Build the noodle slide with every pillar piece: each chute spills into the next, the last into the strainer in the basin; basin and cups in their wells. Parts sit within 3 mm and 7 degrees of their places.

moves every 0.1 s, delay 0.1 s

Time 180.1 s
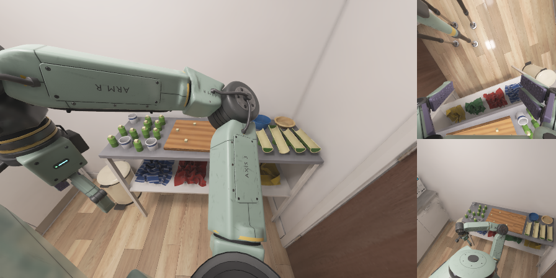C540 R437570288500600500410500543120e513539325 E525540

hold
R500497500
R500492500e500492500
R500487500e500486500
R500489500e500487501
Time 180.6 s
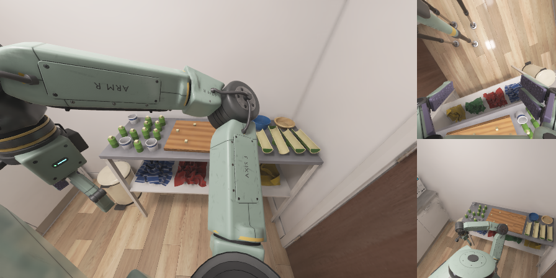C540 R437570288500600500410500543120e513540325 E525540

R500495500
hold
hold
hold
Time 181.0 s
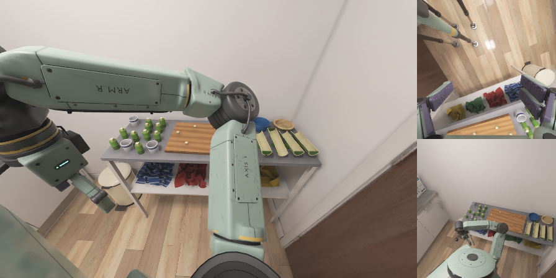C540 R437571288500600500410500543120e513540325 E525540

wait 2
B506501505
B517504514
B530507524
B541509532
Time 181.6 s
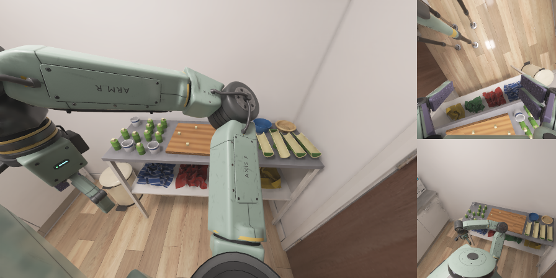C539 R437570288500600500410500543120e513540327 E525540

B550511538
B556513544
B560514548
B562515550
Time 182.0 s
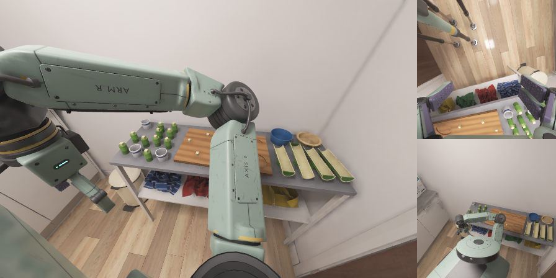C540 R437570288500600500410500543120e512540329 E525540

B561515549
B556514545
B551512541
B542510534
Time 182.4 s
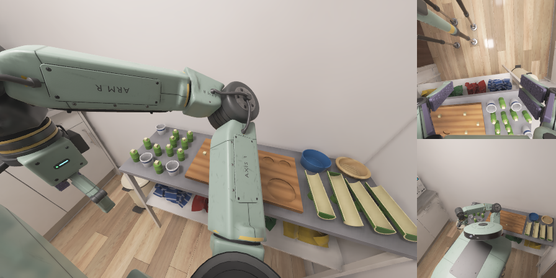C540 R437570288500600500410500543120e512539328 E526540

B531507525
B521505517
B509502507
hold
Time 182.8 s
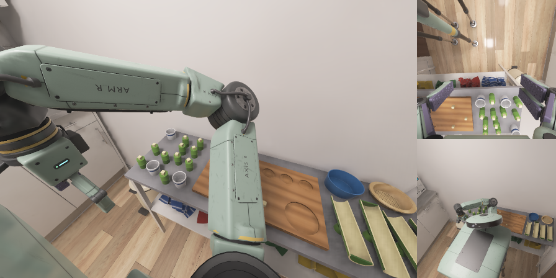C540 R437571288500600499410500543120e513540326 E526540

hold
hold
hold
hold
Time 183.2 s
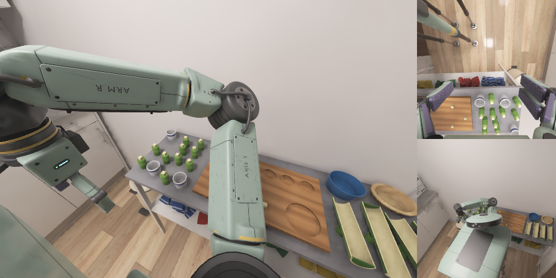C540 R437570288500600500410500543120e513540325 E525540

hold
E493502
E471510
E441521
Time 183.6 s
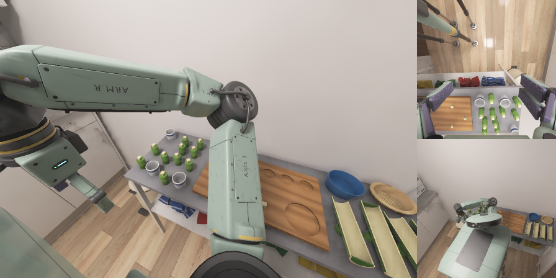C540 R436570287500600500409500541120e512539325 E525540

E418530
E413532
E430525
hold
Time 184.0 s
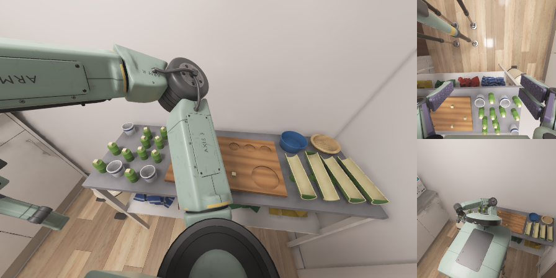C546 R422568268500600500401500514120e485537326 E508546

hold
hold
hold
hold
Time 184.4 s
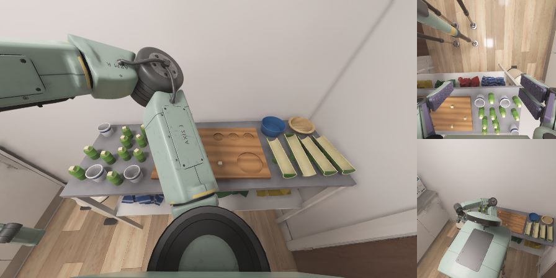C549 R417567257500600500400500500120e471536323 E500549

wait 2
R497505506500502500460
R494510514500505500460
R490517523500509500460
R486522530500512500460
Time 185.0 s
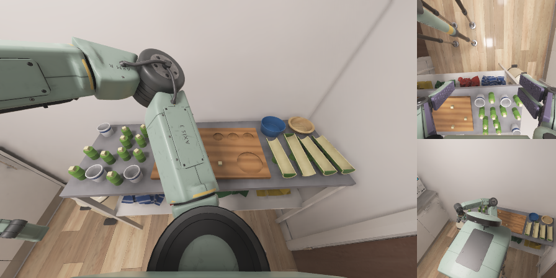C549 R416569260500600500400500503114e472538324 E500549

R484525535500513500466
R483527537500514500500
R483528538500515501500
R483527537501514501500
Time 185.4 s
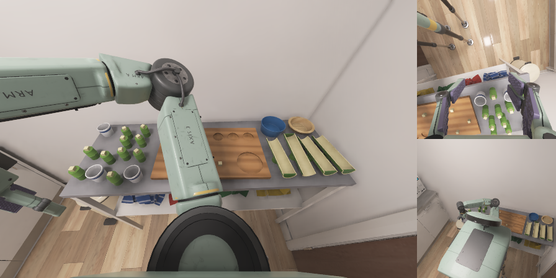C549 R410579272501600499402501520084e477544329 E500549

R483527539501514500500
R482527538500515500500
R482528538500515501500
R483527537501514501500
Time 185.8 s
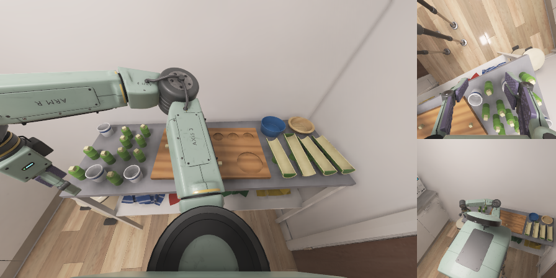C549 R402591289501600499409501541073e480550332 E500549

R483527537501514501500
R484525535501513501500
R486522530501511501500
R489517523501509500500
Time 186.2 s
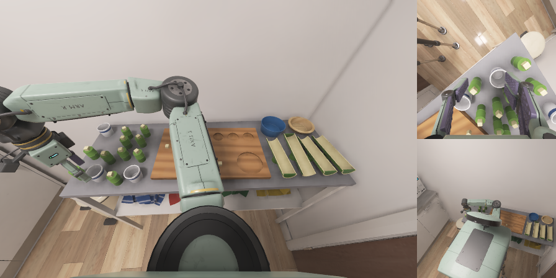C549 R394605307500600499422501562073e480556333 E500549

R492511516501507500500
R495507510500504501500
hold
hold
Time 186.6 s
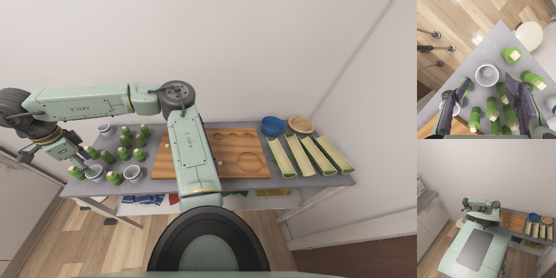C549 R390610315500600499429501570073e478558334 E500549

R500499500501500500500
hold
R500501499
R500505498
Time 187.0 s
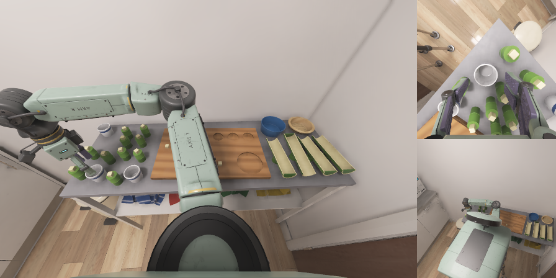C549 R390610315500600500429500570073e478558334 E500549

R499510498
R499515499
R500518500
R500518500
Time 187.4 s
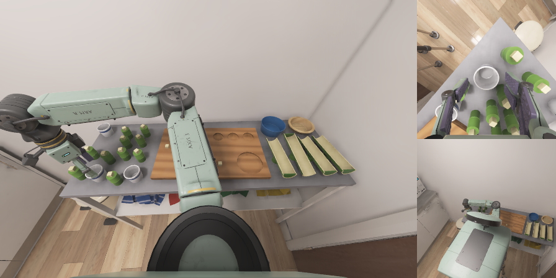C549 R390614315500600500429500570073e478560334 E500549

R500515500
R500511500
R500508500500500500473
hold
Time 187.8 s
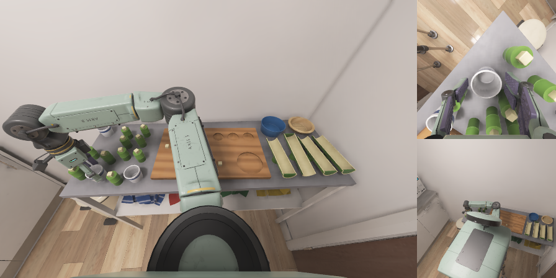C549 R390621315500600500429500570073e478563335 E500549

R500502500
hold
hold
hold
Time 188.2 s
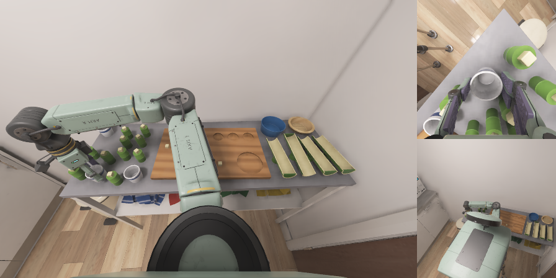C549 R390622315500600500429500570056e478564335 E500549

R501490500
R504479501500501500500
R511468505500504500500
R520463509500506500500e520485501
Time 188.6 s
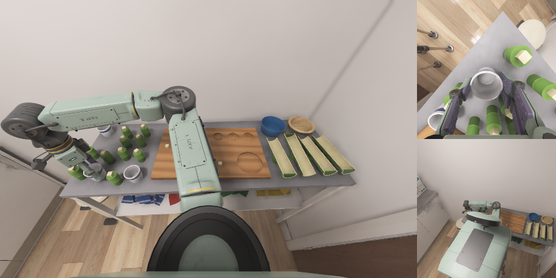C549 R391618315500600500429500571056e479562335 E500549

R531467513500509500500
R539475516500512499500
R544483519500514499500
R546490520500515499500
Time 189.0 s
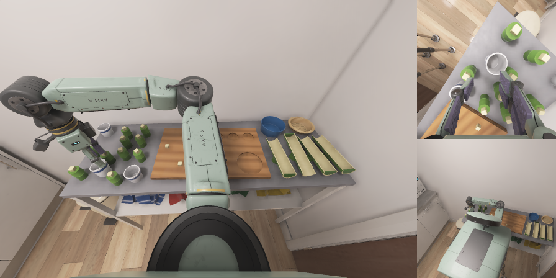C549 R404604320500600501439499580048e492555335 E500549

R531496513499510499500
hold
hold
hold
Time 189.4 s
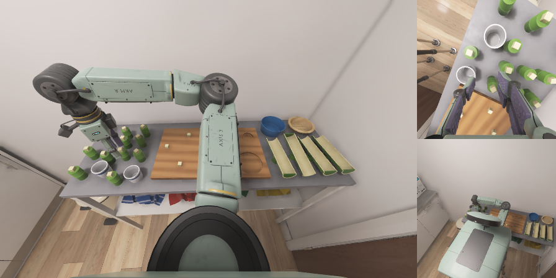C549 R416601326500600500452500587046e505554335 E500549

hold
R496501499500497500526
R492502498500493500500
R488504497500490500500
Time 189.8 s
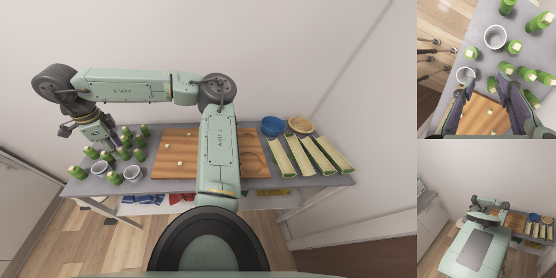C549 R415601326500600500450500586046e504554335 E500549

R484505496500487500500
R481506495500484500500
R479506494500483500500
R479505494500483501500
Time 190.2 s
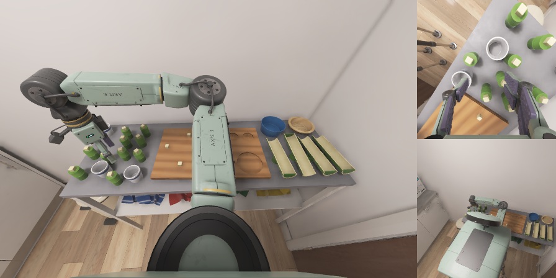C549 R409603324501600500434501575072e497556336 E500549

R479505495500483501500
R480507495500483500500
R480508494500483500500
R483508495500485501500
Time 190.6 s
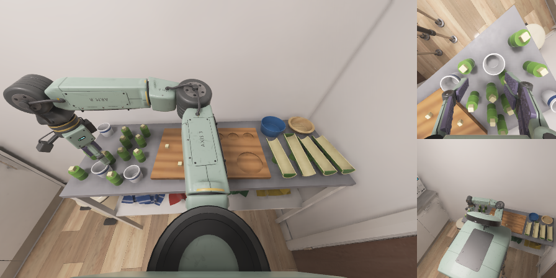C549 R401606322500600500418500558072e488558336 E500549

R487508497500489501500
R491507498500493500500
R494505498501495500500
R498503499
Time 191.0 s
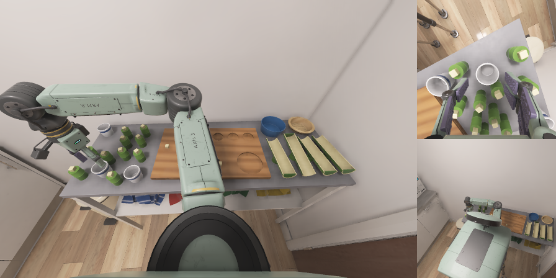C549 R394609320500600499408501540072e482561335 E500549

R500501500
hold
hold
R501509500
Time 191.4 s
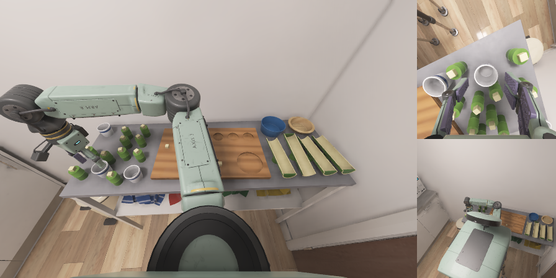C549 R393610320500600500407500537072e481561335 E500549

R501518499499500500500
R500522499
R500521500
R501517500
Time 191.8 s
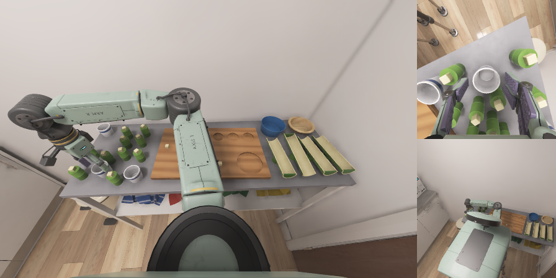C549 R393618319500600499407500537072e482564336 E500549

R500511500500500501474
R500507500
hold
hold
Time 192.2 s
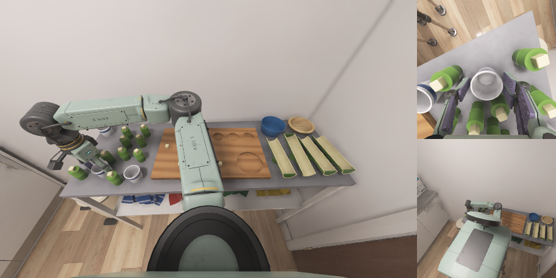C549 R393622319500600499407500538066e482567336 E500549

R500500500
hold
hold
R500491500
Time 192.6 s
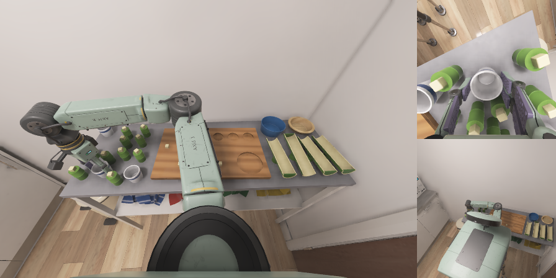C549 R393622319499600499407500538056e482567336 E500549

R500480500
R500469500
R501463500500501499500
R508466503500504499500
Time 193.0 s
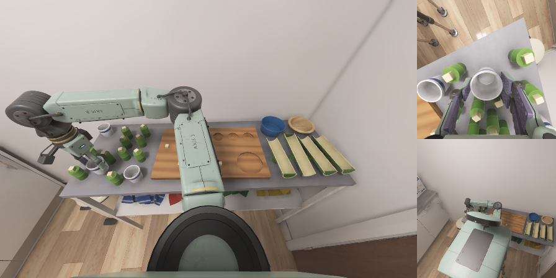C549 R393614319499600499407500538056e482563336 E500549

R516475507500507500500
R530484512500513500500
R541490517500518500500
R547493519500521500500e547498502
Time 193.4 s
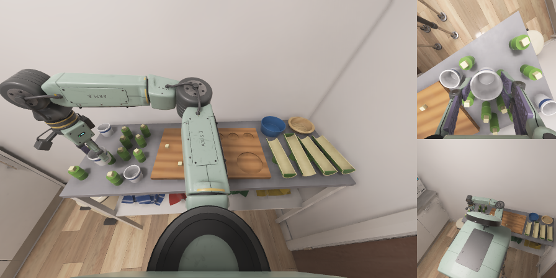C549 R403602323500600500414500551056e489557335 E500549

R548494519500521499500e547501500
R549497519499522499500e548501497
R548499519499522499500e548498493
R548501519500521499500e547498490
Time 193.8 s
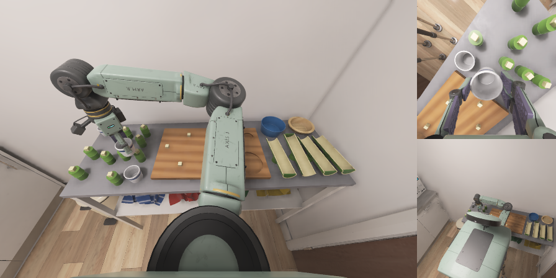C549 R422601331499600500432500574056e511557335 E500549

R549503520500521500500e547502488
R549505520500522500500
R548507519500521499500
R548508519500521499500
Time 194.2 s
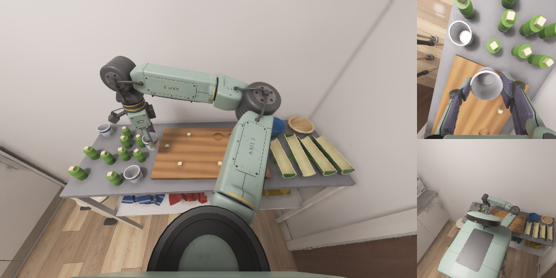C549 R446602341499600500464500593056e532557330 E500549

R548508519500521500500
R548508519500521500500
R549508519500522499500
R548508519500522499500
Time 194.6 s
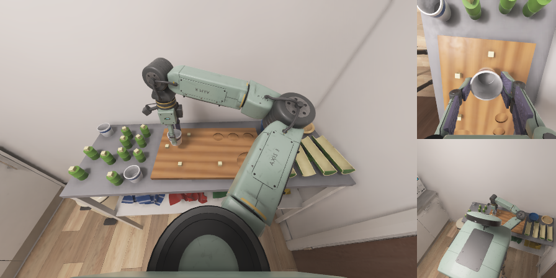C549 R467606349499600500496500600056e550560321 E500549

R548507519500521499500
R548507519500521500500
R548508519500521500500
R548508519500521499500
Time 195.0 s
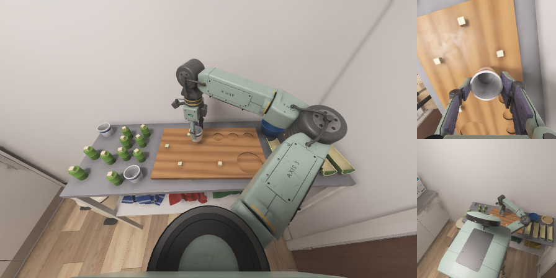C549 R489609358499600500529500596056e563561311 E500549

R547507518500521499500e517508482
R538507515500517500500e513508486
R531507512501514500500
R521506509501509499500
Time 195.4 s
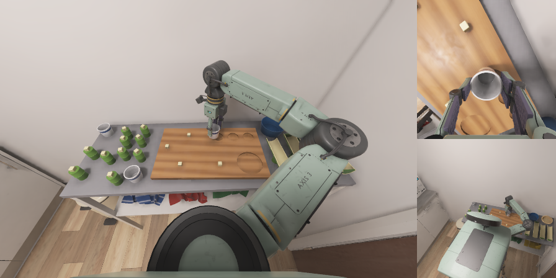C549 R506612364499600500552501585056e571564303 E500549

R512506505500505499500
R505504502
hold
hold
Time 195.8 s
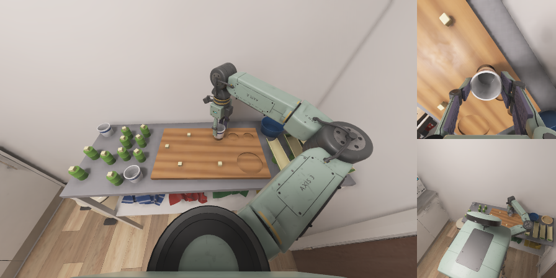C549 R512615367500600500560500580056e573565301 E500549

hold
hold
R499502501
R499504501
R499505500
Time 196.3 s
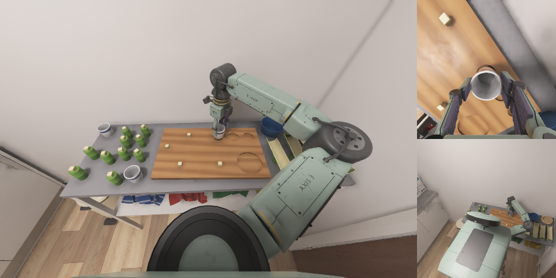C549 R512616367500600500560500580056e572565301 E500549

R499505500
R500505500
R500505500
R500505500
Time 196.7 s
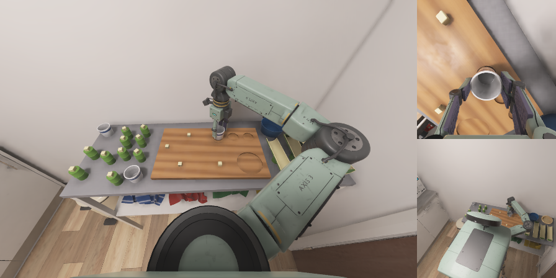C549 R512618367500600500560500580056e572567301 E500549

R500504500
R500502500
hold
hold
R500500500500501500511
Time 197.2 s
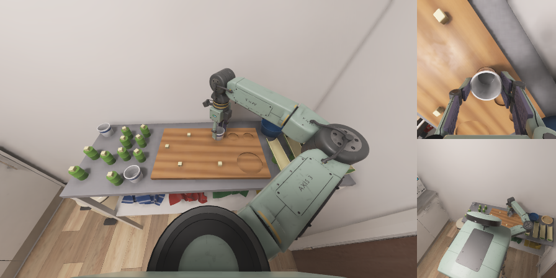C549 R512619367500600500560500580056e573567301 E500549

hold
hold
hold
hold
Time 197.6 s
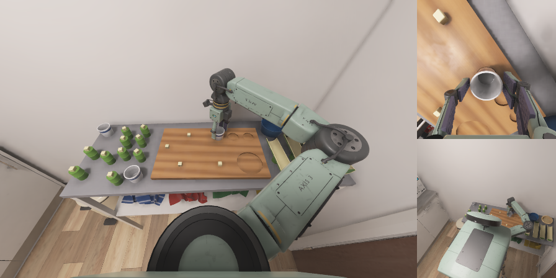C549 R512620367500600500561500579067e573567301 E500549

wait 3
R500491500
R499481500500500500506
R493477500
R485479501
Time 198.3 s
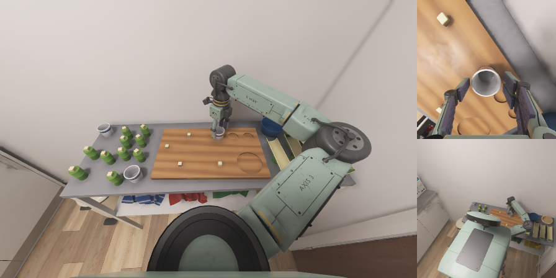C549 R511615367500600500561500579069e572565301 E500549

R472486502501500501500
R459495502
R450498503501500502500
R447499503502499502500
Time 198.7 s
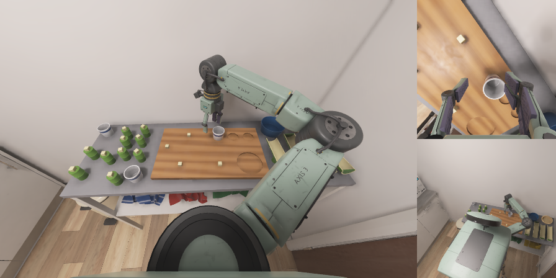C549 R500609368499600501561500579073e567561307 E500549

R447499503502500502500
R446499503501500502500
R446499503501500502500
R447499503502500502500
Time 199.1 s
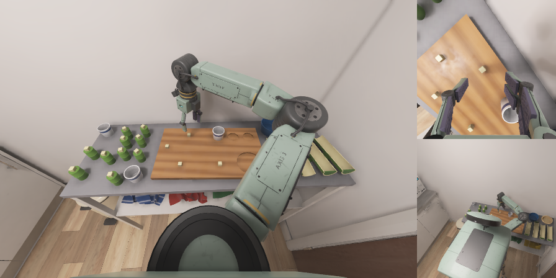C549 R476609369497600503561500580073e554559319 E500549

R448499503502500503500
R447499503e463502520
R448499503502500502500e462502518
R448499503502500502500
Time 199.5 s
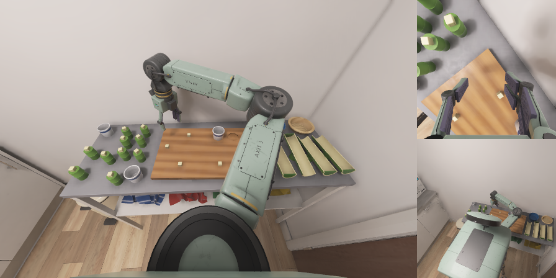C549 R455608370494600504561500580073e537559328 E500549

R448499503502500502500
R447499503502499503500
R447499503502499503500
R447499503502500502500
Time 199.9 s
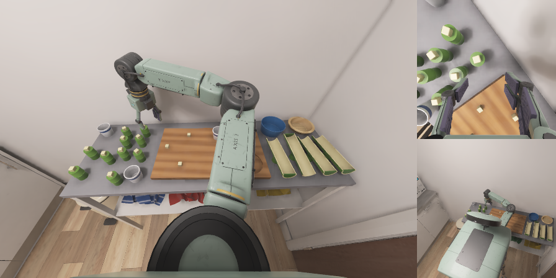C549 R429608371491599507560500580073e518558335 E500549

R447499503502500502500
R447500503502500502500
R446502504502500502500
R446502504502500503500
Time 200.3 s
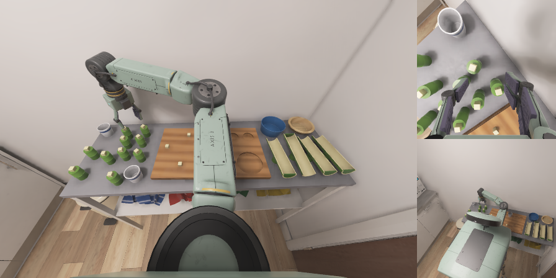C549 R406607372489599508560500580073e497558336 E500549

R448503503502500503500
R451503503502500502500
R457502503502500502500
R464502503502500502500
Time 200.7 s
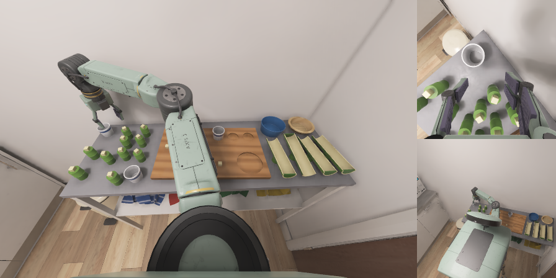C549 R385609373486599510560501580073e474560333 E500549

R476501503
R486501502502500501500
R494501502
hold
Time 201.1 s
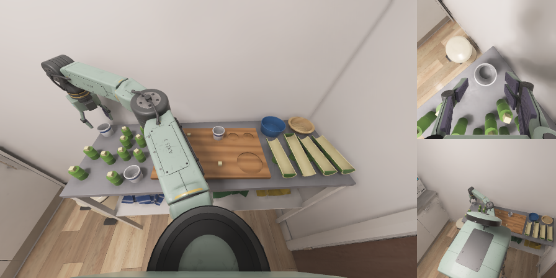C549 R371609374485598512560500580073e461561328 E500549

hold
R501500500
hold
R500501500
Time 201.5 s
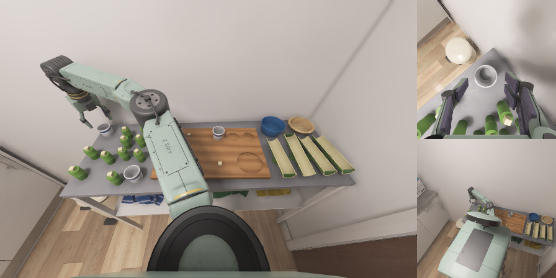C549 R371609374484598512560500580073e461561328 E500549

R498509501
R496519501499500500500
R496525502
R496524503
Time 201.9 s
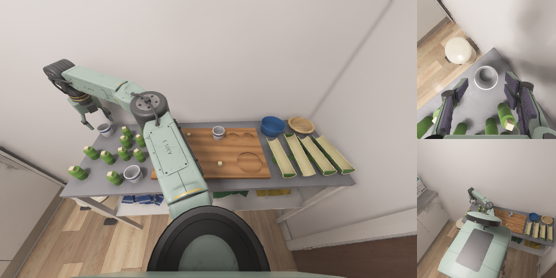C549 R370613375484598512560500580073e460563328 E500549

R497518503
R498511502500500501473
R499506500
R500503500
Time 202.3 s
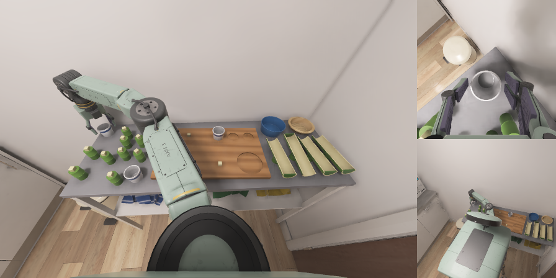C549 R369621376484598512560500580073e459568328 E500549

hold
hold
R500500500
hold
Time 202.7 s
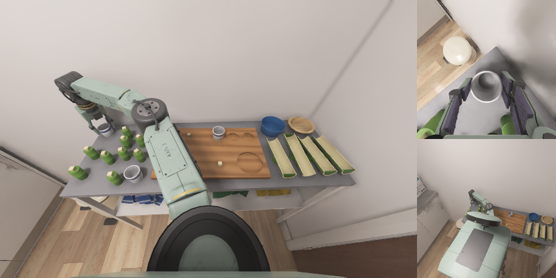C549 R368622376484598511560501580056e459568328 E500549

hold
R502491500
R506480500
R518471499500501500500
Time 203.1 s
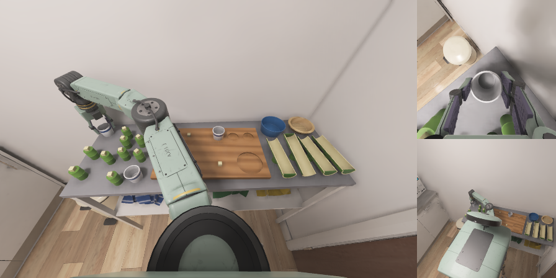C549 R369621376484598512560501580056e460567328 E500549

R530467498
R538465498500502499500
R543466498
R547476497499502499500
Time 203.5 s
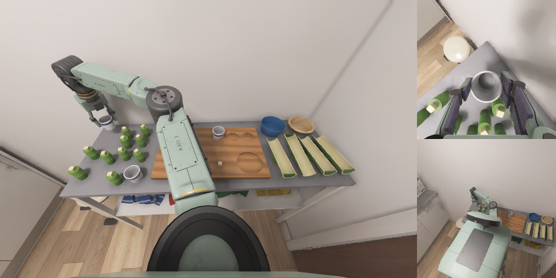C549 R378609375484598513561500579056e472559332 E500549

R550488497499502500500
R553495497499502500500e554499506
R556498497499503499500
R555500497499503499500
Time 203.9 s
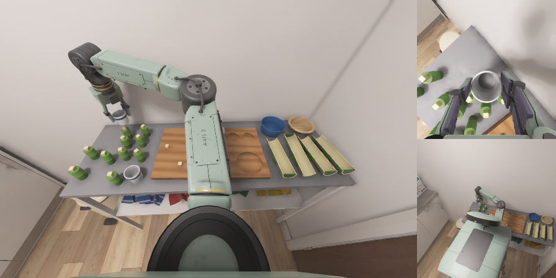C549 R399600374484598514564499577056e496555335 E500549

R555501497499503499500
R556501497
R555500497499502500500
R556501497499503500500
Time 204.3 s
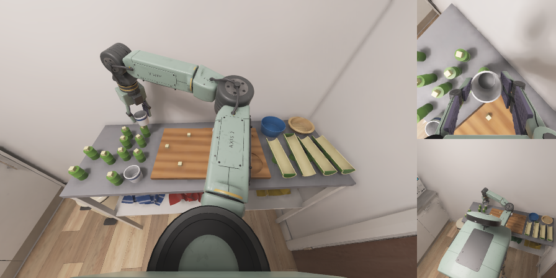C549 R426600373485598514567499574056e519555333 E500549

R555501497499503499500
R555501497499502499500
R555501497499502499500
R555501497499503500500
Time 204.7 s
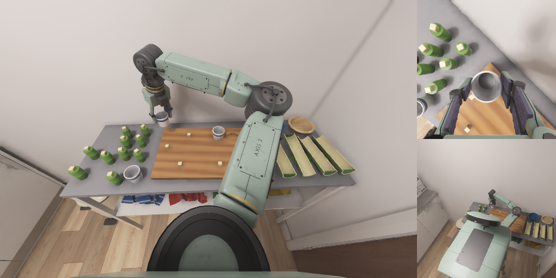C549 R450600371486598515570500571056e540556326 E500549

R556501497499503500500e539508475
R556501497499502499500e538511473
R555501497499502499500e534508472
R554501497500503499500
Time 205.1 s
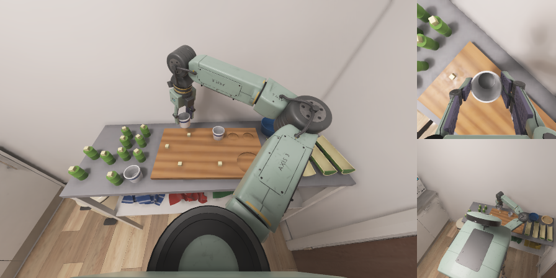C549 R472601370486598515572500569056e558559315 E500549

R553500497500503500500
R555500498499503500500
R554501497499502499500
R554501497500502499500
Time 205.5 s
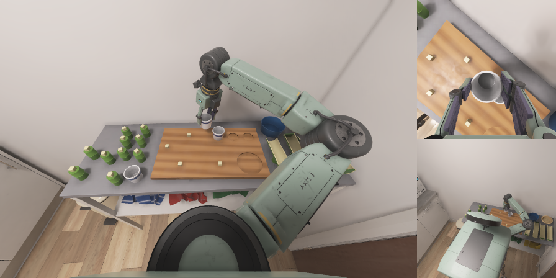C549 R496601369487598515575500566056e572562301 E500549

R554501497500503499500
R546506498
R539513498500502500500
R527523499
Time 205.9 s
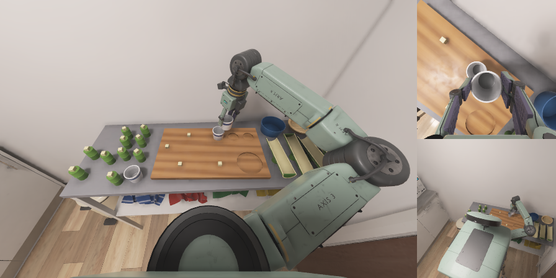C549 R519602368488598515578500563056e580565288 E500549

R516528499500501499500
R507523499
R502515500
R500507500
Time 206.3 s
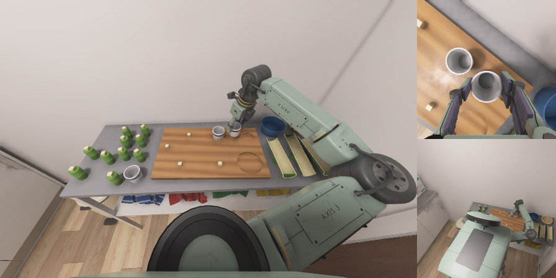C549 R530612367489598515579500562056e583571283 E500549

R500502500
hold
hold
R500501500500500501500
R501503500
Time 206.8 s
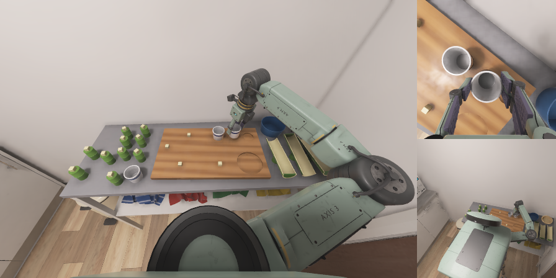C549 R530615367489598515579499562056e583572283 E500549

R501505500500500501500
R500505500
R500505500
R500505500
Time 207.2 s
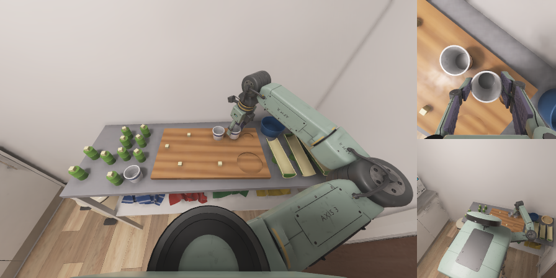C549 R530616367487598515579501562056e584574282 E500549

R500505500
R500505500
R499504500
hold
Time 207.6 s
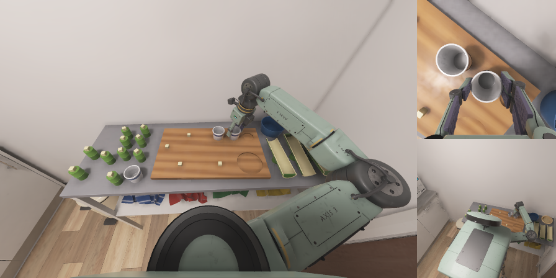C549 R530619367487598515579501562056e584575282 E500549

hold
R500500500500500500511
hold
hold
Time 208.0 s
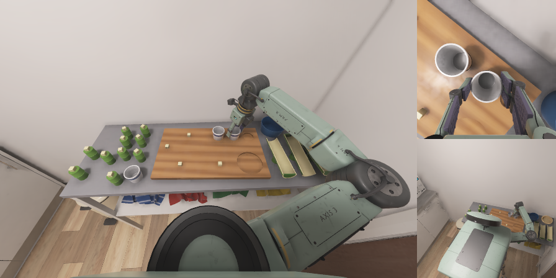C549 R530619367487598515579500562057e584575282 E500549

hold
hold
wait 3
R500492500
R500483500e499495502
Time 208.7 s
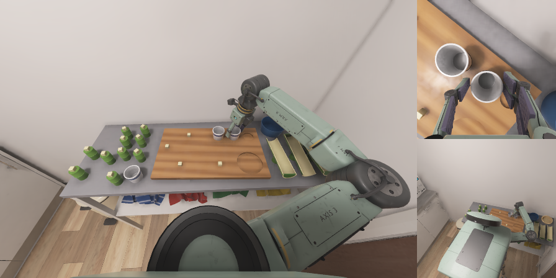C549 R530619367487598515579500562067e584575282 E500549

R502477501
R507476502500502499460
R518483504499504496500
R530491507498506494500
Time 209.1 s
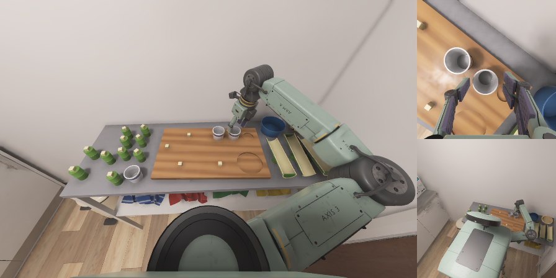C549 R531610368488598516579500561066e583571283 E500549

R539498510498508493500
R545501510498510491500
R547501510497510491500
R544500510497510491500
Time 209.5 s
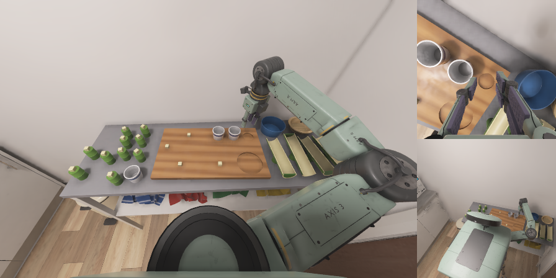C549 R548608372500599513586493551034e583566282 E500549

R539501509497509492500
R530501507498506494500
R520500505499504496500
R512500503499503497500
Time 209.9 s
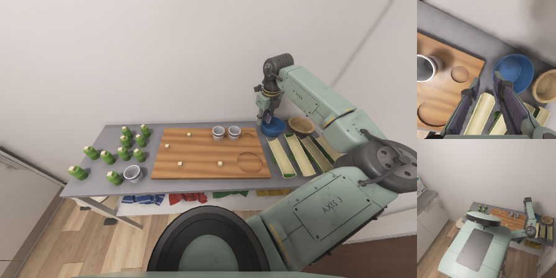C549 R563609375511599508590486541027e581562285 E500549

R506500502
hold
hold
hold
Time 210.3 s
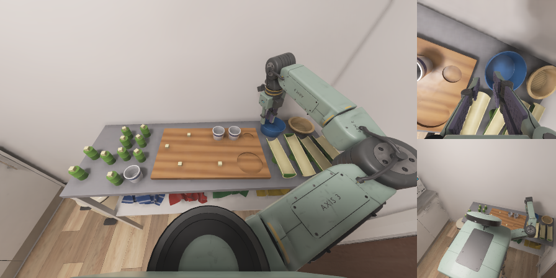C549 R568609377515599506591484539027e580561286 E500549

R501511500
R502523501500500499500
R503529502
R503528502
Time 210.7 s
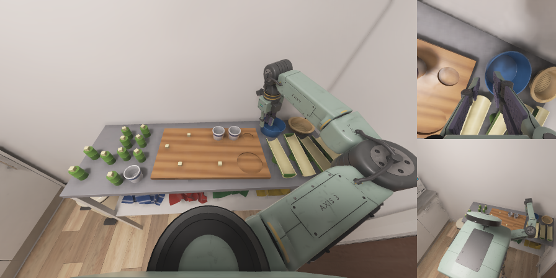C549 R568615377516599506591483539027e581563286 E500549

R503522501
R502514501501500500473
R501507501
R501503500500500500500
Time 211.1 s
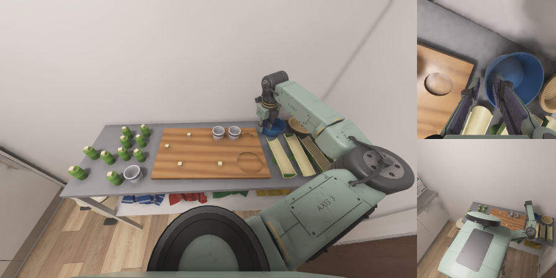C549 R569624377516599507591483538025e582568286 E500549

hold
hold
hold
R499492499
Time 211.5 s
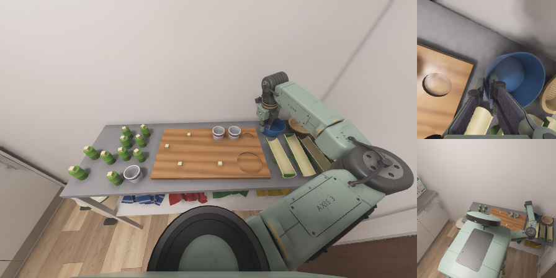C549 R570624377516599507591483539008e582568286 E500549

R498482498500501500500
R494471494500504500500e499489498
R489464488500507500500
R483466481500510500500
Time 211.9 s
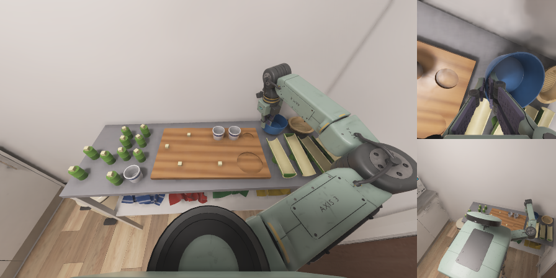C549 R568614375516599506592483535007e582565285 E500549

R478473476500513500500
R473485471500515500500e499474487
R471496468499517500500e499475485
R470501468499518500500
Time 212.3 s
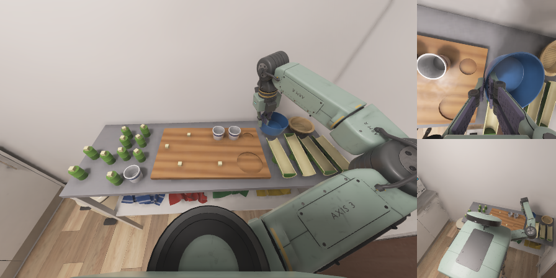C549 R557605364517598504597482515007e582556280 E500549

R470502468499517501500
R471503468500517501500
R471505467500518501500
R470510467499518500500
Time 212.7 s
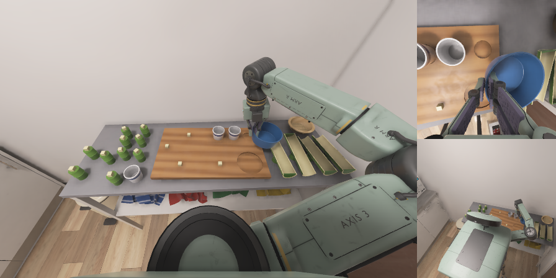C549 R545606350517599499598483489007e582551275 E500549

R472515470499516500500
R476519475499514501500
R482518481500511501500
R488515488500507500500
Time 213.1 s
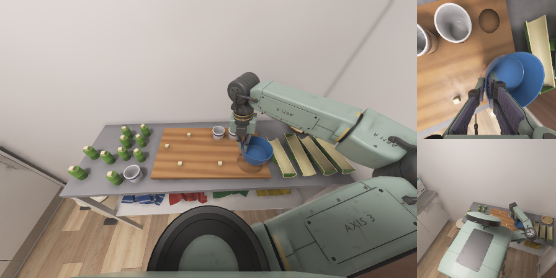C549 R534612338516599495593483467007e582549272 E500549

R493510493499503500500
R497504497
R499501499
R500500500
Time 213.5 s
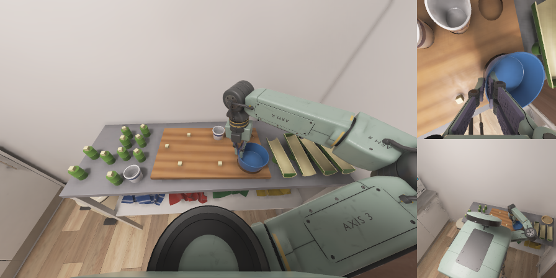C549 R531616335516599494591483463007e582550273 E500549

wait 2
R500502500
R500504500501501499500
R500505500
R500505500
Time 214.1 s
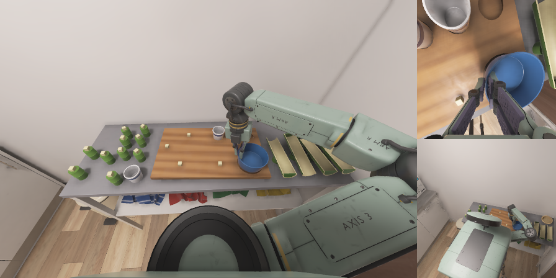C549 R531617335516598494591483462007e583551273 E500549

R500505500
R500505500
R500505500
R500505500
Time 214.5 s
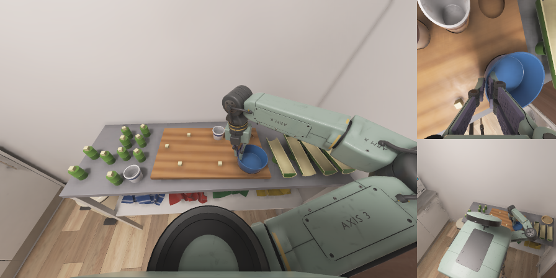C549 R531620335517598494591483462007e583552273 E500549

hold
hold
hold
R500501500500500500517
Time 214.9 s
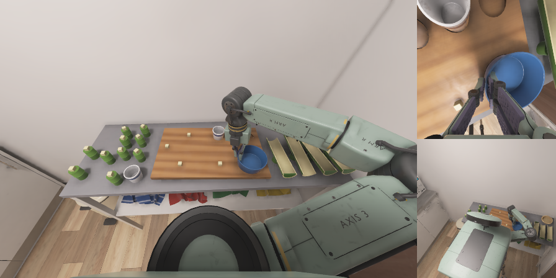C549 R531620335517598494591482462007e583552274 E500549

hold
hold
hold
hold
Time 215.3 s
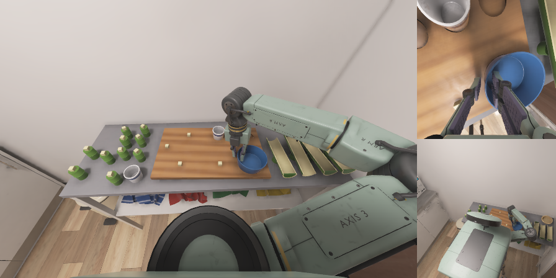C549 R531621335517598494591482462024e583552274 E500549

hold
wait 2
R500490500
R499480500500500500540
R496474499500500500540
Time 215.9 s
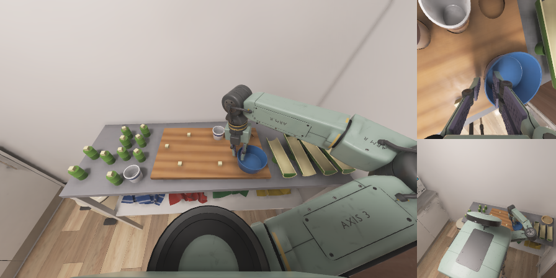C549 R531618335517598494591482462024e583551273 E500549

R490474498500500501540
R477483496500500501540
R464493493500500501534
R453499491501500502500e489496526
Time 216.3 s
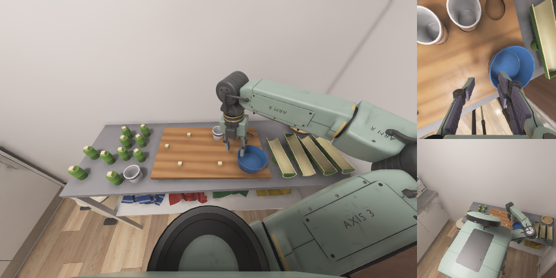C549 R523609334516599494591483462052e580546274 E500549

R449501490501500503500
R447502490501499503500e485504536
R445501490501499503500e482511542
R447501490500500503500e478505540
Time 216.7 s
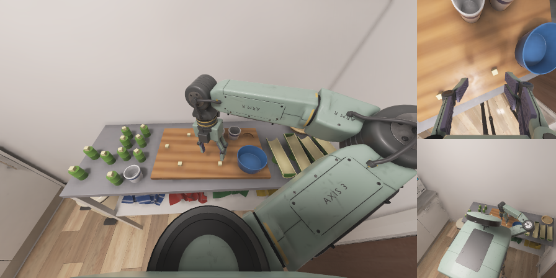C549 R501609329513599496592487463073e574545288 E500549

R447501490500500503500e473496537
R446501489501500503500e470503540
R445501489501500504500e467511542
R447501490501500504500e463506537
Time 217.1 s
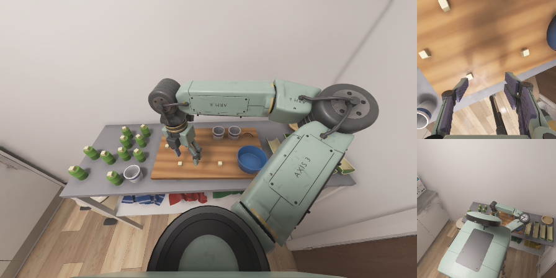C549 R480609325510599497592490462073e562546306 E500549

R447501490501500503500
R446501490501500503500e455496529
R446501490501500504500e454510531
R446501490501500504500e452512529
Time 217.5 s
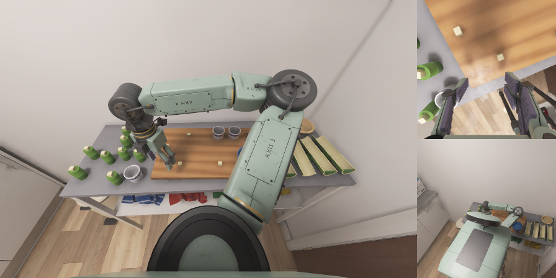C549 R453610320505600499592495462073e543546321 E500549

R449501491501500503500e452504521
R456501492501500503500
R464500493
R475500495
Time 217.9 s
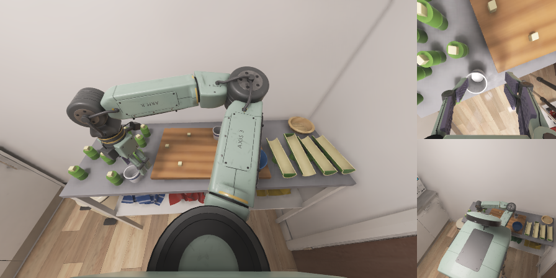C549 R432610315501600500593499462073e522548331 E500549

R485500498
R493500499
hold
R500500500500500501500
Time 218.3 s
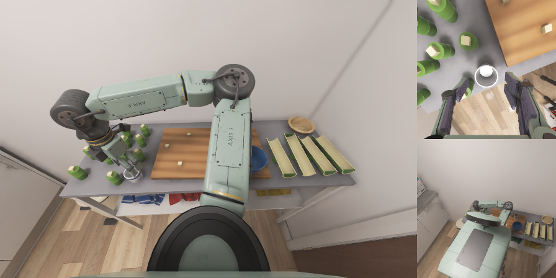C549 R426610314501600500593499462073e514547332 E500549

hold
R501501501
R500509500
R500517500500499501500
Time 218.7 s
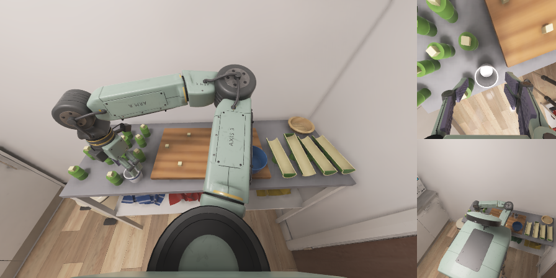C549 R426610314500600500593500462073e515547332 E500549

R500521500
R501522500
R500517499
R500511500501500500473
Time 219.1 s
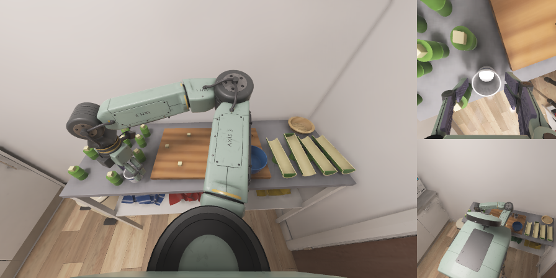C549 R427620314499600500593500463073e515551333 E500549

R500506500
hold
hold
R500500500
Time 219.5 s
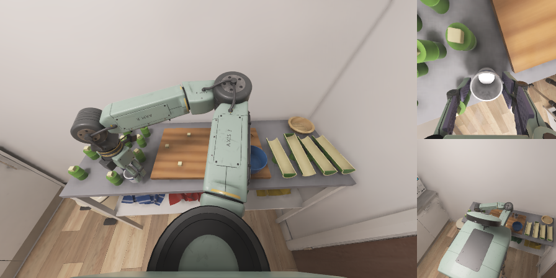C549 R427622314499600501593501463058e515552334 E500549

hold
hold
R502491501500501500500
R507482503500502500500
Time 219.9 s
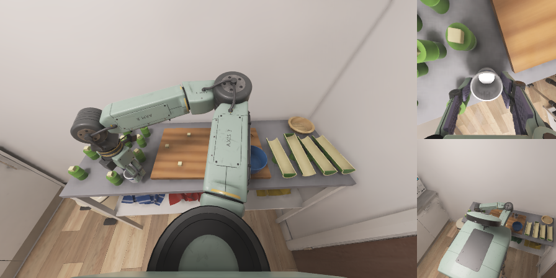C549 R427622314499600501593501463056e515552334 E500549

R519479508500505500500e522494493
R531479513499508500500
R540484518499511500500
R546490520500513499500
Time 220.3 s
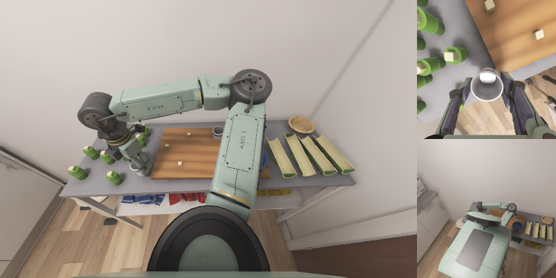C549 R437613319499600500589501454055e525549330 E500549

R547493520500513499500
R548493520500513499500e546503476
R548493521500513500500
R548493521500513499500
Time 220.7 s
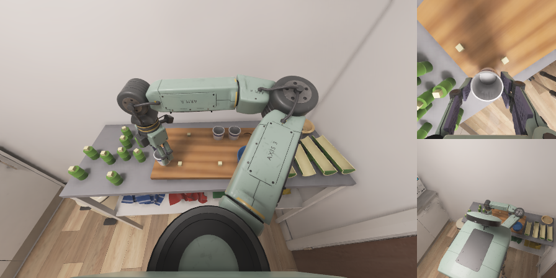C549 R458609328499600500578501437055e546549321 E500549

R548493520500513499500
R547493520500513499500
R548493521500513499500
R547493521500513500500e526505472
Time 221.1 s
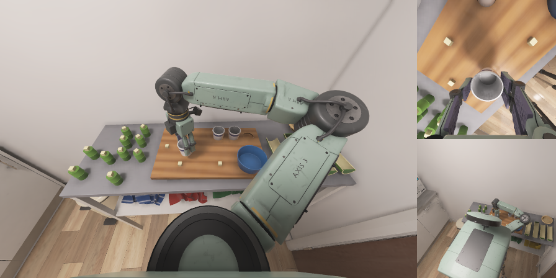C549 R479606337499600500564501423055e562550307 E500549

R547493521500513500500e523507474
R547493520500512499500
R549493521501513499500
R548494521501513499500
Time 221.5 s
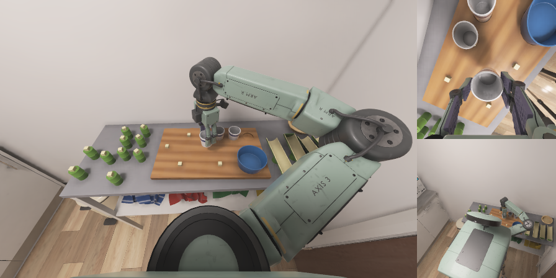C549 R497604345499600500550500413055e573553295 E500549

R548495521500513499500
R548497521500513499500
R547499520500513499500
R548500521501513499500
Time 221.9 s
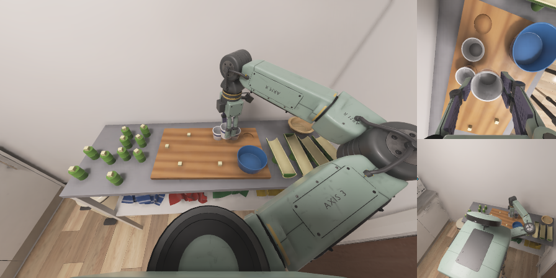C549 R521602355500600500529500404055e578553287 E500549

R548500521501513500500e505506493
R544501519500512500500
R537507516500510499500
R527514512501508499500
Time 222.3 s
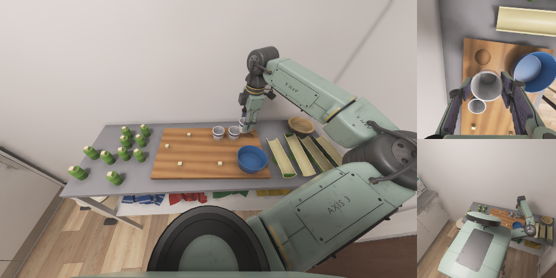C549 R540602363499600500513500401055e580555283 E500549

R518523509501505499500
R511527505500503500500
R505523503
R502514501
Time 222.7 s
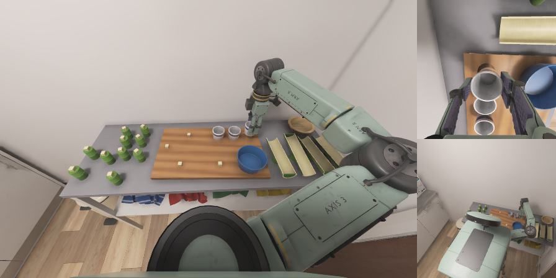C549 R548611367500600500504500400055e581559283 E500549

R501506500501500499500
hold
R500500500
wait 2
R499502500502500500500
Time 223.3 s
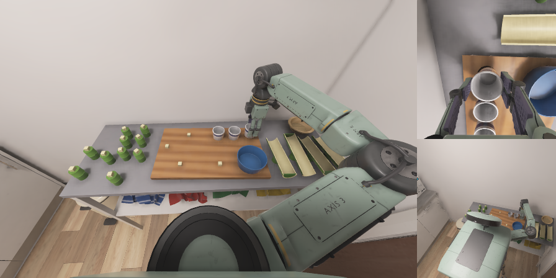C549 R549615368501600501504501400055e582561283 E500549

R498504500505500500500
R499505500
R500505500
R500505501
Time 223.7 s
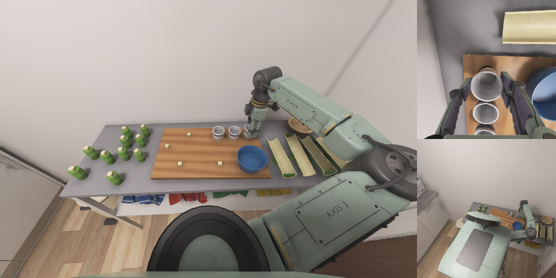C549 R549616368501600506503505400055e583562281 E500549

R500505500
R500505500
R500505500
R500503500
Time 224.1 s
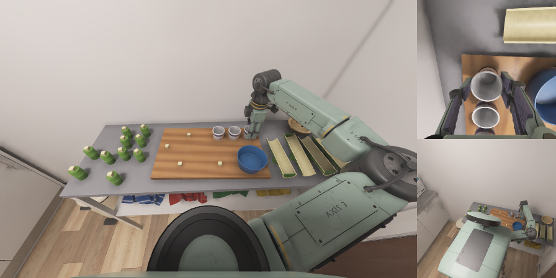C549 R549619368501600505504505400055e583563281 E500549

R500501500
hold
hold
R500500500500500500511
hold
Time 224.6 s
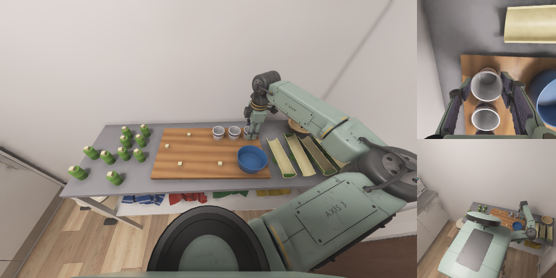C549 R549620368501600505504505400055e583563281 E500549

hold
hold
hold
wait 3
R500491500
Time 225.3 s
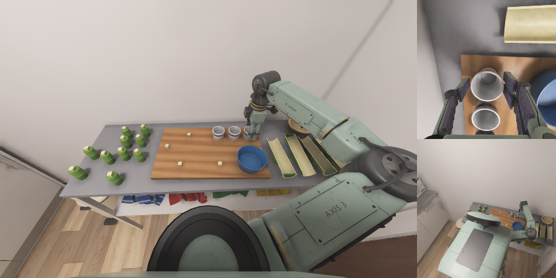C549 R549620368501600505504505400067e583563281 E500549

R500482500501500500460
R503476500502502500460
R509474500502504500460
R523480500506510500463
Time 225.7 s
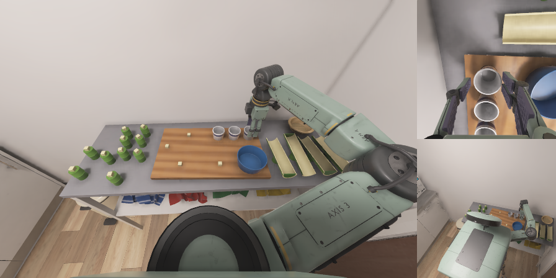C549 R549613368501600507502507400059e583560280 E500549

R536490499510516500500e510503471
R544496499512519499500
R549497499513521497500
R550497499514521496500
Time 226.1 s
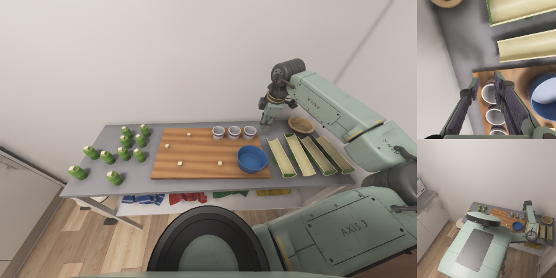C549 R561607368503598517485517403029e586560270 E500549

R551498499514522495500
R551498499513522494500
R547498499511520493500
R543499499510518493500
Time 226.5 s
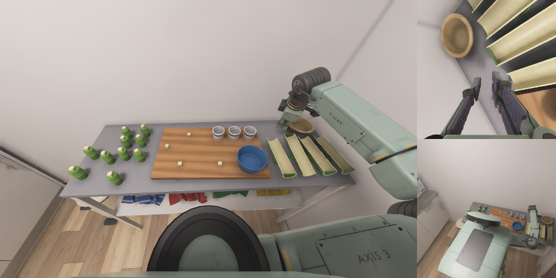C549 R586606367520592535454540421023e588560257 E500549

R534500499508515494500
R522502500505510495500
R513504500503506497500
R505503500
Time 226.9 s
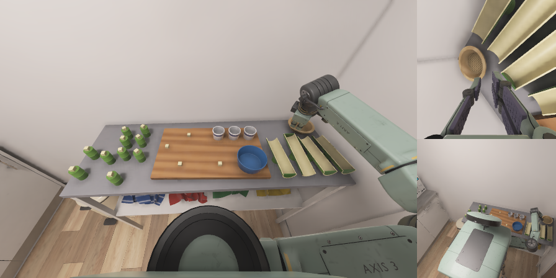C549 R600606367535585539442552437023e589561254 E500549

R501501500500501499500
R500500500
hold
R501502501
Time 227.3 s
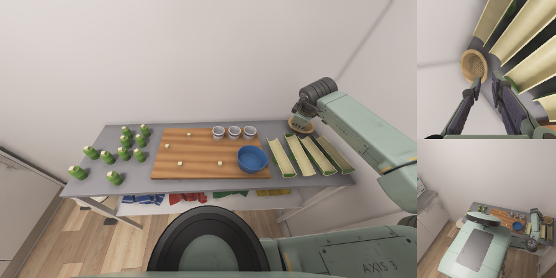C549 R602607367538584539441554440022e589561253 E500549

R506514506
R512527513
R516535517
R516535516
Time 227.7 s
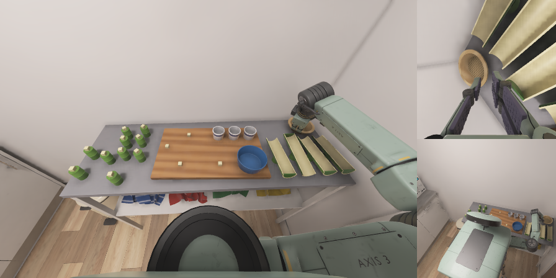C549 R605613370538584539441554440023e589565256 E500549

R512527512
R508517508501500500478
R504509504
R503504502
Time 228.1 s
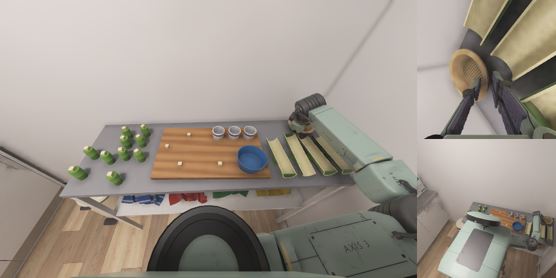C549 R610624375538584539441554440022e589572261 E500549

hold
hold
hold
R500491500
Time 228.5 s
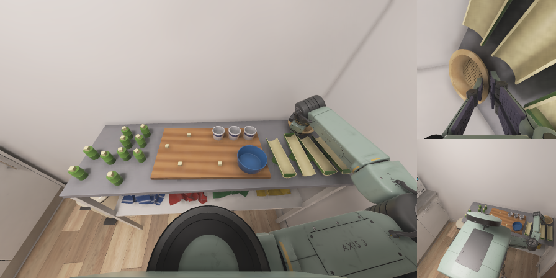C549 R611626376538584539441555440012e589572262 E500549

R500481500
R499468499
R498462498499498500500
R492464493499494500500
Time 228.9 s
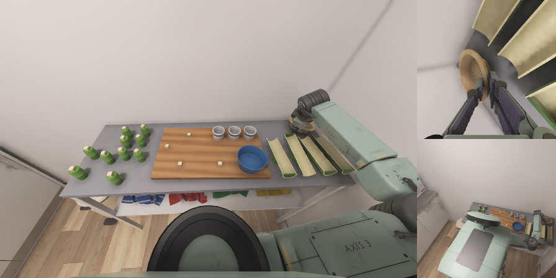C549 R611618376538584540441555441010e589569261 E500549

R485470486500488500500
R476476478501481499500
R470480472501476500500
R466481468500473500500
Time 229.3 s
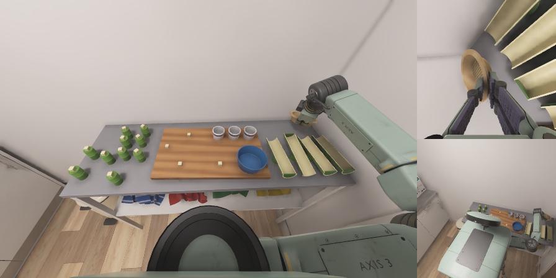C549 R606606371533584544450555433010e589563252 E500549

R466483468500473500500
R465485468500473501500
R465487468500472501500
R465492468500472501500
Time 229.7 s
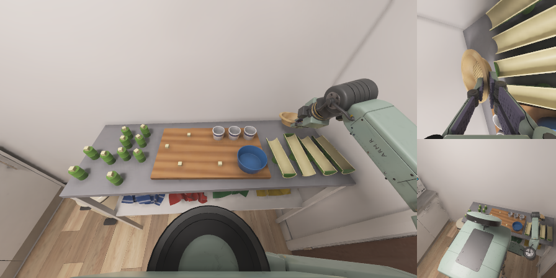C549 R590597356511583555484556419010e588566234 E500549

R464496468500472501500
R465498467500472501500
R465498467500472501500
R464498467500472501500
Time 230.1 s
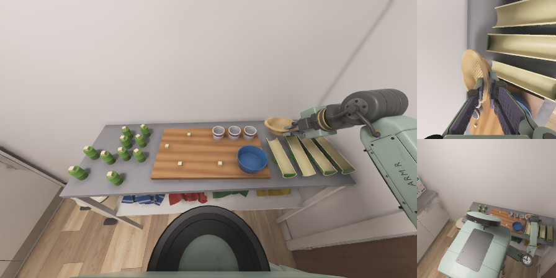C549 R575594341488583555518556419010e587574223 E500549

R465499467500473501500
R467500469500474501500
R472502473500477501500
R479510480500483501500
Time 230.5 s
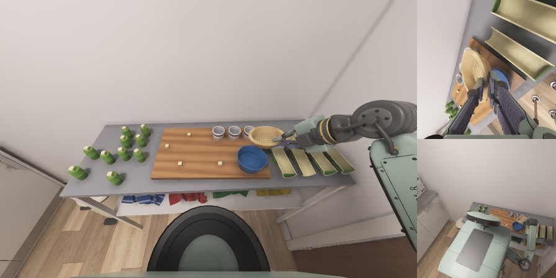C549 R560593327467582547548557433010e585581217 E500549

R486517487500489501500
R493516494500494501500
R497512498
R500506500
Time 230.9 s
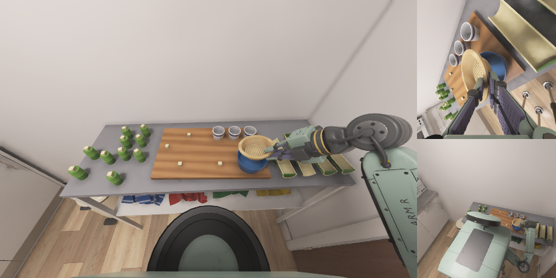C549 R553598321459582541558558443010e583588215 E500549

hold
hold
R500500500
R500501500
R500506501
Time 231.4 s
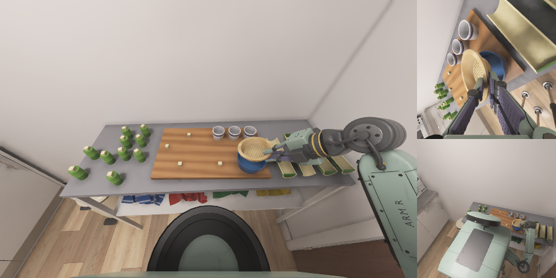C549 R553600321458582540559558443010e583589215 E500549

R500511501500500501500
R501514500
R501515500
R500514500
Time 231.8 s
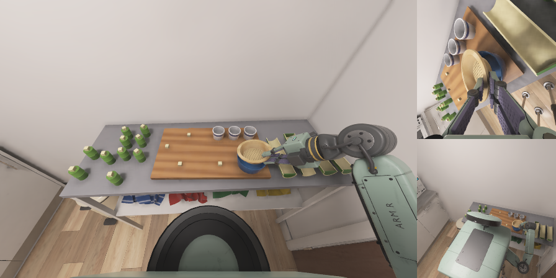C549 R553605321458581540558558443010e583592214 E500549

R500511500
R500508500
R500505500
R500503500
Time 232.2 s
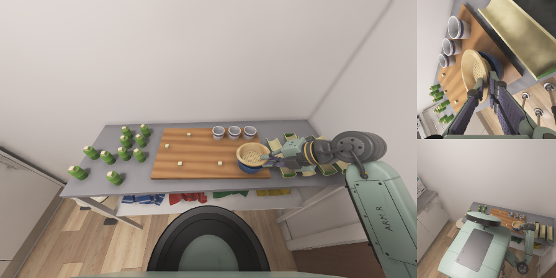C549 R553610321458581540558558443010e582595213 E500549

hold
hold
R500501500500500499520
hold
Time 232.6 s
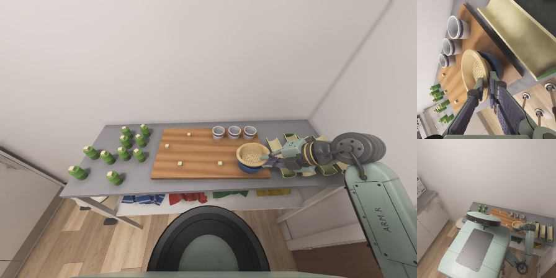C549 R553610321457581541558559444010e581596213 E500549

hold
hold
hold
hold
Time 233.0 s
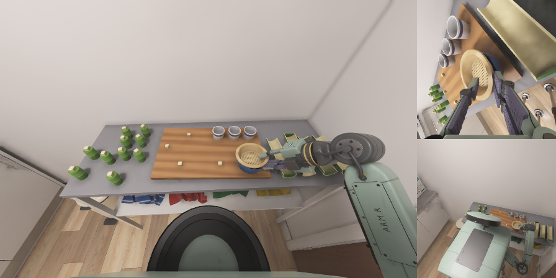C549 R553610321458581541558558444030e581596213 E500549

Re500504502
Re499513505
Re499519509
Re499520510
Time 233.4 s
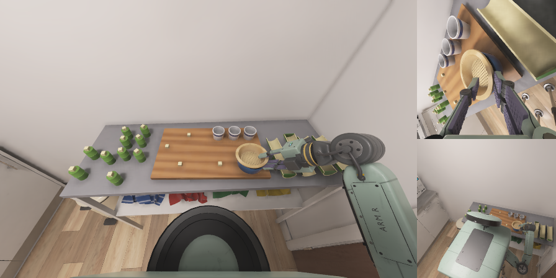C549 R553611321458581541558558444030e581599214 E500549

R501501499e498518508
R502502498e497512503
R503504496
R505507495
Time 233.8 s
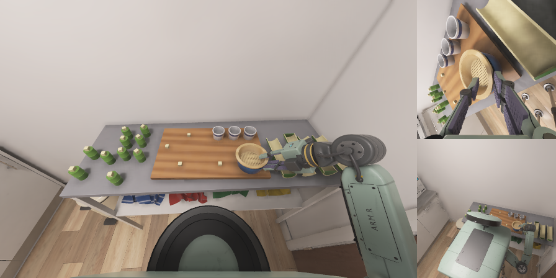C549 R554611320458581541558558444030e580606217 E500549

R504511495
R502515497
R500514498
R501508498
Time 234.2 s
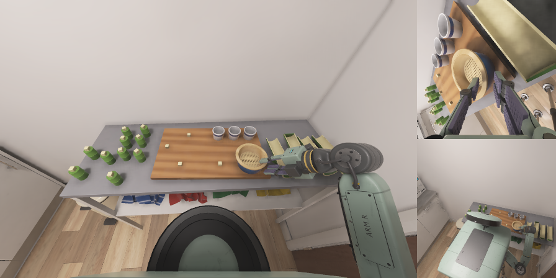C549 R555616319458581541558559444030e578609215 E500549

R503502498
R502500498
R501500499
hold
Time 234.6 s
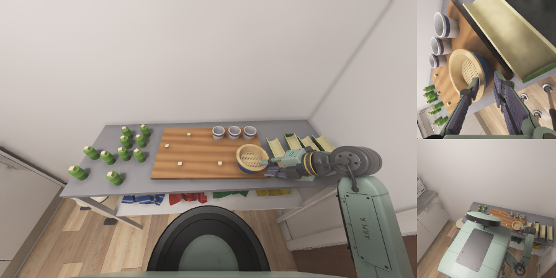C549 R556618318458581541558559444030e577611213 E500549

hold
hold
R500491500
R499480500500500500521
R495472502499499500500
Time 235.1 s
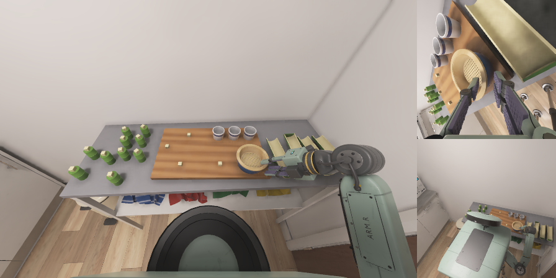C549 R556615318458581541558558444030e577610214 E500549

R488470505499496499500
R475478510498491497500
R462490514497486496500
R455497518497484496500
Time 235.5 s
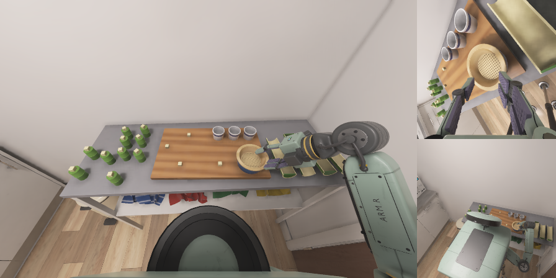C549 R548604321457584534566555448051e583599220 E500549

R453500519497484496500
R452501519497483495500
R453502518498483495500
R453502518498483495500
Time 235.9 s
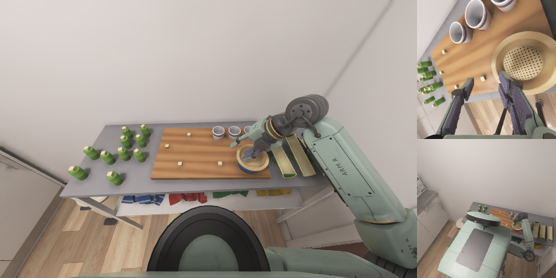C549 R527604329457588519581547464051e589590242 E500549

R452502519498483494500
R451501520499483494500
R452501520500483494500e485484565
R452501519500483494500
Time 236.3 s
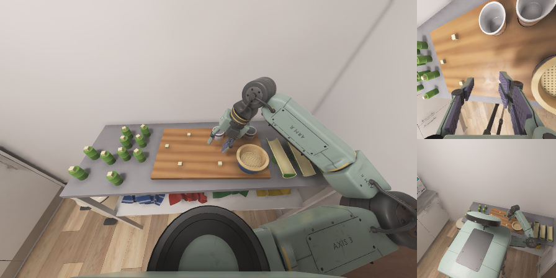C549 R506605337462593505591538486051e588580269 E500549

R452502519500483494500
R452502519501483494500
R452501520501483495500
R453501520502483495500
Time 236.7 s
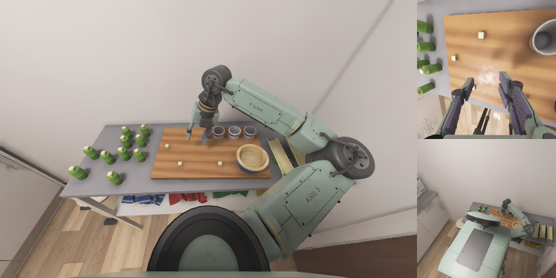C549 R485606346472596496595529511051e576572296 E500549

R454501519502483494500
R453501519502483494500
R453501520503484495500
R453502520504483495500
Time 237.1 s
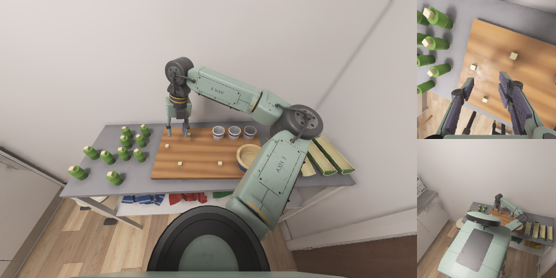C549 R464606354482598492591520536051e557566318 E500549

R453502520504483495500
R454501520504483495500
R454501520505483495500
R453501521505483496500
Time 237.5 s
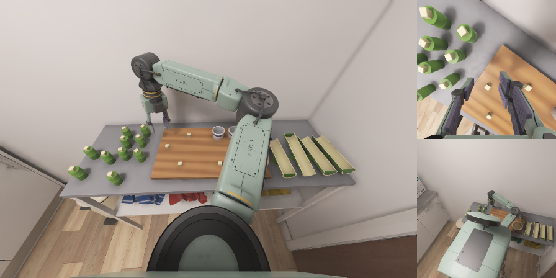C549 R443607363492599493580510560051e533562331 E500549

R456502520505485496500
R462503517505487497500
R470504514504489498500
R481505510503492499500
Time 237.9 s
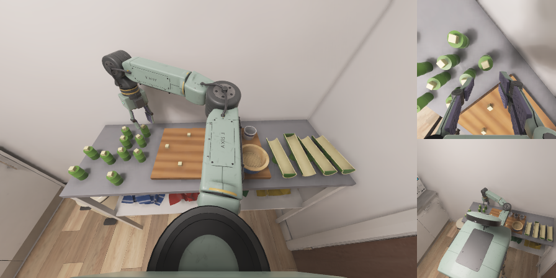C549 R424608370499600498565502576051e509559336 E500549

R490506506502496500500
R497505503
R500502502
hold
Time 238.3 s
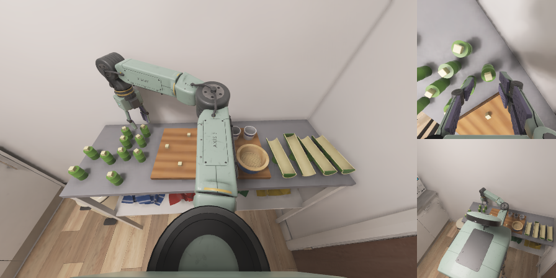C549 R420610372500600500560500580051e502560337 E500549

hold
R500502502
R499504505
R499509504
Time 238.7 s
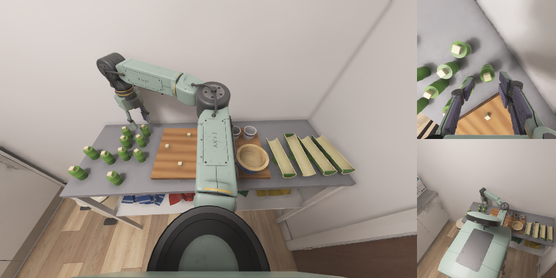C549 R420610373500600500560500580051e502560337 E500549

R499514501e500510502
R500518500e502512502
R500520500e501511502
R500519500
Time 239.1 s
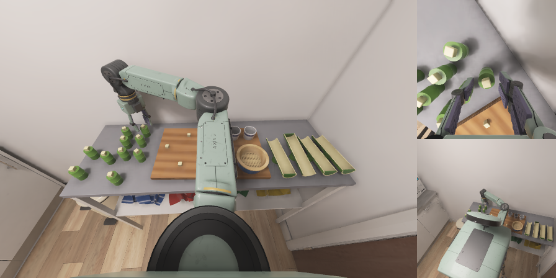C549 R420617374500600500560500580051e502564337 E500549

R500516500
R501512500
R500508500500500500473
R500504500
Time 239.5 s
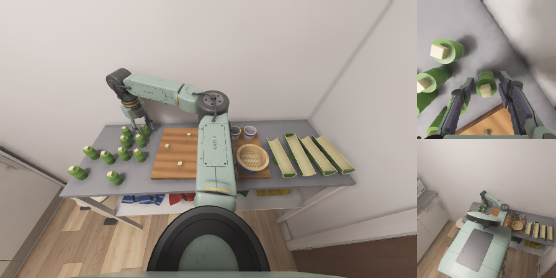C549 R420623374500600500560500580051e503567338 E500549

hold
hold
R500500500
hold
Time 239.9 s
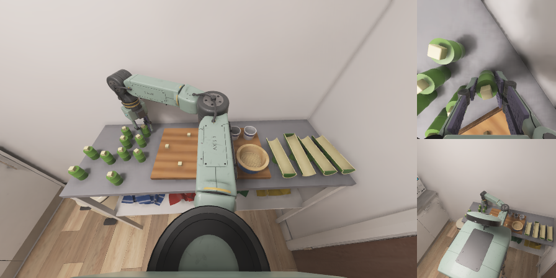C549 R420624374500600500560500580035e503568338 E500549

hold
R500492500
R501483499500499500500
R504472496500498500500
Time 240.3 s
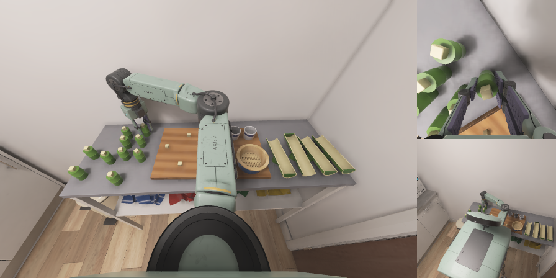C549 R420621374500600500560500580034e503567338 E500549

R509467493500497500500
R519471487500494499500
R527481481500492499500
R533493475499490500500
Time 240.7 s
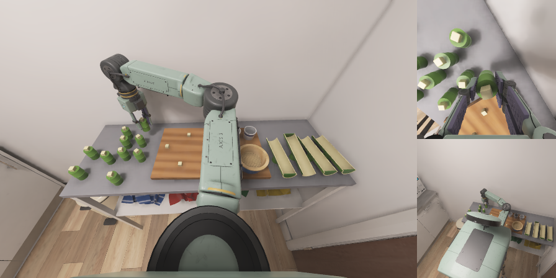C549 R426609369500600501554499584034e508561337 E500549

R537501472499488500500
R538505472499488500500
R537507473498489499500
R531507477498490499500
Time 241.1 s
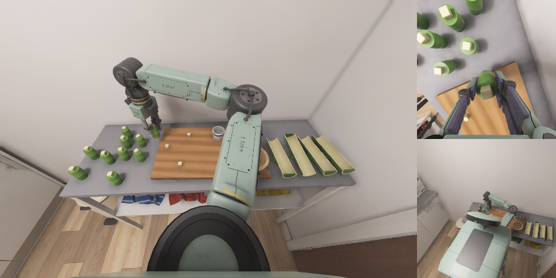C549 R442609357499600501539499592034e526560333 E500549

R523506483499492499500e524509492
R515505489499495499500
R509505493499497500500
R504503497
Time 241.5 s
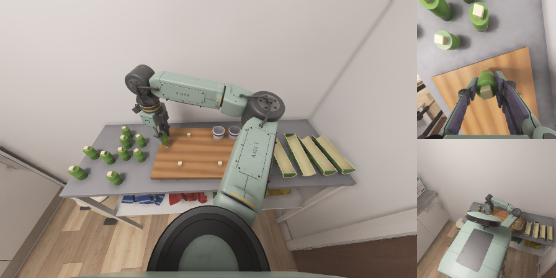C549 R451611351500600500530500596034e537563329 E500549

hold
hold
hold
R500502500
R500504501500501500500
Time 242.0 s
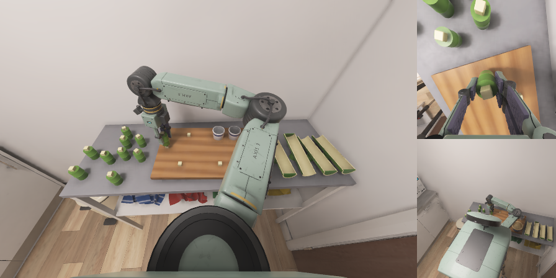C549 R451612350500600500529500596034e538564329 E500549

R501506501
R500506500
R500505499
R500505499
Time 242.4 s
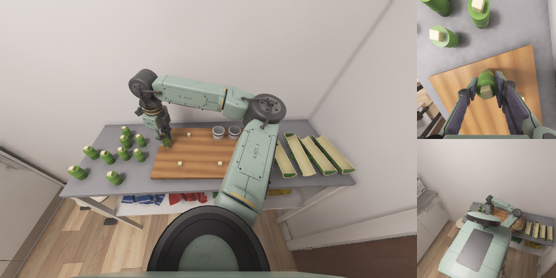C549 R451614350500600500530500595034e538565329 E500549

R500506500
R500506500
R500505500
R500505500
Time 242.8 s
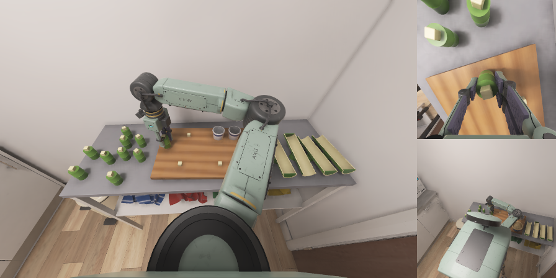C549 R451617350500600500530500595034e539566329 E500549

R500505500
R500505500
hold
hold
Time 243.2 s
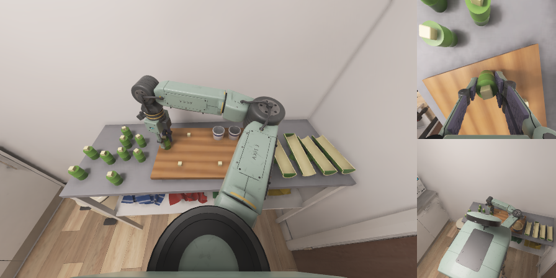C549 R451619350500600500530500595034e539567329 E500549

hold
R500500500500500500511
hold
hold
hold
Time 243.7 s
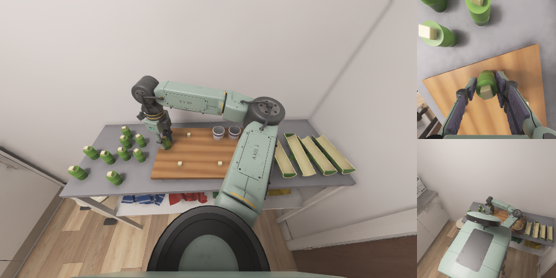C549 R452619350500600500530500595043e539567329 E500549

hold
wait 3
R500492500
R500482500
R499472500
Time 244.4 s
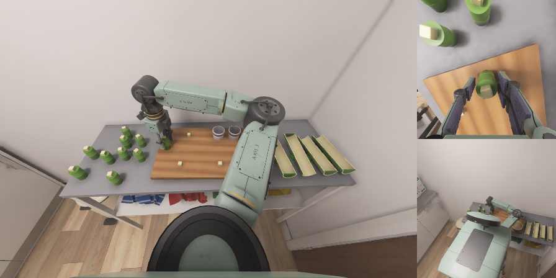C549 R452618350500600500530500595045e539567329 E500549

R498467501500500500506
R491472504e487477501
R481483507500501499500e480475503
R469493511500502500500e469482508
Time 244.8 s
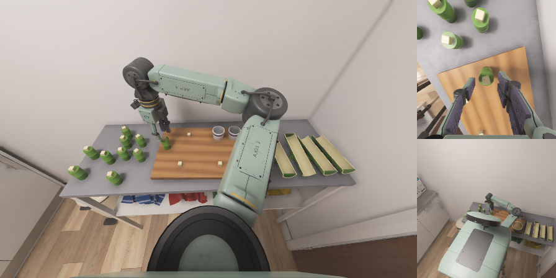C549 R450605351500600500530500595048e536559329 E500549

R460500515500502500500
R455503517500502500500
R452505518
R452505518501502501500
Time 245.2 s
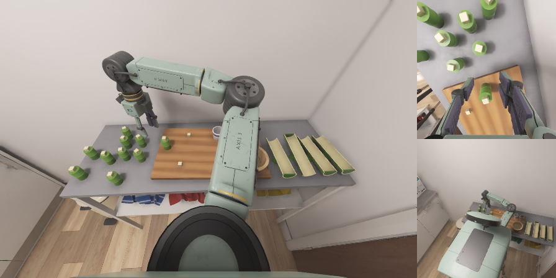C549 R436604356501600499532500595051e520554333 E500549

R453505518501502501500
R453505518501502500500
R454506517501502500500
R461506515
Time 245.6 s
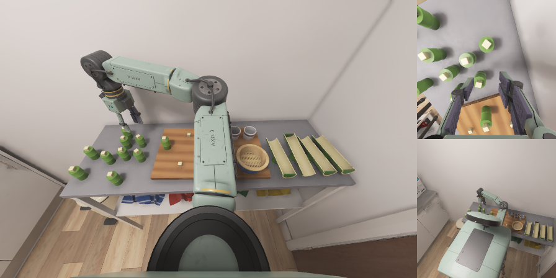C549 R413606365501600499535501594051e497556336 E500549

R470506512501501501500
R481506508
R490507505
R496505502
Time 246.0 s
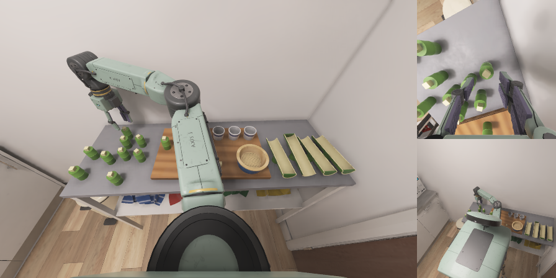C549 R399609370501600499537501593051e481558334 E500549

R499502500501501500500
R499500500
hold
R500500500
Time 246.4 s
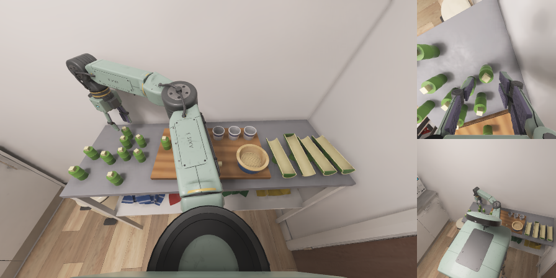C549 R398610370501600500538500593051e480559334 E500549

R501502500
R500510500
R500520499500499501500
R500526499
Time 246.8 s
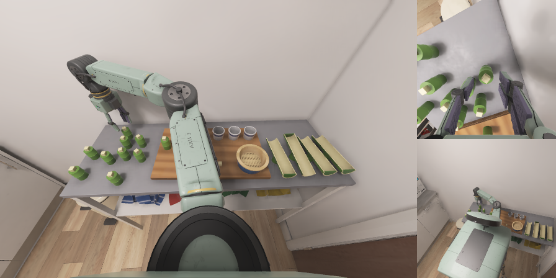C549 R398612370500600500538500593051e480560335 E500549

R501526500
R500520500
R500513500500500500473
R500508500
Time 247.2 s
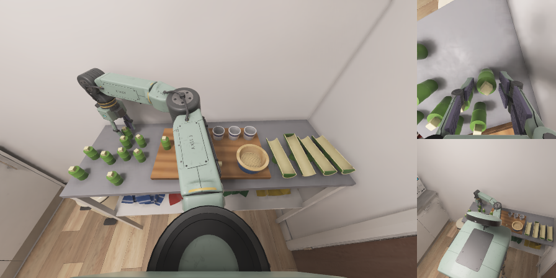C549 R398622370500600500537500593051e482564336 E500549

hold
hold
R500500500
hold
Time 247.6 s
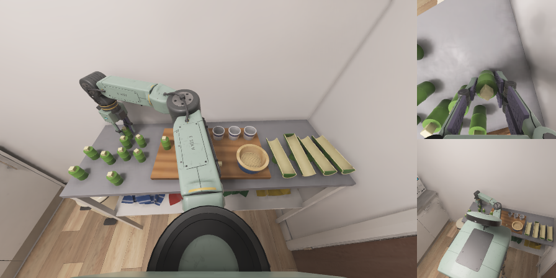C549 R398624370500600500537500593035e482566336 E500549

hold
R501490500500501500500
R504479500
R513470500500503500500
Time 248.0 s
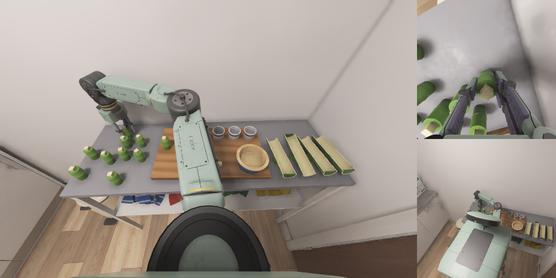C549 R398623370500600500537500593034e482565336 E500549

R523466499500505500500
R537469499499507500500
R547478499499509500500
R553489499499511500500
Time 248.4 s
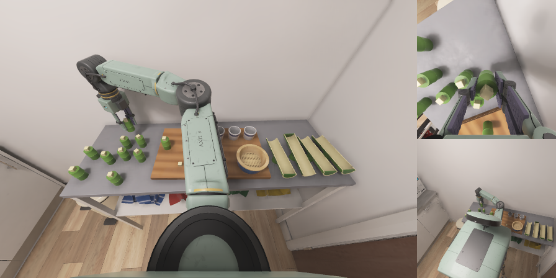C549 R408609370499600501544500590034e492557336 E500549

R555497498499511499500
R557503499499512499500e552502494
R556506499499512500500
R556507499499512500500
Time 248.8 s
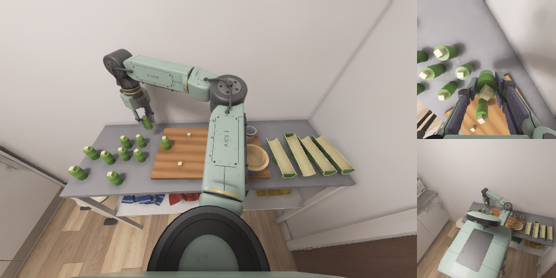C549 R429606369500600501556500583034e515555334 E500549

R557506499499511499500
R554506498499511499500
R554507498499511500500
R546506499499509500500
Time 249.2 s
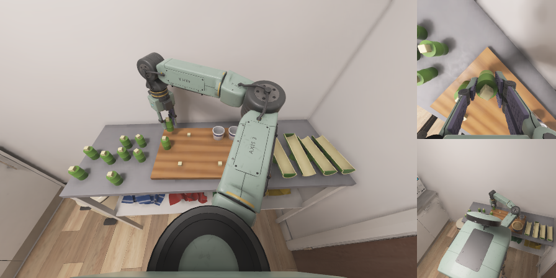C549 R457609369500600500572500570034e537556328 E500549

R538505499499508499500
R525505499500506499500
R516505500
R507503500500501500500
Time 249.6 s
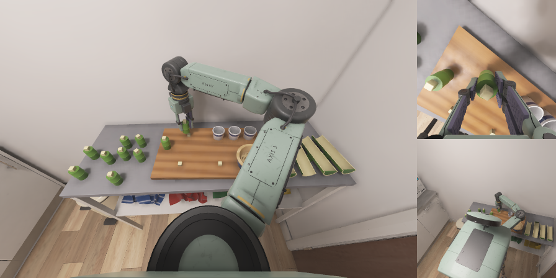C549 R473611368500600500580500560034e550557320 E500549

hold
hold
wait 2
R499501501
R499503501
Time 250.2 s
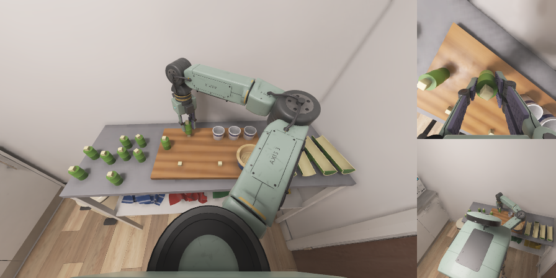C549 R475612368500600500580500560034e551557320 E500549

R500505500500500499500
R500506500
R500506500
R500505500
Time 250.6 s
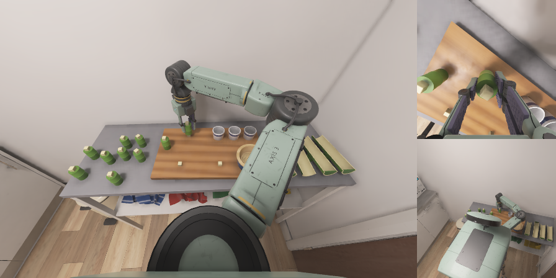C549 R475614369501600500580499560034e551558320 E500549

R500505500
R500505500
R500505500
R500505500
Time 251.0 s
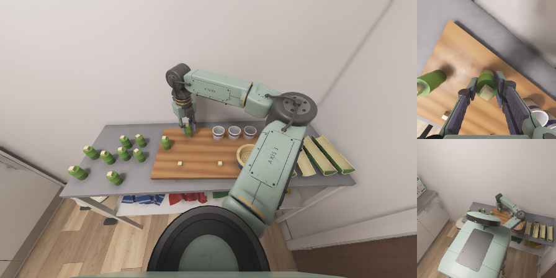C549 R475617369501600500580500560034e551559320 E500549

R500507500
R500507500
R500504500
hold
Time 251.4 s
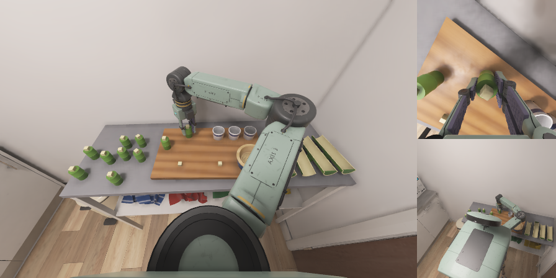C549 R475619368501600500580499560034e551560320 E500549

hold
R500500501500500500511
hold
hold
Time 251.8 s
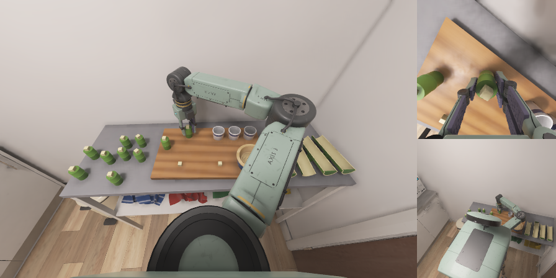C549 R475619369501600500580500560039e551560320 E500549

hold
hold
hold
R500491500
R500480499
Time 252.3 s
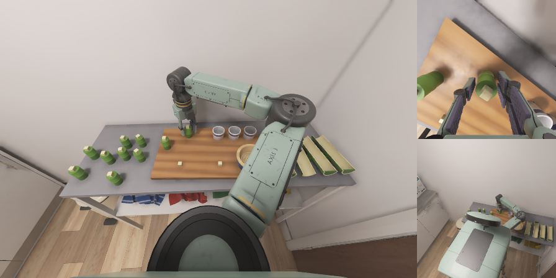C549 R475619369501600500580500560045e551560320 E500549

R499470499
R497466499500499500506
R488473498500497500500
R477484496499495500500
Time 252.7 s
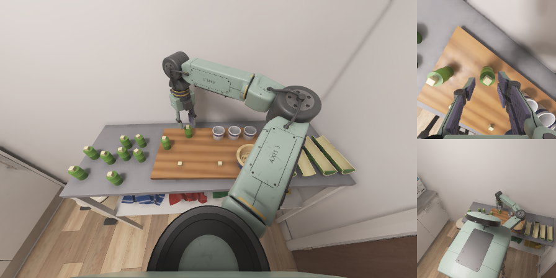C549 R474606368500600501580499560047e550554320 E500549

R463493494499492500500
R454499492500490500500
R449502491500489500500
R449503490500489500500e463505518
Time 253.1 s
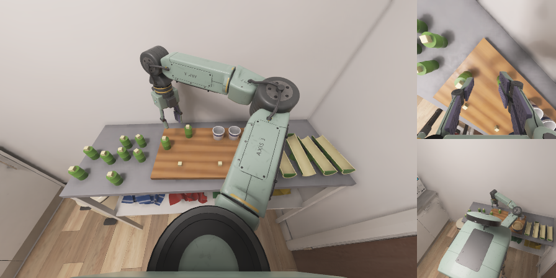C549 R457603365500600500571500570051e539552325 E500549

R449504490500489501500
R448505491500489501500
R446504490501488500500
R447504490501488500500
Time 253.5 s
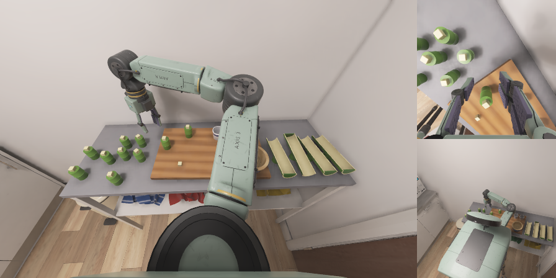C549 R434605361501600499558500581051e521553333 E500549

R448504490500489501500
R450504491500489501500
R457505492501490501500
R465505493501492501500
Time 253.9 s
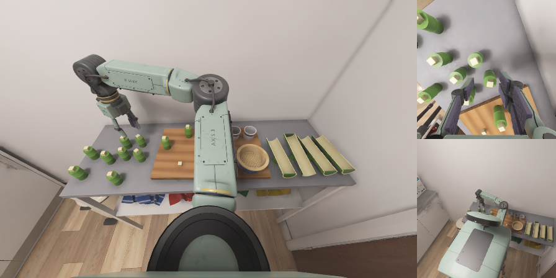C549 R411607357501600499543500590051e501555335 E500549

R478506496500496501500
R488507498500498500500
R496504500
hold
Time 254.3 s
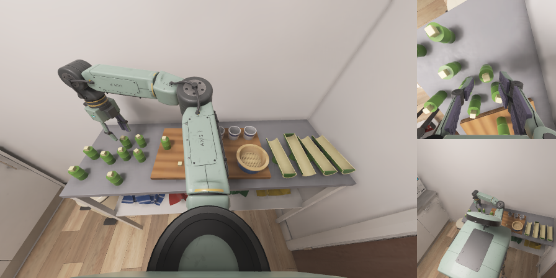C549 R403610355501600500537500593051e490556335 E500549

R500500501500500501500
hold
R500502500
R500510499
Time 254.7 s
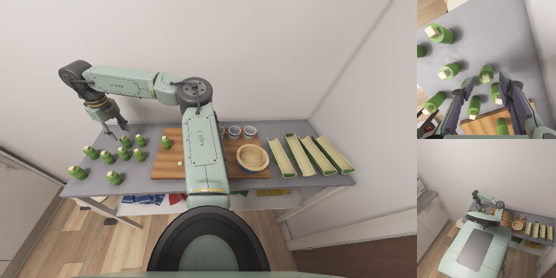C549 R403610355500600500537500593051e490557335 E500549

R500520500
R500525501
R500526500
R500520499
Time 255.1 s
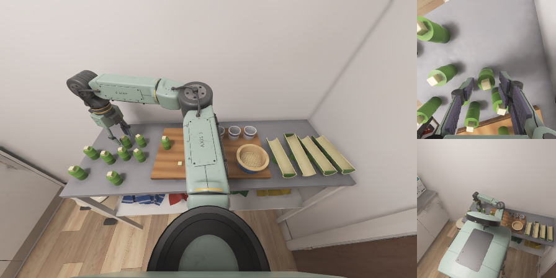C549 R403619355500600500537500593051e491560336 E500549

R501513499500500500473
R500507500
R500503501
hold
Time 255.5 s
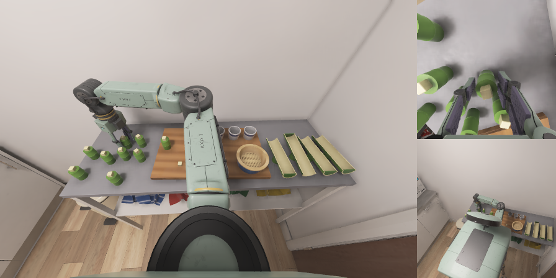C549 R403624355500600500537500593042e491563337 E500549

hold
R500500500
hold
hold
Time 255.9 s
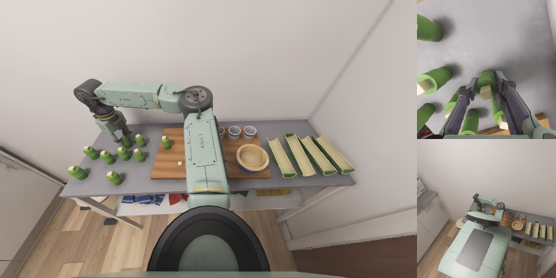C549 R403624355500600500537500593034e491563337 E500549

R500492500
R501481499
R504469497
R509463493500499500500
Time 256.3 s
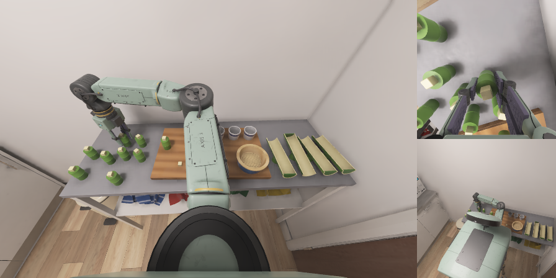C549 R403618355500600500537500593034e491561337 E500549

R519465487
R529471481
R536479476499499500500
R540487474
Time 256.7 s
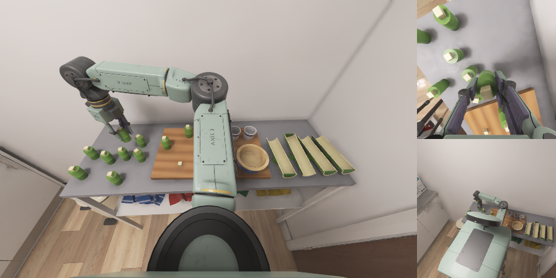C549 R413604348499600501536500593034e500553335 E500549

R543495475499499499500
R545500476499498499500e544502493
R546504478e545506491
R547508480499499499500
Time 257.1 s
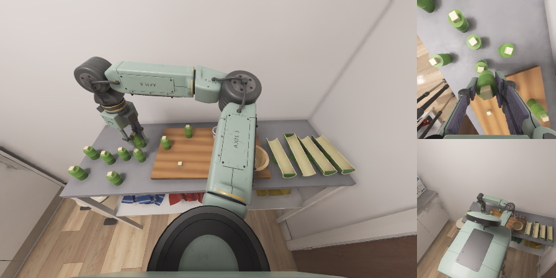C549 R432602337499600501534500594034e519551332 E500549

R547511483499499499500
R547512485499498499500
R547512487
R544512489499499500500
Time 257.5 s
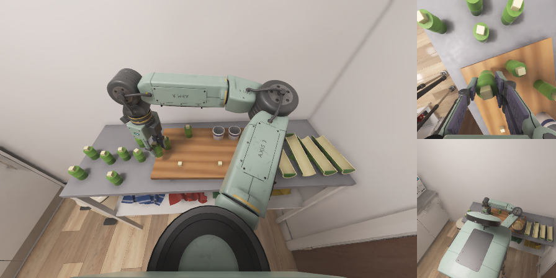C549 R452606330500600501532500595034e540554326 E500549

R539512492499499500500
R530510494
R520508496
R511506498
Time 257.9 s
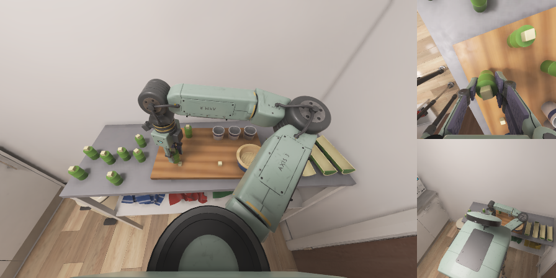C549 R468611327499600500532500595034e556559316 E500549

R505503499
hold
hold
R500500500
R500502500
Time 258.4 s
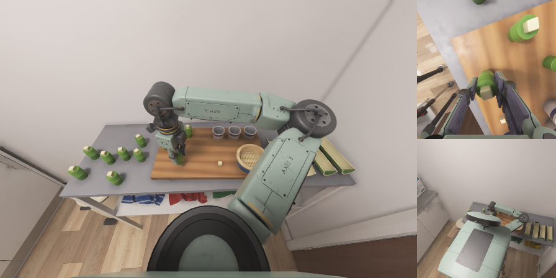C549 R470612327500600500531500595034e559560314 E500549

R500505500499500499500
R500506500
R500505500
R500505500
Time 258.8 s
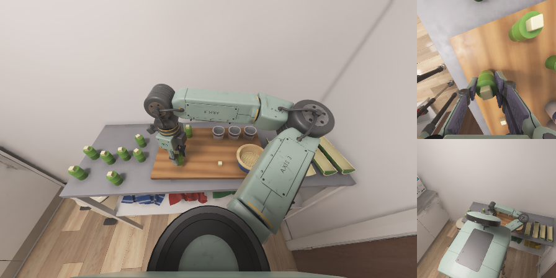C549 R470614327501600499531501595034e558561315 E500549

R500505500
R500505500
R500506500
R500506500
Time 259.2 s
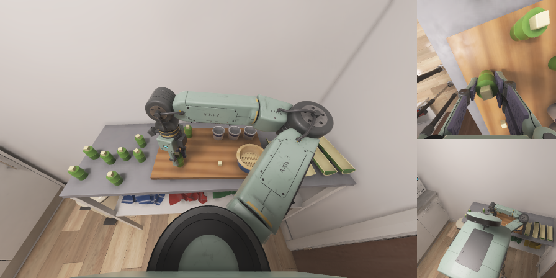C549 R470616327501600499531501595034e559562315 E500549

R500505500
R500505500
R500505500
R500503500
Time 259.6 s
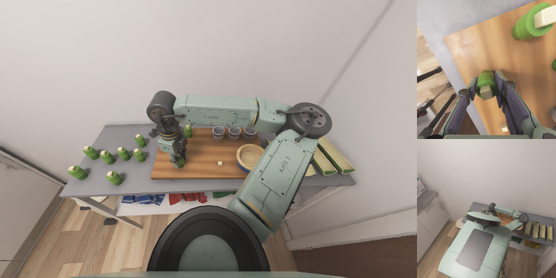C549 R470619327501600499531501595034e559563315 E500549

hold
hold
R500501500500500500511
hold
hold
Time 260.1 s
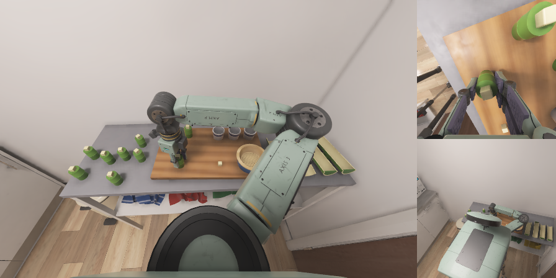C549 R470619327501600499531501595034e559563315 E500549

hold
hold
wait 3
R500490500e500498500
R500479500e499495500
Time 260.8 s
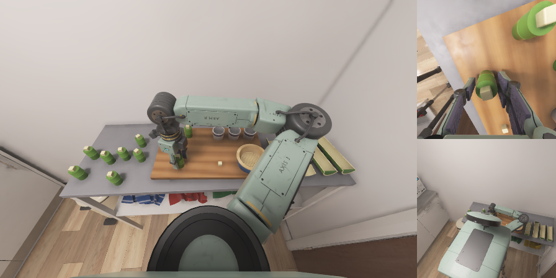C549 R470619327501600499531501595045e559563315 E500549

R499470500e498487499
R496466500500500500506e494482500
R488473502
R476485503500499500500
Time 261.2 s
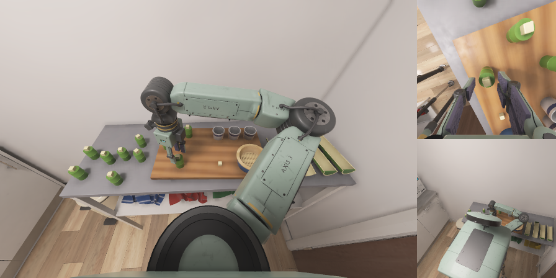C549 R469609327500600499531501595045e557558315 E500549

R462494505
R452500507500499500500
R448502507
R447503507501499500500
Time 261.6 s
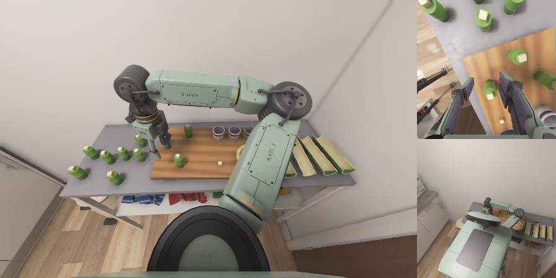C549 R454603329501600499530501595051e543553324 E500549

R445503507
R446503507500499501500
R446503508
R446503508501499501500
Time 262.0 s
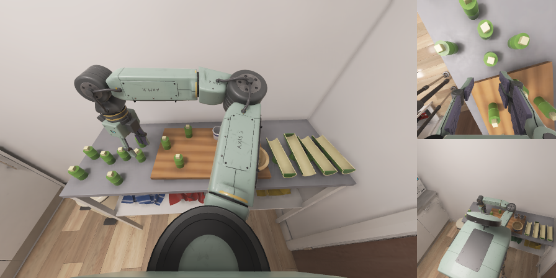C549 R430604332501600499529501596051e519550332 E500549

R445503507501498501500e448505506
R447502507e449507503
R445503508501499501500
R445503508
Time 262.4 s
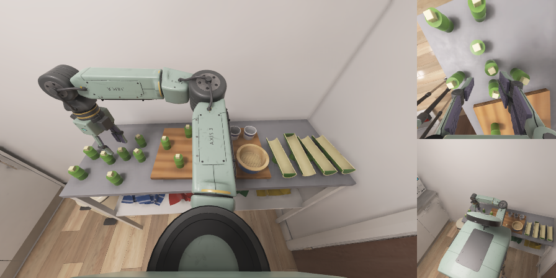C549 R409605334501600499527501596051e495552335 E500549

R447503508501499501500
R448503507
R455504507501499501500
R464505506
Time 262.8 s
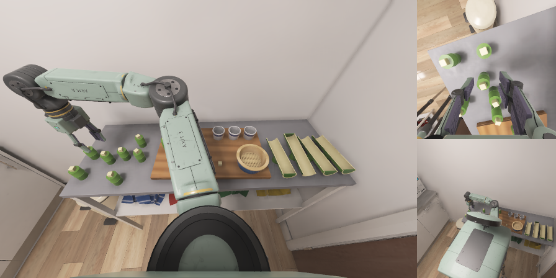C549 R383606338501600499526501597051e471554331 E500549

R476506504
R487508503
R495506502
R499502501501499501500
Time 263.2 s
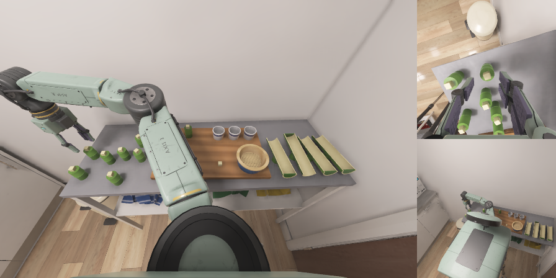C549 R372608339501600499525500597051e460557326 E500549

hold
hold
R500510500
R500521500500501500500
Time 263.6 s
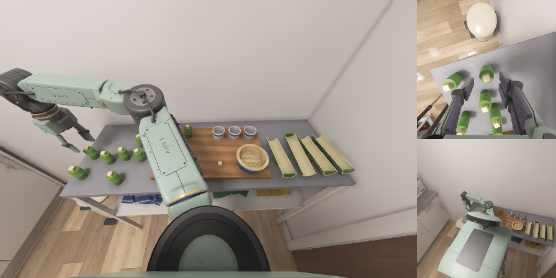C549 R371609339500600500524500597051e460557326 E500549

R500527500
R500526500
R500520500
R500513500500500501473
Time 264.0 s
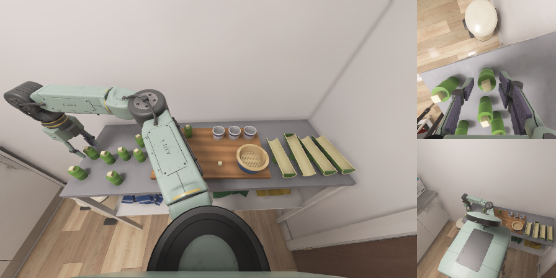C549 R371620339500600500525500597051e460562328 E500549

R500508500
R500503501500500500500
R500501500
hold
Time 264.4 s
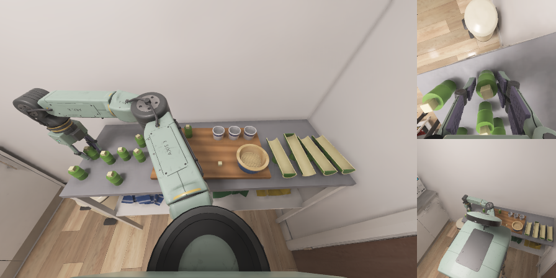C549 R371624339500600500525500597043e461564328 E500549

hold
hold
R502491500
R505480500
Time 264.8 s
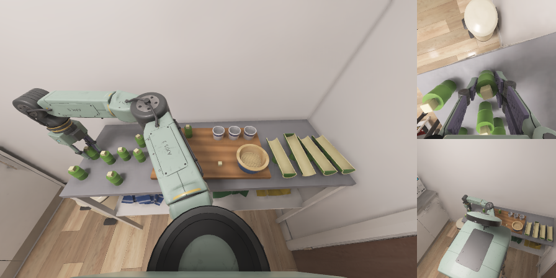C549 R371624339500600500525500597034e461564328 E500549

R513469499
R523463497
R531461498500501500500
R537465497
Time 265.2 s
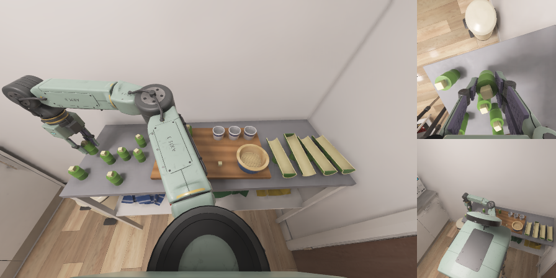C549 R375614339500600501525500597034e467557330 E500549

R544478496499501499500
R550489495
R554495495499502499500
R554496495
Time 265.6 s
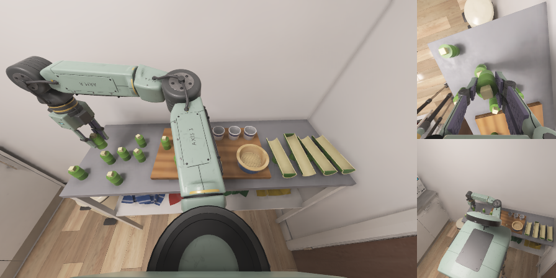C549 R393601337499600501526499596034e486550333 E500549

R555497495
R555497495499501499500
R555497495499502499500e553503495
R555497495
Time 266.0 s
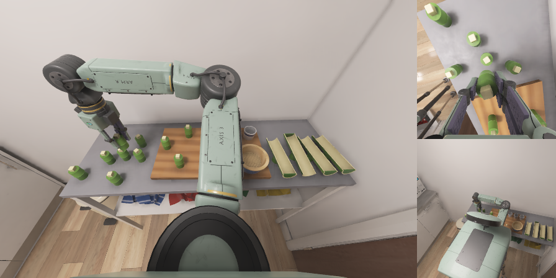C549 R419599335499600501528499596034e509548333 E500549

R554498495499501499500
R554498495499501499500
R555497495499501499500
R555497495499502499500
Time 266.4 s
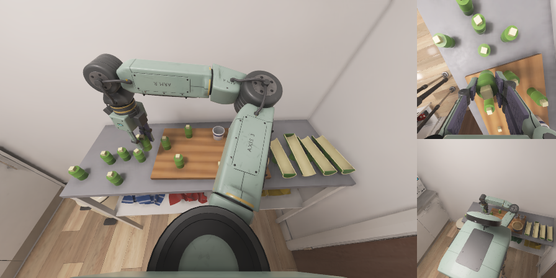C549 R443598333499600501530499595034e532550328 E500549

R554498495
R554499495499501499500
R554500495499501500500e546505463
R554504495e544500456
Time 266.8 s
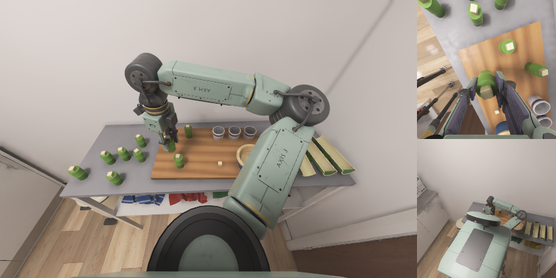C549 R467597331500600501532500595034e555553316 E500549

R553511495499501499500
R551517495499502499500e537508455
R549520496e533503451
R548520496
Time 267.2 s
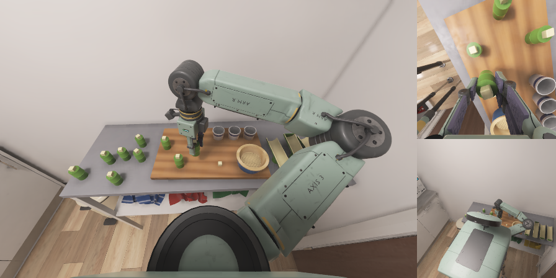C549 R490601329500600500534501594034e573556296 E500549

R541518496500501500500
R533516497
R522512498
R512508499
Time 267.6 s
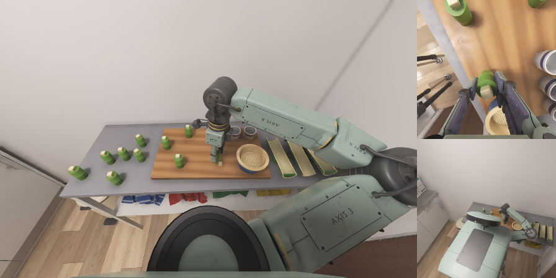C549 R508610327499600500535501594034e584562279 E500549

R505504500
hold
hold
hold
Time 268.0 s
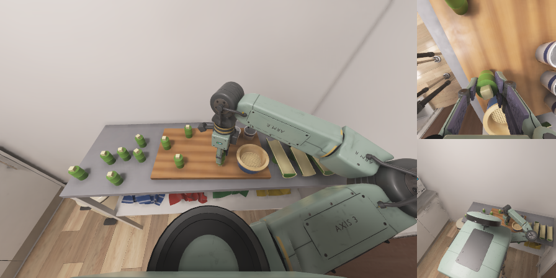C549 R511612327500600500535500594034e585564276 E500549

R500500500
R501502500500501499500
R501504500
R500506500
R500506500501500500500
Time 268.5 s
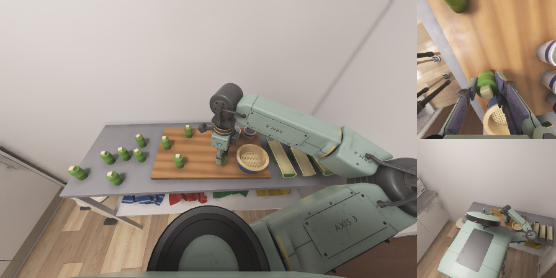C549 R512613327501600500536500593034e585564276 E500549

R500505500
R500505500
R500506500
R500505500
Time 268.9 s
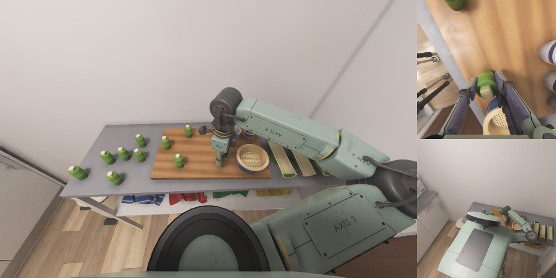C549 R512616327501600500536500593034e585565276 E500549

R500505500
R500505500
R500505500
R500505500
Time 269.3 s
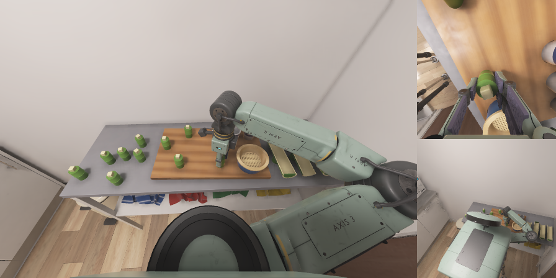C549 R512618327501600500536499593034e585566276 E500549

R500503500
hold
hold
R500501500500500500511
hold
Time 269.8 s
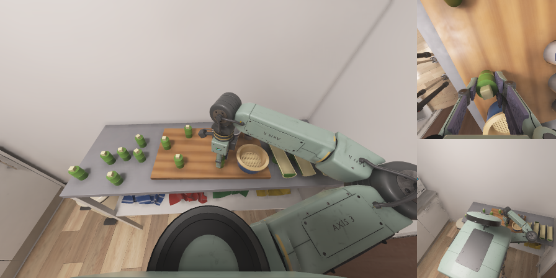C549 R512619327500600500536499593034e585567276 E500549

hold
hold
hold
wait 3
R500491500
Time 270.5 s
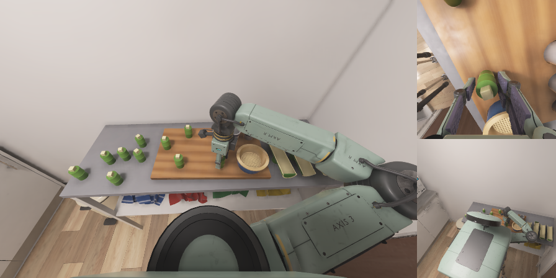C549 R512619327500600500536500593045e585567276 E500549

R500480500
R499470500
R497466501500500500506
R488473501
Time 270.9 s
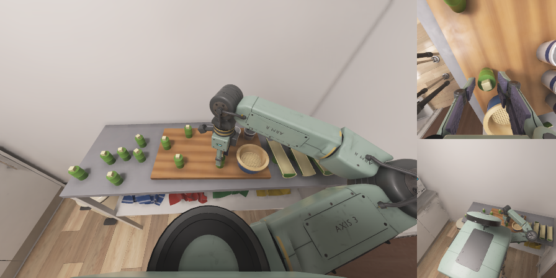C549 R512613327501600501536499593045e585563276 E500549

R477485501
R464493502499499500500
R454498503
R448500503500498500500
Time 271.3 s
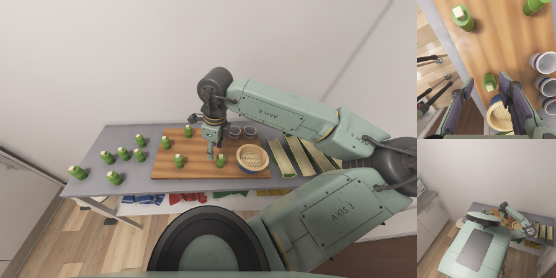C549 R502603328501600500535500594051e580556285 E500549

R447500503
R447500503500499501500
R447500503500499501500
R446501503500498501500
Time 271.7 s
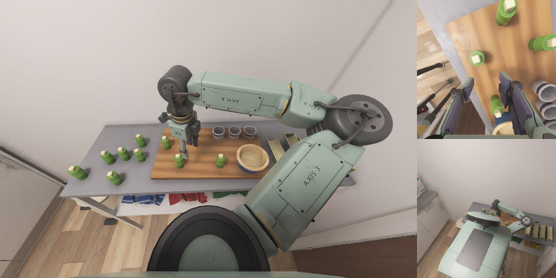C549 R479603329501600500533500594051e565548304 E500549

R446502503e455495536
R447502503501499501500e454510538
R447503503501498501500e452512535
R448504504e452504526
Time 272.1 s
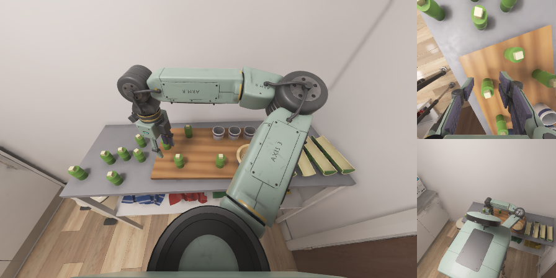C549 R455604330501600500531500595051e544547321 E500549

R447503504500499501500
R447503503500498501500
R447503503
R447503504501499501500
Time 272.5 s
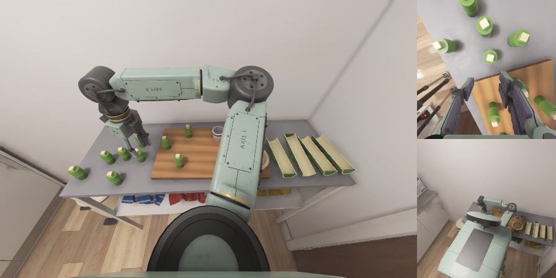C549 R432605331501600499529500596051e522547330 E500549

R448503504501498501500
R448504504
R449504503500499501500
R456504503500499501500
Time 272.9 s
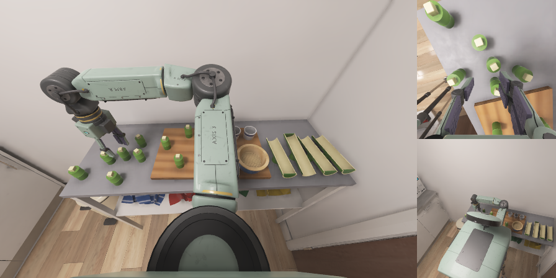C549 R409606332501600500527500596051e498548333 E500549

R466505503501499501500
R478506503
R488506502
R496504501
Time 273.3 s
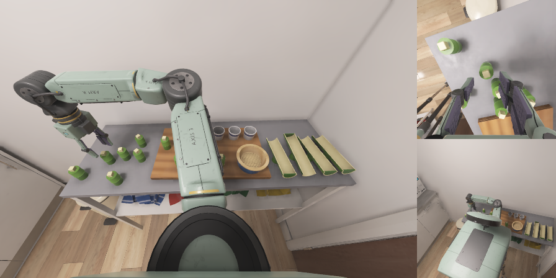C549 R393608333501600500526500597051e483550333 E500549

hold
hold
hold
R499511501500499500500
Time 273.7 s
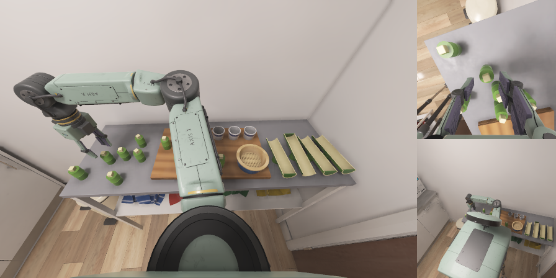C549 R392609333500600500526500597051e482551333 E500549

R499521501
R500526500
R500525500
R501521500
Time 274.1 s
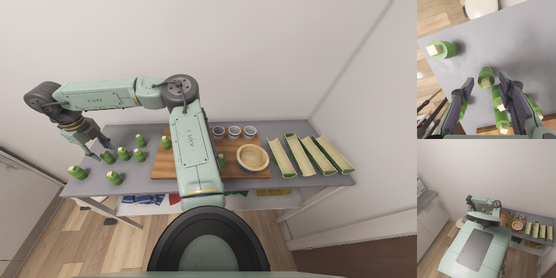C549 R392617333500600500525500597051e482554333 E500549

R500514500500500500473
R500507500
R500503500
hold
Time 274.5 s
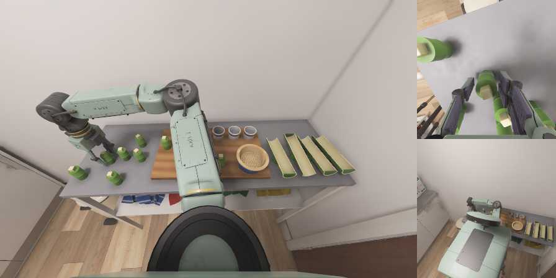C549 R392624333500600500525500597047e482558334 E500549

hold
hold
R501491500
R502480501
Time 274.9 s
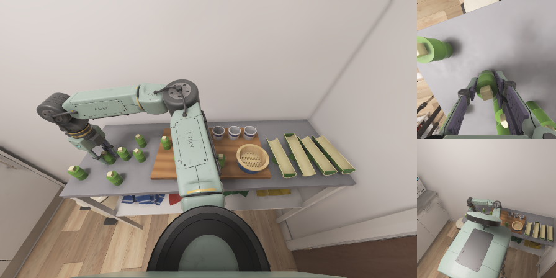C549 R392624333500600500525500597034e482558334 E500549

R504468501
R508461502
R516461504500501500500
R524466507
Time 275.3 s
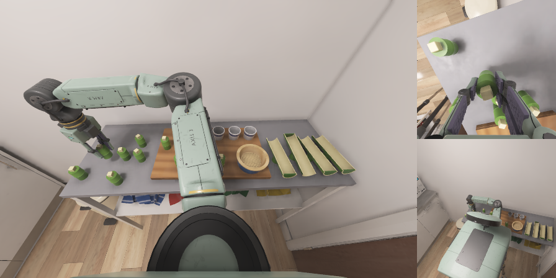C549 R393614334500600500525500597034e484552333 E500549

R534478509500502500500
R543489512499502499500
R548494513499503499500
R550495514
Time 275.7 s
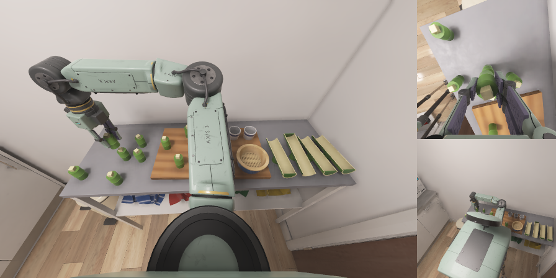C549 R408601338500600500527500596034e498546333 E500549

R550495514500503499500
R550495514500503499500
R549495514499503499500e543504491
R548496513499503499500
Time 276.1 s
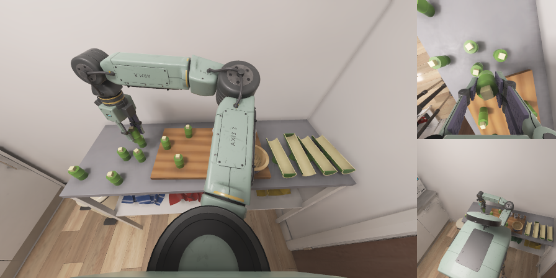C549 R427599343500600500531500595034e519545330 E500549

R541499511
R533501509500501499500
R521503506500501500500
R513503504500501500500
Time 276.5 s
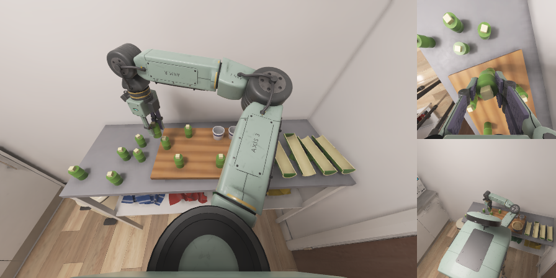C549 R446597349500600500534500594034e534547326 E500549

R506502502
hold
hold
hold
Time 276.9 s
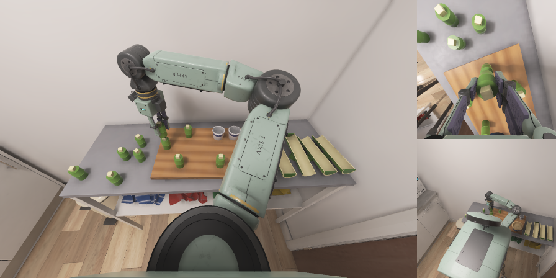C549 R452598350500600500535500594034e537548325 E500549

R500501500500501500500
R500503500501502500500
R500505500501502500500
R500505500
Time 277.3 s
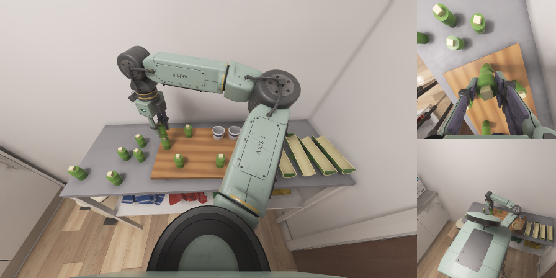C549 R452599350500600501537499593034e537548325 E500549

R499505500
R500505500
R500506500
R500506500
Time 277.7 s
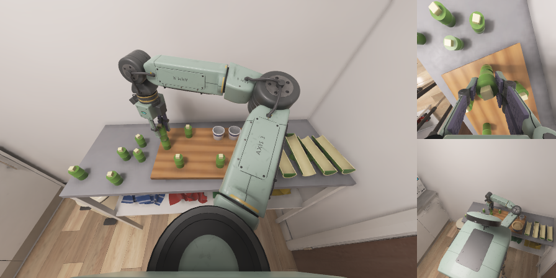C549 R451601350500600501537499593034e538548325 E500549

R500505500
R500505500
R500505500
R500505500
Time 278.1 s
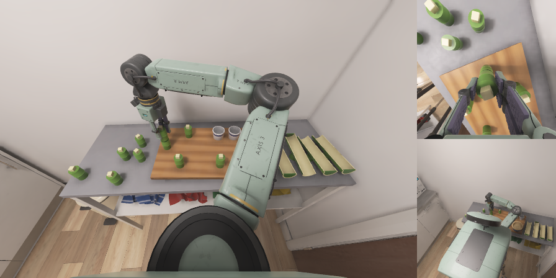C549 R451604350500600501537499593034e538549325 E500549

R500504500
hold
hold
hold
R500500500500500500511
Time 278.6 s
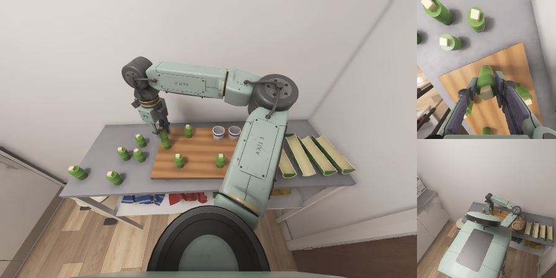C549 R451605350500600501537499593034e538550325 E500549

hold
hold
hold
hold
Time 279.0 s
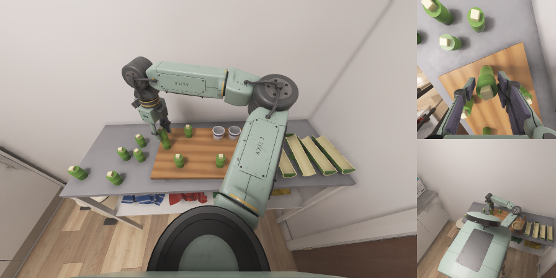C549 R451605350500600501537499593045e538550325 E500549

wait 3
R500490500
R500479500
R499469499
R497465498500500499506
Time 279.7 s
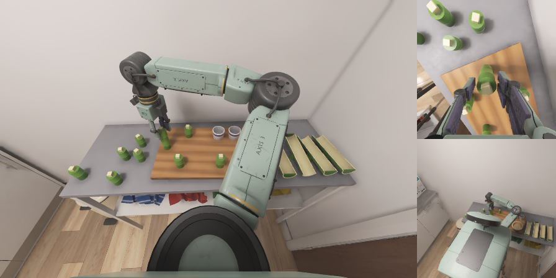C549 R451601350500600501537499593045e538548325 E500549

R487473495
R476485490
R464496485
R455503481
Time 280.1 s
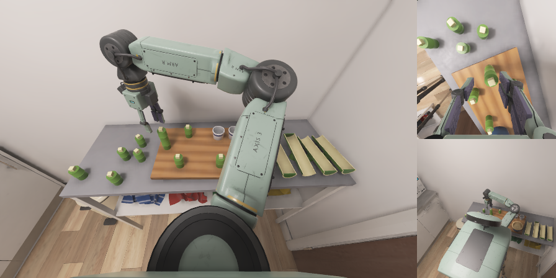C549 R446589348501600501537499593051e532542325 E500549

R451508479
R449512478499500501500e457510515
R450514478e455519516
R450515479500500501500e454515511
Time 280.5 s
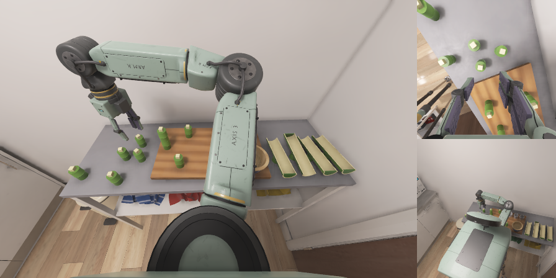C549 R425592339501600500537499593051e514542330 E500549

R450514478e453507504
R451512479e454504500
R452513480e454506498
R452514480
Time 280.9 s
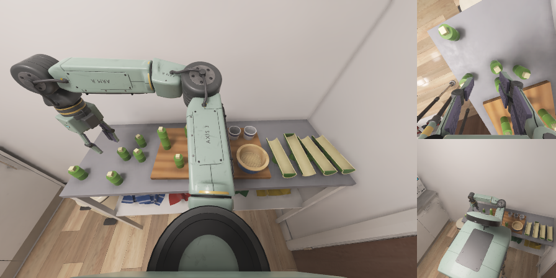C549 R406598330501600500537500593051e492546333 E500549

R450514478
R452512480
R458512482
R467512486
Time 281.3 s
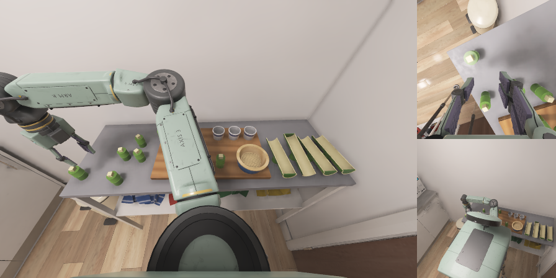C549 R382605320501600500537500593051e471550329 E500549

R478511491
R488509496
R496504499
R499501500
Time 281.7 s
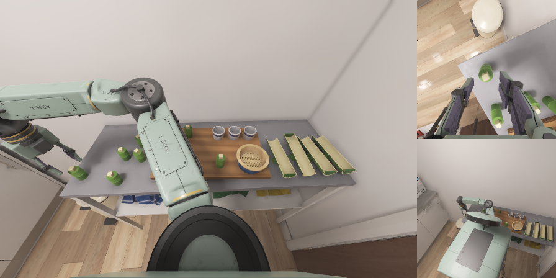C549 R372609315501600500537499593051e460553325 E500549

hold
hold
R500510500
R500521500500500501500
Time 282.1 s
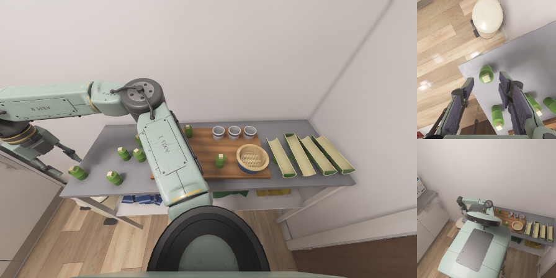C549 R371610315500600500537500593051e460553325 E500549

R500527500
R500525500
R501520500
R501514500500500500473
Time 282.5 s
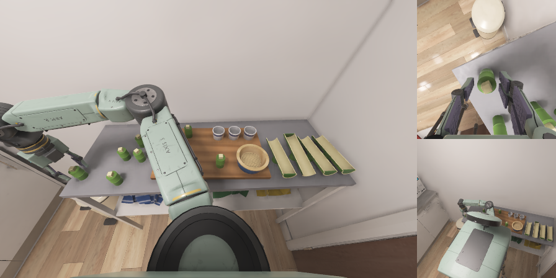C549 R371621315500600500537500593051e461558327 E500549

R500507500
R499503500
hold
hold
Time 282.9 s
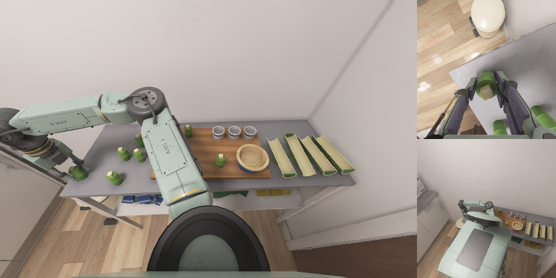C549 R371624315500600500537500593035e461559327 E500549

hold
R503491500
R508482501
R521477503
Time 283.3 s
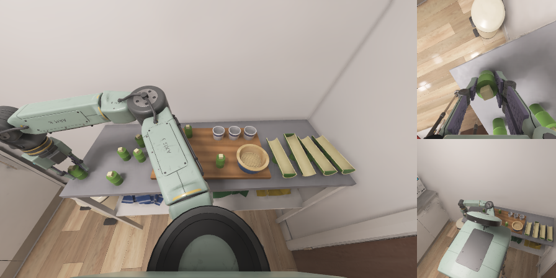C549 R372621315500600500537500593034e461559327 E500549

R534476504
R543476504499501500500
R546476505
R547477505499501499500
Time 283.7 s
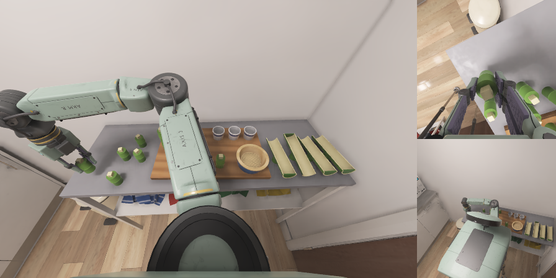C549 R387611317499600500538500592034e475552331 E500549

R548477506
R550482506500501499500
R552487506
R552492505499501499500
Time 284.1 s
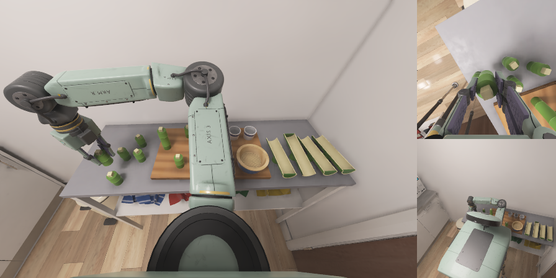C549 R409602320499600501539500592034e496546333 E500549

R552495505499501498500e550503496
R552496506
R553496506500501499500
R553496506
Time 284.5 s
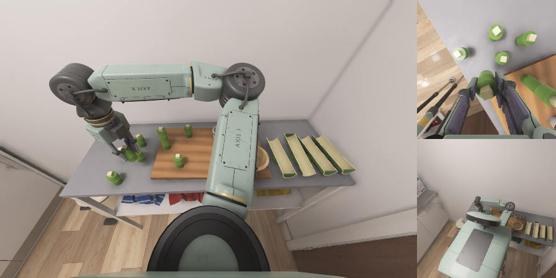C549 R432599322499600501541500591034e519546331 E500549

R553496506499501499500
R553496506499501499500
R550496506499501499500
R544498505
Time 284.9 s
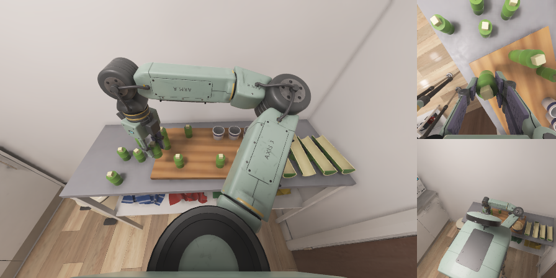C549 R452598325499600500542500591034e542549323 E500549

R535501504
R524503503500501499500
R515503502
hold
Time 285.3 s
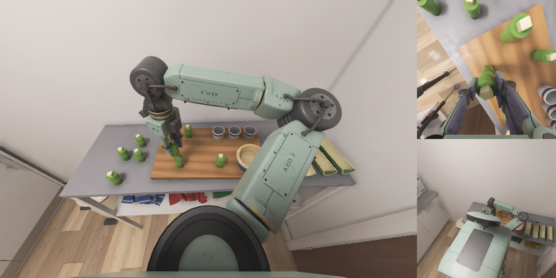C549 R468598326500600500543500590034e556553314 E500549

R502500500
R500500500
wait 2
R500502500
R500504500
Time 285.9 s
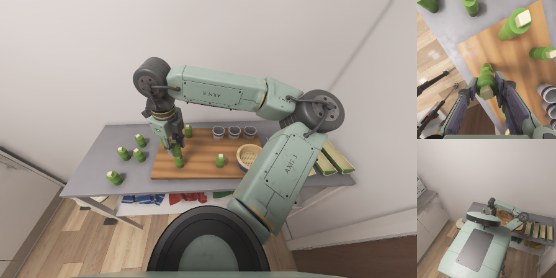C549 R470598327500600500543500590034e557553313 E500549

R500506500501500500500
R500506500
R500505500
R500505500
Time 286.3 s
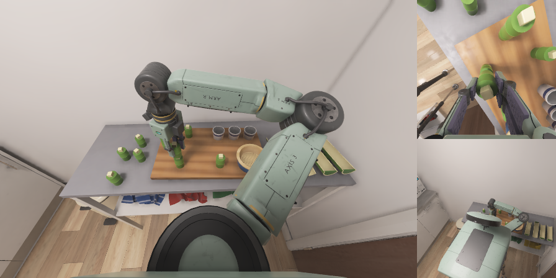C549 R470601327500600501543499590034e558554313 E500549

R500505500
R500505500
R500506500
R500506500e500506502
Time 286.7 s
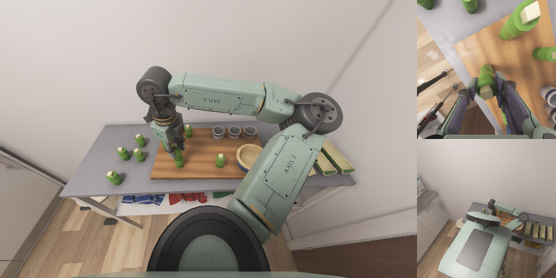C549 R470603327500600501543499590034e558555314 E500549

R500505500
R500505500
hold
hold
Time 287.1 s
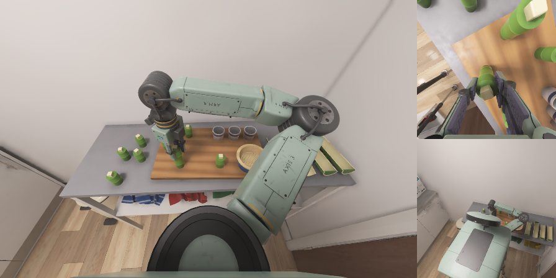C549 R470605327500600501543499590034e558557314 E500549

R500501500500500500511
hold
hold
hold
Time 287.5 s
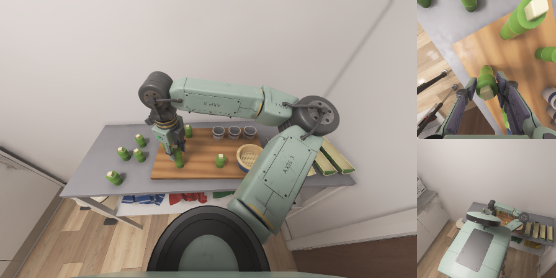C549 R470606327500600501543499590043e558557314 E500549

hold
hold
R500490500
R500478500
R499469500
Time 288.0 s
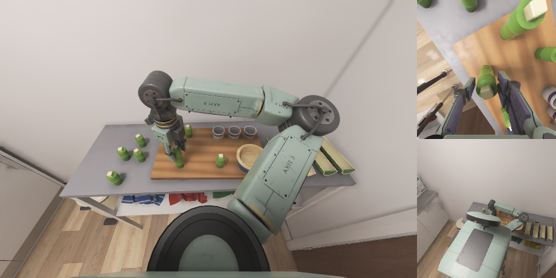C549 R470605326500600501543499590045e558556314 E500549

R496465499500500500506
R486473496
R474486493499501500500
R461497490
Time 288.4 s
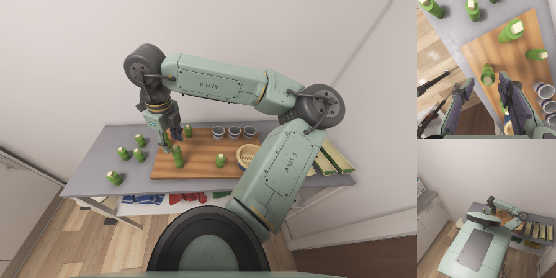C549 R467591326500600501543499590051e554549314 E500549

R452505487500501500500
R449512486500502500500
R449517486e452497522
R451520487500501501500e450514526
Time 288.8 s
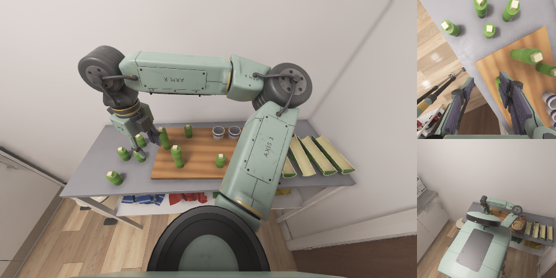C549 R447592320501600500545500589051e536542323 E500549

R450521486500502501500e448517524
R450521486
R451520486500501501500
R457519488500501501500
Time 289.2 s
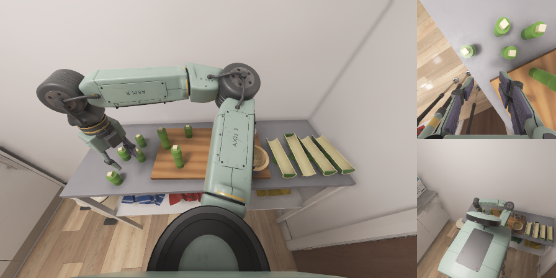C549 R429600315501600500547500588051e514546332 E500549

R467517491
R478514494
R489510498501501501500
R496505500
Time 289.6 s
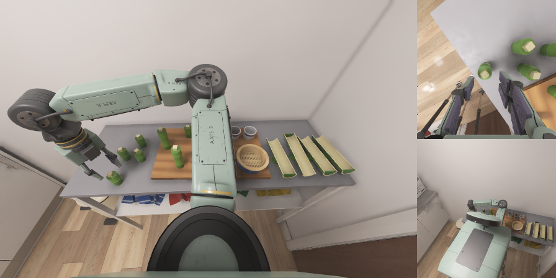C549 R411608310501600500548500588051e498548333 E500549

R499502500500500501500
hold
hold
R500510499
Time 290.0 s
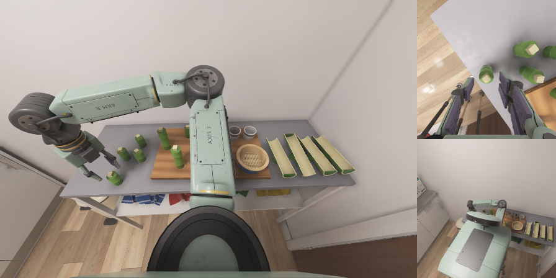C549 R410610310500600500549500587051e497549334 E500549

R500521499
R500526500
R500526500
R500520500
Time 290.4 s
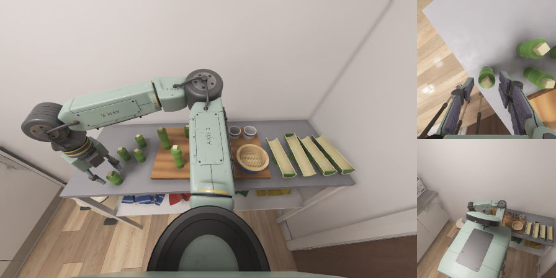C549 R410617310500600500549500587051e496552335 E500549

R500512500500500501473
R501507500
hold
R500501500
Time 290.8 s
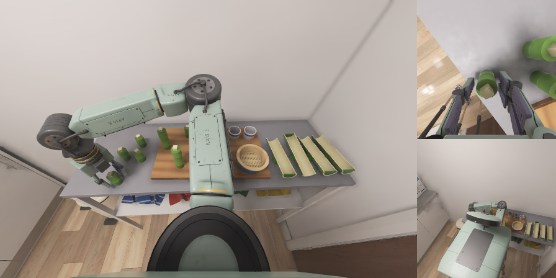C549 R410624310500600500549500587047e496555335 E500549

hold
hold
R501491502
R505482505
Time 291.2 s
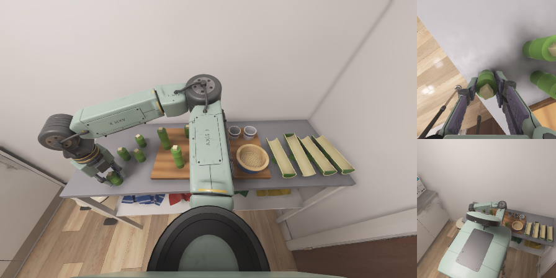C549 R410624310499600500549500587034e496555335 E500549

R514474512500501500500
R523471520500502499500
R529468526e534492495
R532469528500501499500
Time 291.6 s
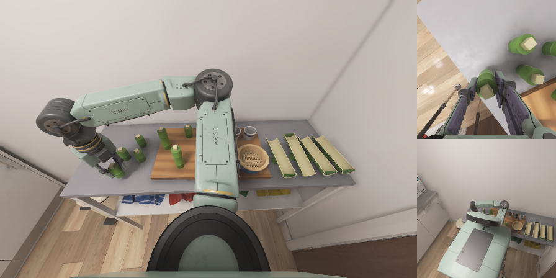C549 R416614315499600500550500587034e504550334 E500549

R533469529500502499500
R532468529
R532468529500502500500
R533468529
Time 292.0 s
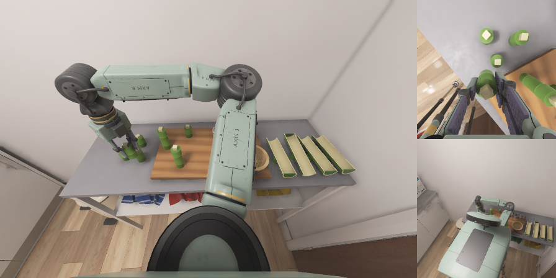C549 R429599327500600500552500586034e520547331 E500549

R533470529500502499500
R533473529
R536480532500502499500
R537491533
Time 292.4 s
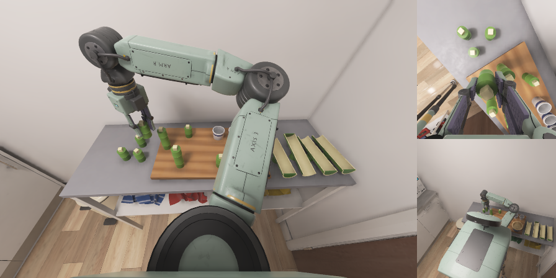C549 R444586341500600500554500584034e532544326 E500549

R538501535500502500500
R538509534
R537518532500502499500
R533525529501502499500
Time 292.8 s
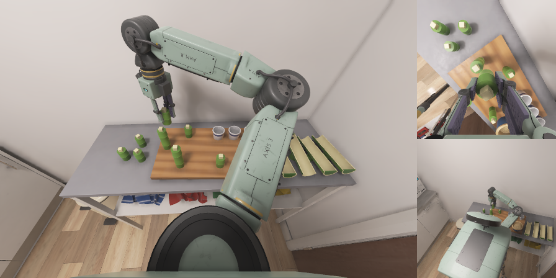C549 R461585355499600499556501583034e542547322 E500549

R527526525
R521522519501501500500
R514515512
R508510507
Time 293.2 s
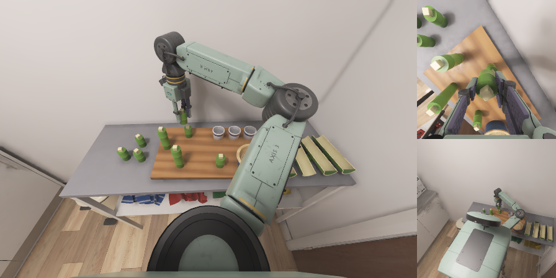C549 R473595366500600500558500581034e548554320 E500549

R503505503
hold
hold
hold
R500502500499501498500
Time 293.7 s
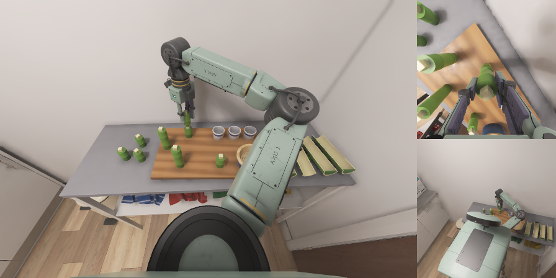C549 R475598368500600500558500581034e550555320 E500549

R500504500497502496500e492492503
R499505500498502497500e494490501
R499505500e499492498
R501505500e501497498
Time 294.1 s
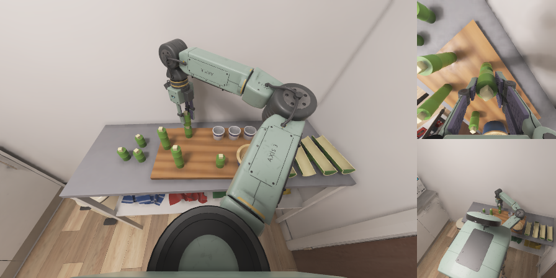C549 R475600368504600498560500580034e548553321 E500549

R501506500e502501499
R500506500
R499505500
R499505500
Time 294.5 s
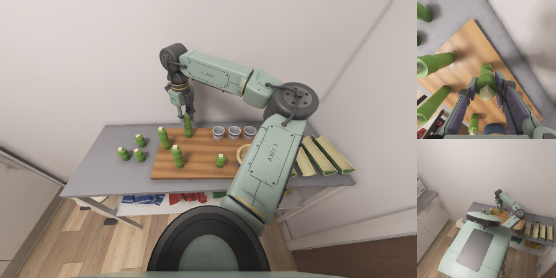C549 R475602368504600498560499580034e548553320 E500549

R500506500
R500506500
R500505500
hold
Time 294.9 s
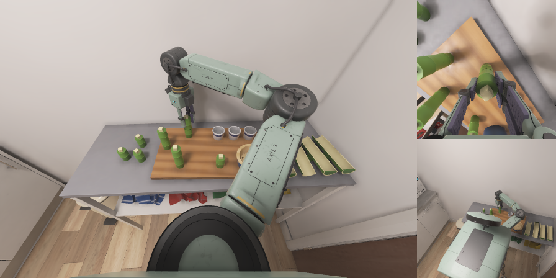C549 R475605368504600498560499580034e548554321 E500549

hold
hold
R500500500500500500511
hold
hold
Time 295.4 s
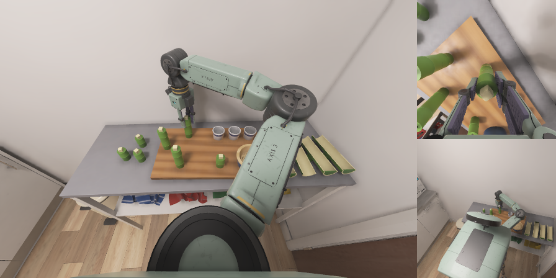C549 R475606368504600498560499580035e548554321 E500549

hold
hold
hold
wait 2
R500491500
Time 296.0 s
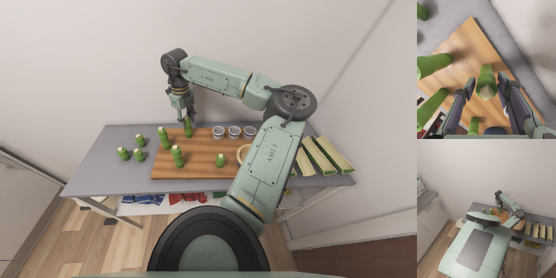C549 R475606368504600498560499580045e548554321 E500549

R500480500
R499471499
R498466498500500500506
R491471495
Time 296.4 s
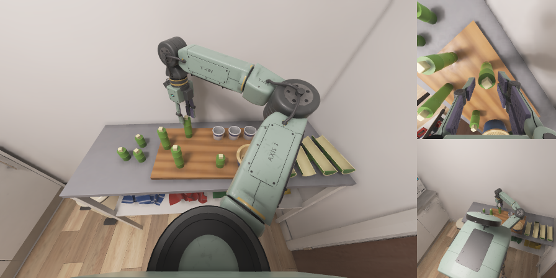C549 R475598368504600498560499580045e547551320 E500549

R483483489
R472492482500500500500
R462497476500500501500
R457500473
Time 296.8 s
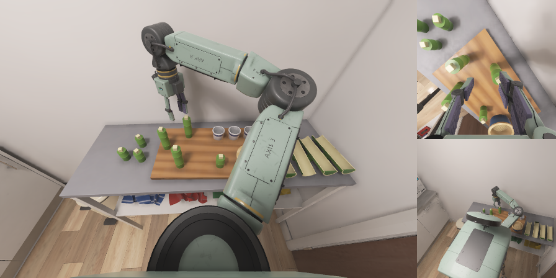C549 R466589362503600498560500580051e543545321 E500549

R457500473501500501500
R456500472
R455501472500500502500
R460507475
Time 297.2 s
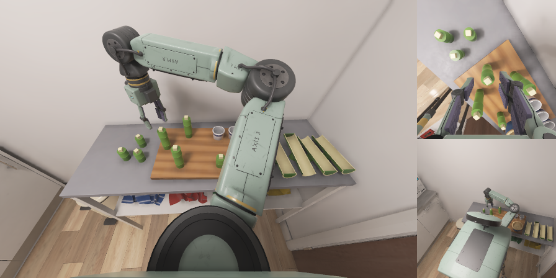C549 R449589351502600499560499580051e532542325 E500549

R465514478500500501500
R469525480
R474534484500500501500
R479535487
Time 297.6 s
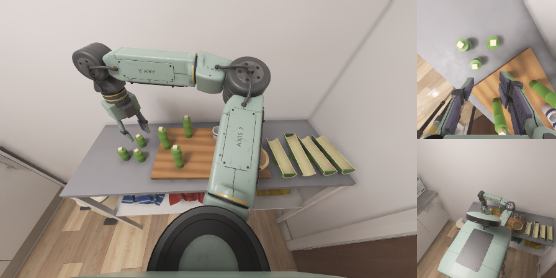C549 R431597340501600499560500580051e521542329 E500549

R484528490500500502500
R490520493
R496512497
R499506499
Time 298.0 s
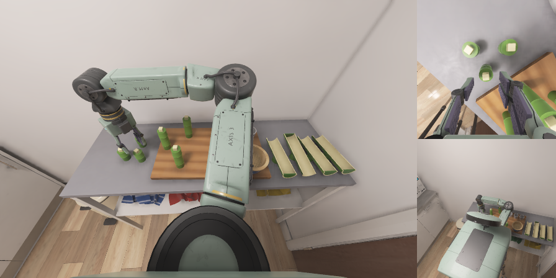C549 R425608336500600499560500580051e515547332 E500549

R500502500
hold
hold
R500510500501500500500
R500521500
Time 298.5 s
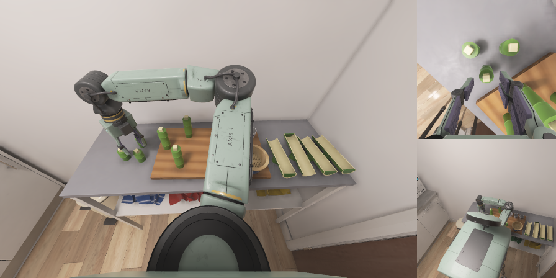C549 R425609336500600499560501580051e515548332 E500549

R499527500
R500525500
R500519500
R500513500500500500473
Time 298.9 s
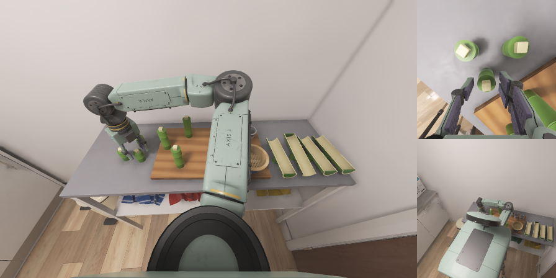C549 R425618336500600500560500580051e515552333 E500549

R500508500
R500504500
hold
hold
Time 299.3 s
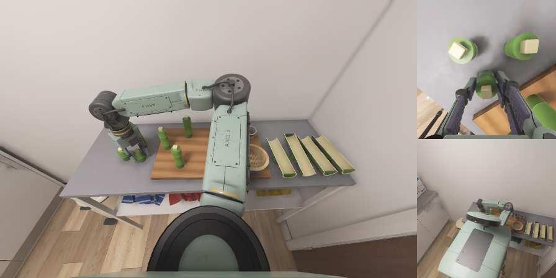C549 R425624336500600500560500580037e515554334 E500549

hold
R501490501500499500500
R503479502500498500500
R509468504500495500500
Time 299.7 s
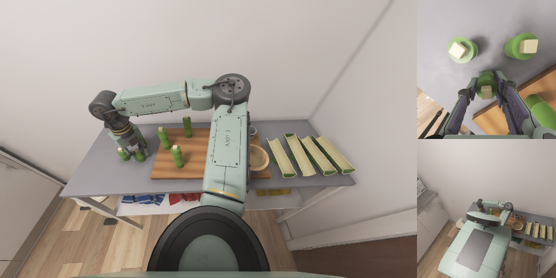C549 R425622336500600500560500580034e515553334 E500549

R515459507500491500500e514488493
R518454509500489499500e516488492
R520453510500488499500
R522453512500487499500
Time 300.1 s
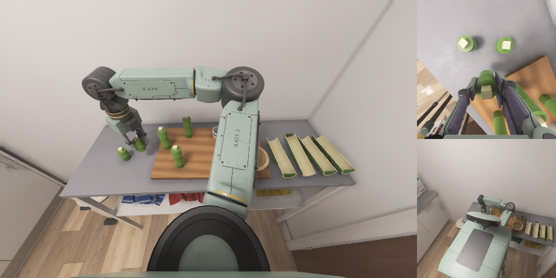C549 R431605339499600501550500587034e521548331 E500549

R524455512500486499500
R526466514500484500500
R528478515500483500500
R527491514499485499500
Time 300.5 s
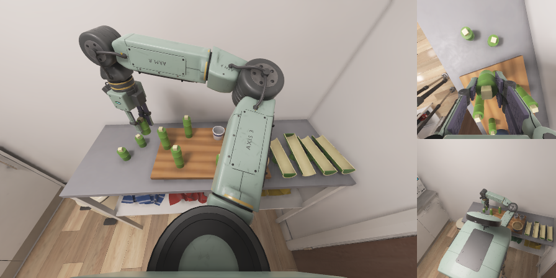C549 R441586345499600501530499595034e528543327 E500549

R521499511500488499500
R514502508500491499500
R509502504500494500500
R504502502
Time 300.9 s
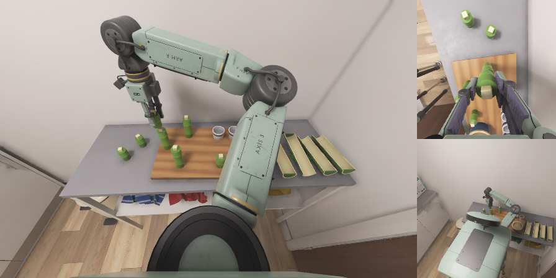C549 R451584350500600500511500599034e535546325 E500549

hold
hold
hold
hold
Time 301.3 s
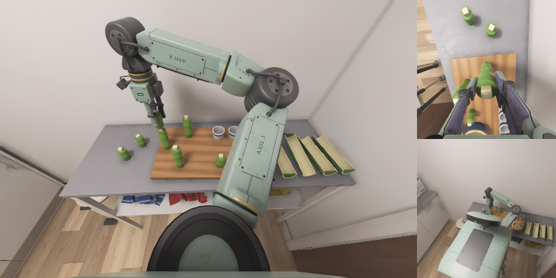C549 R452585350499600500509500600034e536546325 E500549

R500502500500500499500
R500505500
R500506500
R500505500
R500505500
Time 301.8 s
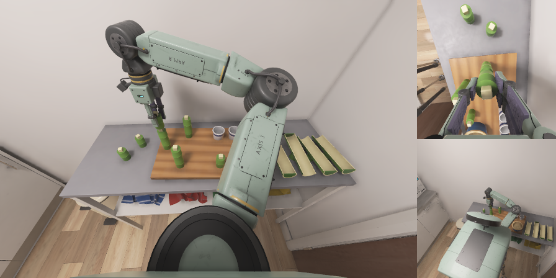C549 R452586350500600500509500600034e535547325 E500549

R500506500
R500506500
R500505500
R500505500
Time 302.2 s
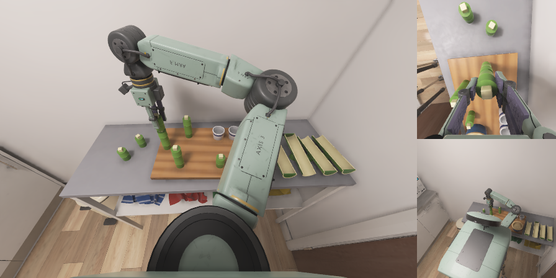C549 R452588350500600500509500600034e536548325 E500549

R500506500
R500506500
R500505500
hold
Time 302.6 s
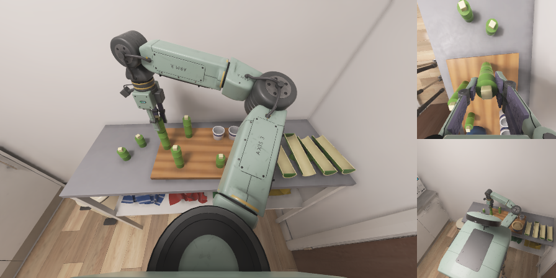C549 R452591350500600500509500600034e536549326 E500549

hold
R500501500500500500511
hold
hold
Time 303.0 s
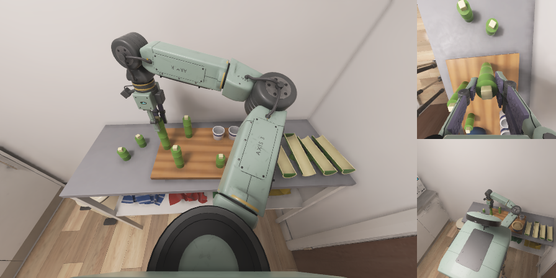C549 R452592350500600500509500600036e536549326 E500549

hold
hold
hold
R500490500
R500480500
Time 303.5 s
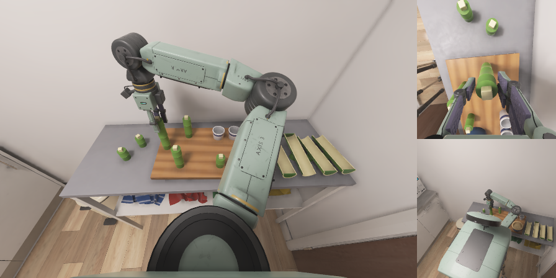C549 R452592350500600500509500600045e536549326 E500549

R500470500
R498467500500500500506
R490474502
R481486504
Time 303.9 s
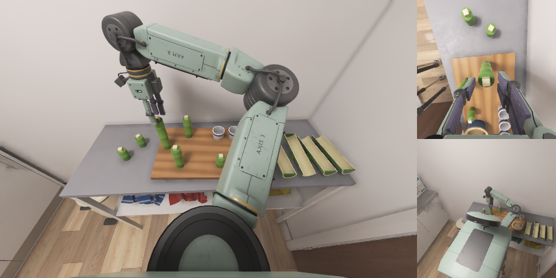C549 R452582350500600501509499600045e534544325 E500549

R472507506500501499500
R466525507
R467535507500501500500
R467540507500501501500
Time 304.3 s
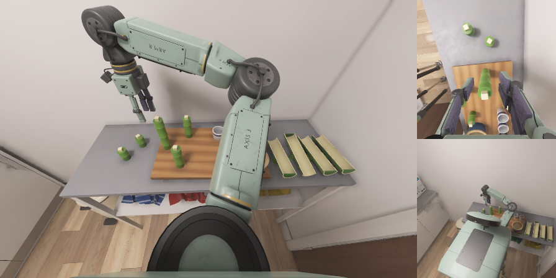C549 R442580352501600500509500600051e523543328 E500549

R468541508501501501500
R470540507501501501500
R474536505500501501500
R479531504
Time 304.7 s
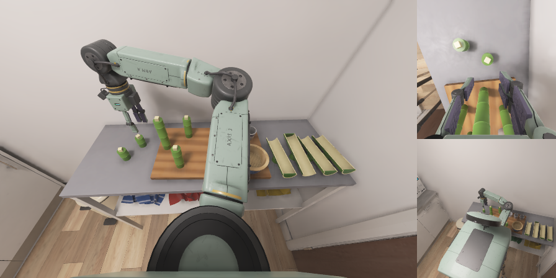C549 R426599356501600500511500599051e512550333 E500549

R487521503
R494513502501501500500
hold
R499502500
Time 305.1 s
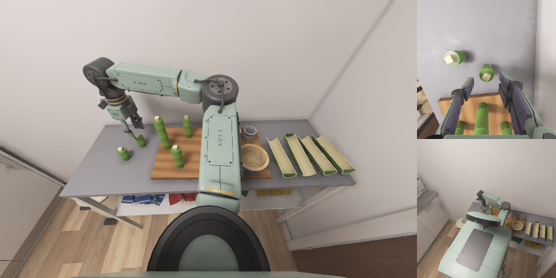C549 R420608357501600500512500599051e507555335 E500549

hold
hold
R501510500
R501521500500499501500
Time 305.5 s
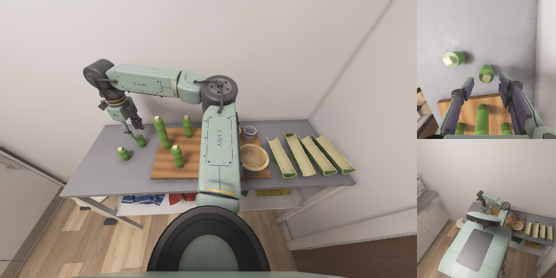C549 R419609357501600500512500599051e507555335 E500549

R500527500
R500525500
R500520500
R500513500500500500473
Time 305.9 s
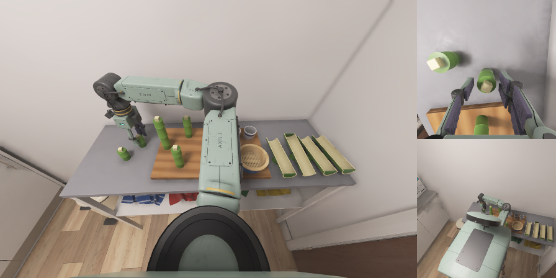C549 R420621357500600500512500599051e508560337 E500549

R500507499
R500503500
R500501500
hold
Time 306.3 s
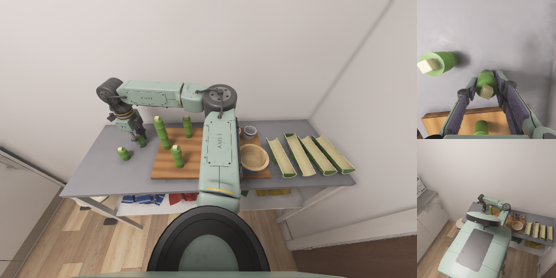C549 R420624357500600500511500599035e508562337 E500549

hold
R502492501500501500500
R505482503500503500500
R515474507500508500500
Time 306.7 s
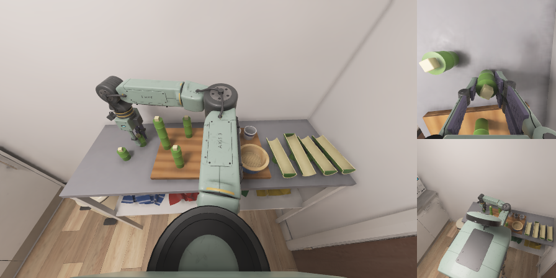C549 R420621357500600500513500599034e508561337 E500549

R525471512500513500500
R532469515500516500500
R534469515499517500500e525488492
R536470514499518500500
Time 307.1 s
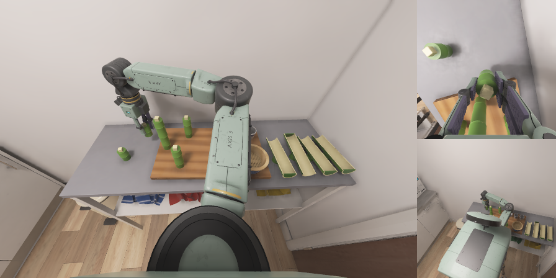C549 R432608362500600500533500595034e516555334 E500549

R536473512500518499500
R537472510500518499500
R537473508500518499500
R538473506500518500500
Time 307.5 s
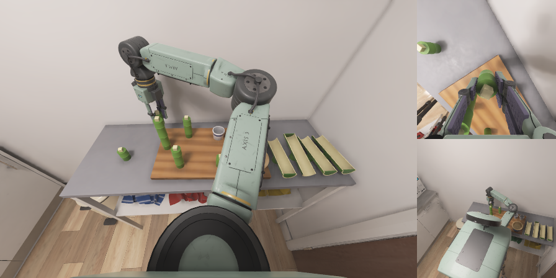C549 R448596367500600500557500582034e527549330 E500549

R539473503500518500500
R538477501500518499500
R537482500499517499500
R531492499499514500500
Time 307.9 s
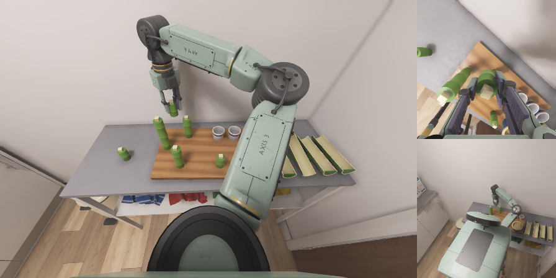C549 R465585369500600501577500563034e538543322 E500549

R526499499500512500500
R518502499500508499500
R510502499500505499500
R504502500
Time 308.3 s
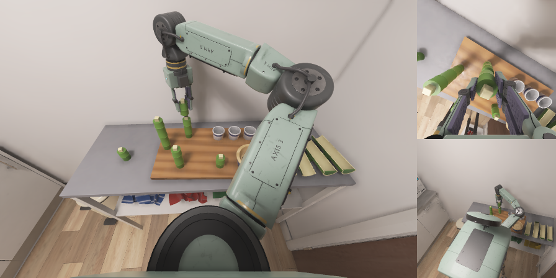C549 R474584368500600500586500551034e546541317 E500549

hold
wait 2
R500501500
R501504500500501501500
R501505500
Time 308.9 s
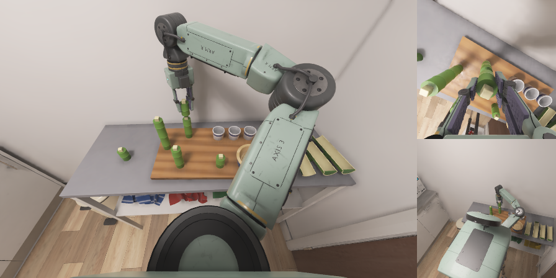C549 R475585368500600500587499550034e547541316 E500549

R500505500
R500505499
R500506499
R500505500
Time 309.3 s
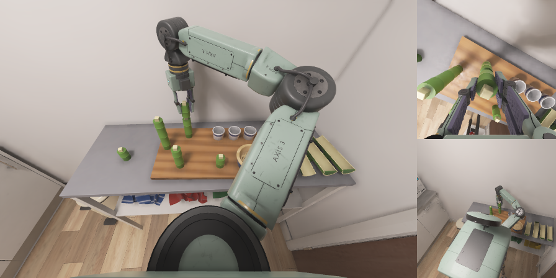C549 R475587368500600500587500549034e548542316 E500549

R500505500
R499505500
R500505500
R500505500
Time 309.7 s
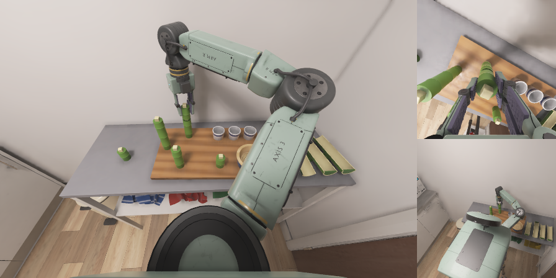C549 R475589368500600500587500549034e548543316 E500549

R500506500
R500505500
hold
hold
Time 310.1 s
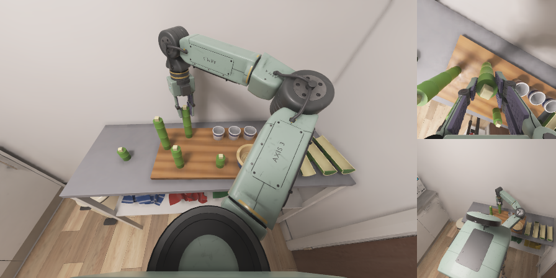C549 R475592368500600500587500549034e548544317 E500549

R500501500500500500511
hold
hold
hold
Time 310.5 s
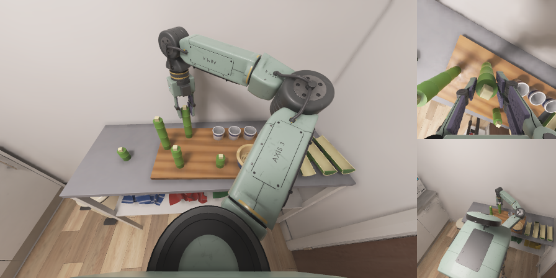C549 R475592368500600500587500549042e549545317 E500549

hold
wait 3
R500490500
R500479500
R499469500
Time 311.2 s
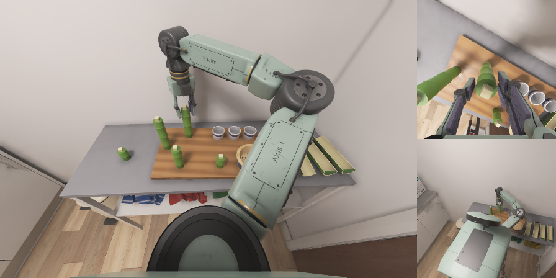C549 R475590368500600500587500549045e548544316 E500549

R496465499499500500506
R488472497
R476484495500501500500
R463495492500502500500
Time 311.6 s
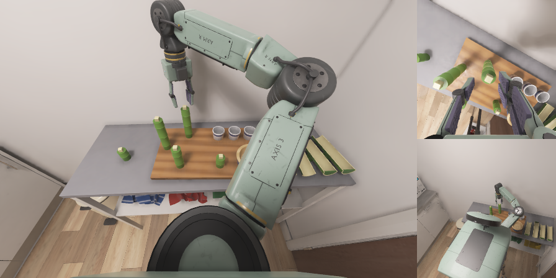C549 R473577368499600499587501549051e544538316 E500549

R453500489500502499500
R450504487500502500500e468499515
R449506485500502500500e467511520
R450508483500502500500e467512519
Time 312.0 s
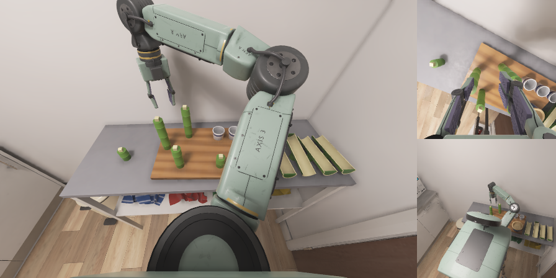C549 R457576364500600499589500546051e531535321 E500549

R450510480500502501500e467505513
R456518479501502501500
R460527479501502500500
R463533480500502500500
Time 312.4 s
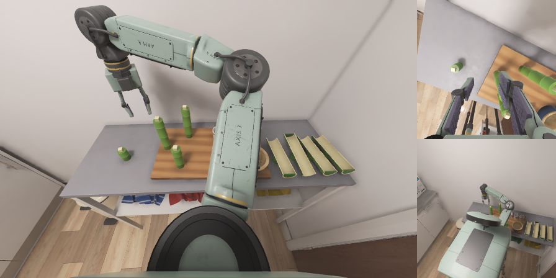C549 R433582355500600500590500543051e517539328 E500549

R466535479
R467535478500501501500
R468535478500502501500
R473530482
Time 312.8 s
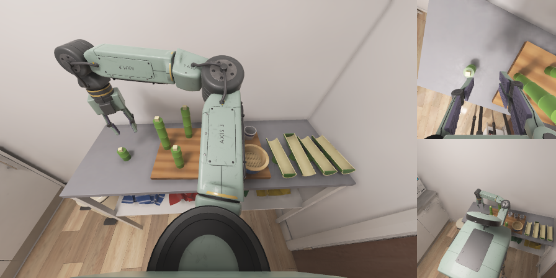C549 R417597345501600500591499541051e506543331 E500549

R479526485500501501500
R487519490
R494512495
R498505499
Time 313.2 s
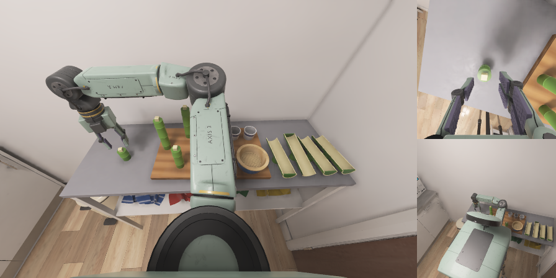C549 R408607339500600500592500540051e498547333 E500549

R499501500
R500500500
hold
R500502500
R500511500
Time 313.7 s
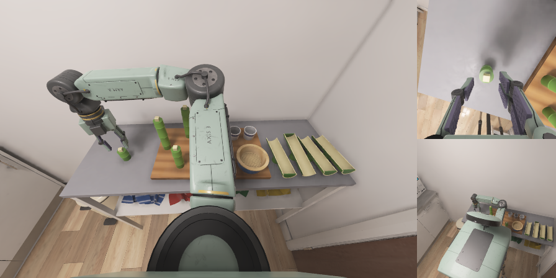C549 R407610338500600500592500539051e498548333 E500549

R500520500
R500525500
R500526500
R500520500
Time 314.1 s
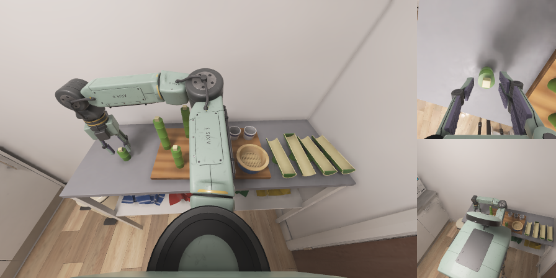C549 R407616338500600500592500539051e497551334 E500549

R500513500500500500473
R500507500
R500503500
hold
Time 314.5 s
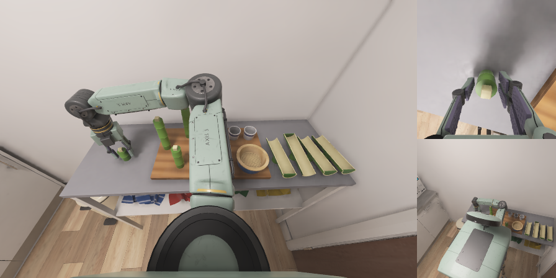C549 R407624338500600500592500539049e497554335 E500549

R500500500
hold
hold
R502490501
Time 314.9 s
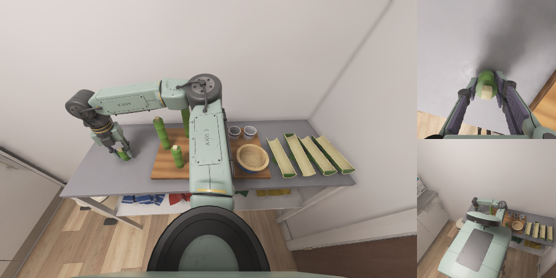C549 R407624338500600500592500539034e497554335 E500549

R505479503500501500500
R513469509500502500500
R521464515500503500500
R526459519500503500500
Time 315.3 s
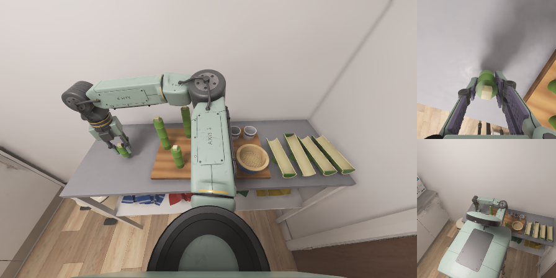C549 R409618339500600500592500539034e500550334 E500549

R529458520500503499500
R529459519500503499500e521486492
R530458519500504500500
R531458518500504499500
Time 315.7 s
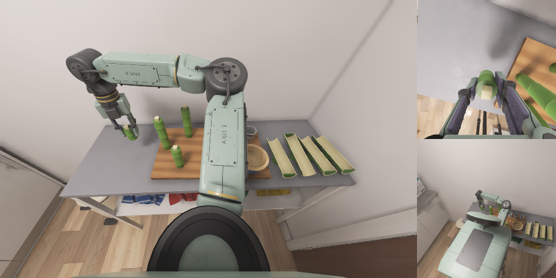C549 R421600347500600500594500534034e511543331 E500549

R532459517499503499500
R534460518500504499500
R538466518500504500500
R543476517500504500500
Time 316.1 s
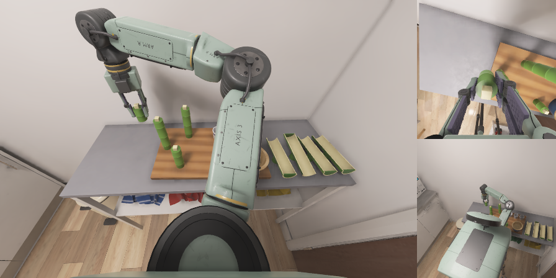C549 R437579357500600500596500528034e520536326 E500549

R549485518500505499500
R552490517500506499500
R551493514500505499500
R545496511500504499500
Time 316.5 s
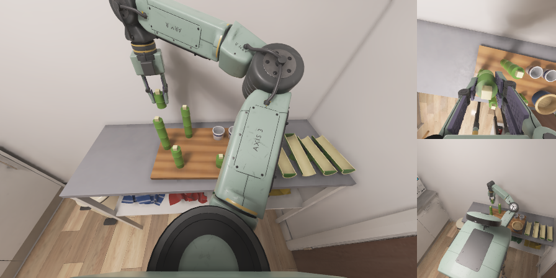C549 R457571364500600500598500521034e533534320 E500549

R537499509500504500500
R525502506500503500500
R514504503
R507503501500501499500
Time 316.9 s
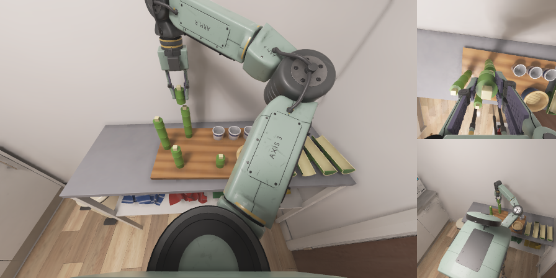C549 R473570368499600500599501515034e542535316 E500549

hold
hold
hold
R499501500499499500500
R499503500499498500500
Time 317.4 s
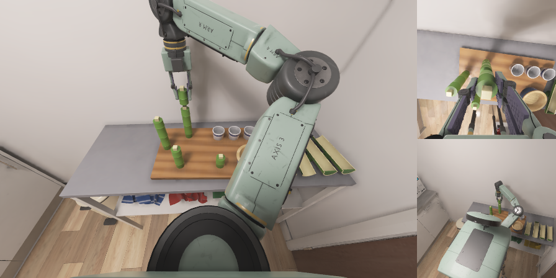C549 R475571368500600500599500514034e544536315 E500549

R499505500
R499505500
R500505500
R500505500
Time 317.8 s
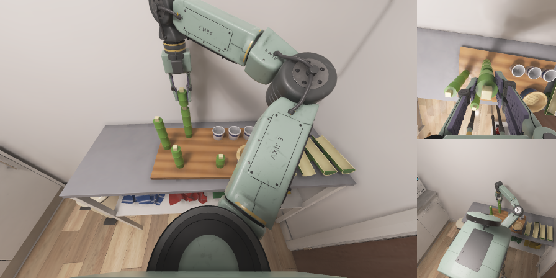C549 R475573368500600499599500516034e543537316 E500549

R500505500
R500505500
R500505500
R500505500
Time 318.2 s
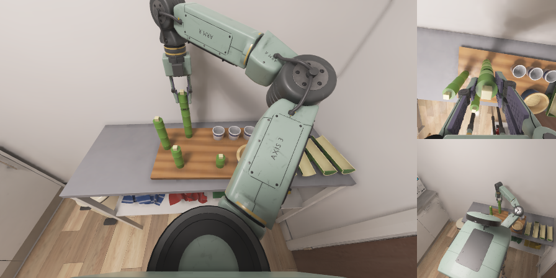C549 R475575368500600499599500516034e544537316 E500549

R500506500
R500506500
R500504500
hold
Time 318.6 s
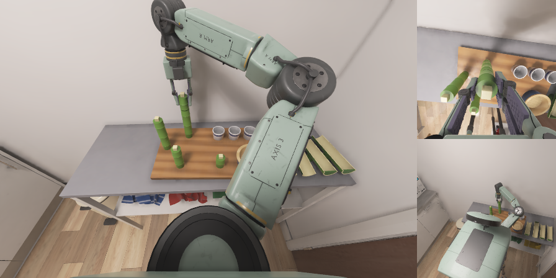C549 R475578368500600499599500516034e545539316 E500549

hold
R500500500500500500511
hold
hold
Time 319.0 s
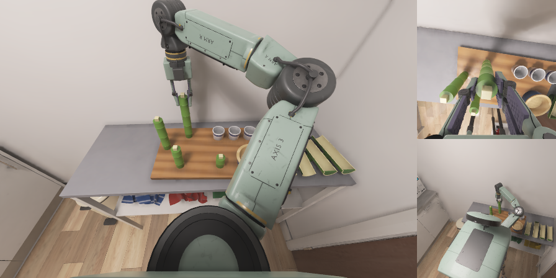C549 R475578368500600499599500516035e545539316 E500549

hold
hold
hold
R500490500
R500479500
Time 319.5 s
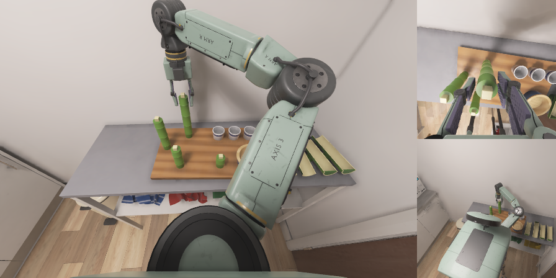C549 R475578368500600499599500516045e545539316 E500549

R501469499
R503465499500500500514
R513473497
R525485494
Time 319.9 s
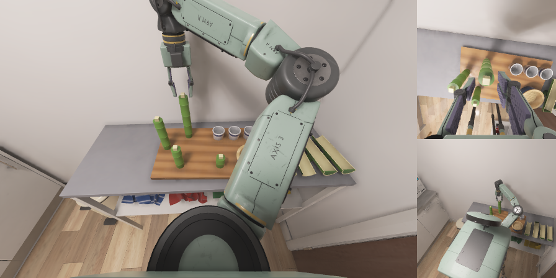C549 R476566368500600499599500516046e542534315 E500549

R539497492500502500500e527505484
R548505490
R550513489499501500500
R550517488499502500500
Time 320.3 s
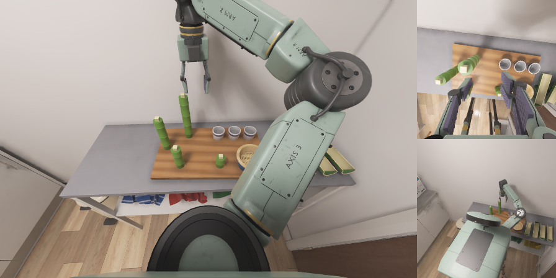C549 R491563365500600500599500514059e553535307 E500549

R550519489
R550519489500501499500
R551520489500502499500
R551519489
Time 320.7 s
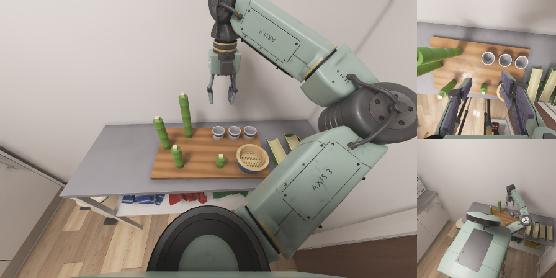C549 R514571360500600500599500512059e568541295 E500549

R550519489499501500500e521505464
R550519488499502500500e518503464
R551519488e517510467
R551519489500502499500e515513470
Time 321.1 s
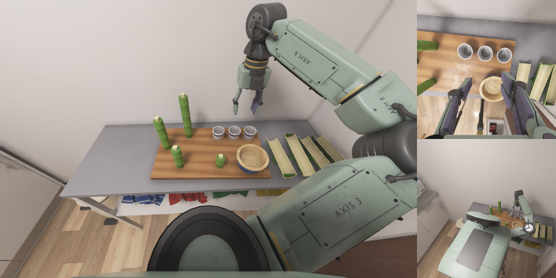C549 R536580355500600499600500510059e578546280 E500549

R551519489e510502469
R550519488500502500500e508500470
R550518488
R550519489500501499500
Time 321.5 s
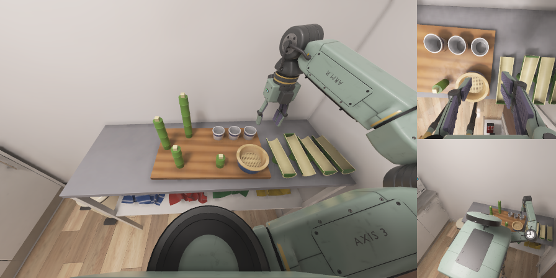C549 R558588350500600499600500507059e584549266 E500549

R550519489500502499500
R551519488
R550519489500502500500
R549519489
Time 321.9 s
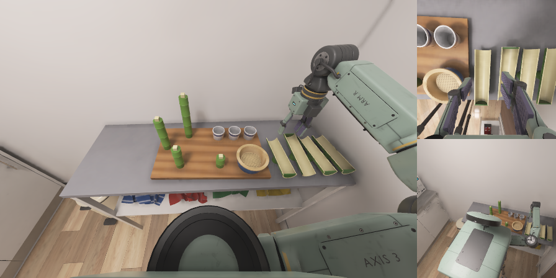C549 R581597345500600499600500505059e587555257 E500549

R550519489500502499500
R548518489
R543516490500501499500
R534513493
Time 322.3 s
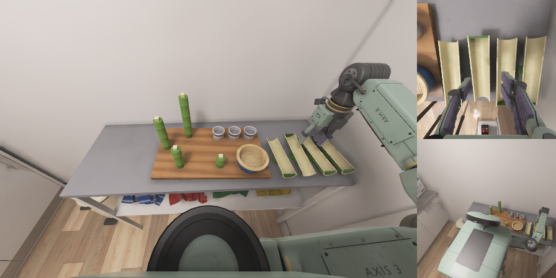C549 R600604341500600499600500502059e589561253 E500549

R524509495500501499500
R514505497
R507502499
hold
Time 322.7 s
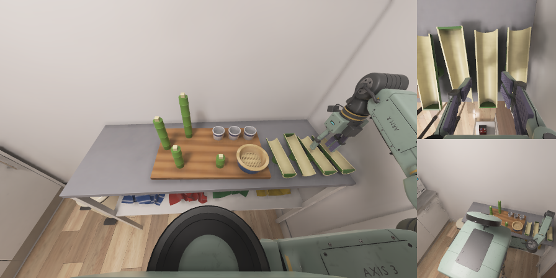C549 R614610337500600499600500501059e589563252 E500549

hold
hold
hold
R498501502501498500500
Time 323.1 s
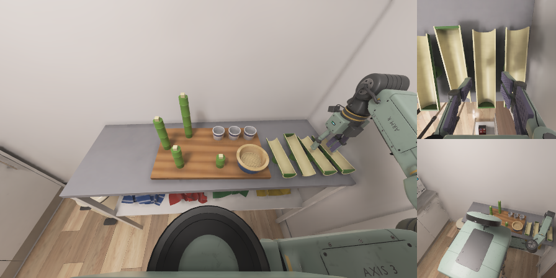C549 R615610337500600499600500501059e589563252 E500549

R497503504501497500500
R498507503
R499511501500499500500
R499515500
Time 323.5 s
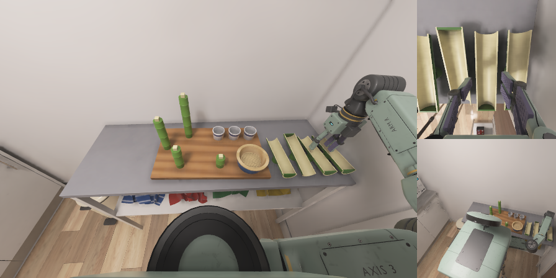C549 R614611338500600500600500504059e589564253 E500549

R500516500
R501515500
R500513500
R499509500
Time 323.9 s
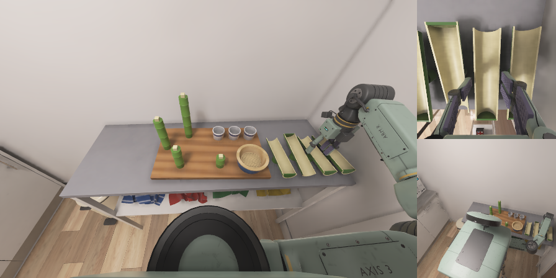C549 R614618338500600500600500504059e590567252 E500549

R500506500
hold
R500501500
R500500500500500500481
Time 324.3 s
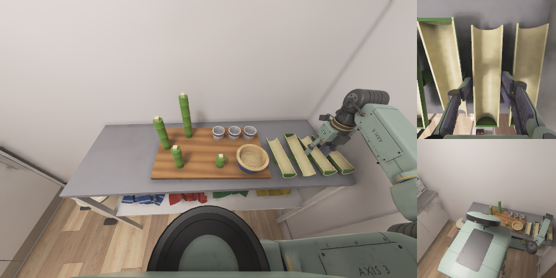C549 R614621338500600500600500504059e590569252 E500549

hold
R500501500
hold
hold
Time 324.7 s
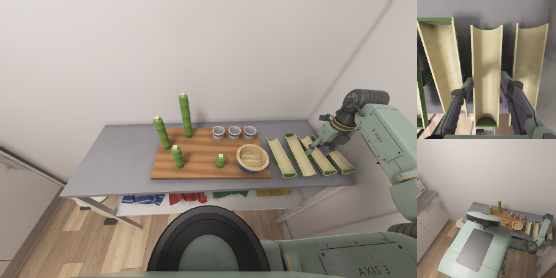C549 R614621338500600500600500504051e590569252 E500549

hold
hold
hold
hold
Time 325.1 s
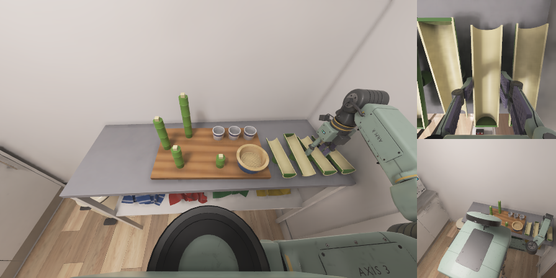C549 R614621339500600500600500504050e590569252 E500549

hold
R500492500
R498481500
R493468500500503500500
R487461499500506500500
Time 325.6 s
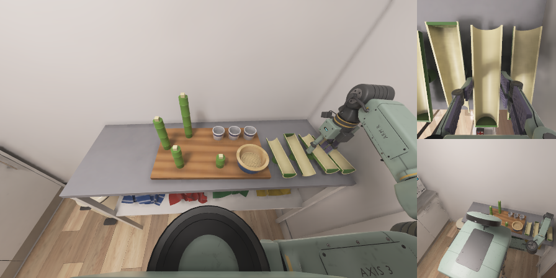C549 R613615338500600500600500504050e590567252 E500549

R476467497500511500500
R466478496500515501500
R456486495500520501500
R450492494500523501500
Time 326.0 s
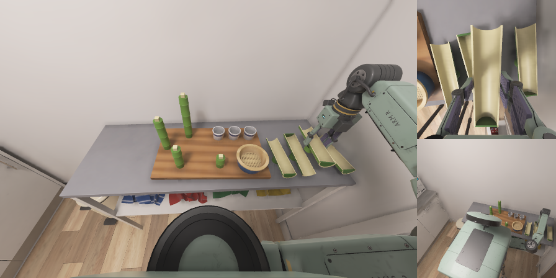C549 R603603337501600500599500489050e588559250 E500549

R448495495500523501500e498493493
R448495495500524501500e498492496
R447495494499524501500
R448495494499523501500
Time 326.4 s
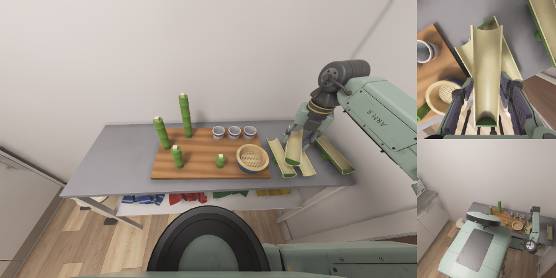C549 R578600334501600501587499451050e587555246 E500549

R446495495500524501500
R448495495500524501500
R447495495500524501500
R447495495500524501500e495489513
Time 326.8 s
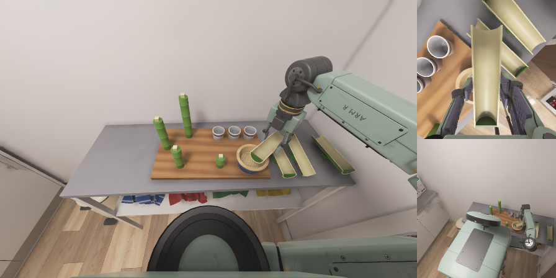C549 R555598332501600500564499423050e585547247 E500549

R447495494500524501500e499498518
R447495495500524501500e500503525
R447495495500524501500e497497527
R450496495500523501500e495498530
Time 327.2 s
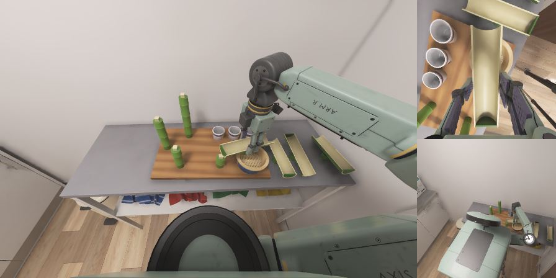C549 R532596329501600500532500405050e583544254 E500549

R456497495500520501500e496501529
R464500496500516501500e497506528
R476502498500510501500e497504520
R485503499500506501500e497499511
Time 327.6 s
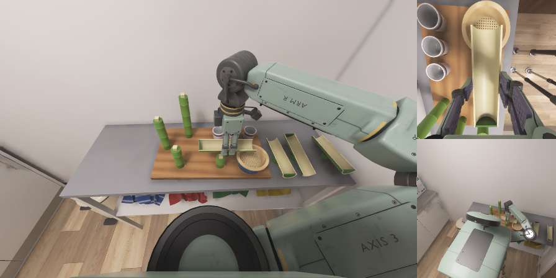C549 R516595327501600500507500400050e581543266 E500549

R494502500500503500500e498498504
R499500500500501500500
R500500500
hold
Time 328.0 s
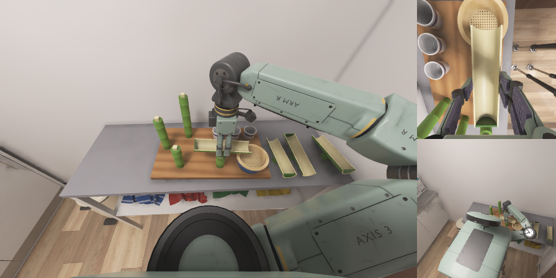C549 R512596327500600500501500400050e580543269 E500549

hold
R500502500
R500504500
R500505500
R500505500
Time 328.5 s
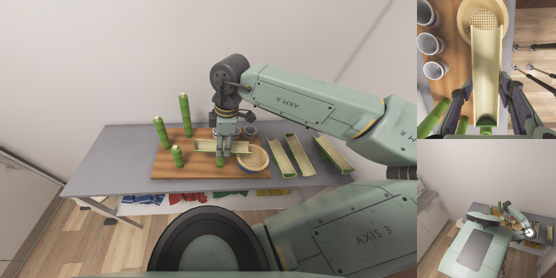C549 R512597327500600500501500400050e581543269 E500549

R500505500
R500505500
R500505500
R500505500
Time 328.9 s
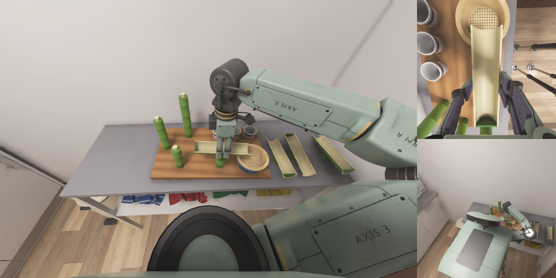C549 R512599327500600500501500400050e581544269 E500549

R500505500
R500505500
R500505500
R500505500
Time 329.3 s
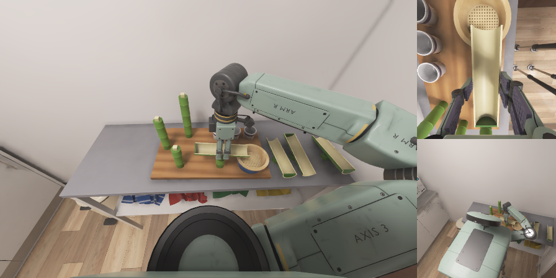C549 R512601327500600500501500400050e581545270 E500549

hold
hold
R500501500500500500512
hold
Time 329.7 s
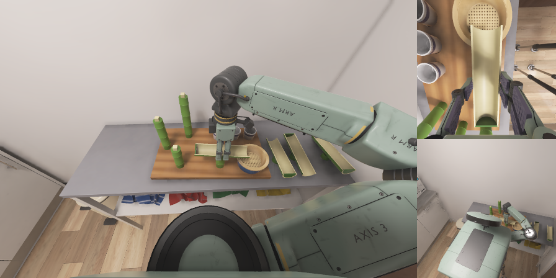C549 R512602327500600500501500400050e581545270 E500549

hold
hold
hold
hold
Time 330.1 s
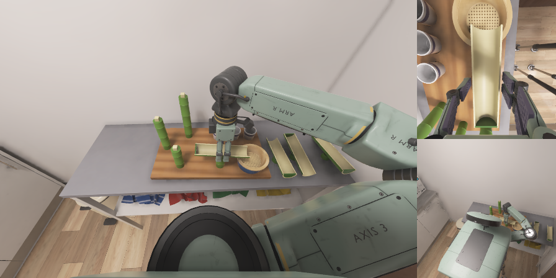C549 R512603327500600500501500400062e581545270 E500549

R500492500
R501483500500499500504
R507479501500496500500
R515482502499492500500
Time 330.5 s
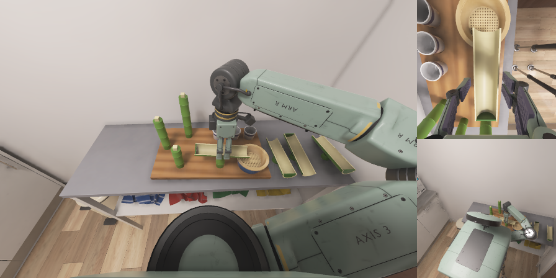C549 R512599327500600500501500400063e581544269 E500549

R527490505500485500500
R538498506500479500500
R544503506500476500500e511521481
R547505507500474500500e508513477
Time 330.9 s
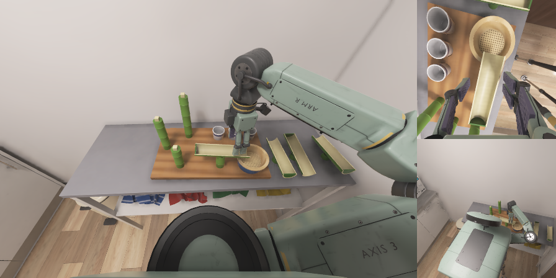C549 R525594329500600500527500404066e584549264 E500549

R549506507500473500500e504505476
R548507507500474499500e503504479
R548509507500474499500e502502482
R548511507500473499500e501501485
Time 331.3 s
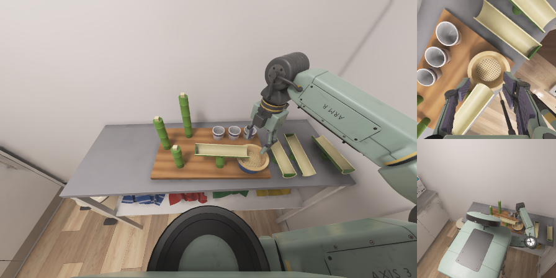C549 R546597332499600499563500422066e587553255 E500549

R548512507500474499500e503509489
R548513507500474499500e502507491
R547513507501474500500e500501493
R549513507501473499500
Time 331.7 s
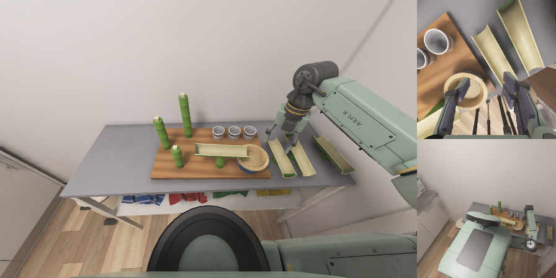C549 R567602335499600499588500452066e588556249 E500549

R548512507501473499500
R545513507500475499500
R538510506500479499500
R530508505500483499500
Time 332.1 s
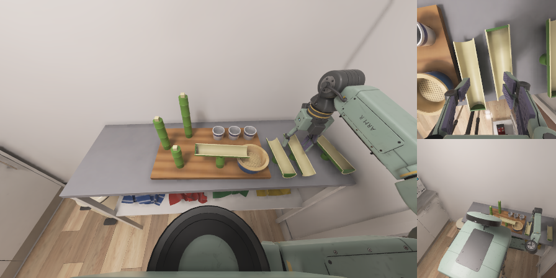C549 R587608338499600499599501489066e589560249 E500549

R521506503500488499500
R512504502501493499500
R506501501501497499500
hold
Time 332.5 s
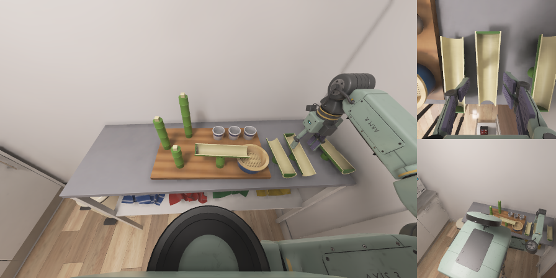C549 R596610339500600500600500505066e589563250 E500549

hold
hold
R500509501
R500517501
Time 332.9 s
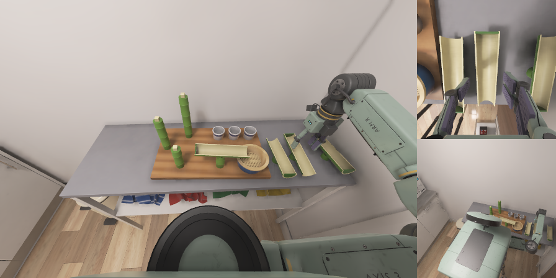C549 R596610339500600500600500505066e589563250 E500549

R500520501
R500519500
R500516500
R500511500500500500474
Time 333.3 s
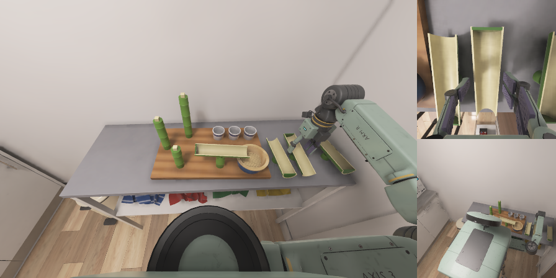C549 R596618340500600500600500505066e590567250 E500549

R500506500
hold
hold
R500500500
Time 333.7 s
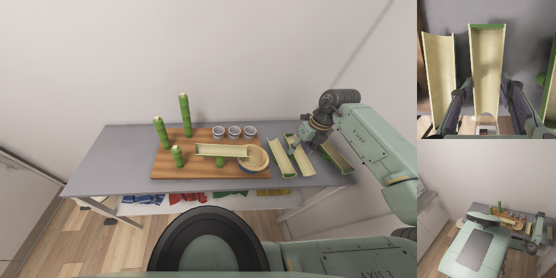C549 R596621340500600500600500505051e590568250 E500549

hold
hold
R499491500
R496480500500499500500
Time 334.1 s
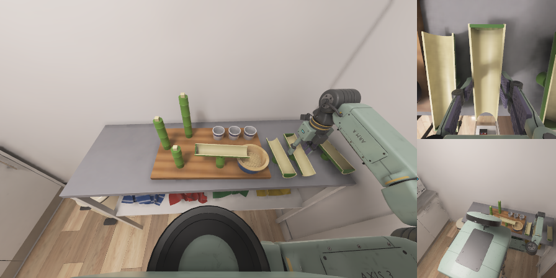C549 R596621339500600500600500505050e590568250 E500549

R489469499500496500500
R481463498500493500500
R471465497500490500500e495475498
R462472496500487500500e494472498
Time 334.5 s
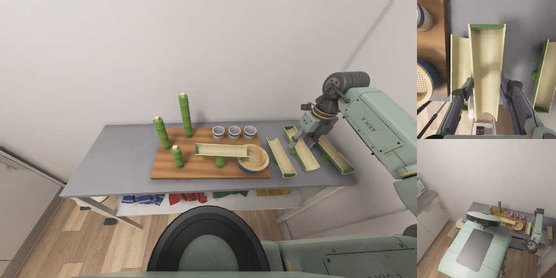C549 R590607339501600500599499513050e589562250 E500549

R454477495499484500500e495478499
R450481495499483501500
R450483496499483501500
R451482496500483501500
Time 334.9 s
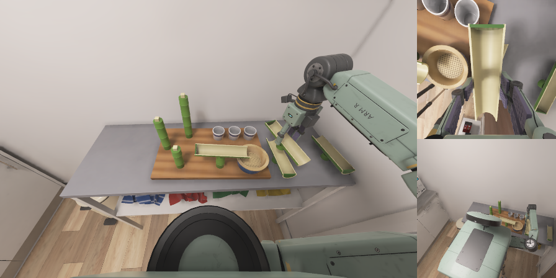C549 R569597337501600500593499536050e587553249 E500549

R451482495500482501500
R450482495500482501500
R450485496499483501500
R447487496499482501500
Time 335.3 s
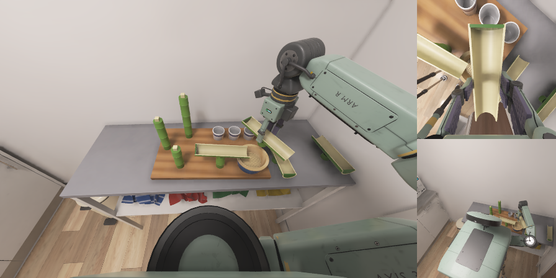C549 R548589334501600501580499560050e585549254 E500549

R447491495500482501500
R448494495500482501500
R447494495500481501500
R448495496499482501500e490497536
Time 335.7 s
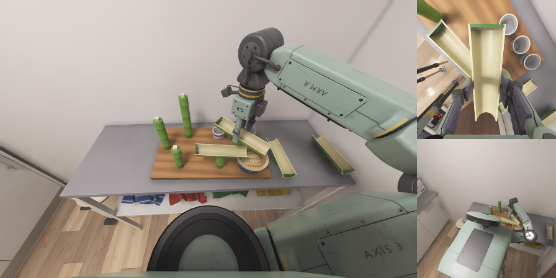C549 R524586332501600500561499580050e582545264 E500549

R448495495499482501500e487498539
R447495495500482500500e483494539
R447495495500482500500
R447494495500482501500
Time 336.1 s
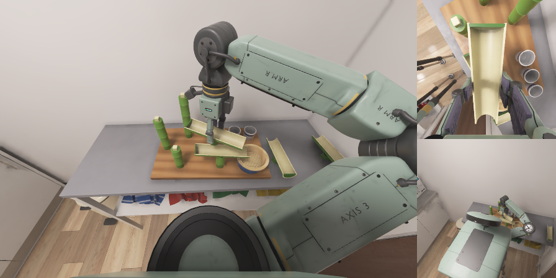C549 R501583330501600500536499593050e576542280 E500549

R449495496500482501500
R451496496500483501500
R456497496500485501500e473497534
R465499497500488501500e477502529
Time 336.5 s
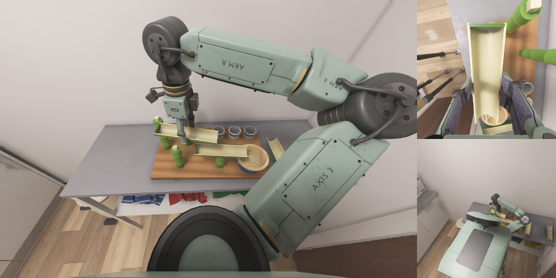C549 R479581328501600500510500599050e564537297 E500549

R477502498500492501500
R486503499500495501500
R494502499
hold
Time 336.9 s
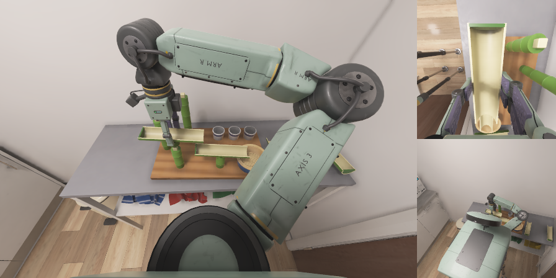C549 R470582327500600500499500600050e556537306 E500549

R500500500
hold
hold
R500502501500499500500
R500504501
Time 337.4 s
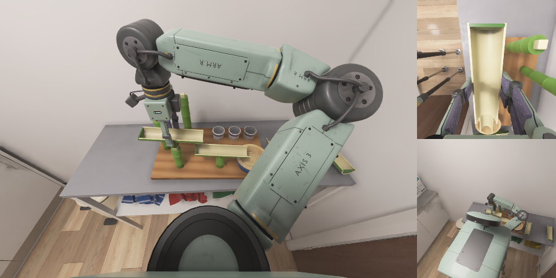C549 R470582327500600500499500600050e556537306 E500549

R500505500
R500505500
R500506500
R500506500
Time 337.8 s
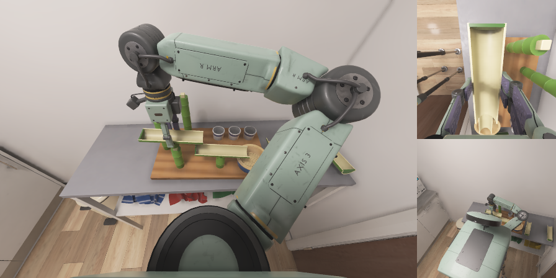C549 R470584327500600500498500600050e556538307 E500549

R500505500
R500505500
R500505500
R500505500
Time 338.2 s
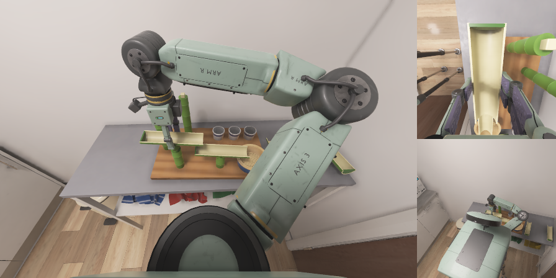C549 R470587327500600500499500600050e557539307 E500549

R500505500
R500505500
R500505500
R500505500
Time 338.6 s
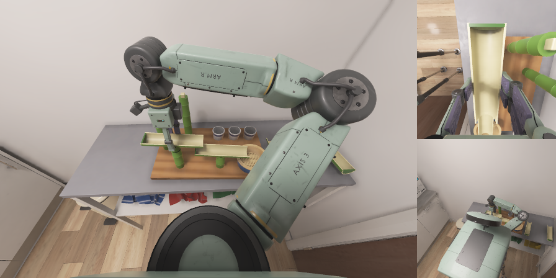C549 R470589327500600500499500600050e557540307 E500549

hold
hold
R500501500501500500512
hold
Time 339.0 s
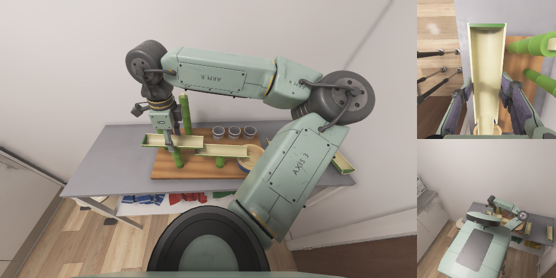C549 R469590327500600500499500600050e557541308 E500549

R500501500500500500500
hold
R500500500
hold
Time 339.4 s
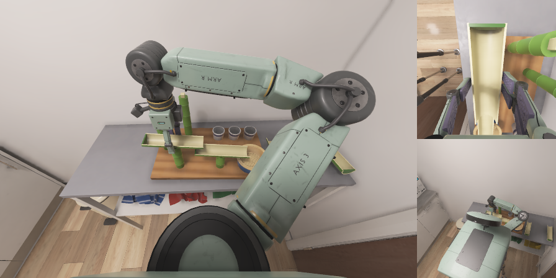C549 R470590327500600500499500600062e557541307 E500549

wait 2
R500490500
R501481500500500500504
R506477500500502500500
R514478501500504500500
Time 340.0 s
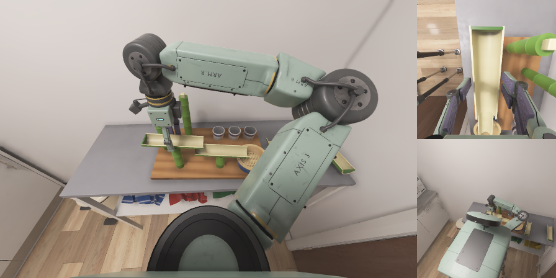C549 R470588327500600501498499600062e557539307 E500549

R527487502500507500500
R540497504500511500500
R549503504499513500500
R553504504499514499500
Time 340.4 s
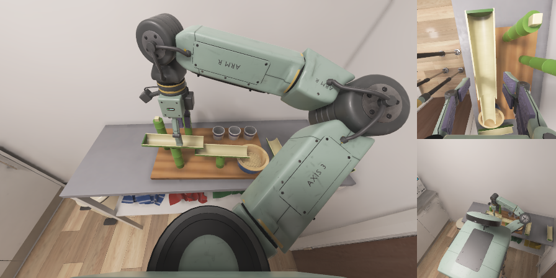C549 R481580328499600501509499600066e564540299 E500549

R552505504500514499500
R552507504500514499500
R554509504500515499500e522513461
R553511504500515500500e517500453
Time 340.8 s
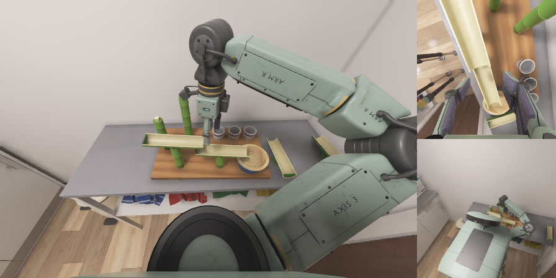C549 R501582329499600501528500596066e577547283 E500549

R553511504500514499500e513498455
R553511504500514499500e511507464
R552511504500514499500e510512469
R553512504500514499500e505502468
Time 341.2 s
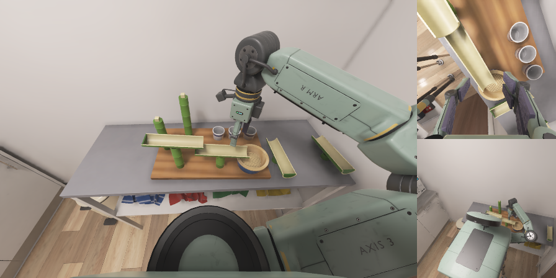C549 R527588332500600500551500586066e584549265 E500549

R553511504500515499500e501493469
R552510504500515499500e501497475
R552511504500514500500e502504482
R553511505500514500500e503508487
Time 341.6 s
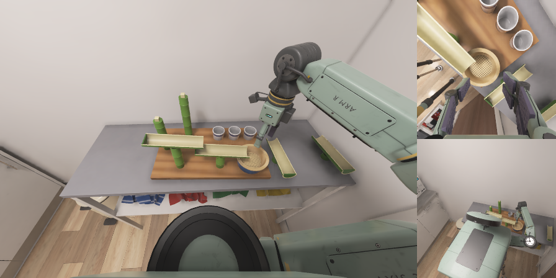C549 R551593333500600500569500573066e586550252 E500549

R552511505501514499500
R552511505501514499500
R551511505500514499500
R553511505500514499500
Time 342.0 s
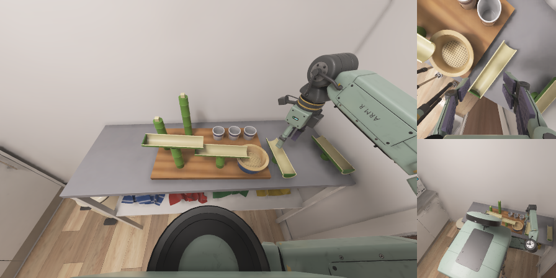C549 R574598335499600500582501557066e587553247 E500549

R552511505500514499500
R553511504500515499500
R552511505500514499500
R552511506501514499500
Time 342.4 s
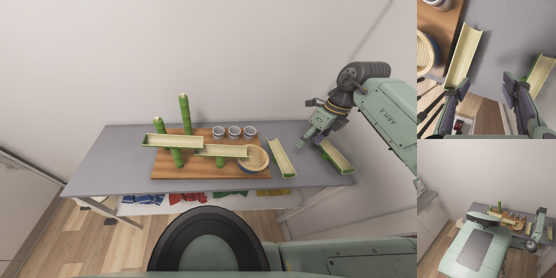C549 R594602337499600500592501540066e588556249 E500549

R550511505501514499500
R550511505500514499500
R544509505500512498500
R535508505500509498500
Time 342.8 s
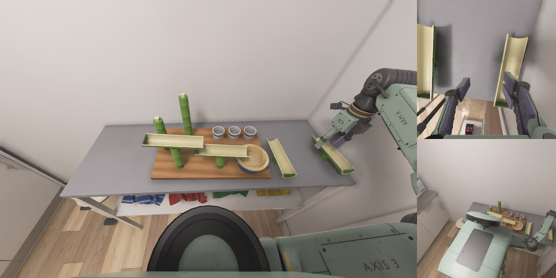C549 R620607338499600500599501516066e588559256 E500549

R523505504501506499500
R514503503501504499500
R506501502
hold
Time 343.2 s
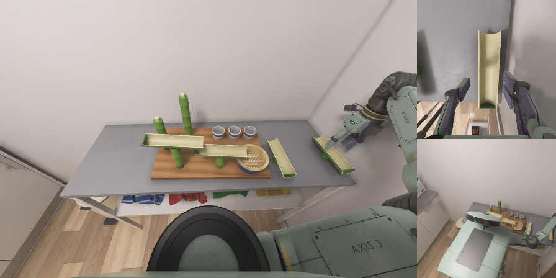C549 R631610339499600500600501506066e588561262 E500549

hold
hold
hold
hold
R500508501
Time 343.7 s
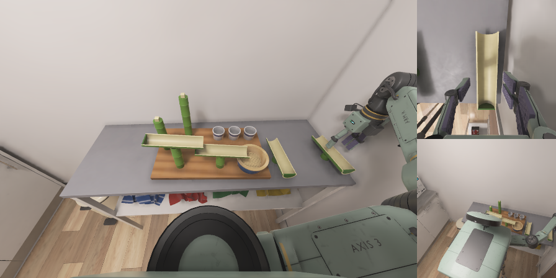C549 R632610340500600500600500505066e588561262 E500549

R500516502
R501521501
R500520501
R500516500
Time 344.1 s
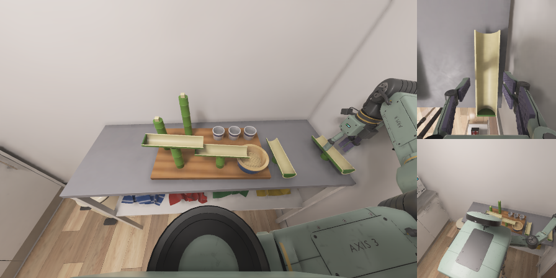C549 R632616340500600500600500505066e588564262 E500549

R500511500500500500474
R500506500
hold
hold
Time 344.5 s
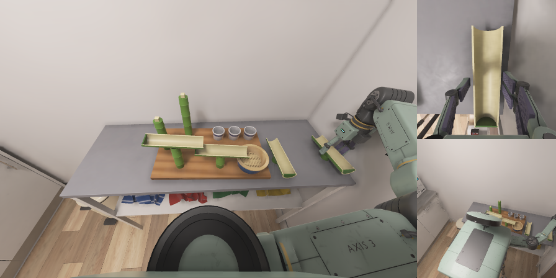C549 R632621340500600500600500505065e589566261 E500549

hold
hold
R497491500500499500500
R491482500500496500500
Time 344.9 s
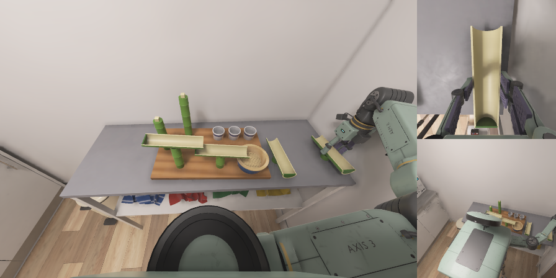C549 R632621340500600500600500505051e589566261 E500549

R477479501500489500500
R463481502499482500500
R454482503499477501500
R450481503500475501500
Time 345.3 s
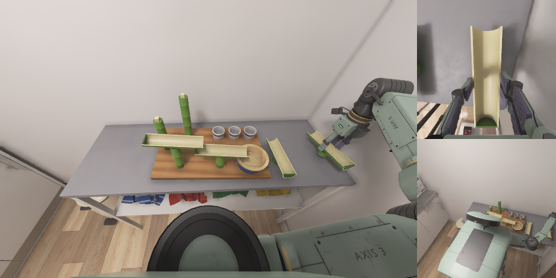C549 R625614341501600500599499517050e588562257 E500549

R447482503500474501500
R448482503499475501500
R447482503499474501500
R448483503500474501500
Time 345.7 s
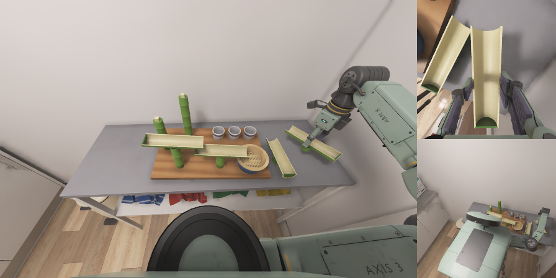C549 R600605342501600500583499556050e588557253 E500549

R448482503500474501500
R448482503499475501500
R448482504499475501500
R447482504500474501500
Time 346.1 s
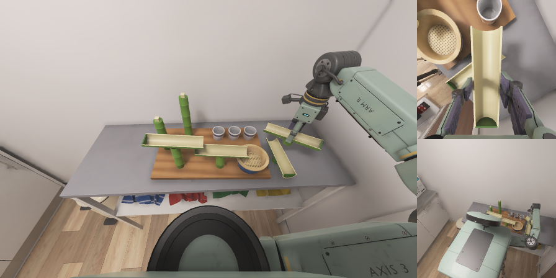C549 R577597343501600500555499583050e587554255 E500549

R448482503500474501500
R447481503500474501500
R447481504500474500500
R448482503499474500500
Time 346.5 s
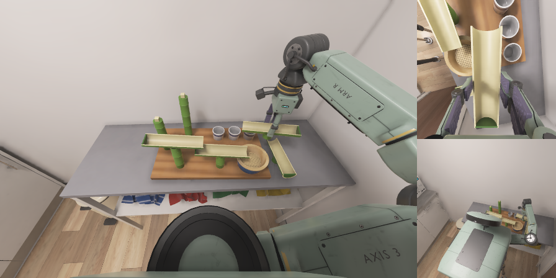C549 R557590344500600501524499597050e585551262 E500549

R447482503499474501500
R448483504500475501500
R448482503500474500500
R447482503500474500500
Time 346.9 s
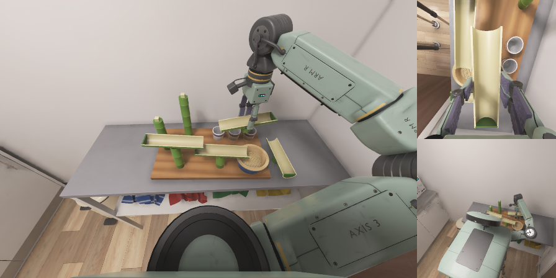C549 R532582346500600500480500598050e581547275 E500549

R448482503500475501500
R448482503500474501500
R449483503500475500500
R448482504500475500500
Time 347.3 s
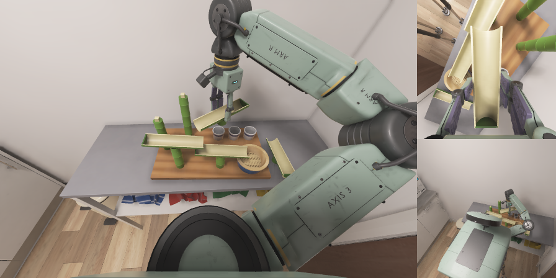C549 R508574347500600500443500582050e572543290 E500549

R449482503500475501500
R448482503500474501500
R449483503500475500500
R447484503500474500500
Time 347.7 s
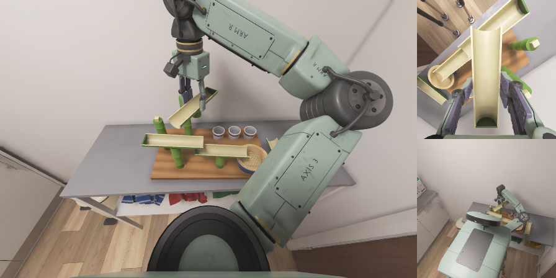C549 R486566348500600500416500555050e558539306 E500549

R447493503500474501500
R450504503501476501500e463500524
R458512503501479501500
R466515502501483501500
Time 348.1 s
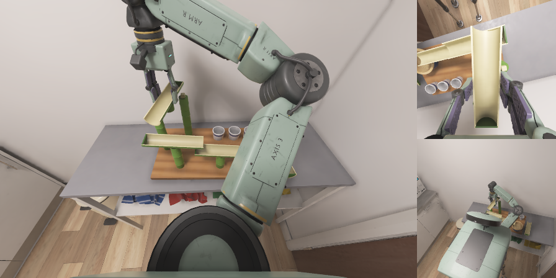C549 R465562349500600500403500523050e540537318 E500549

R478513501500489501500
R488509501500494500500
R495504501
hold
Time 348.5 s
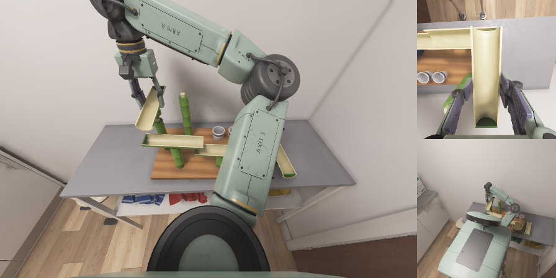C549 R452568350500600500400500500050e532540323 E500549

hold
hold
R501501500500499500500
R501504499
R501505499
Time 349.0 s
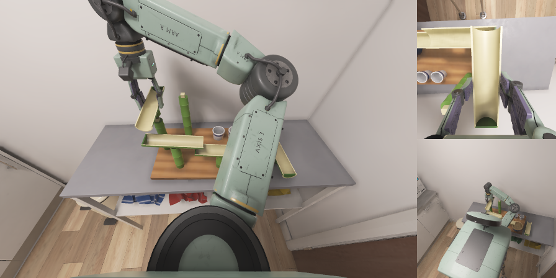C549 R451568350500600500400500500050e532540324 E500549

R500505500
R500505500
R500505500
R500505500
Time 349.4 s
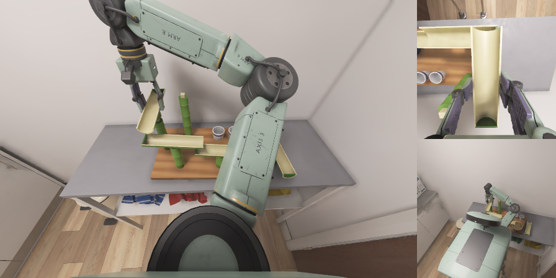C549 R452571350500600500400500499050e533541324 E500549

R500505500
R500505500
R500506500
R500506500
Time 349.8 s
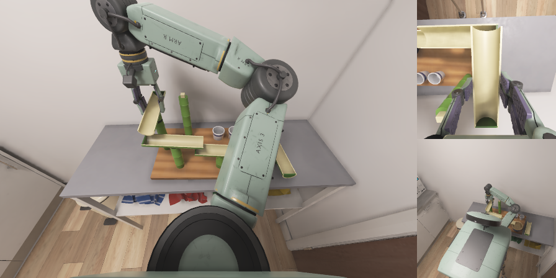C549 R452573350500600500400500499050e533542324 E500549

R500505500
R500503500
hold
hold
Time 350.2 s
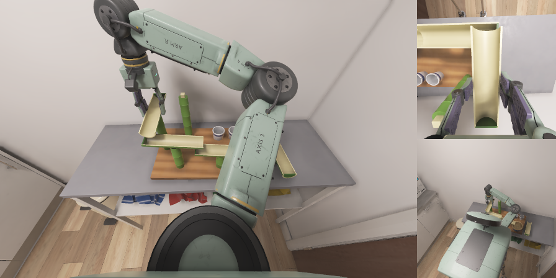C549 R452575350499600500400499499050e533543325 E500549

R500501500500500500512
hold
hold
hold
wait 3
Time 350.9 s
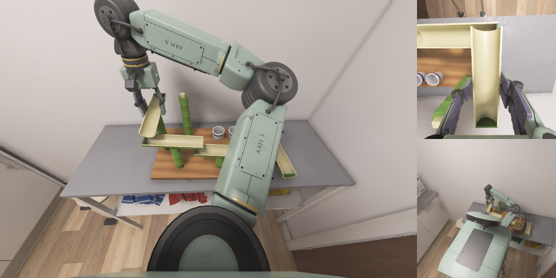C549 R452575350499600500400499499054e534544325 E500549

hold
hold
hold
R500490500
R502480500500501500504
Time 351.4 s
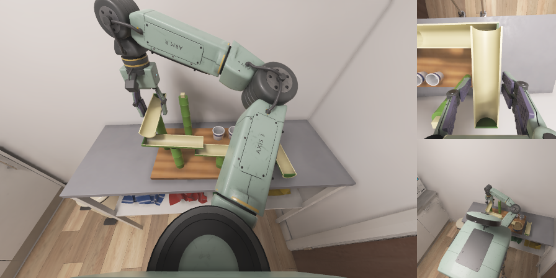C549 R452575350499600500400499499062e534544325 E500549

R508479499500506500500
R516483498500512500500
R526490497500519500500
R534497496500525500500
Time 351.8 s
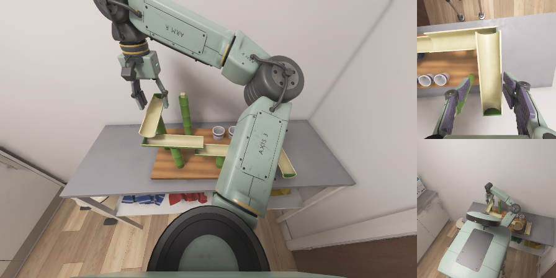C549 R454568349499600500400499505066e535539322 E500549

R538500496500528500500
R539502495500528500500
R539506495499528500500e532496472
R539511495499528500500
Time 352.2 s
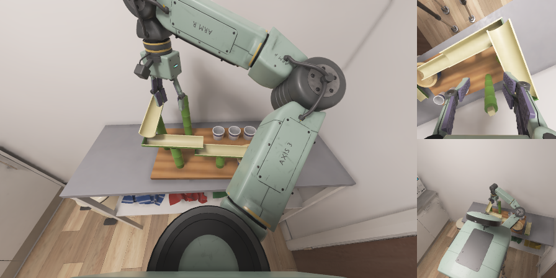C549 R471567347499600501412499547066e549538312 E500549

R539513496500528500500
R538514496499528500500
R539515495499528499500
R539515495500528499500
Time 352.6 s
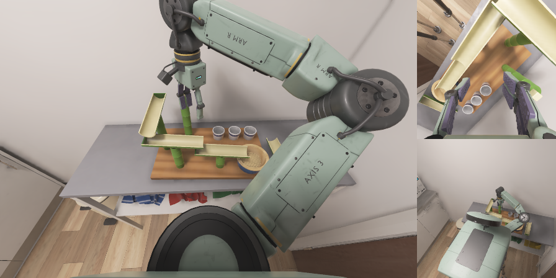C549 R488572346499600501440499580066e562538300 E500549

R539515496500529500500
R539515496500528500500
R540515495500528500500
R538514495499528500500e514499467
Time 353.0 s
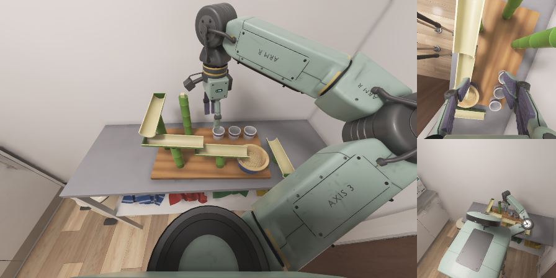C549 R506579344500600501480499598066e572539286 E500549

R538514496500528500500
R539515495500528499500
R539515495500528500500
R540515496500529500500
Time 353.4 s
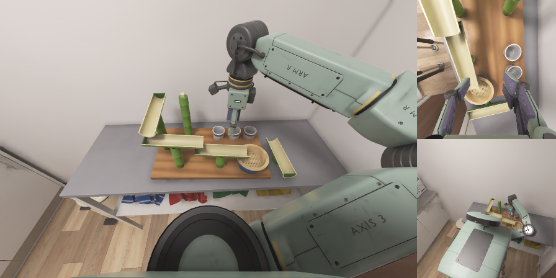C549 R523585342500600501523499597066e578539271 E500549

R539515496500528500500e511516481
R539515495500529499500e512519481
R539515496500528499500
R539515495500528500500
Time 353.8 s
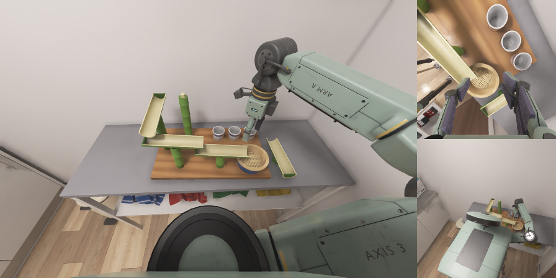C549 R538591340499600500557500582066e583545261 E500549

R539518495500528500500
R539520496500528499500
R539521496500529499500
R537521495500527500500
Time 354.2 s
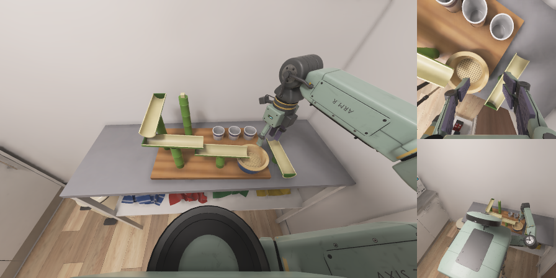C549 R558600338500600500589500545066e585547252 E500549

R533519496500524500500
R526515497500519499500
R518510498500514499500
R511506498500508499500
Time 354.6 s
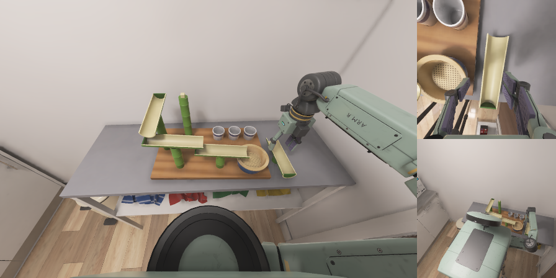C549 R572609336500600500600500509066e586550247 E500549

hold
R501500500501501500500
hold
R500500500
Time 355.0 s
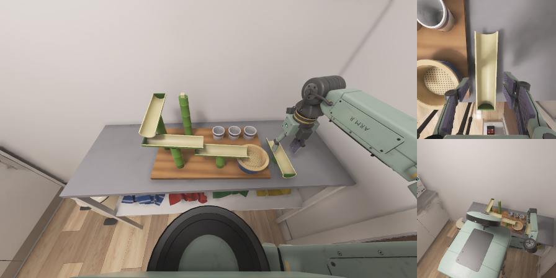C549 R575610335500600500600500502066e586550246 E500549

R500502500
R499508500
R499515500499499500500
R499520500
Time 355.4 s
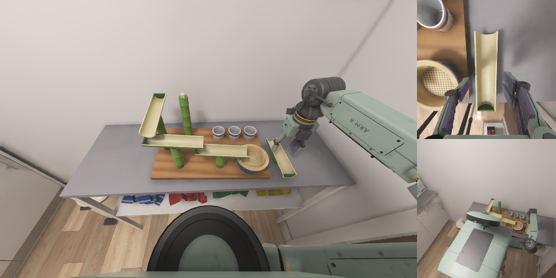C549 R575612335500600500600500501066e586551246 E500549

R500520501
R500516500
R500511500501500500474
R500505500
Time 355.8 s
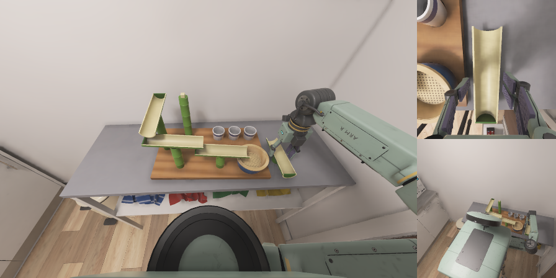C549 R575620336500600499600500502066e587554247 E500549

R500502500
hold
hold
hold
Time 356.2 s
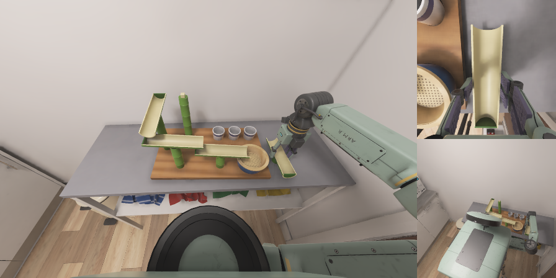C549 R575621336500600500600500502051e587555246 E500549

R499491500
R497480501500499500500
R492468502500497500500
R486460505500493500500
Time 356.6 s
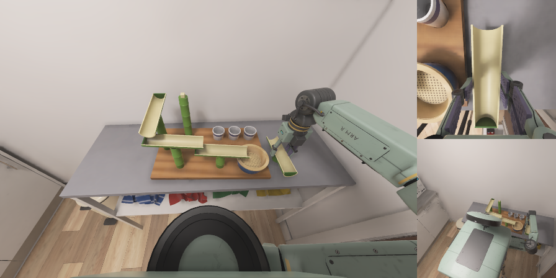C549 R574617336500600500600500503050e587553246 E500549

R476459508499489500500
R467462511499485500500
R462467513500483500500
R459470514500482501500
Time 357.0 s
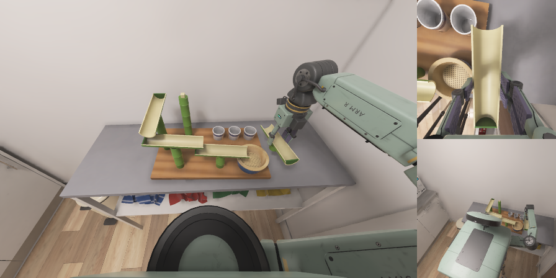C549 R564600339501600500598499518050e584545251 E500549

R459472514499482501500e496498530
R460473514500482500500e497505533
R461473513500482500500
R461473513500482500500
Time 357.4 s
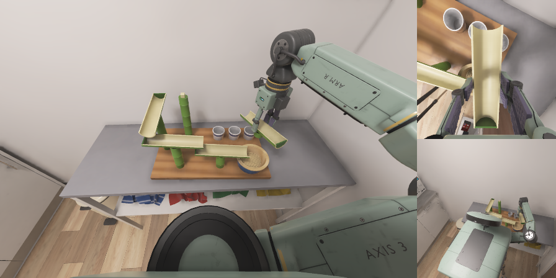C549 R546587345500600500589500545050e582543264 E500549

R460473513500482500500
R459472514500482501500
R460472514500482501500
R459472514500482500500
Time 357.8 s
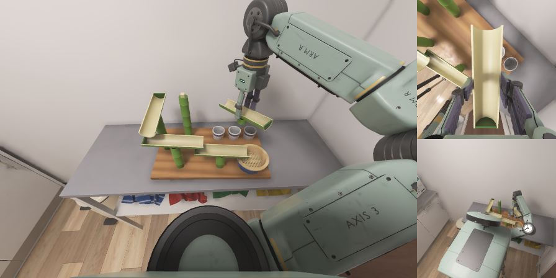C549 R529575351500600500574500568050e575538278 E500549

R459472513500481500500
R459473513500481500500
R459475514501482500500
R460478514501483500500
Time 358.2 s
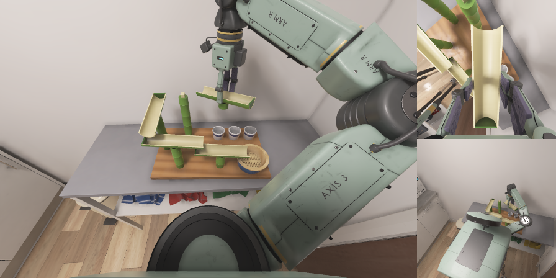C549 R513564356500600500554500584050e565532292 E500549

R459484514500482500500
R460490513500482500500
R460493513500482500500
R463495513501483500500
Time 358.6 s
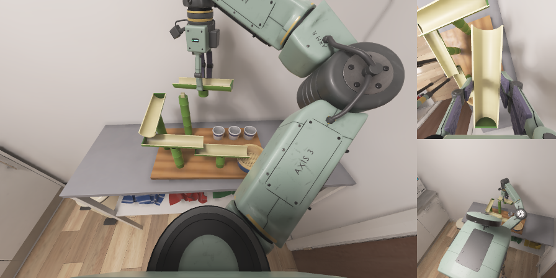C549 R493555363501600499526500597050e551529305 E500549

R467498511501485501500
R473501509501488501500
R482502507500491500500
R489502504500495500500
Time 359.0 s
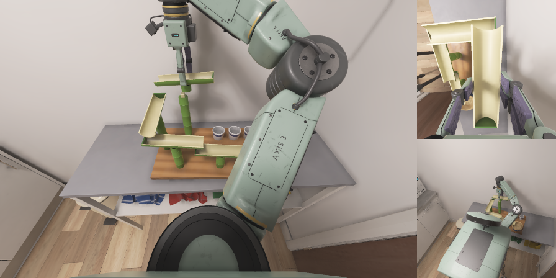C549 R478554367500600500503500600050e540530313 E500549

R495502502
R499501500
hold
hold
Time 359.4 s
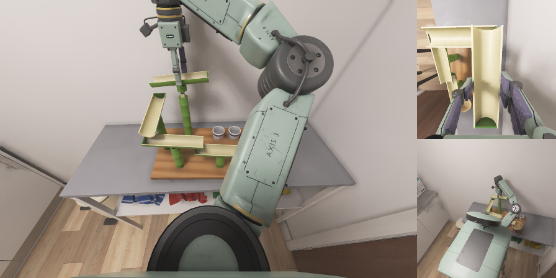C549 R475555369500600500499500600050e537530315 E500549

R500500500500499500500
R500502500
R500504500
R501505500500500501500
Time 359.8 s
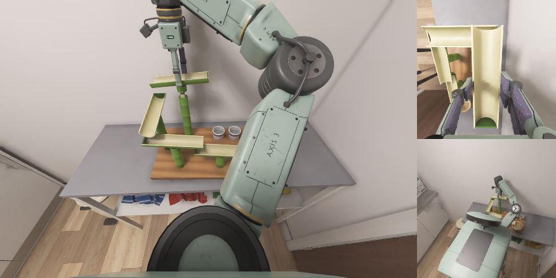C549 R475555369500600500498500600050e538531315 E500549

R501505500
R500505500
R500505500
R500506500
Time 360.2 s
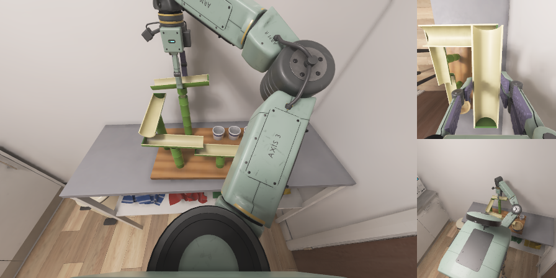C549 R475558369499600500498500600050e539532315 E500549

R500506500
R500505500
R500505500
R500505500
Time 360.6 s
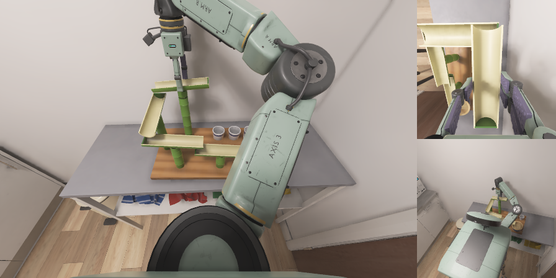C549 R475560369499600500498500600050e540533315 E500549

R500504500
R500502500
hold
hold
R500501500500500500512
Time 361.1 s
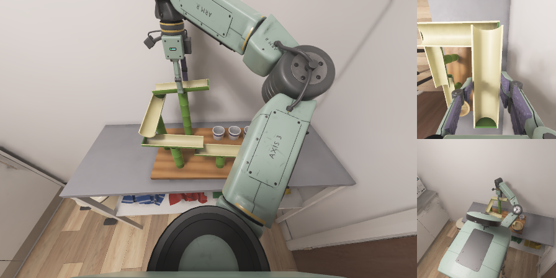C549 R475562369499600500498500600050e541534316 E500549

hold
hold
hold
hold
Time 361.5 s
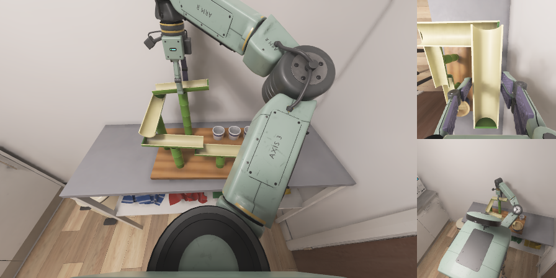C549 R475562369499600500498500600060e541534316 E500549

hold
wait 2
R500490500
R500480498500500500540
R500476490500500500540
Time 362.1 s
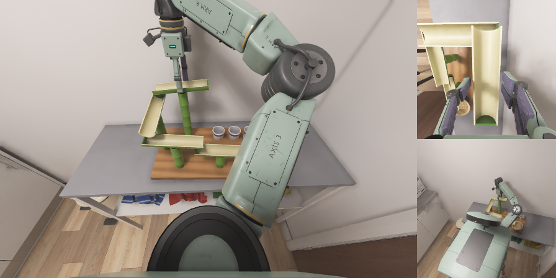C549 R475559368499600500498500600062e540533315 E500549

R500477482500500500540
R501481469500500499540
R501487458500500499540
R500490458500500500536
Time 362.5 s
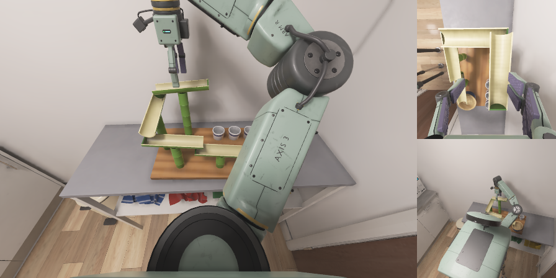C549 R475550360500600500498500600084e541528311 E500549

R500492466
R500495477
R500497485
R500499493
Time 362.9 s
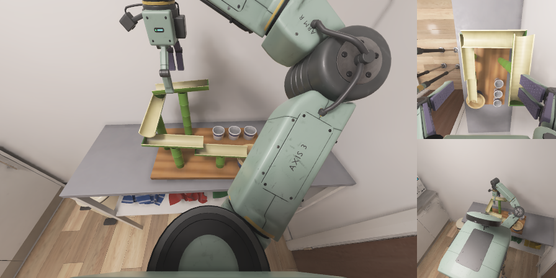C549 R475546345500600501498499600120e546525305 E500549

hold
hold
hold
hold
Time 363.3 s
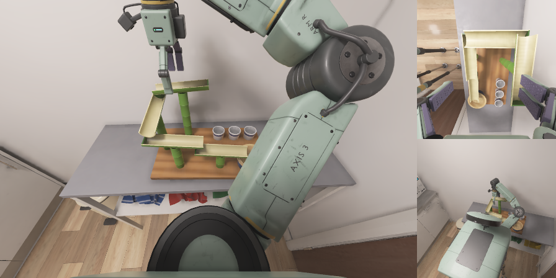C549 R475546343500600501498499600120e547525305 E500549

hold
hold
hold
hold
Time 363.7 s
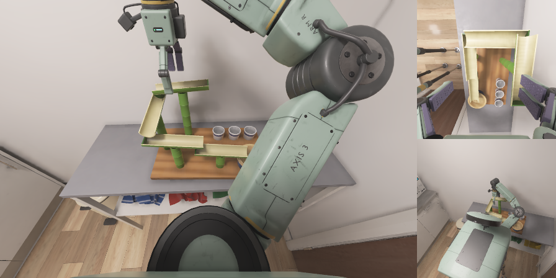C549 R475546343500600500498500600120e547525305 E500549

hold
hold
hold
hold
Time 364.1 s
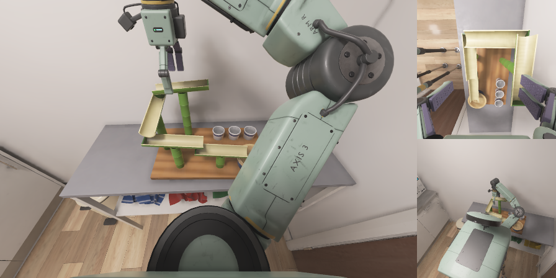C549 R475546344500600500498500600120e547525305 E500549

done
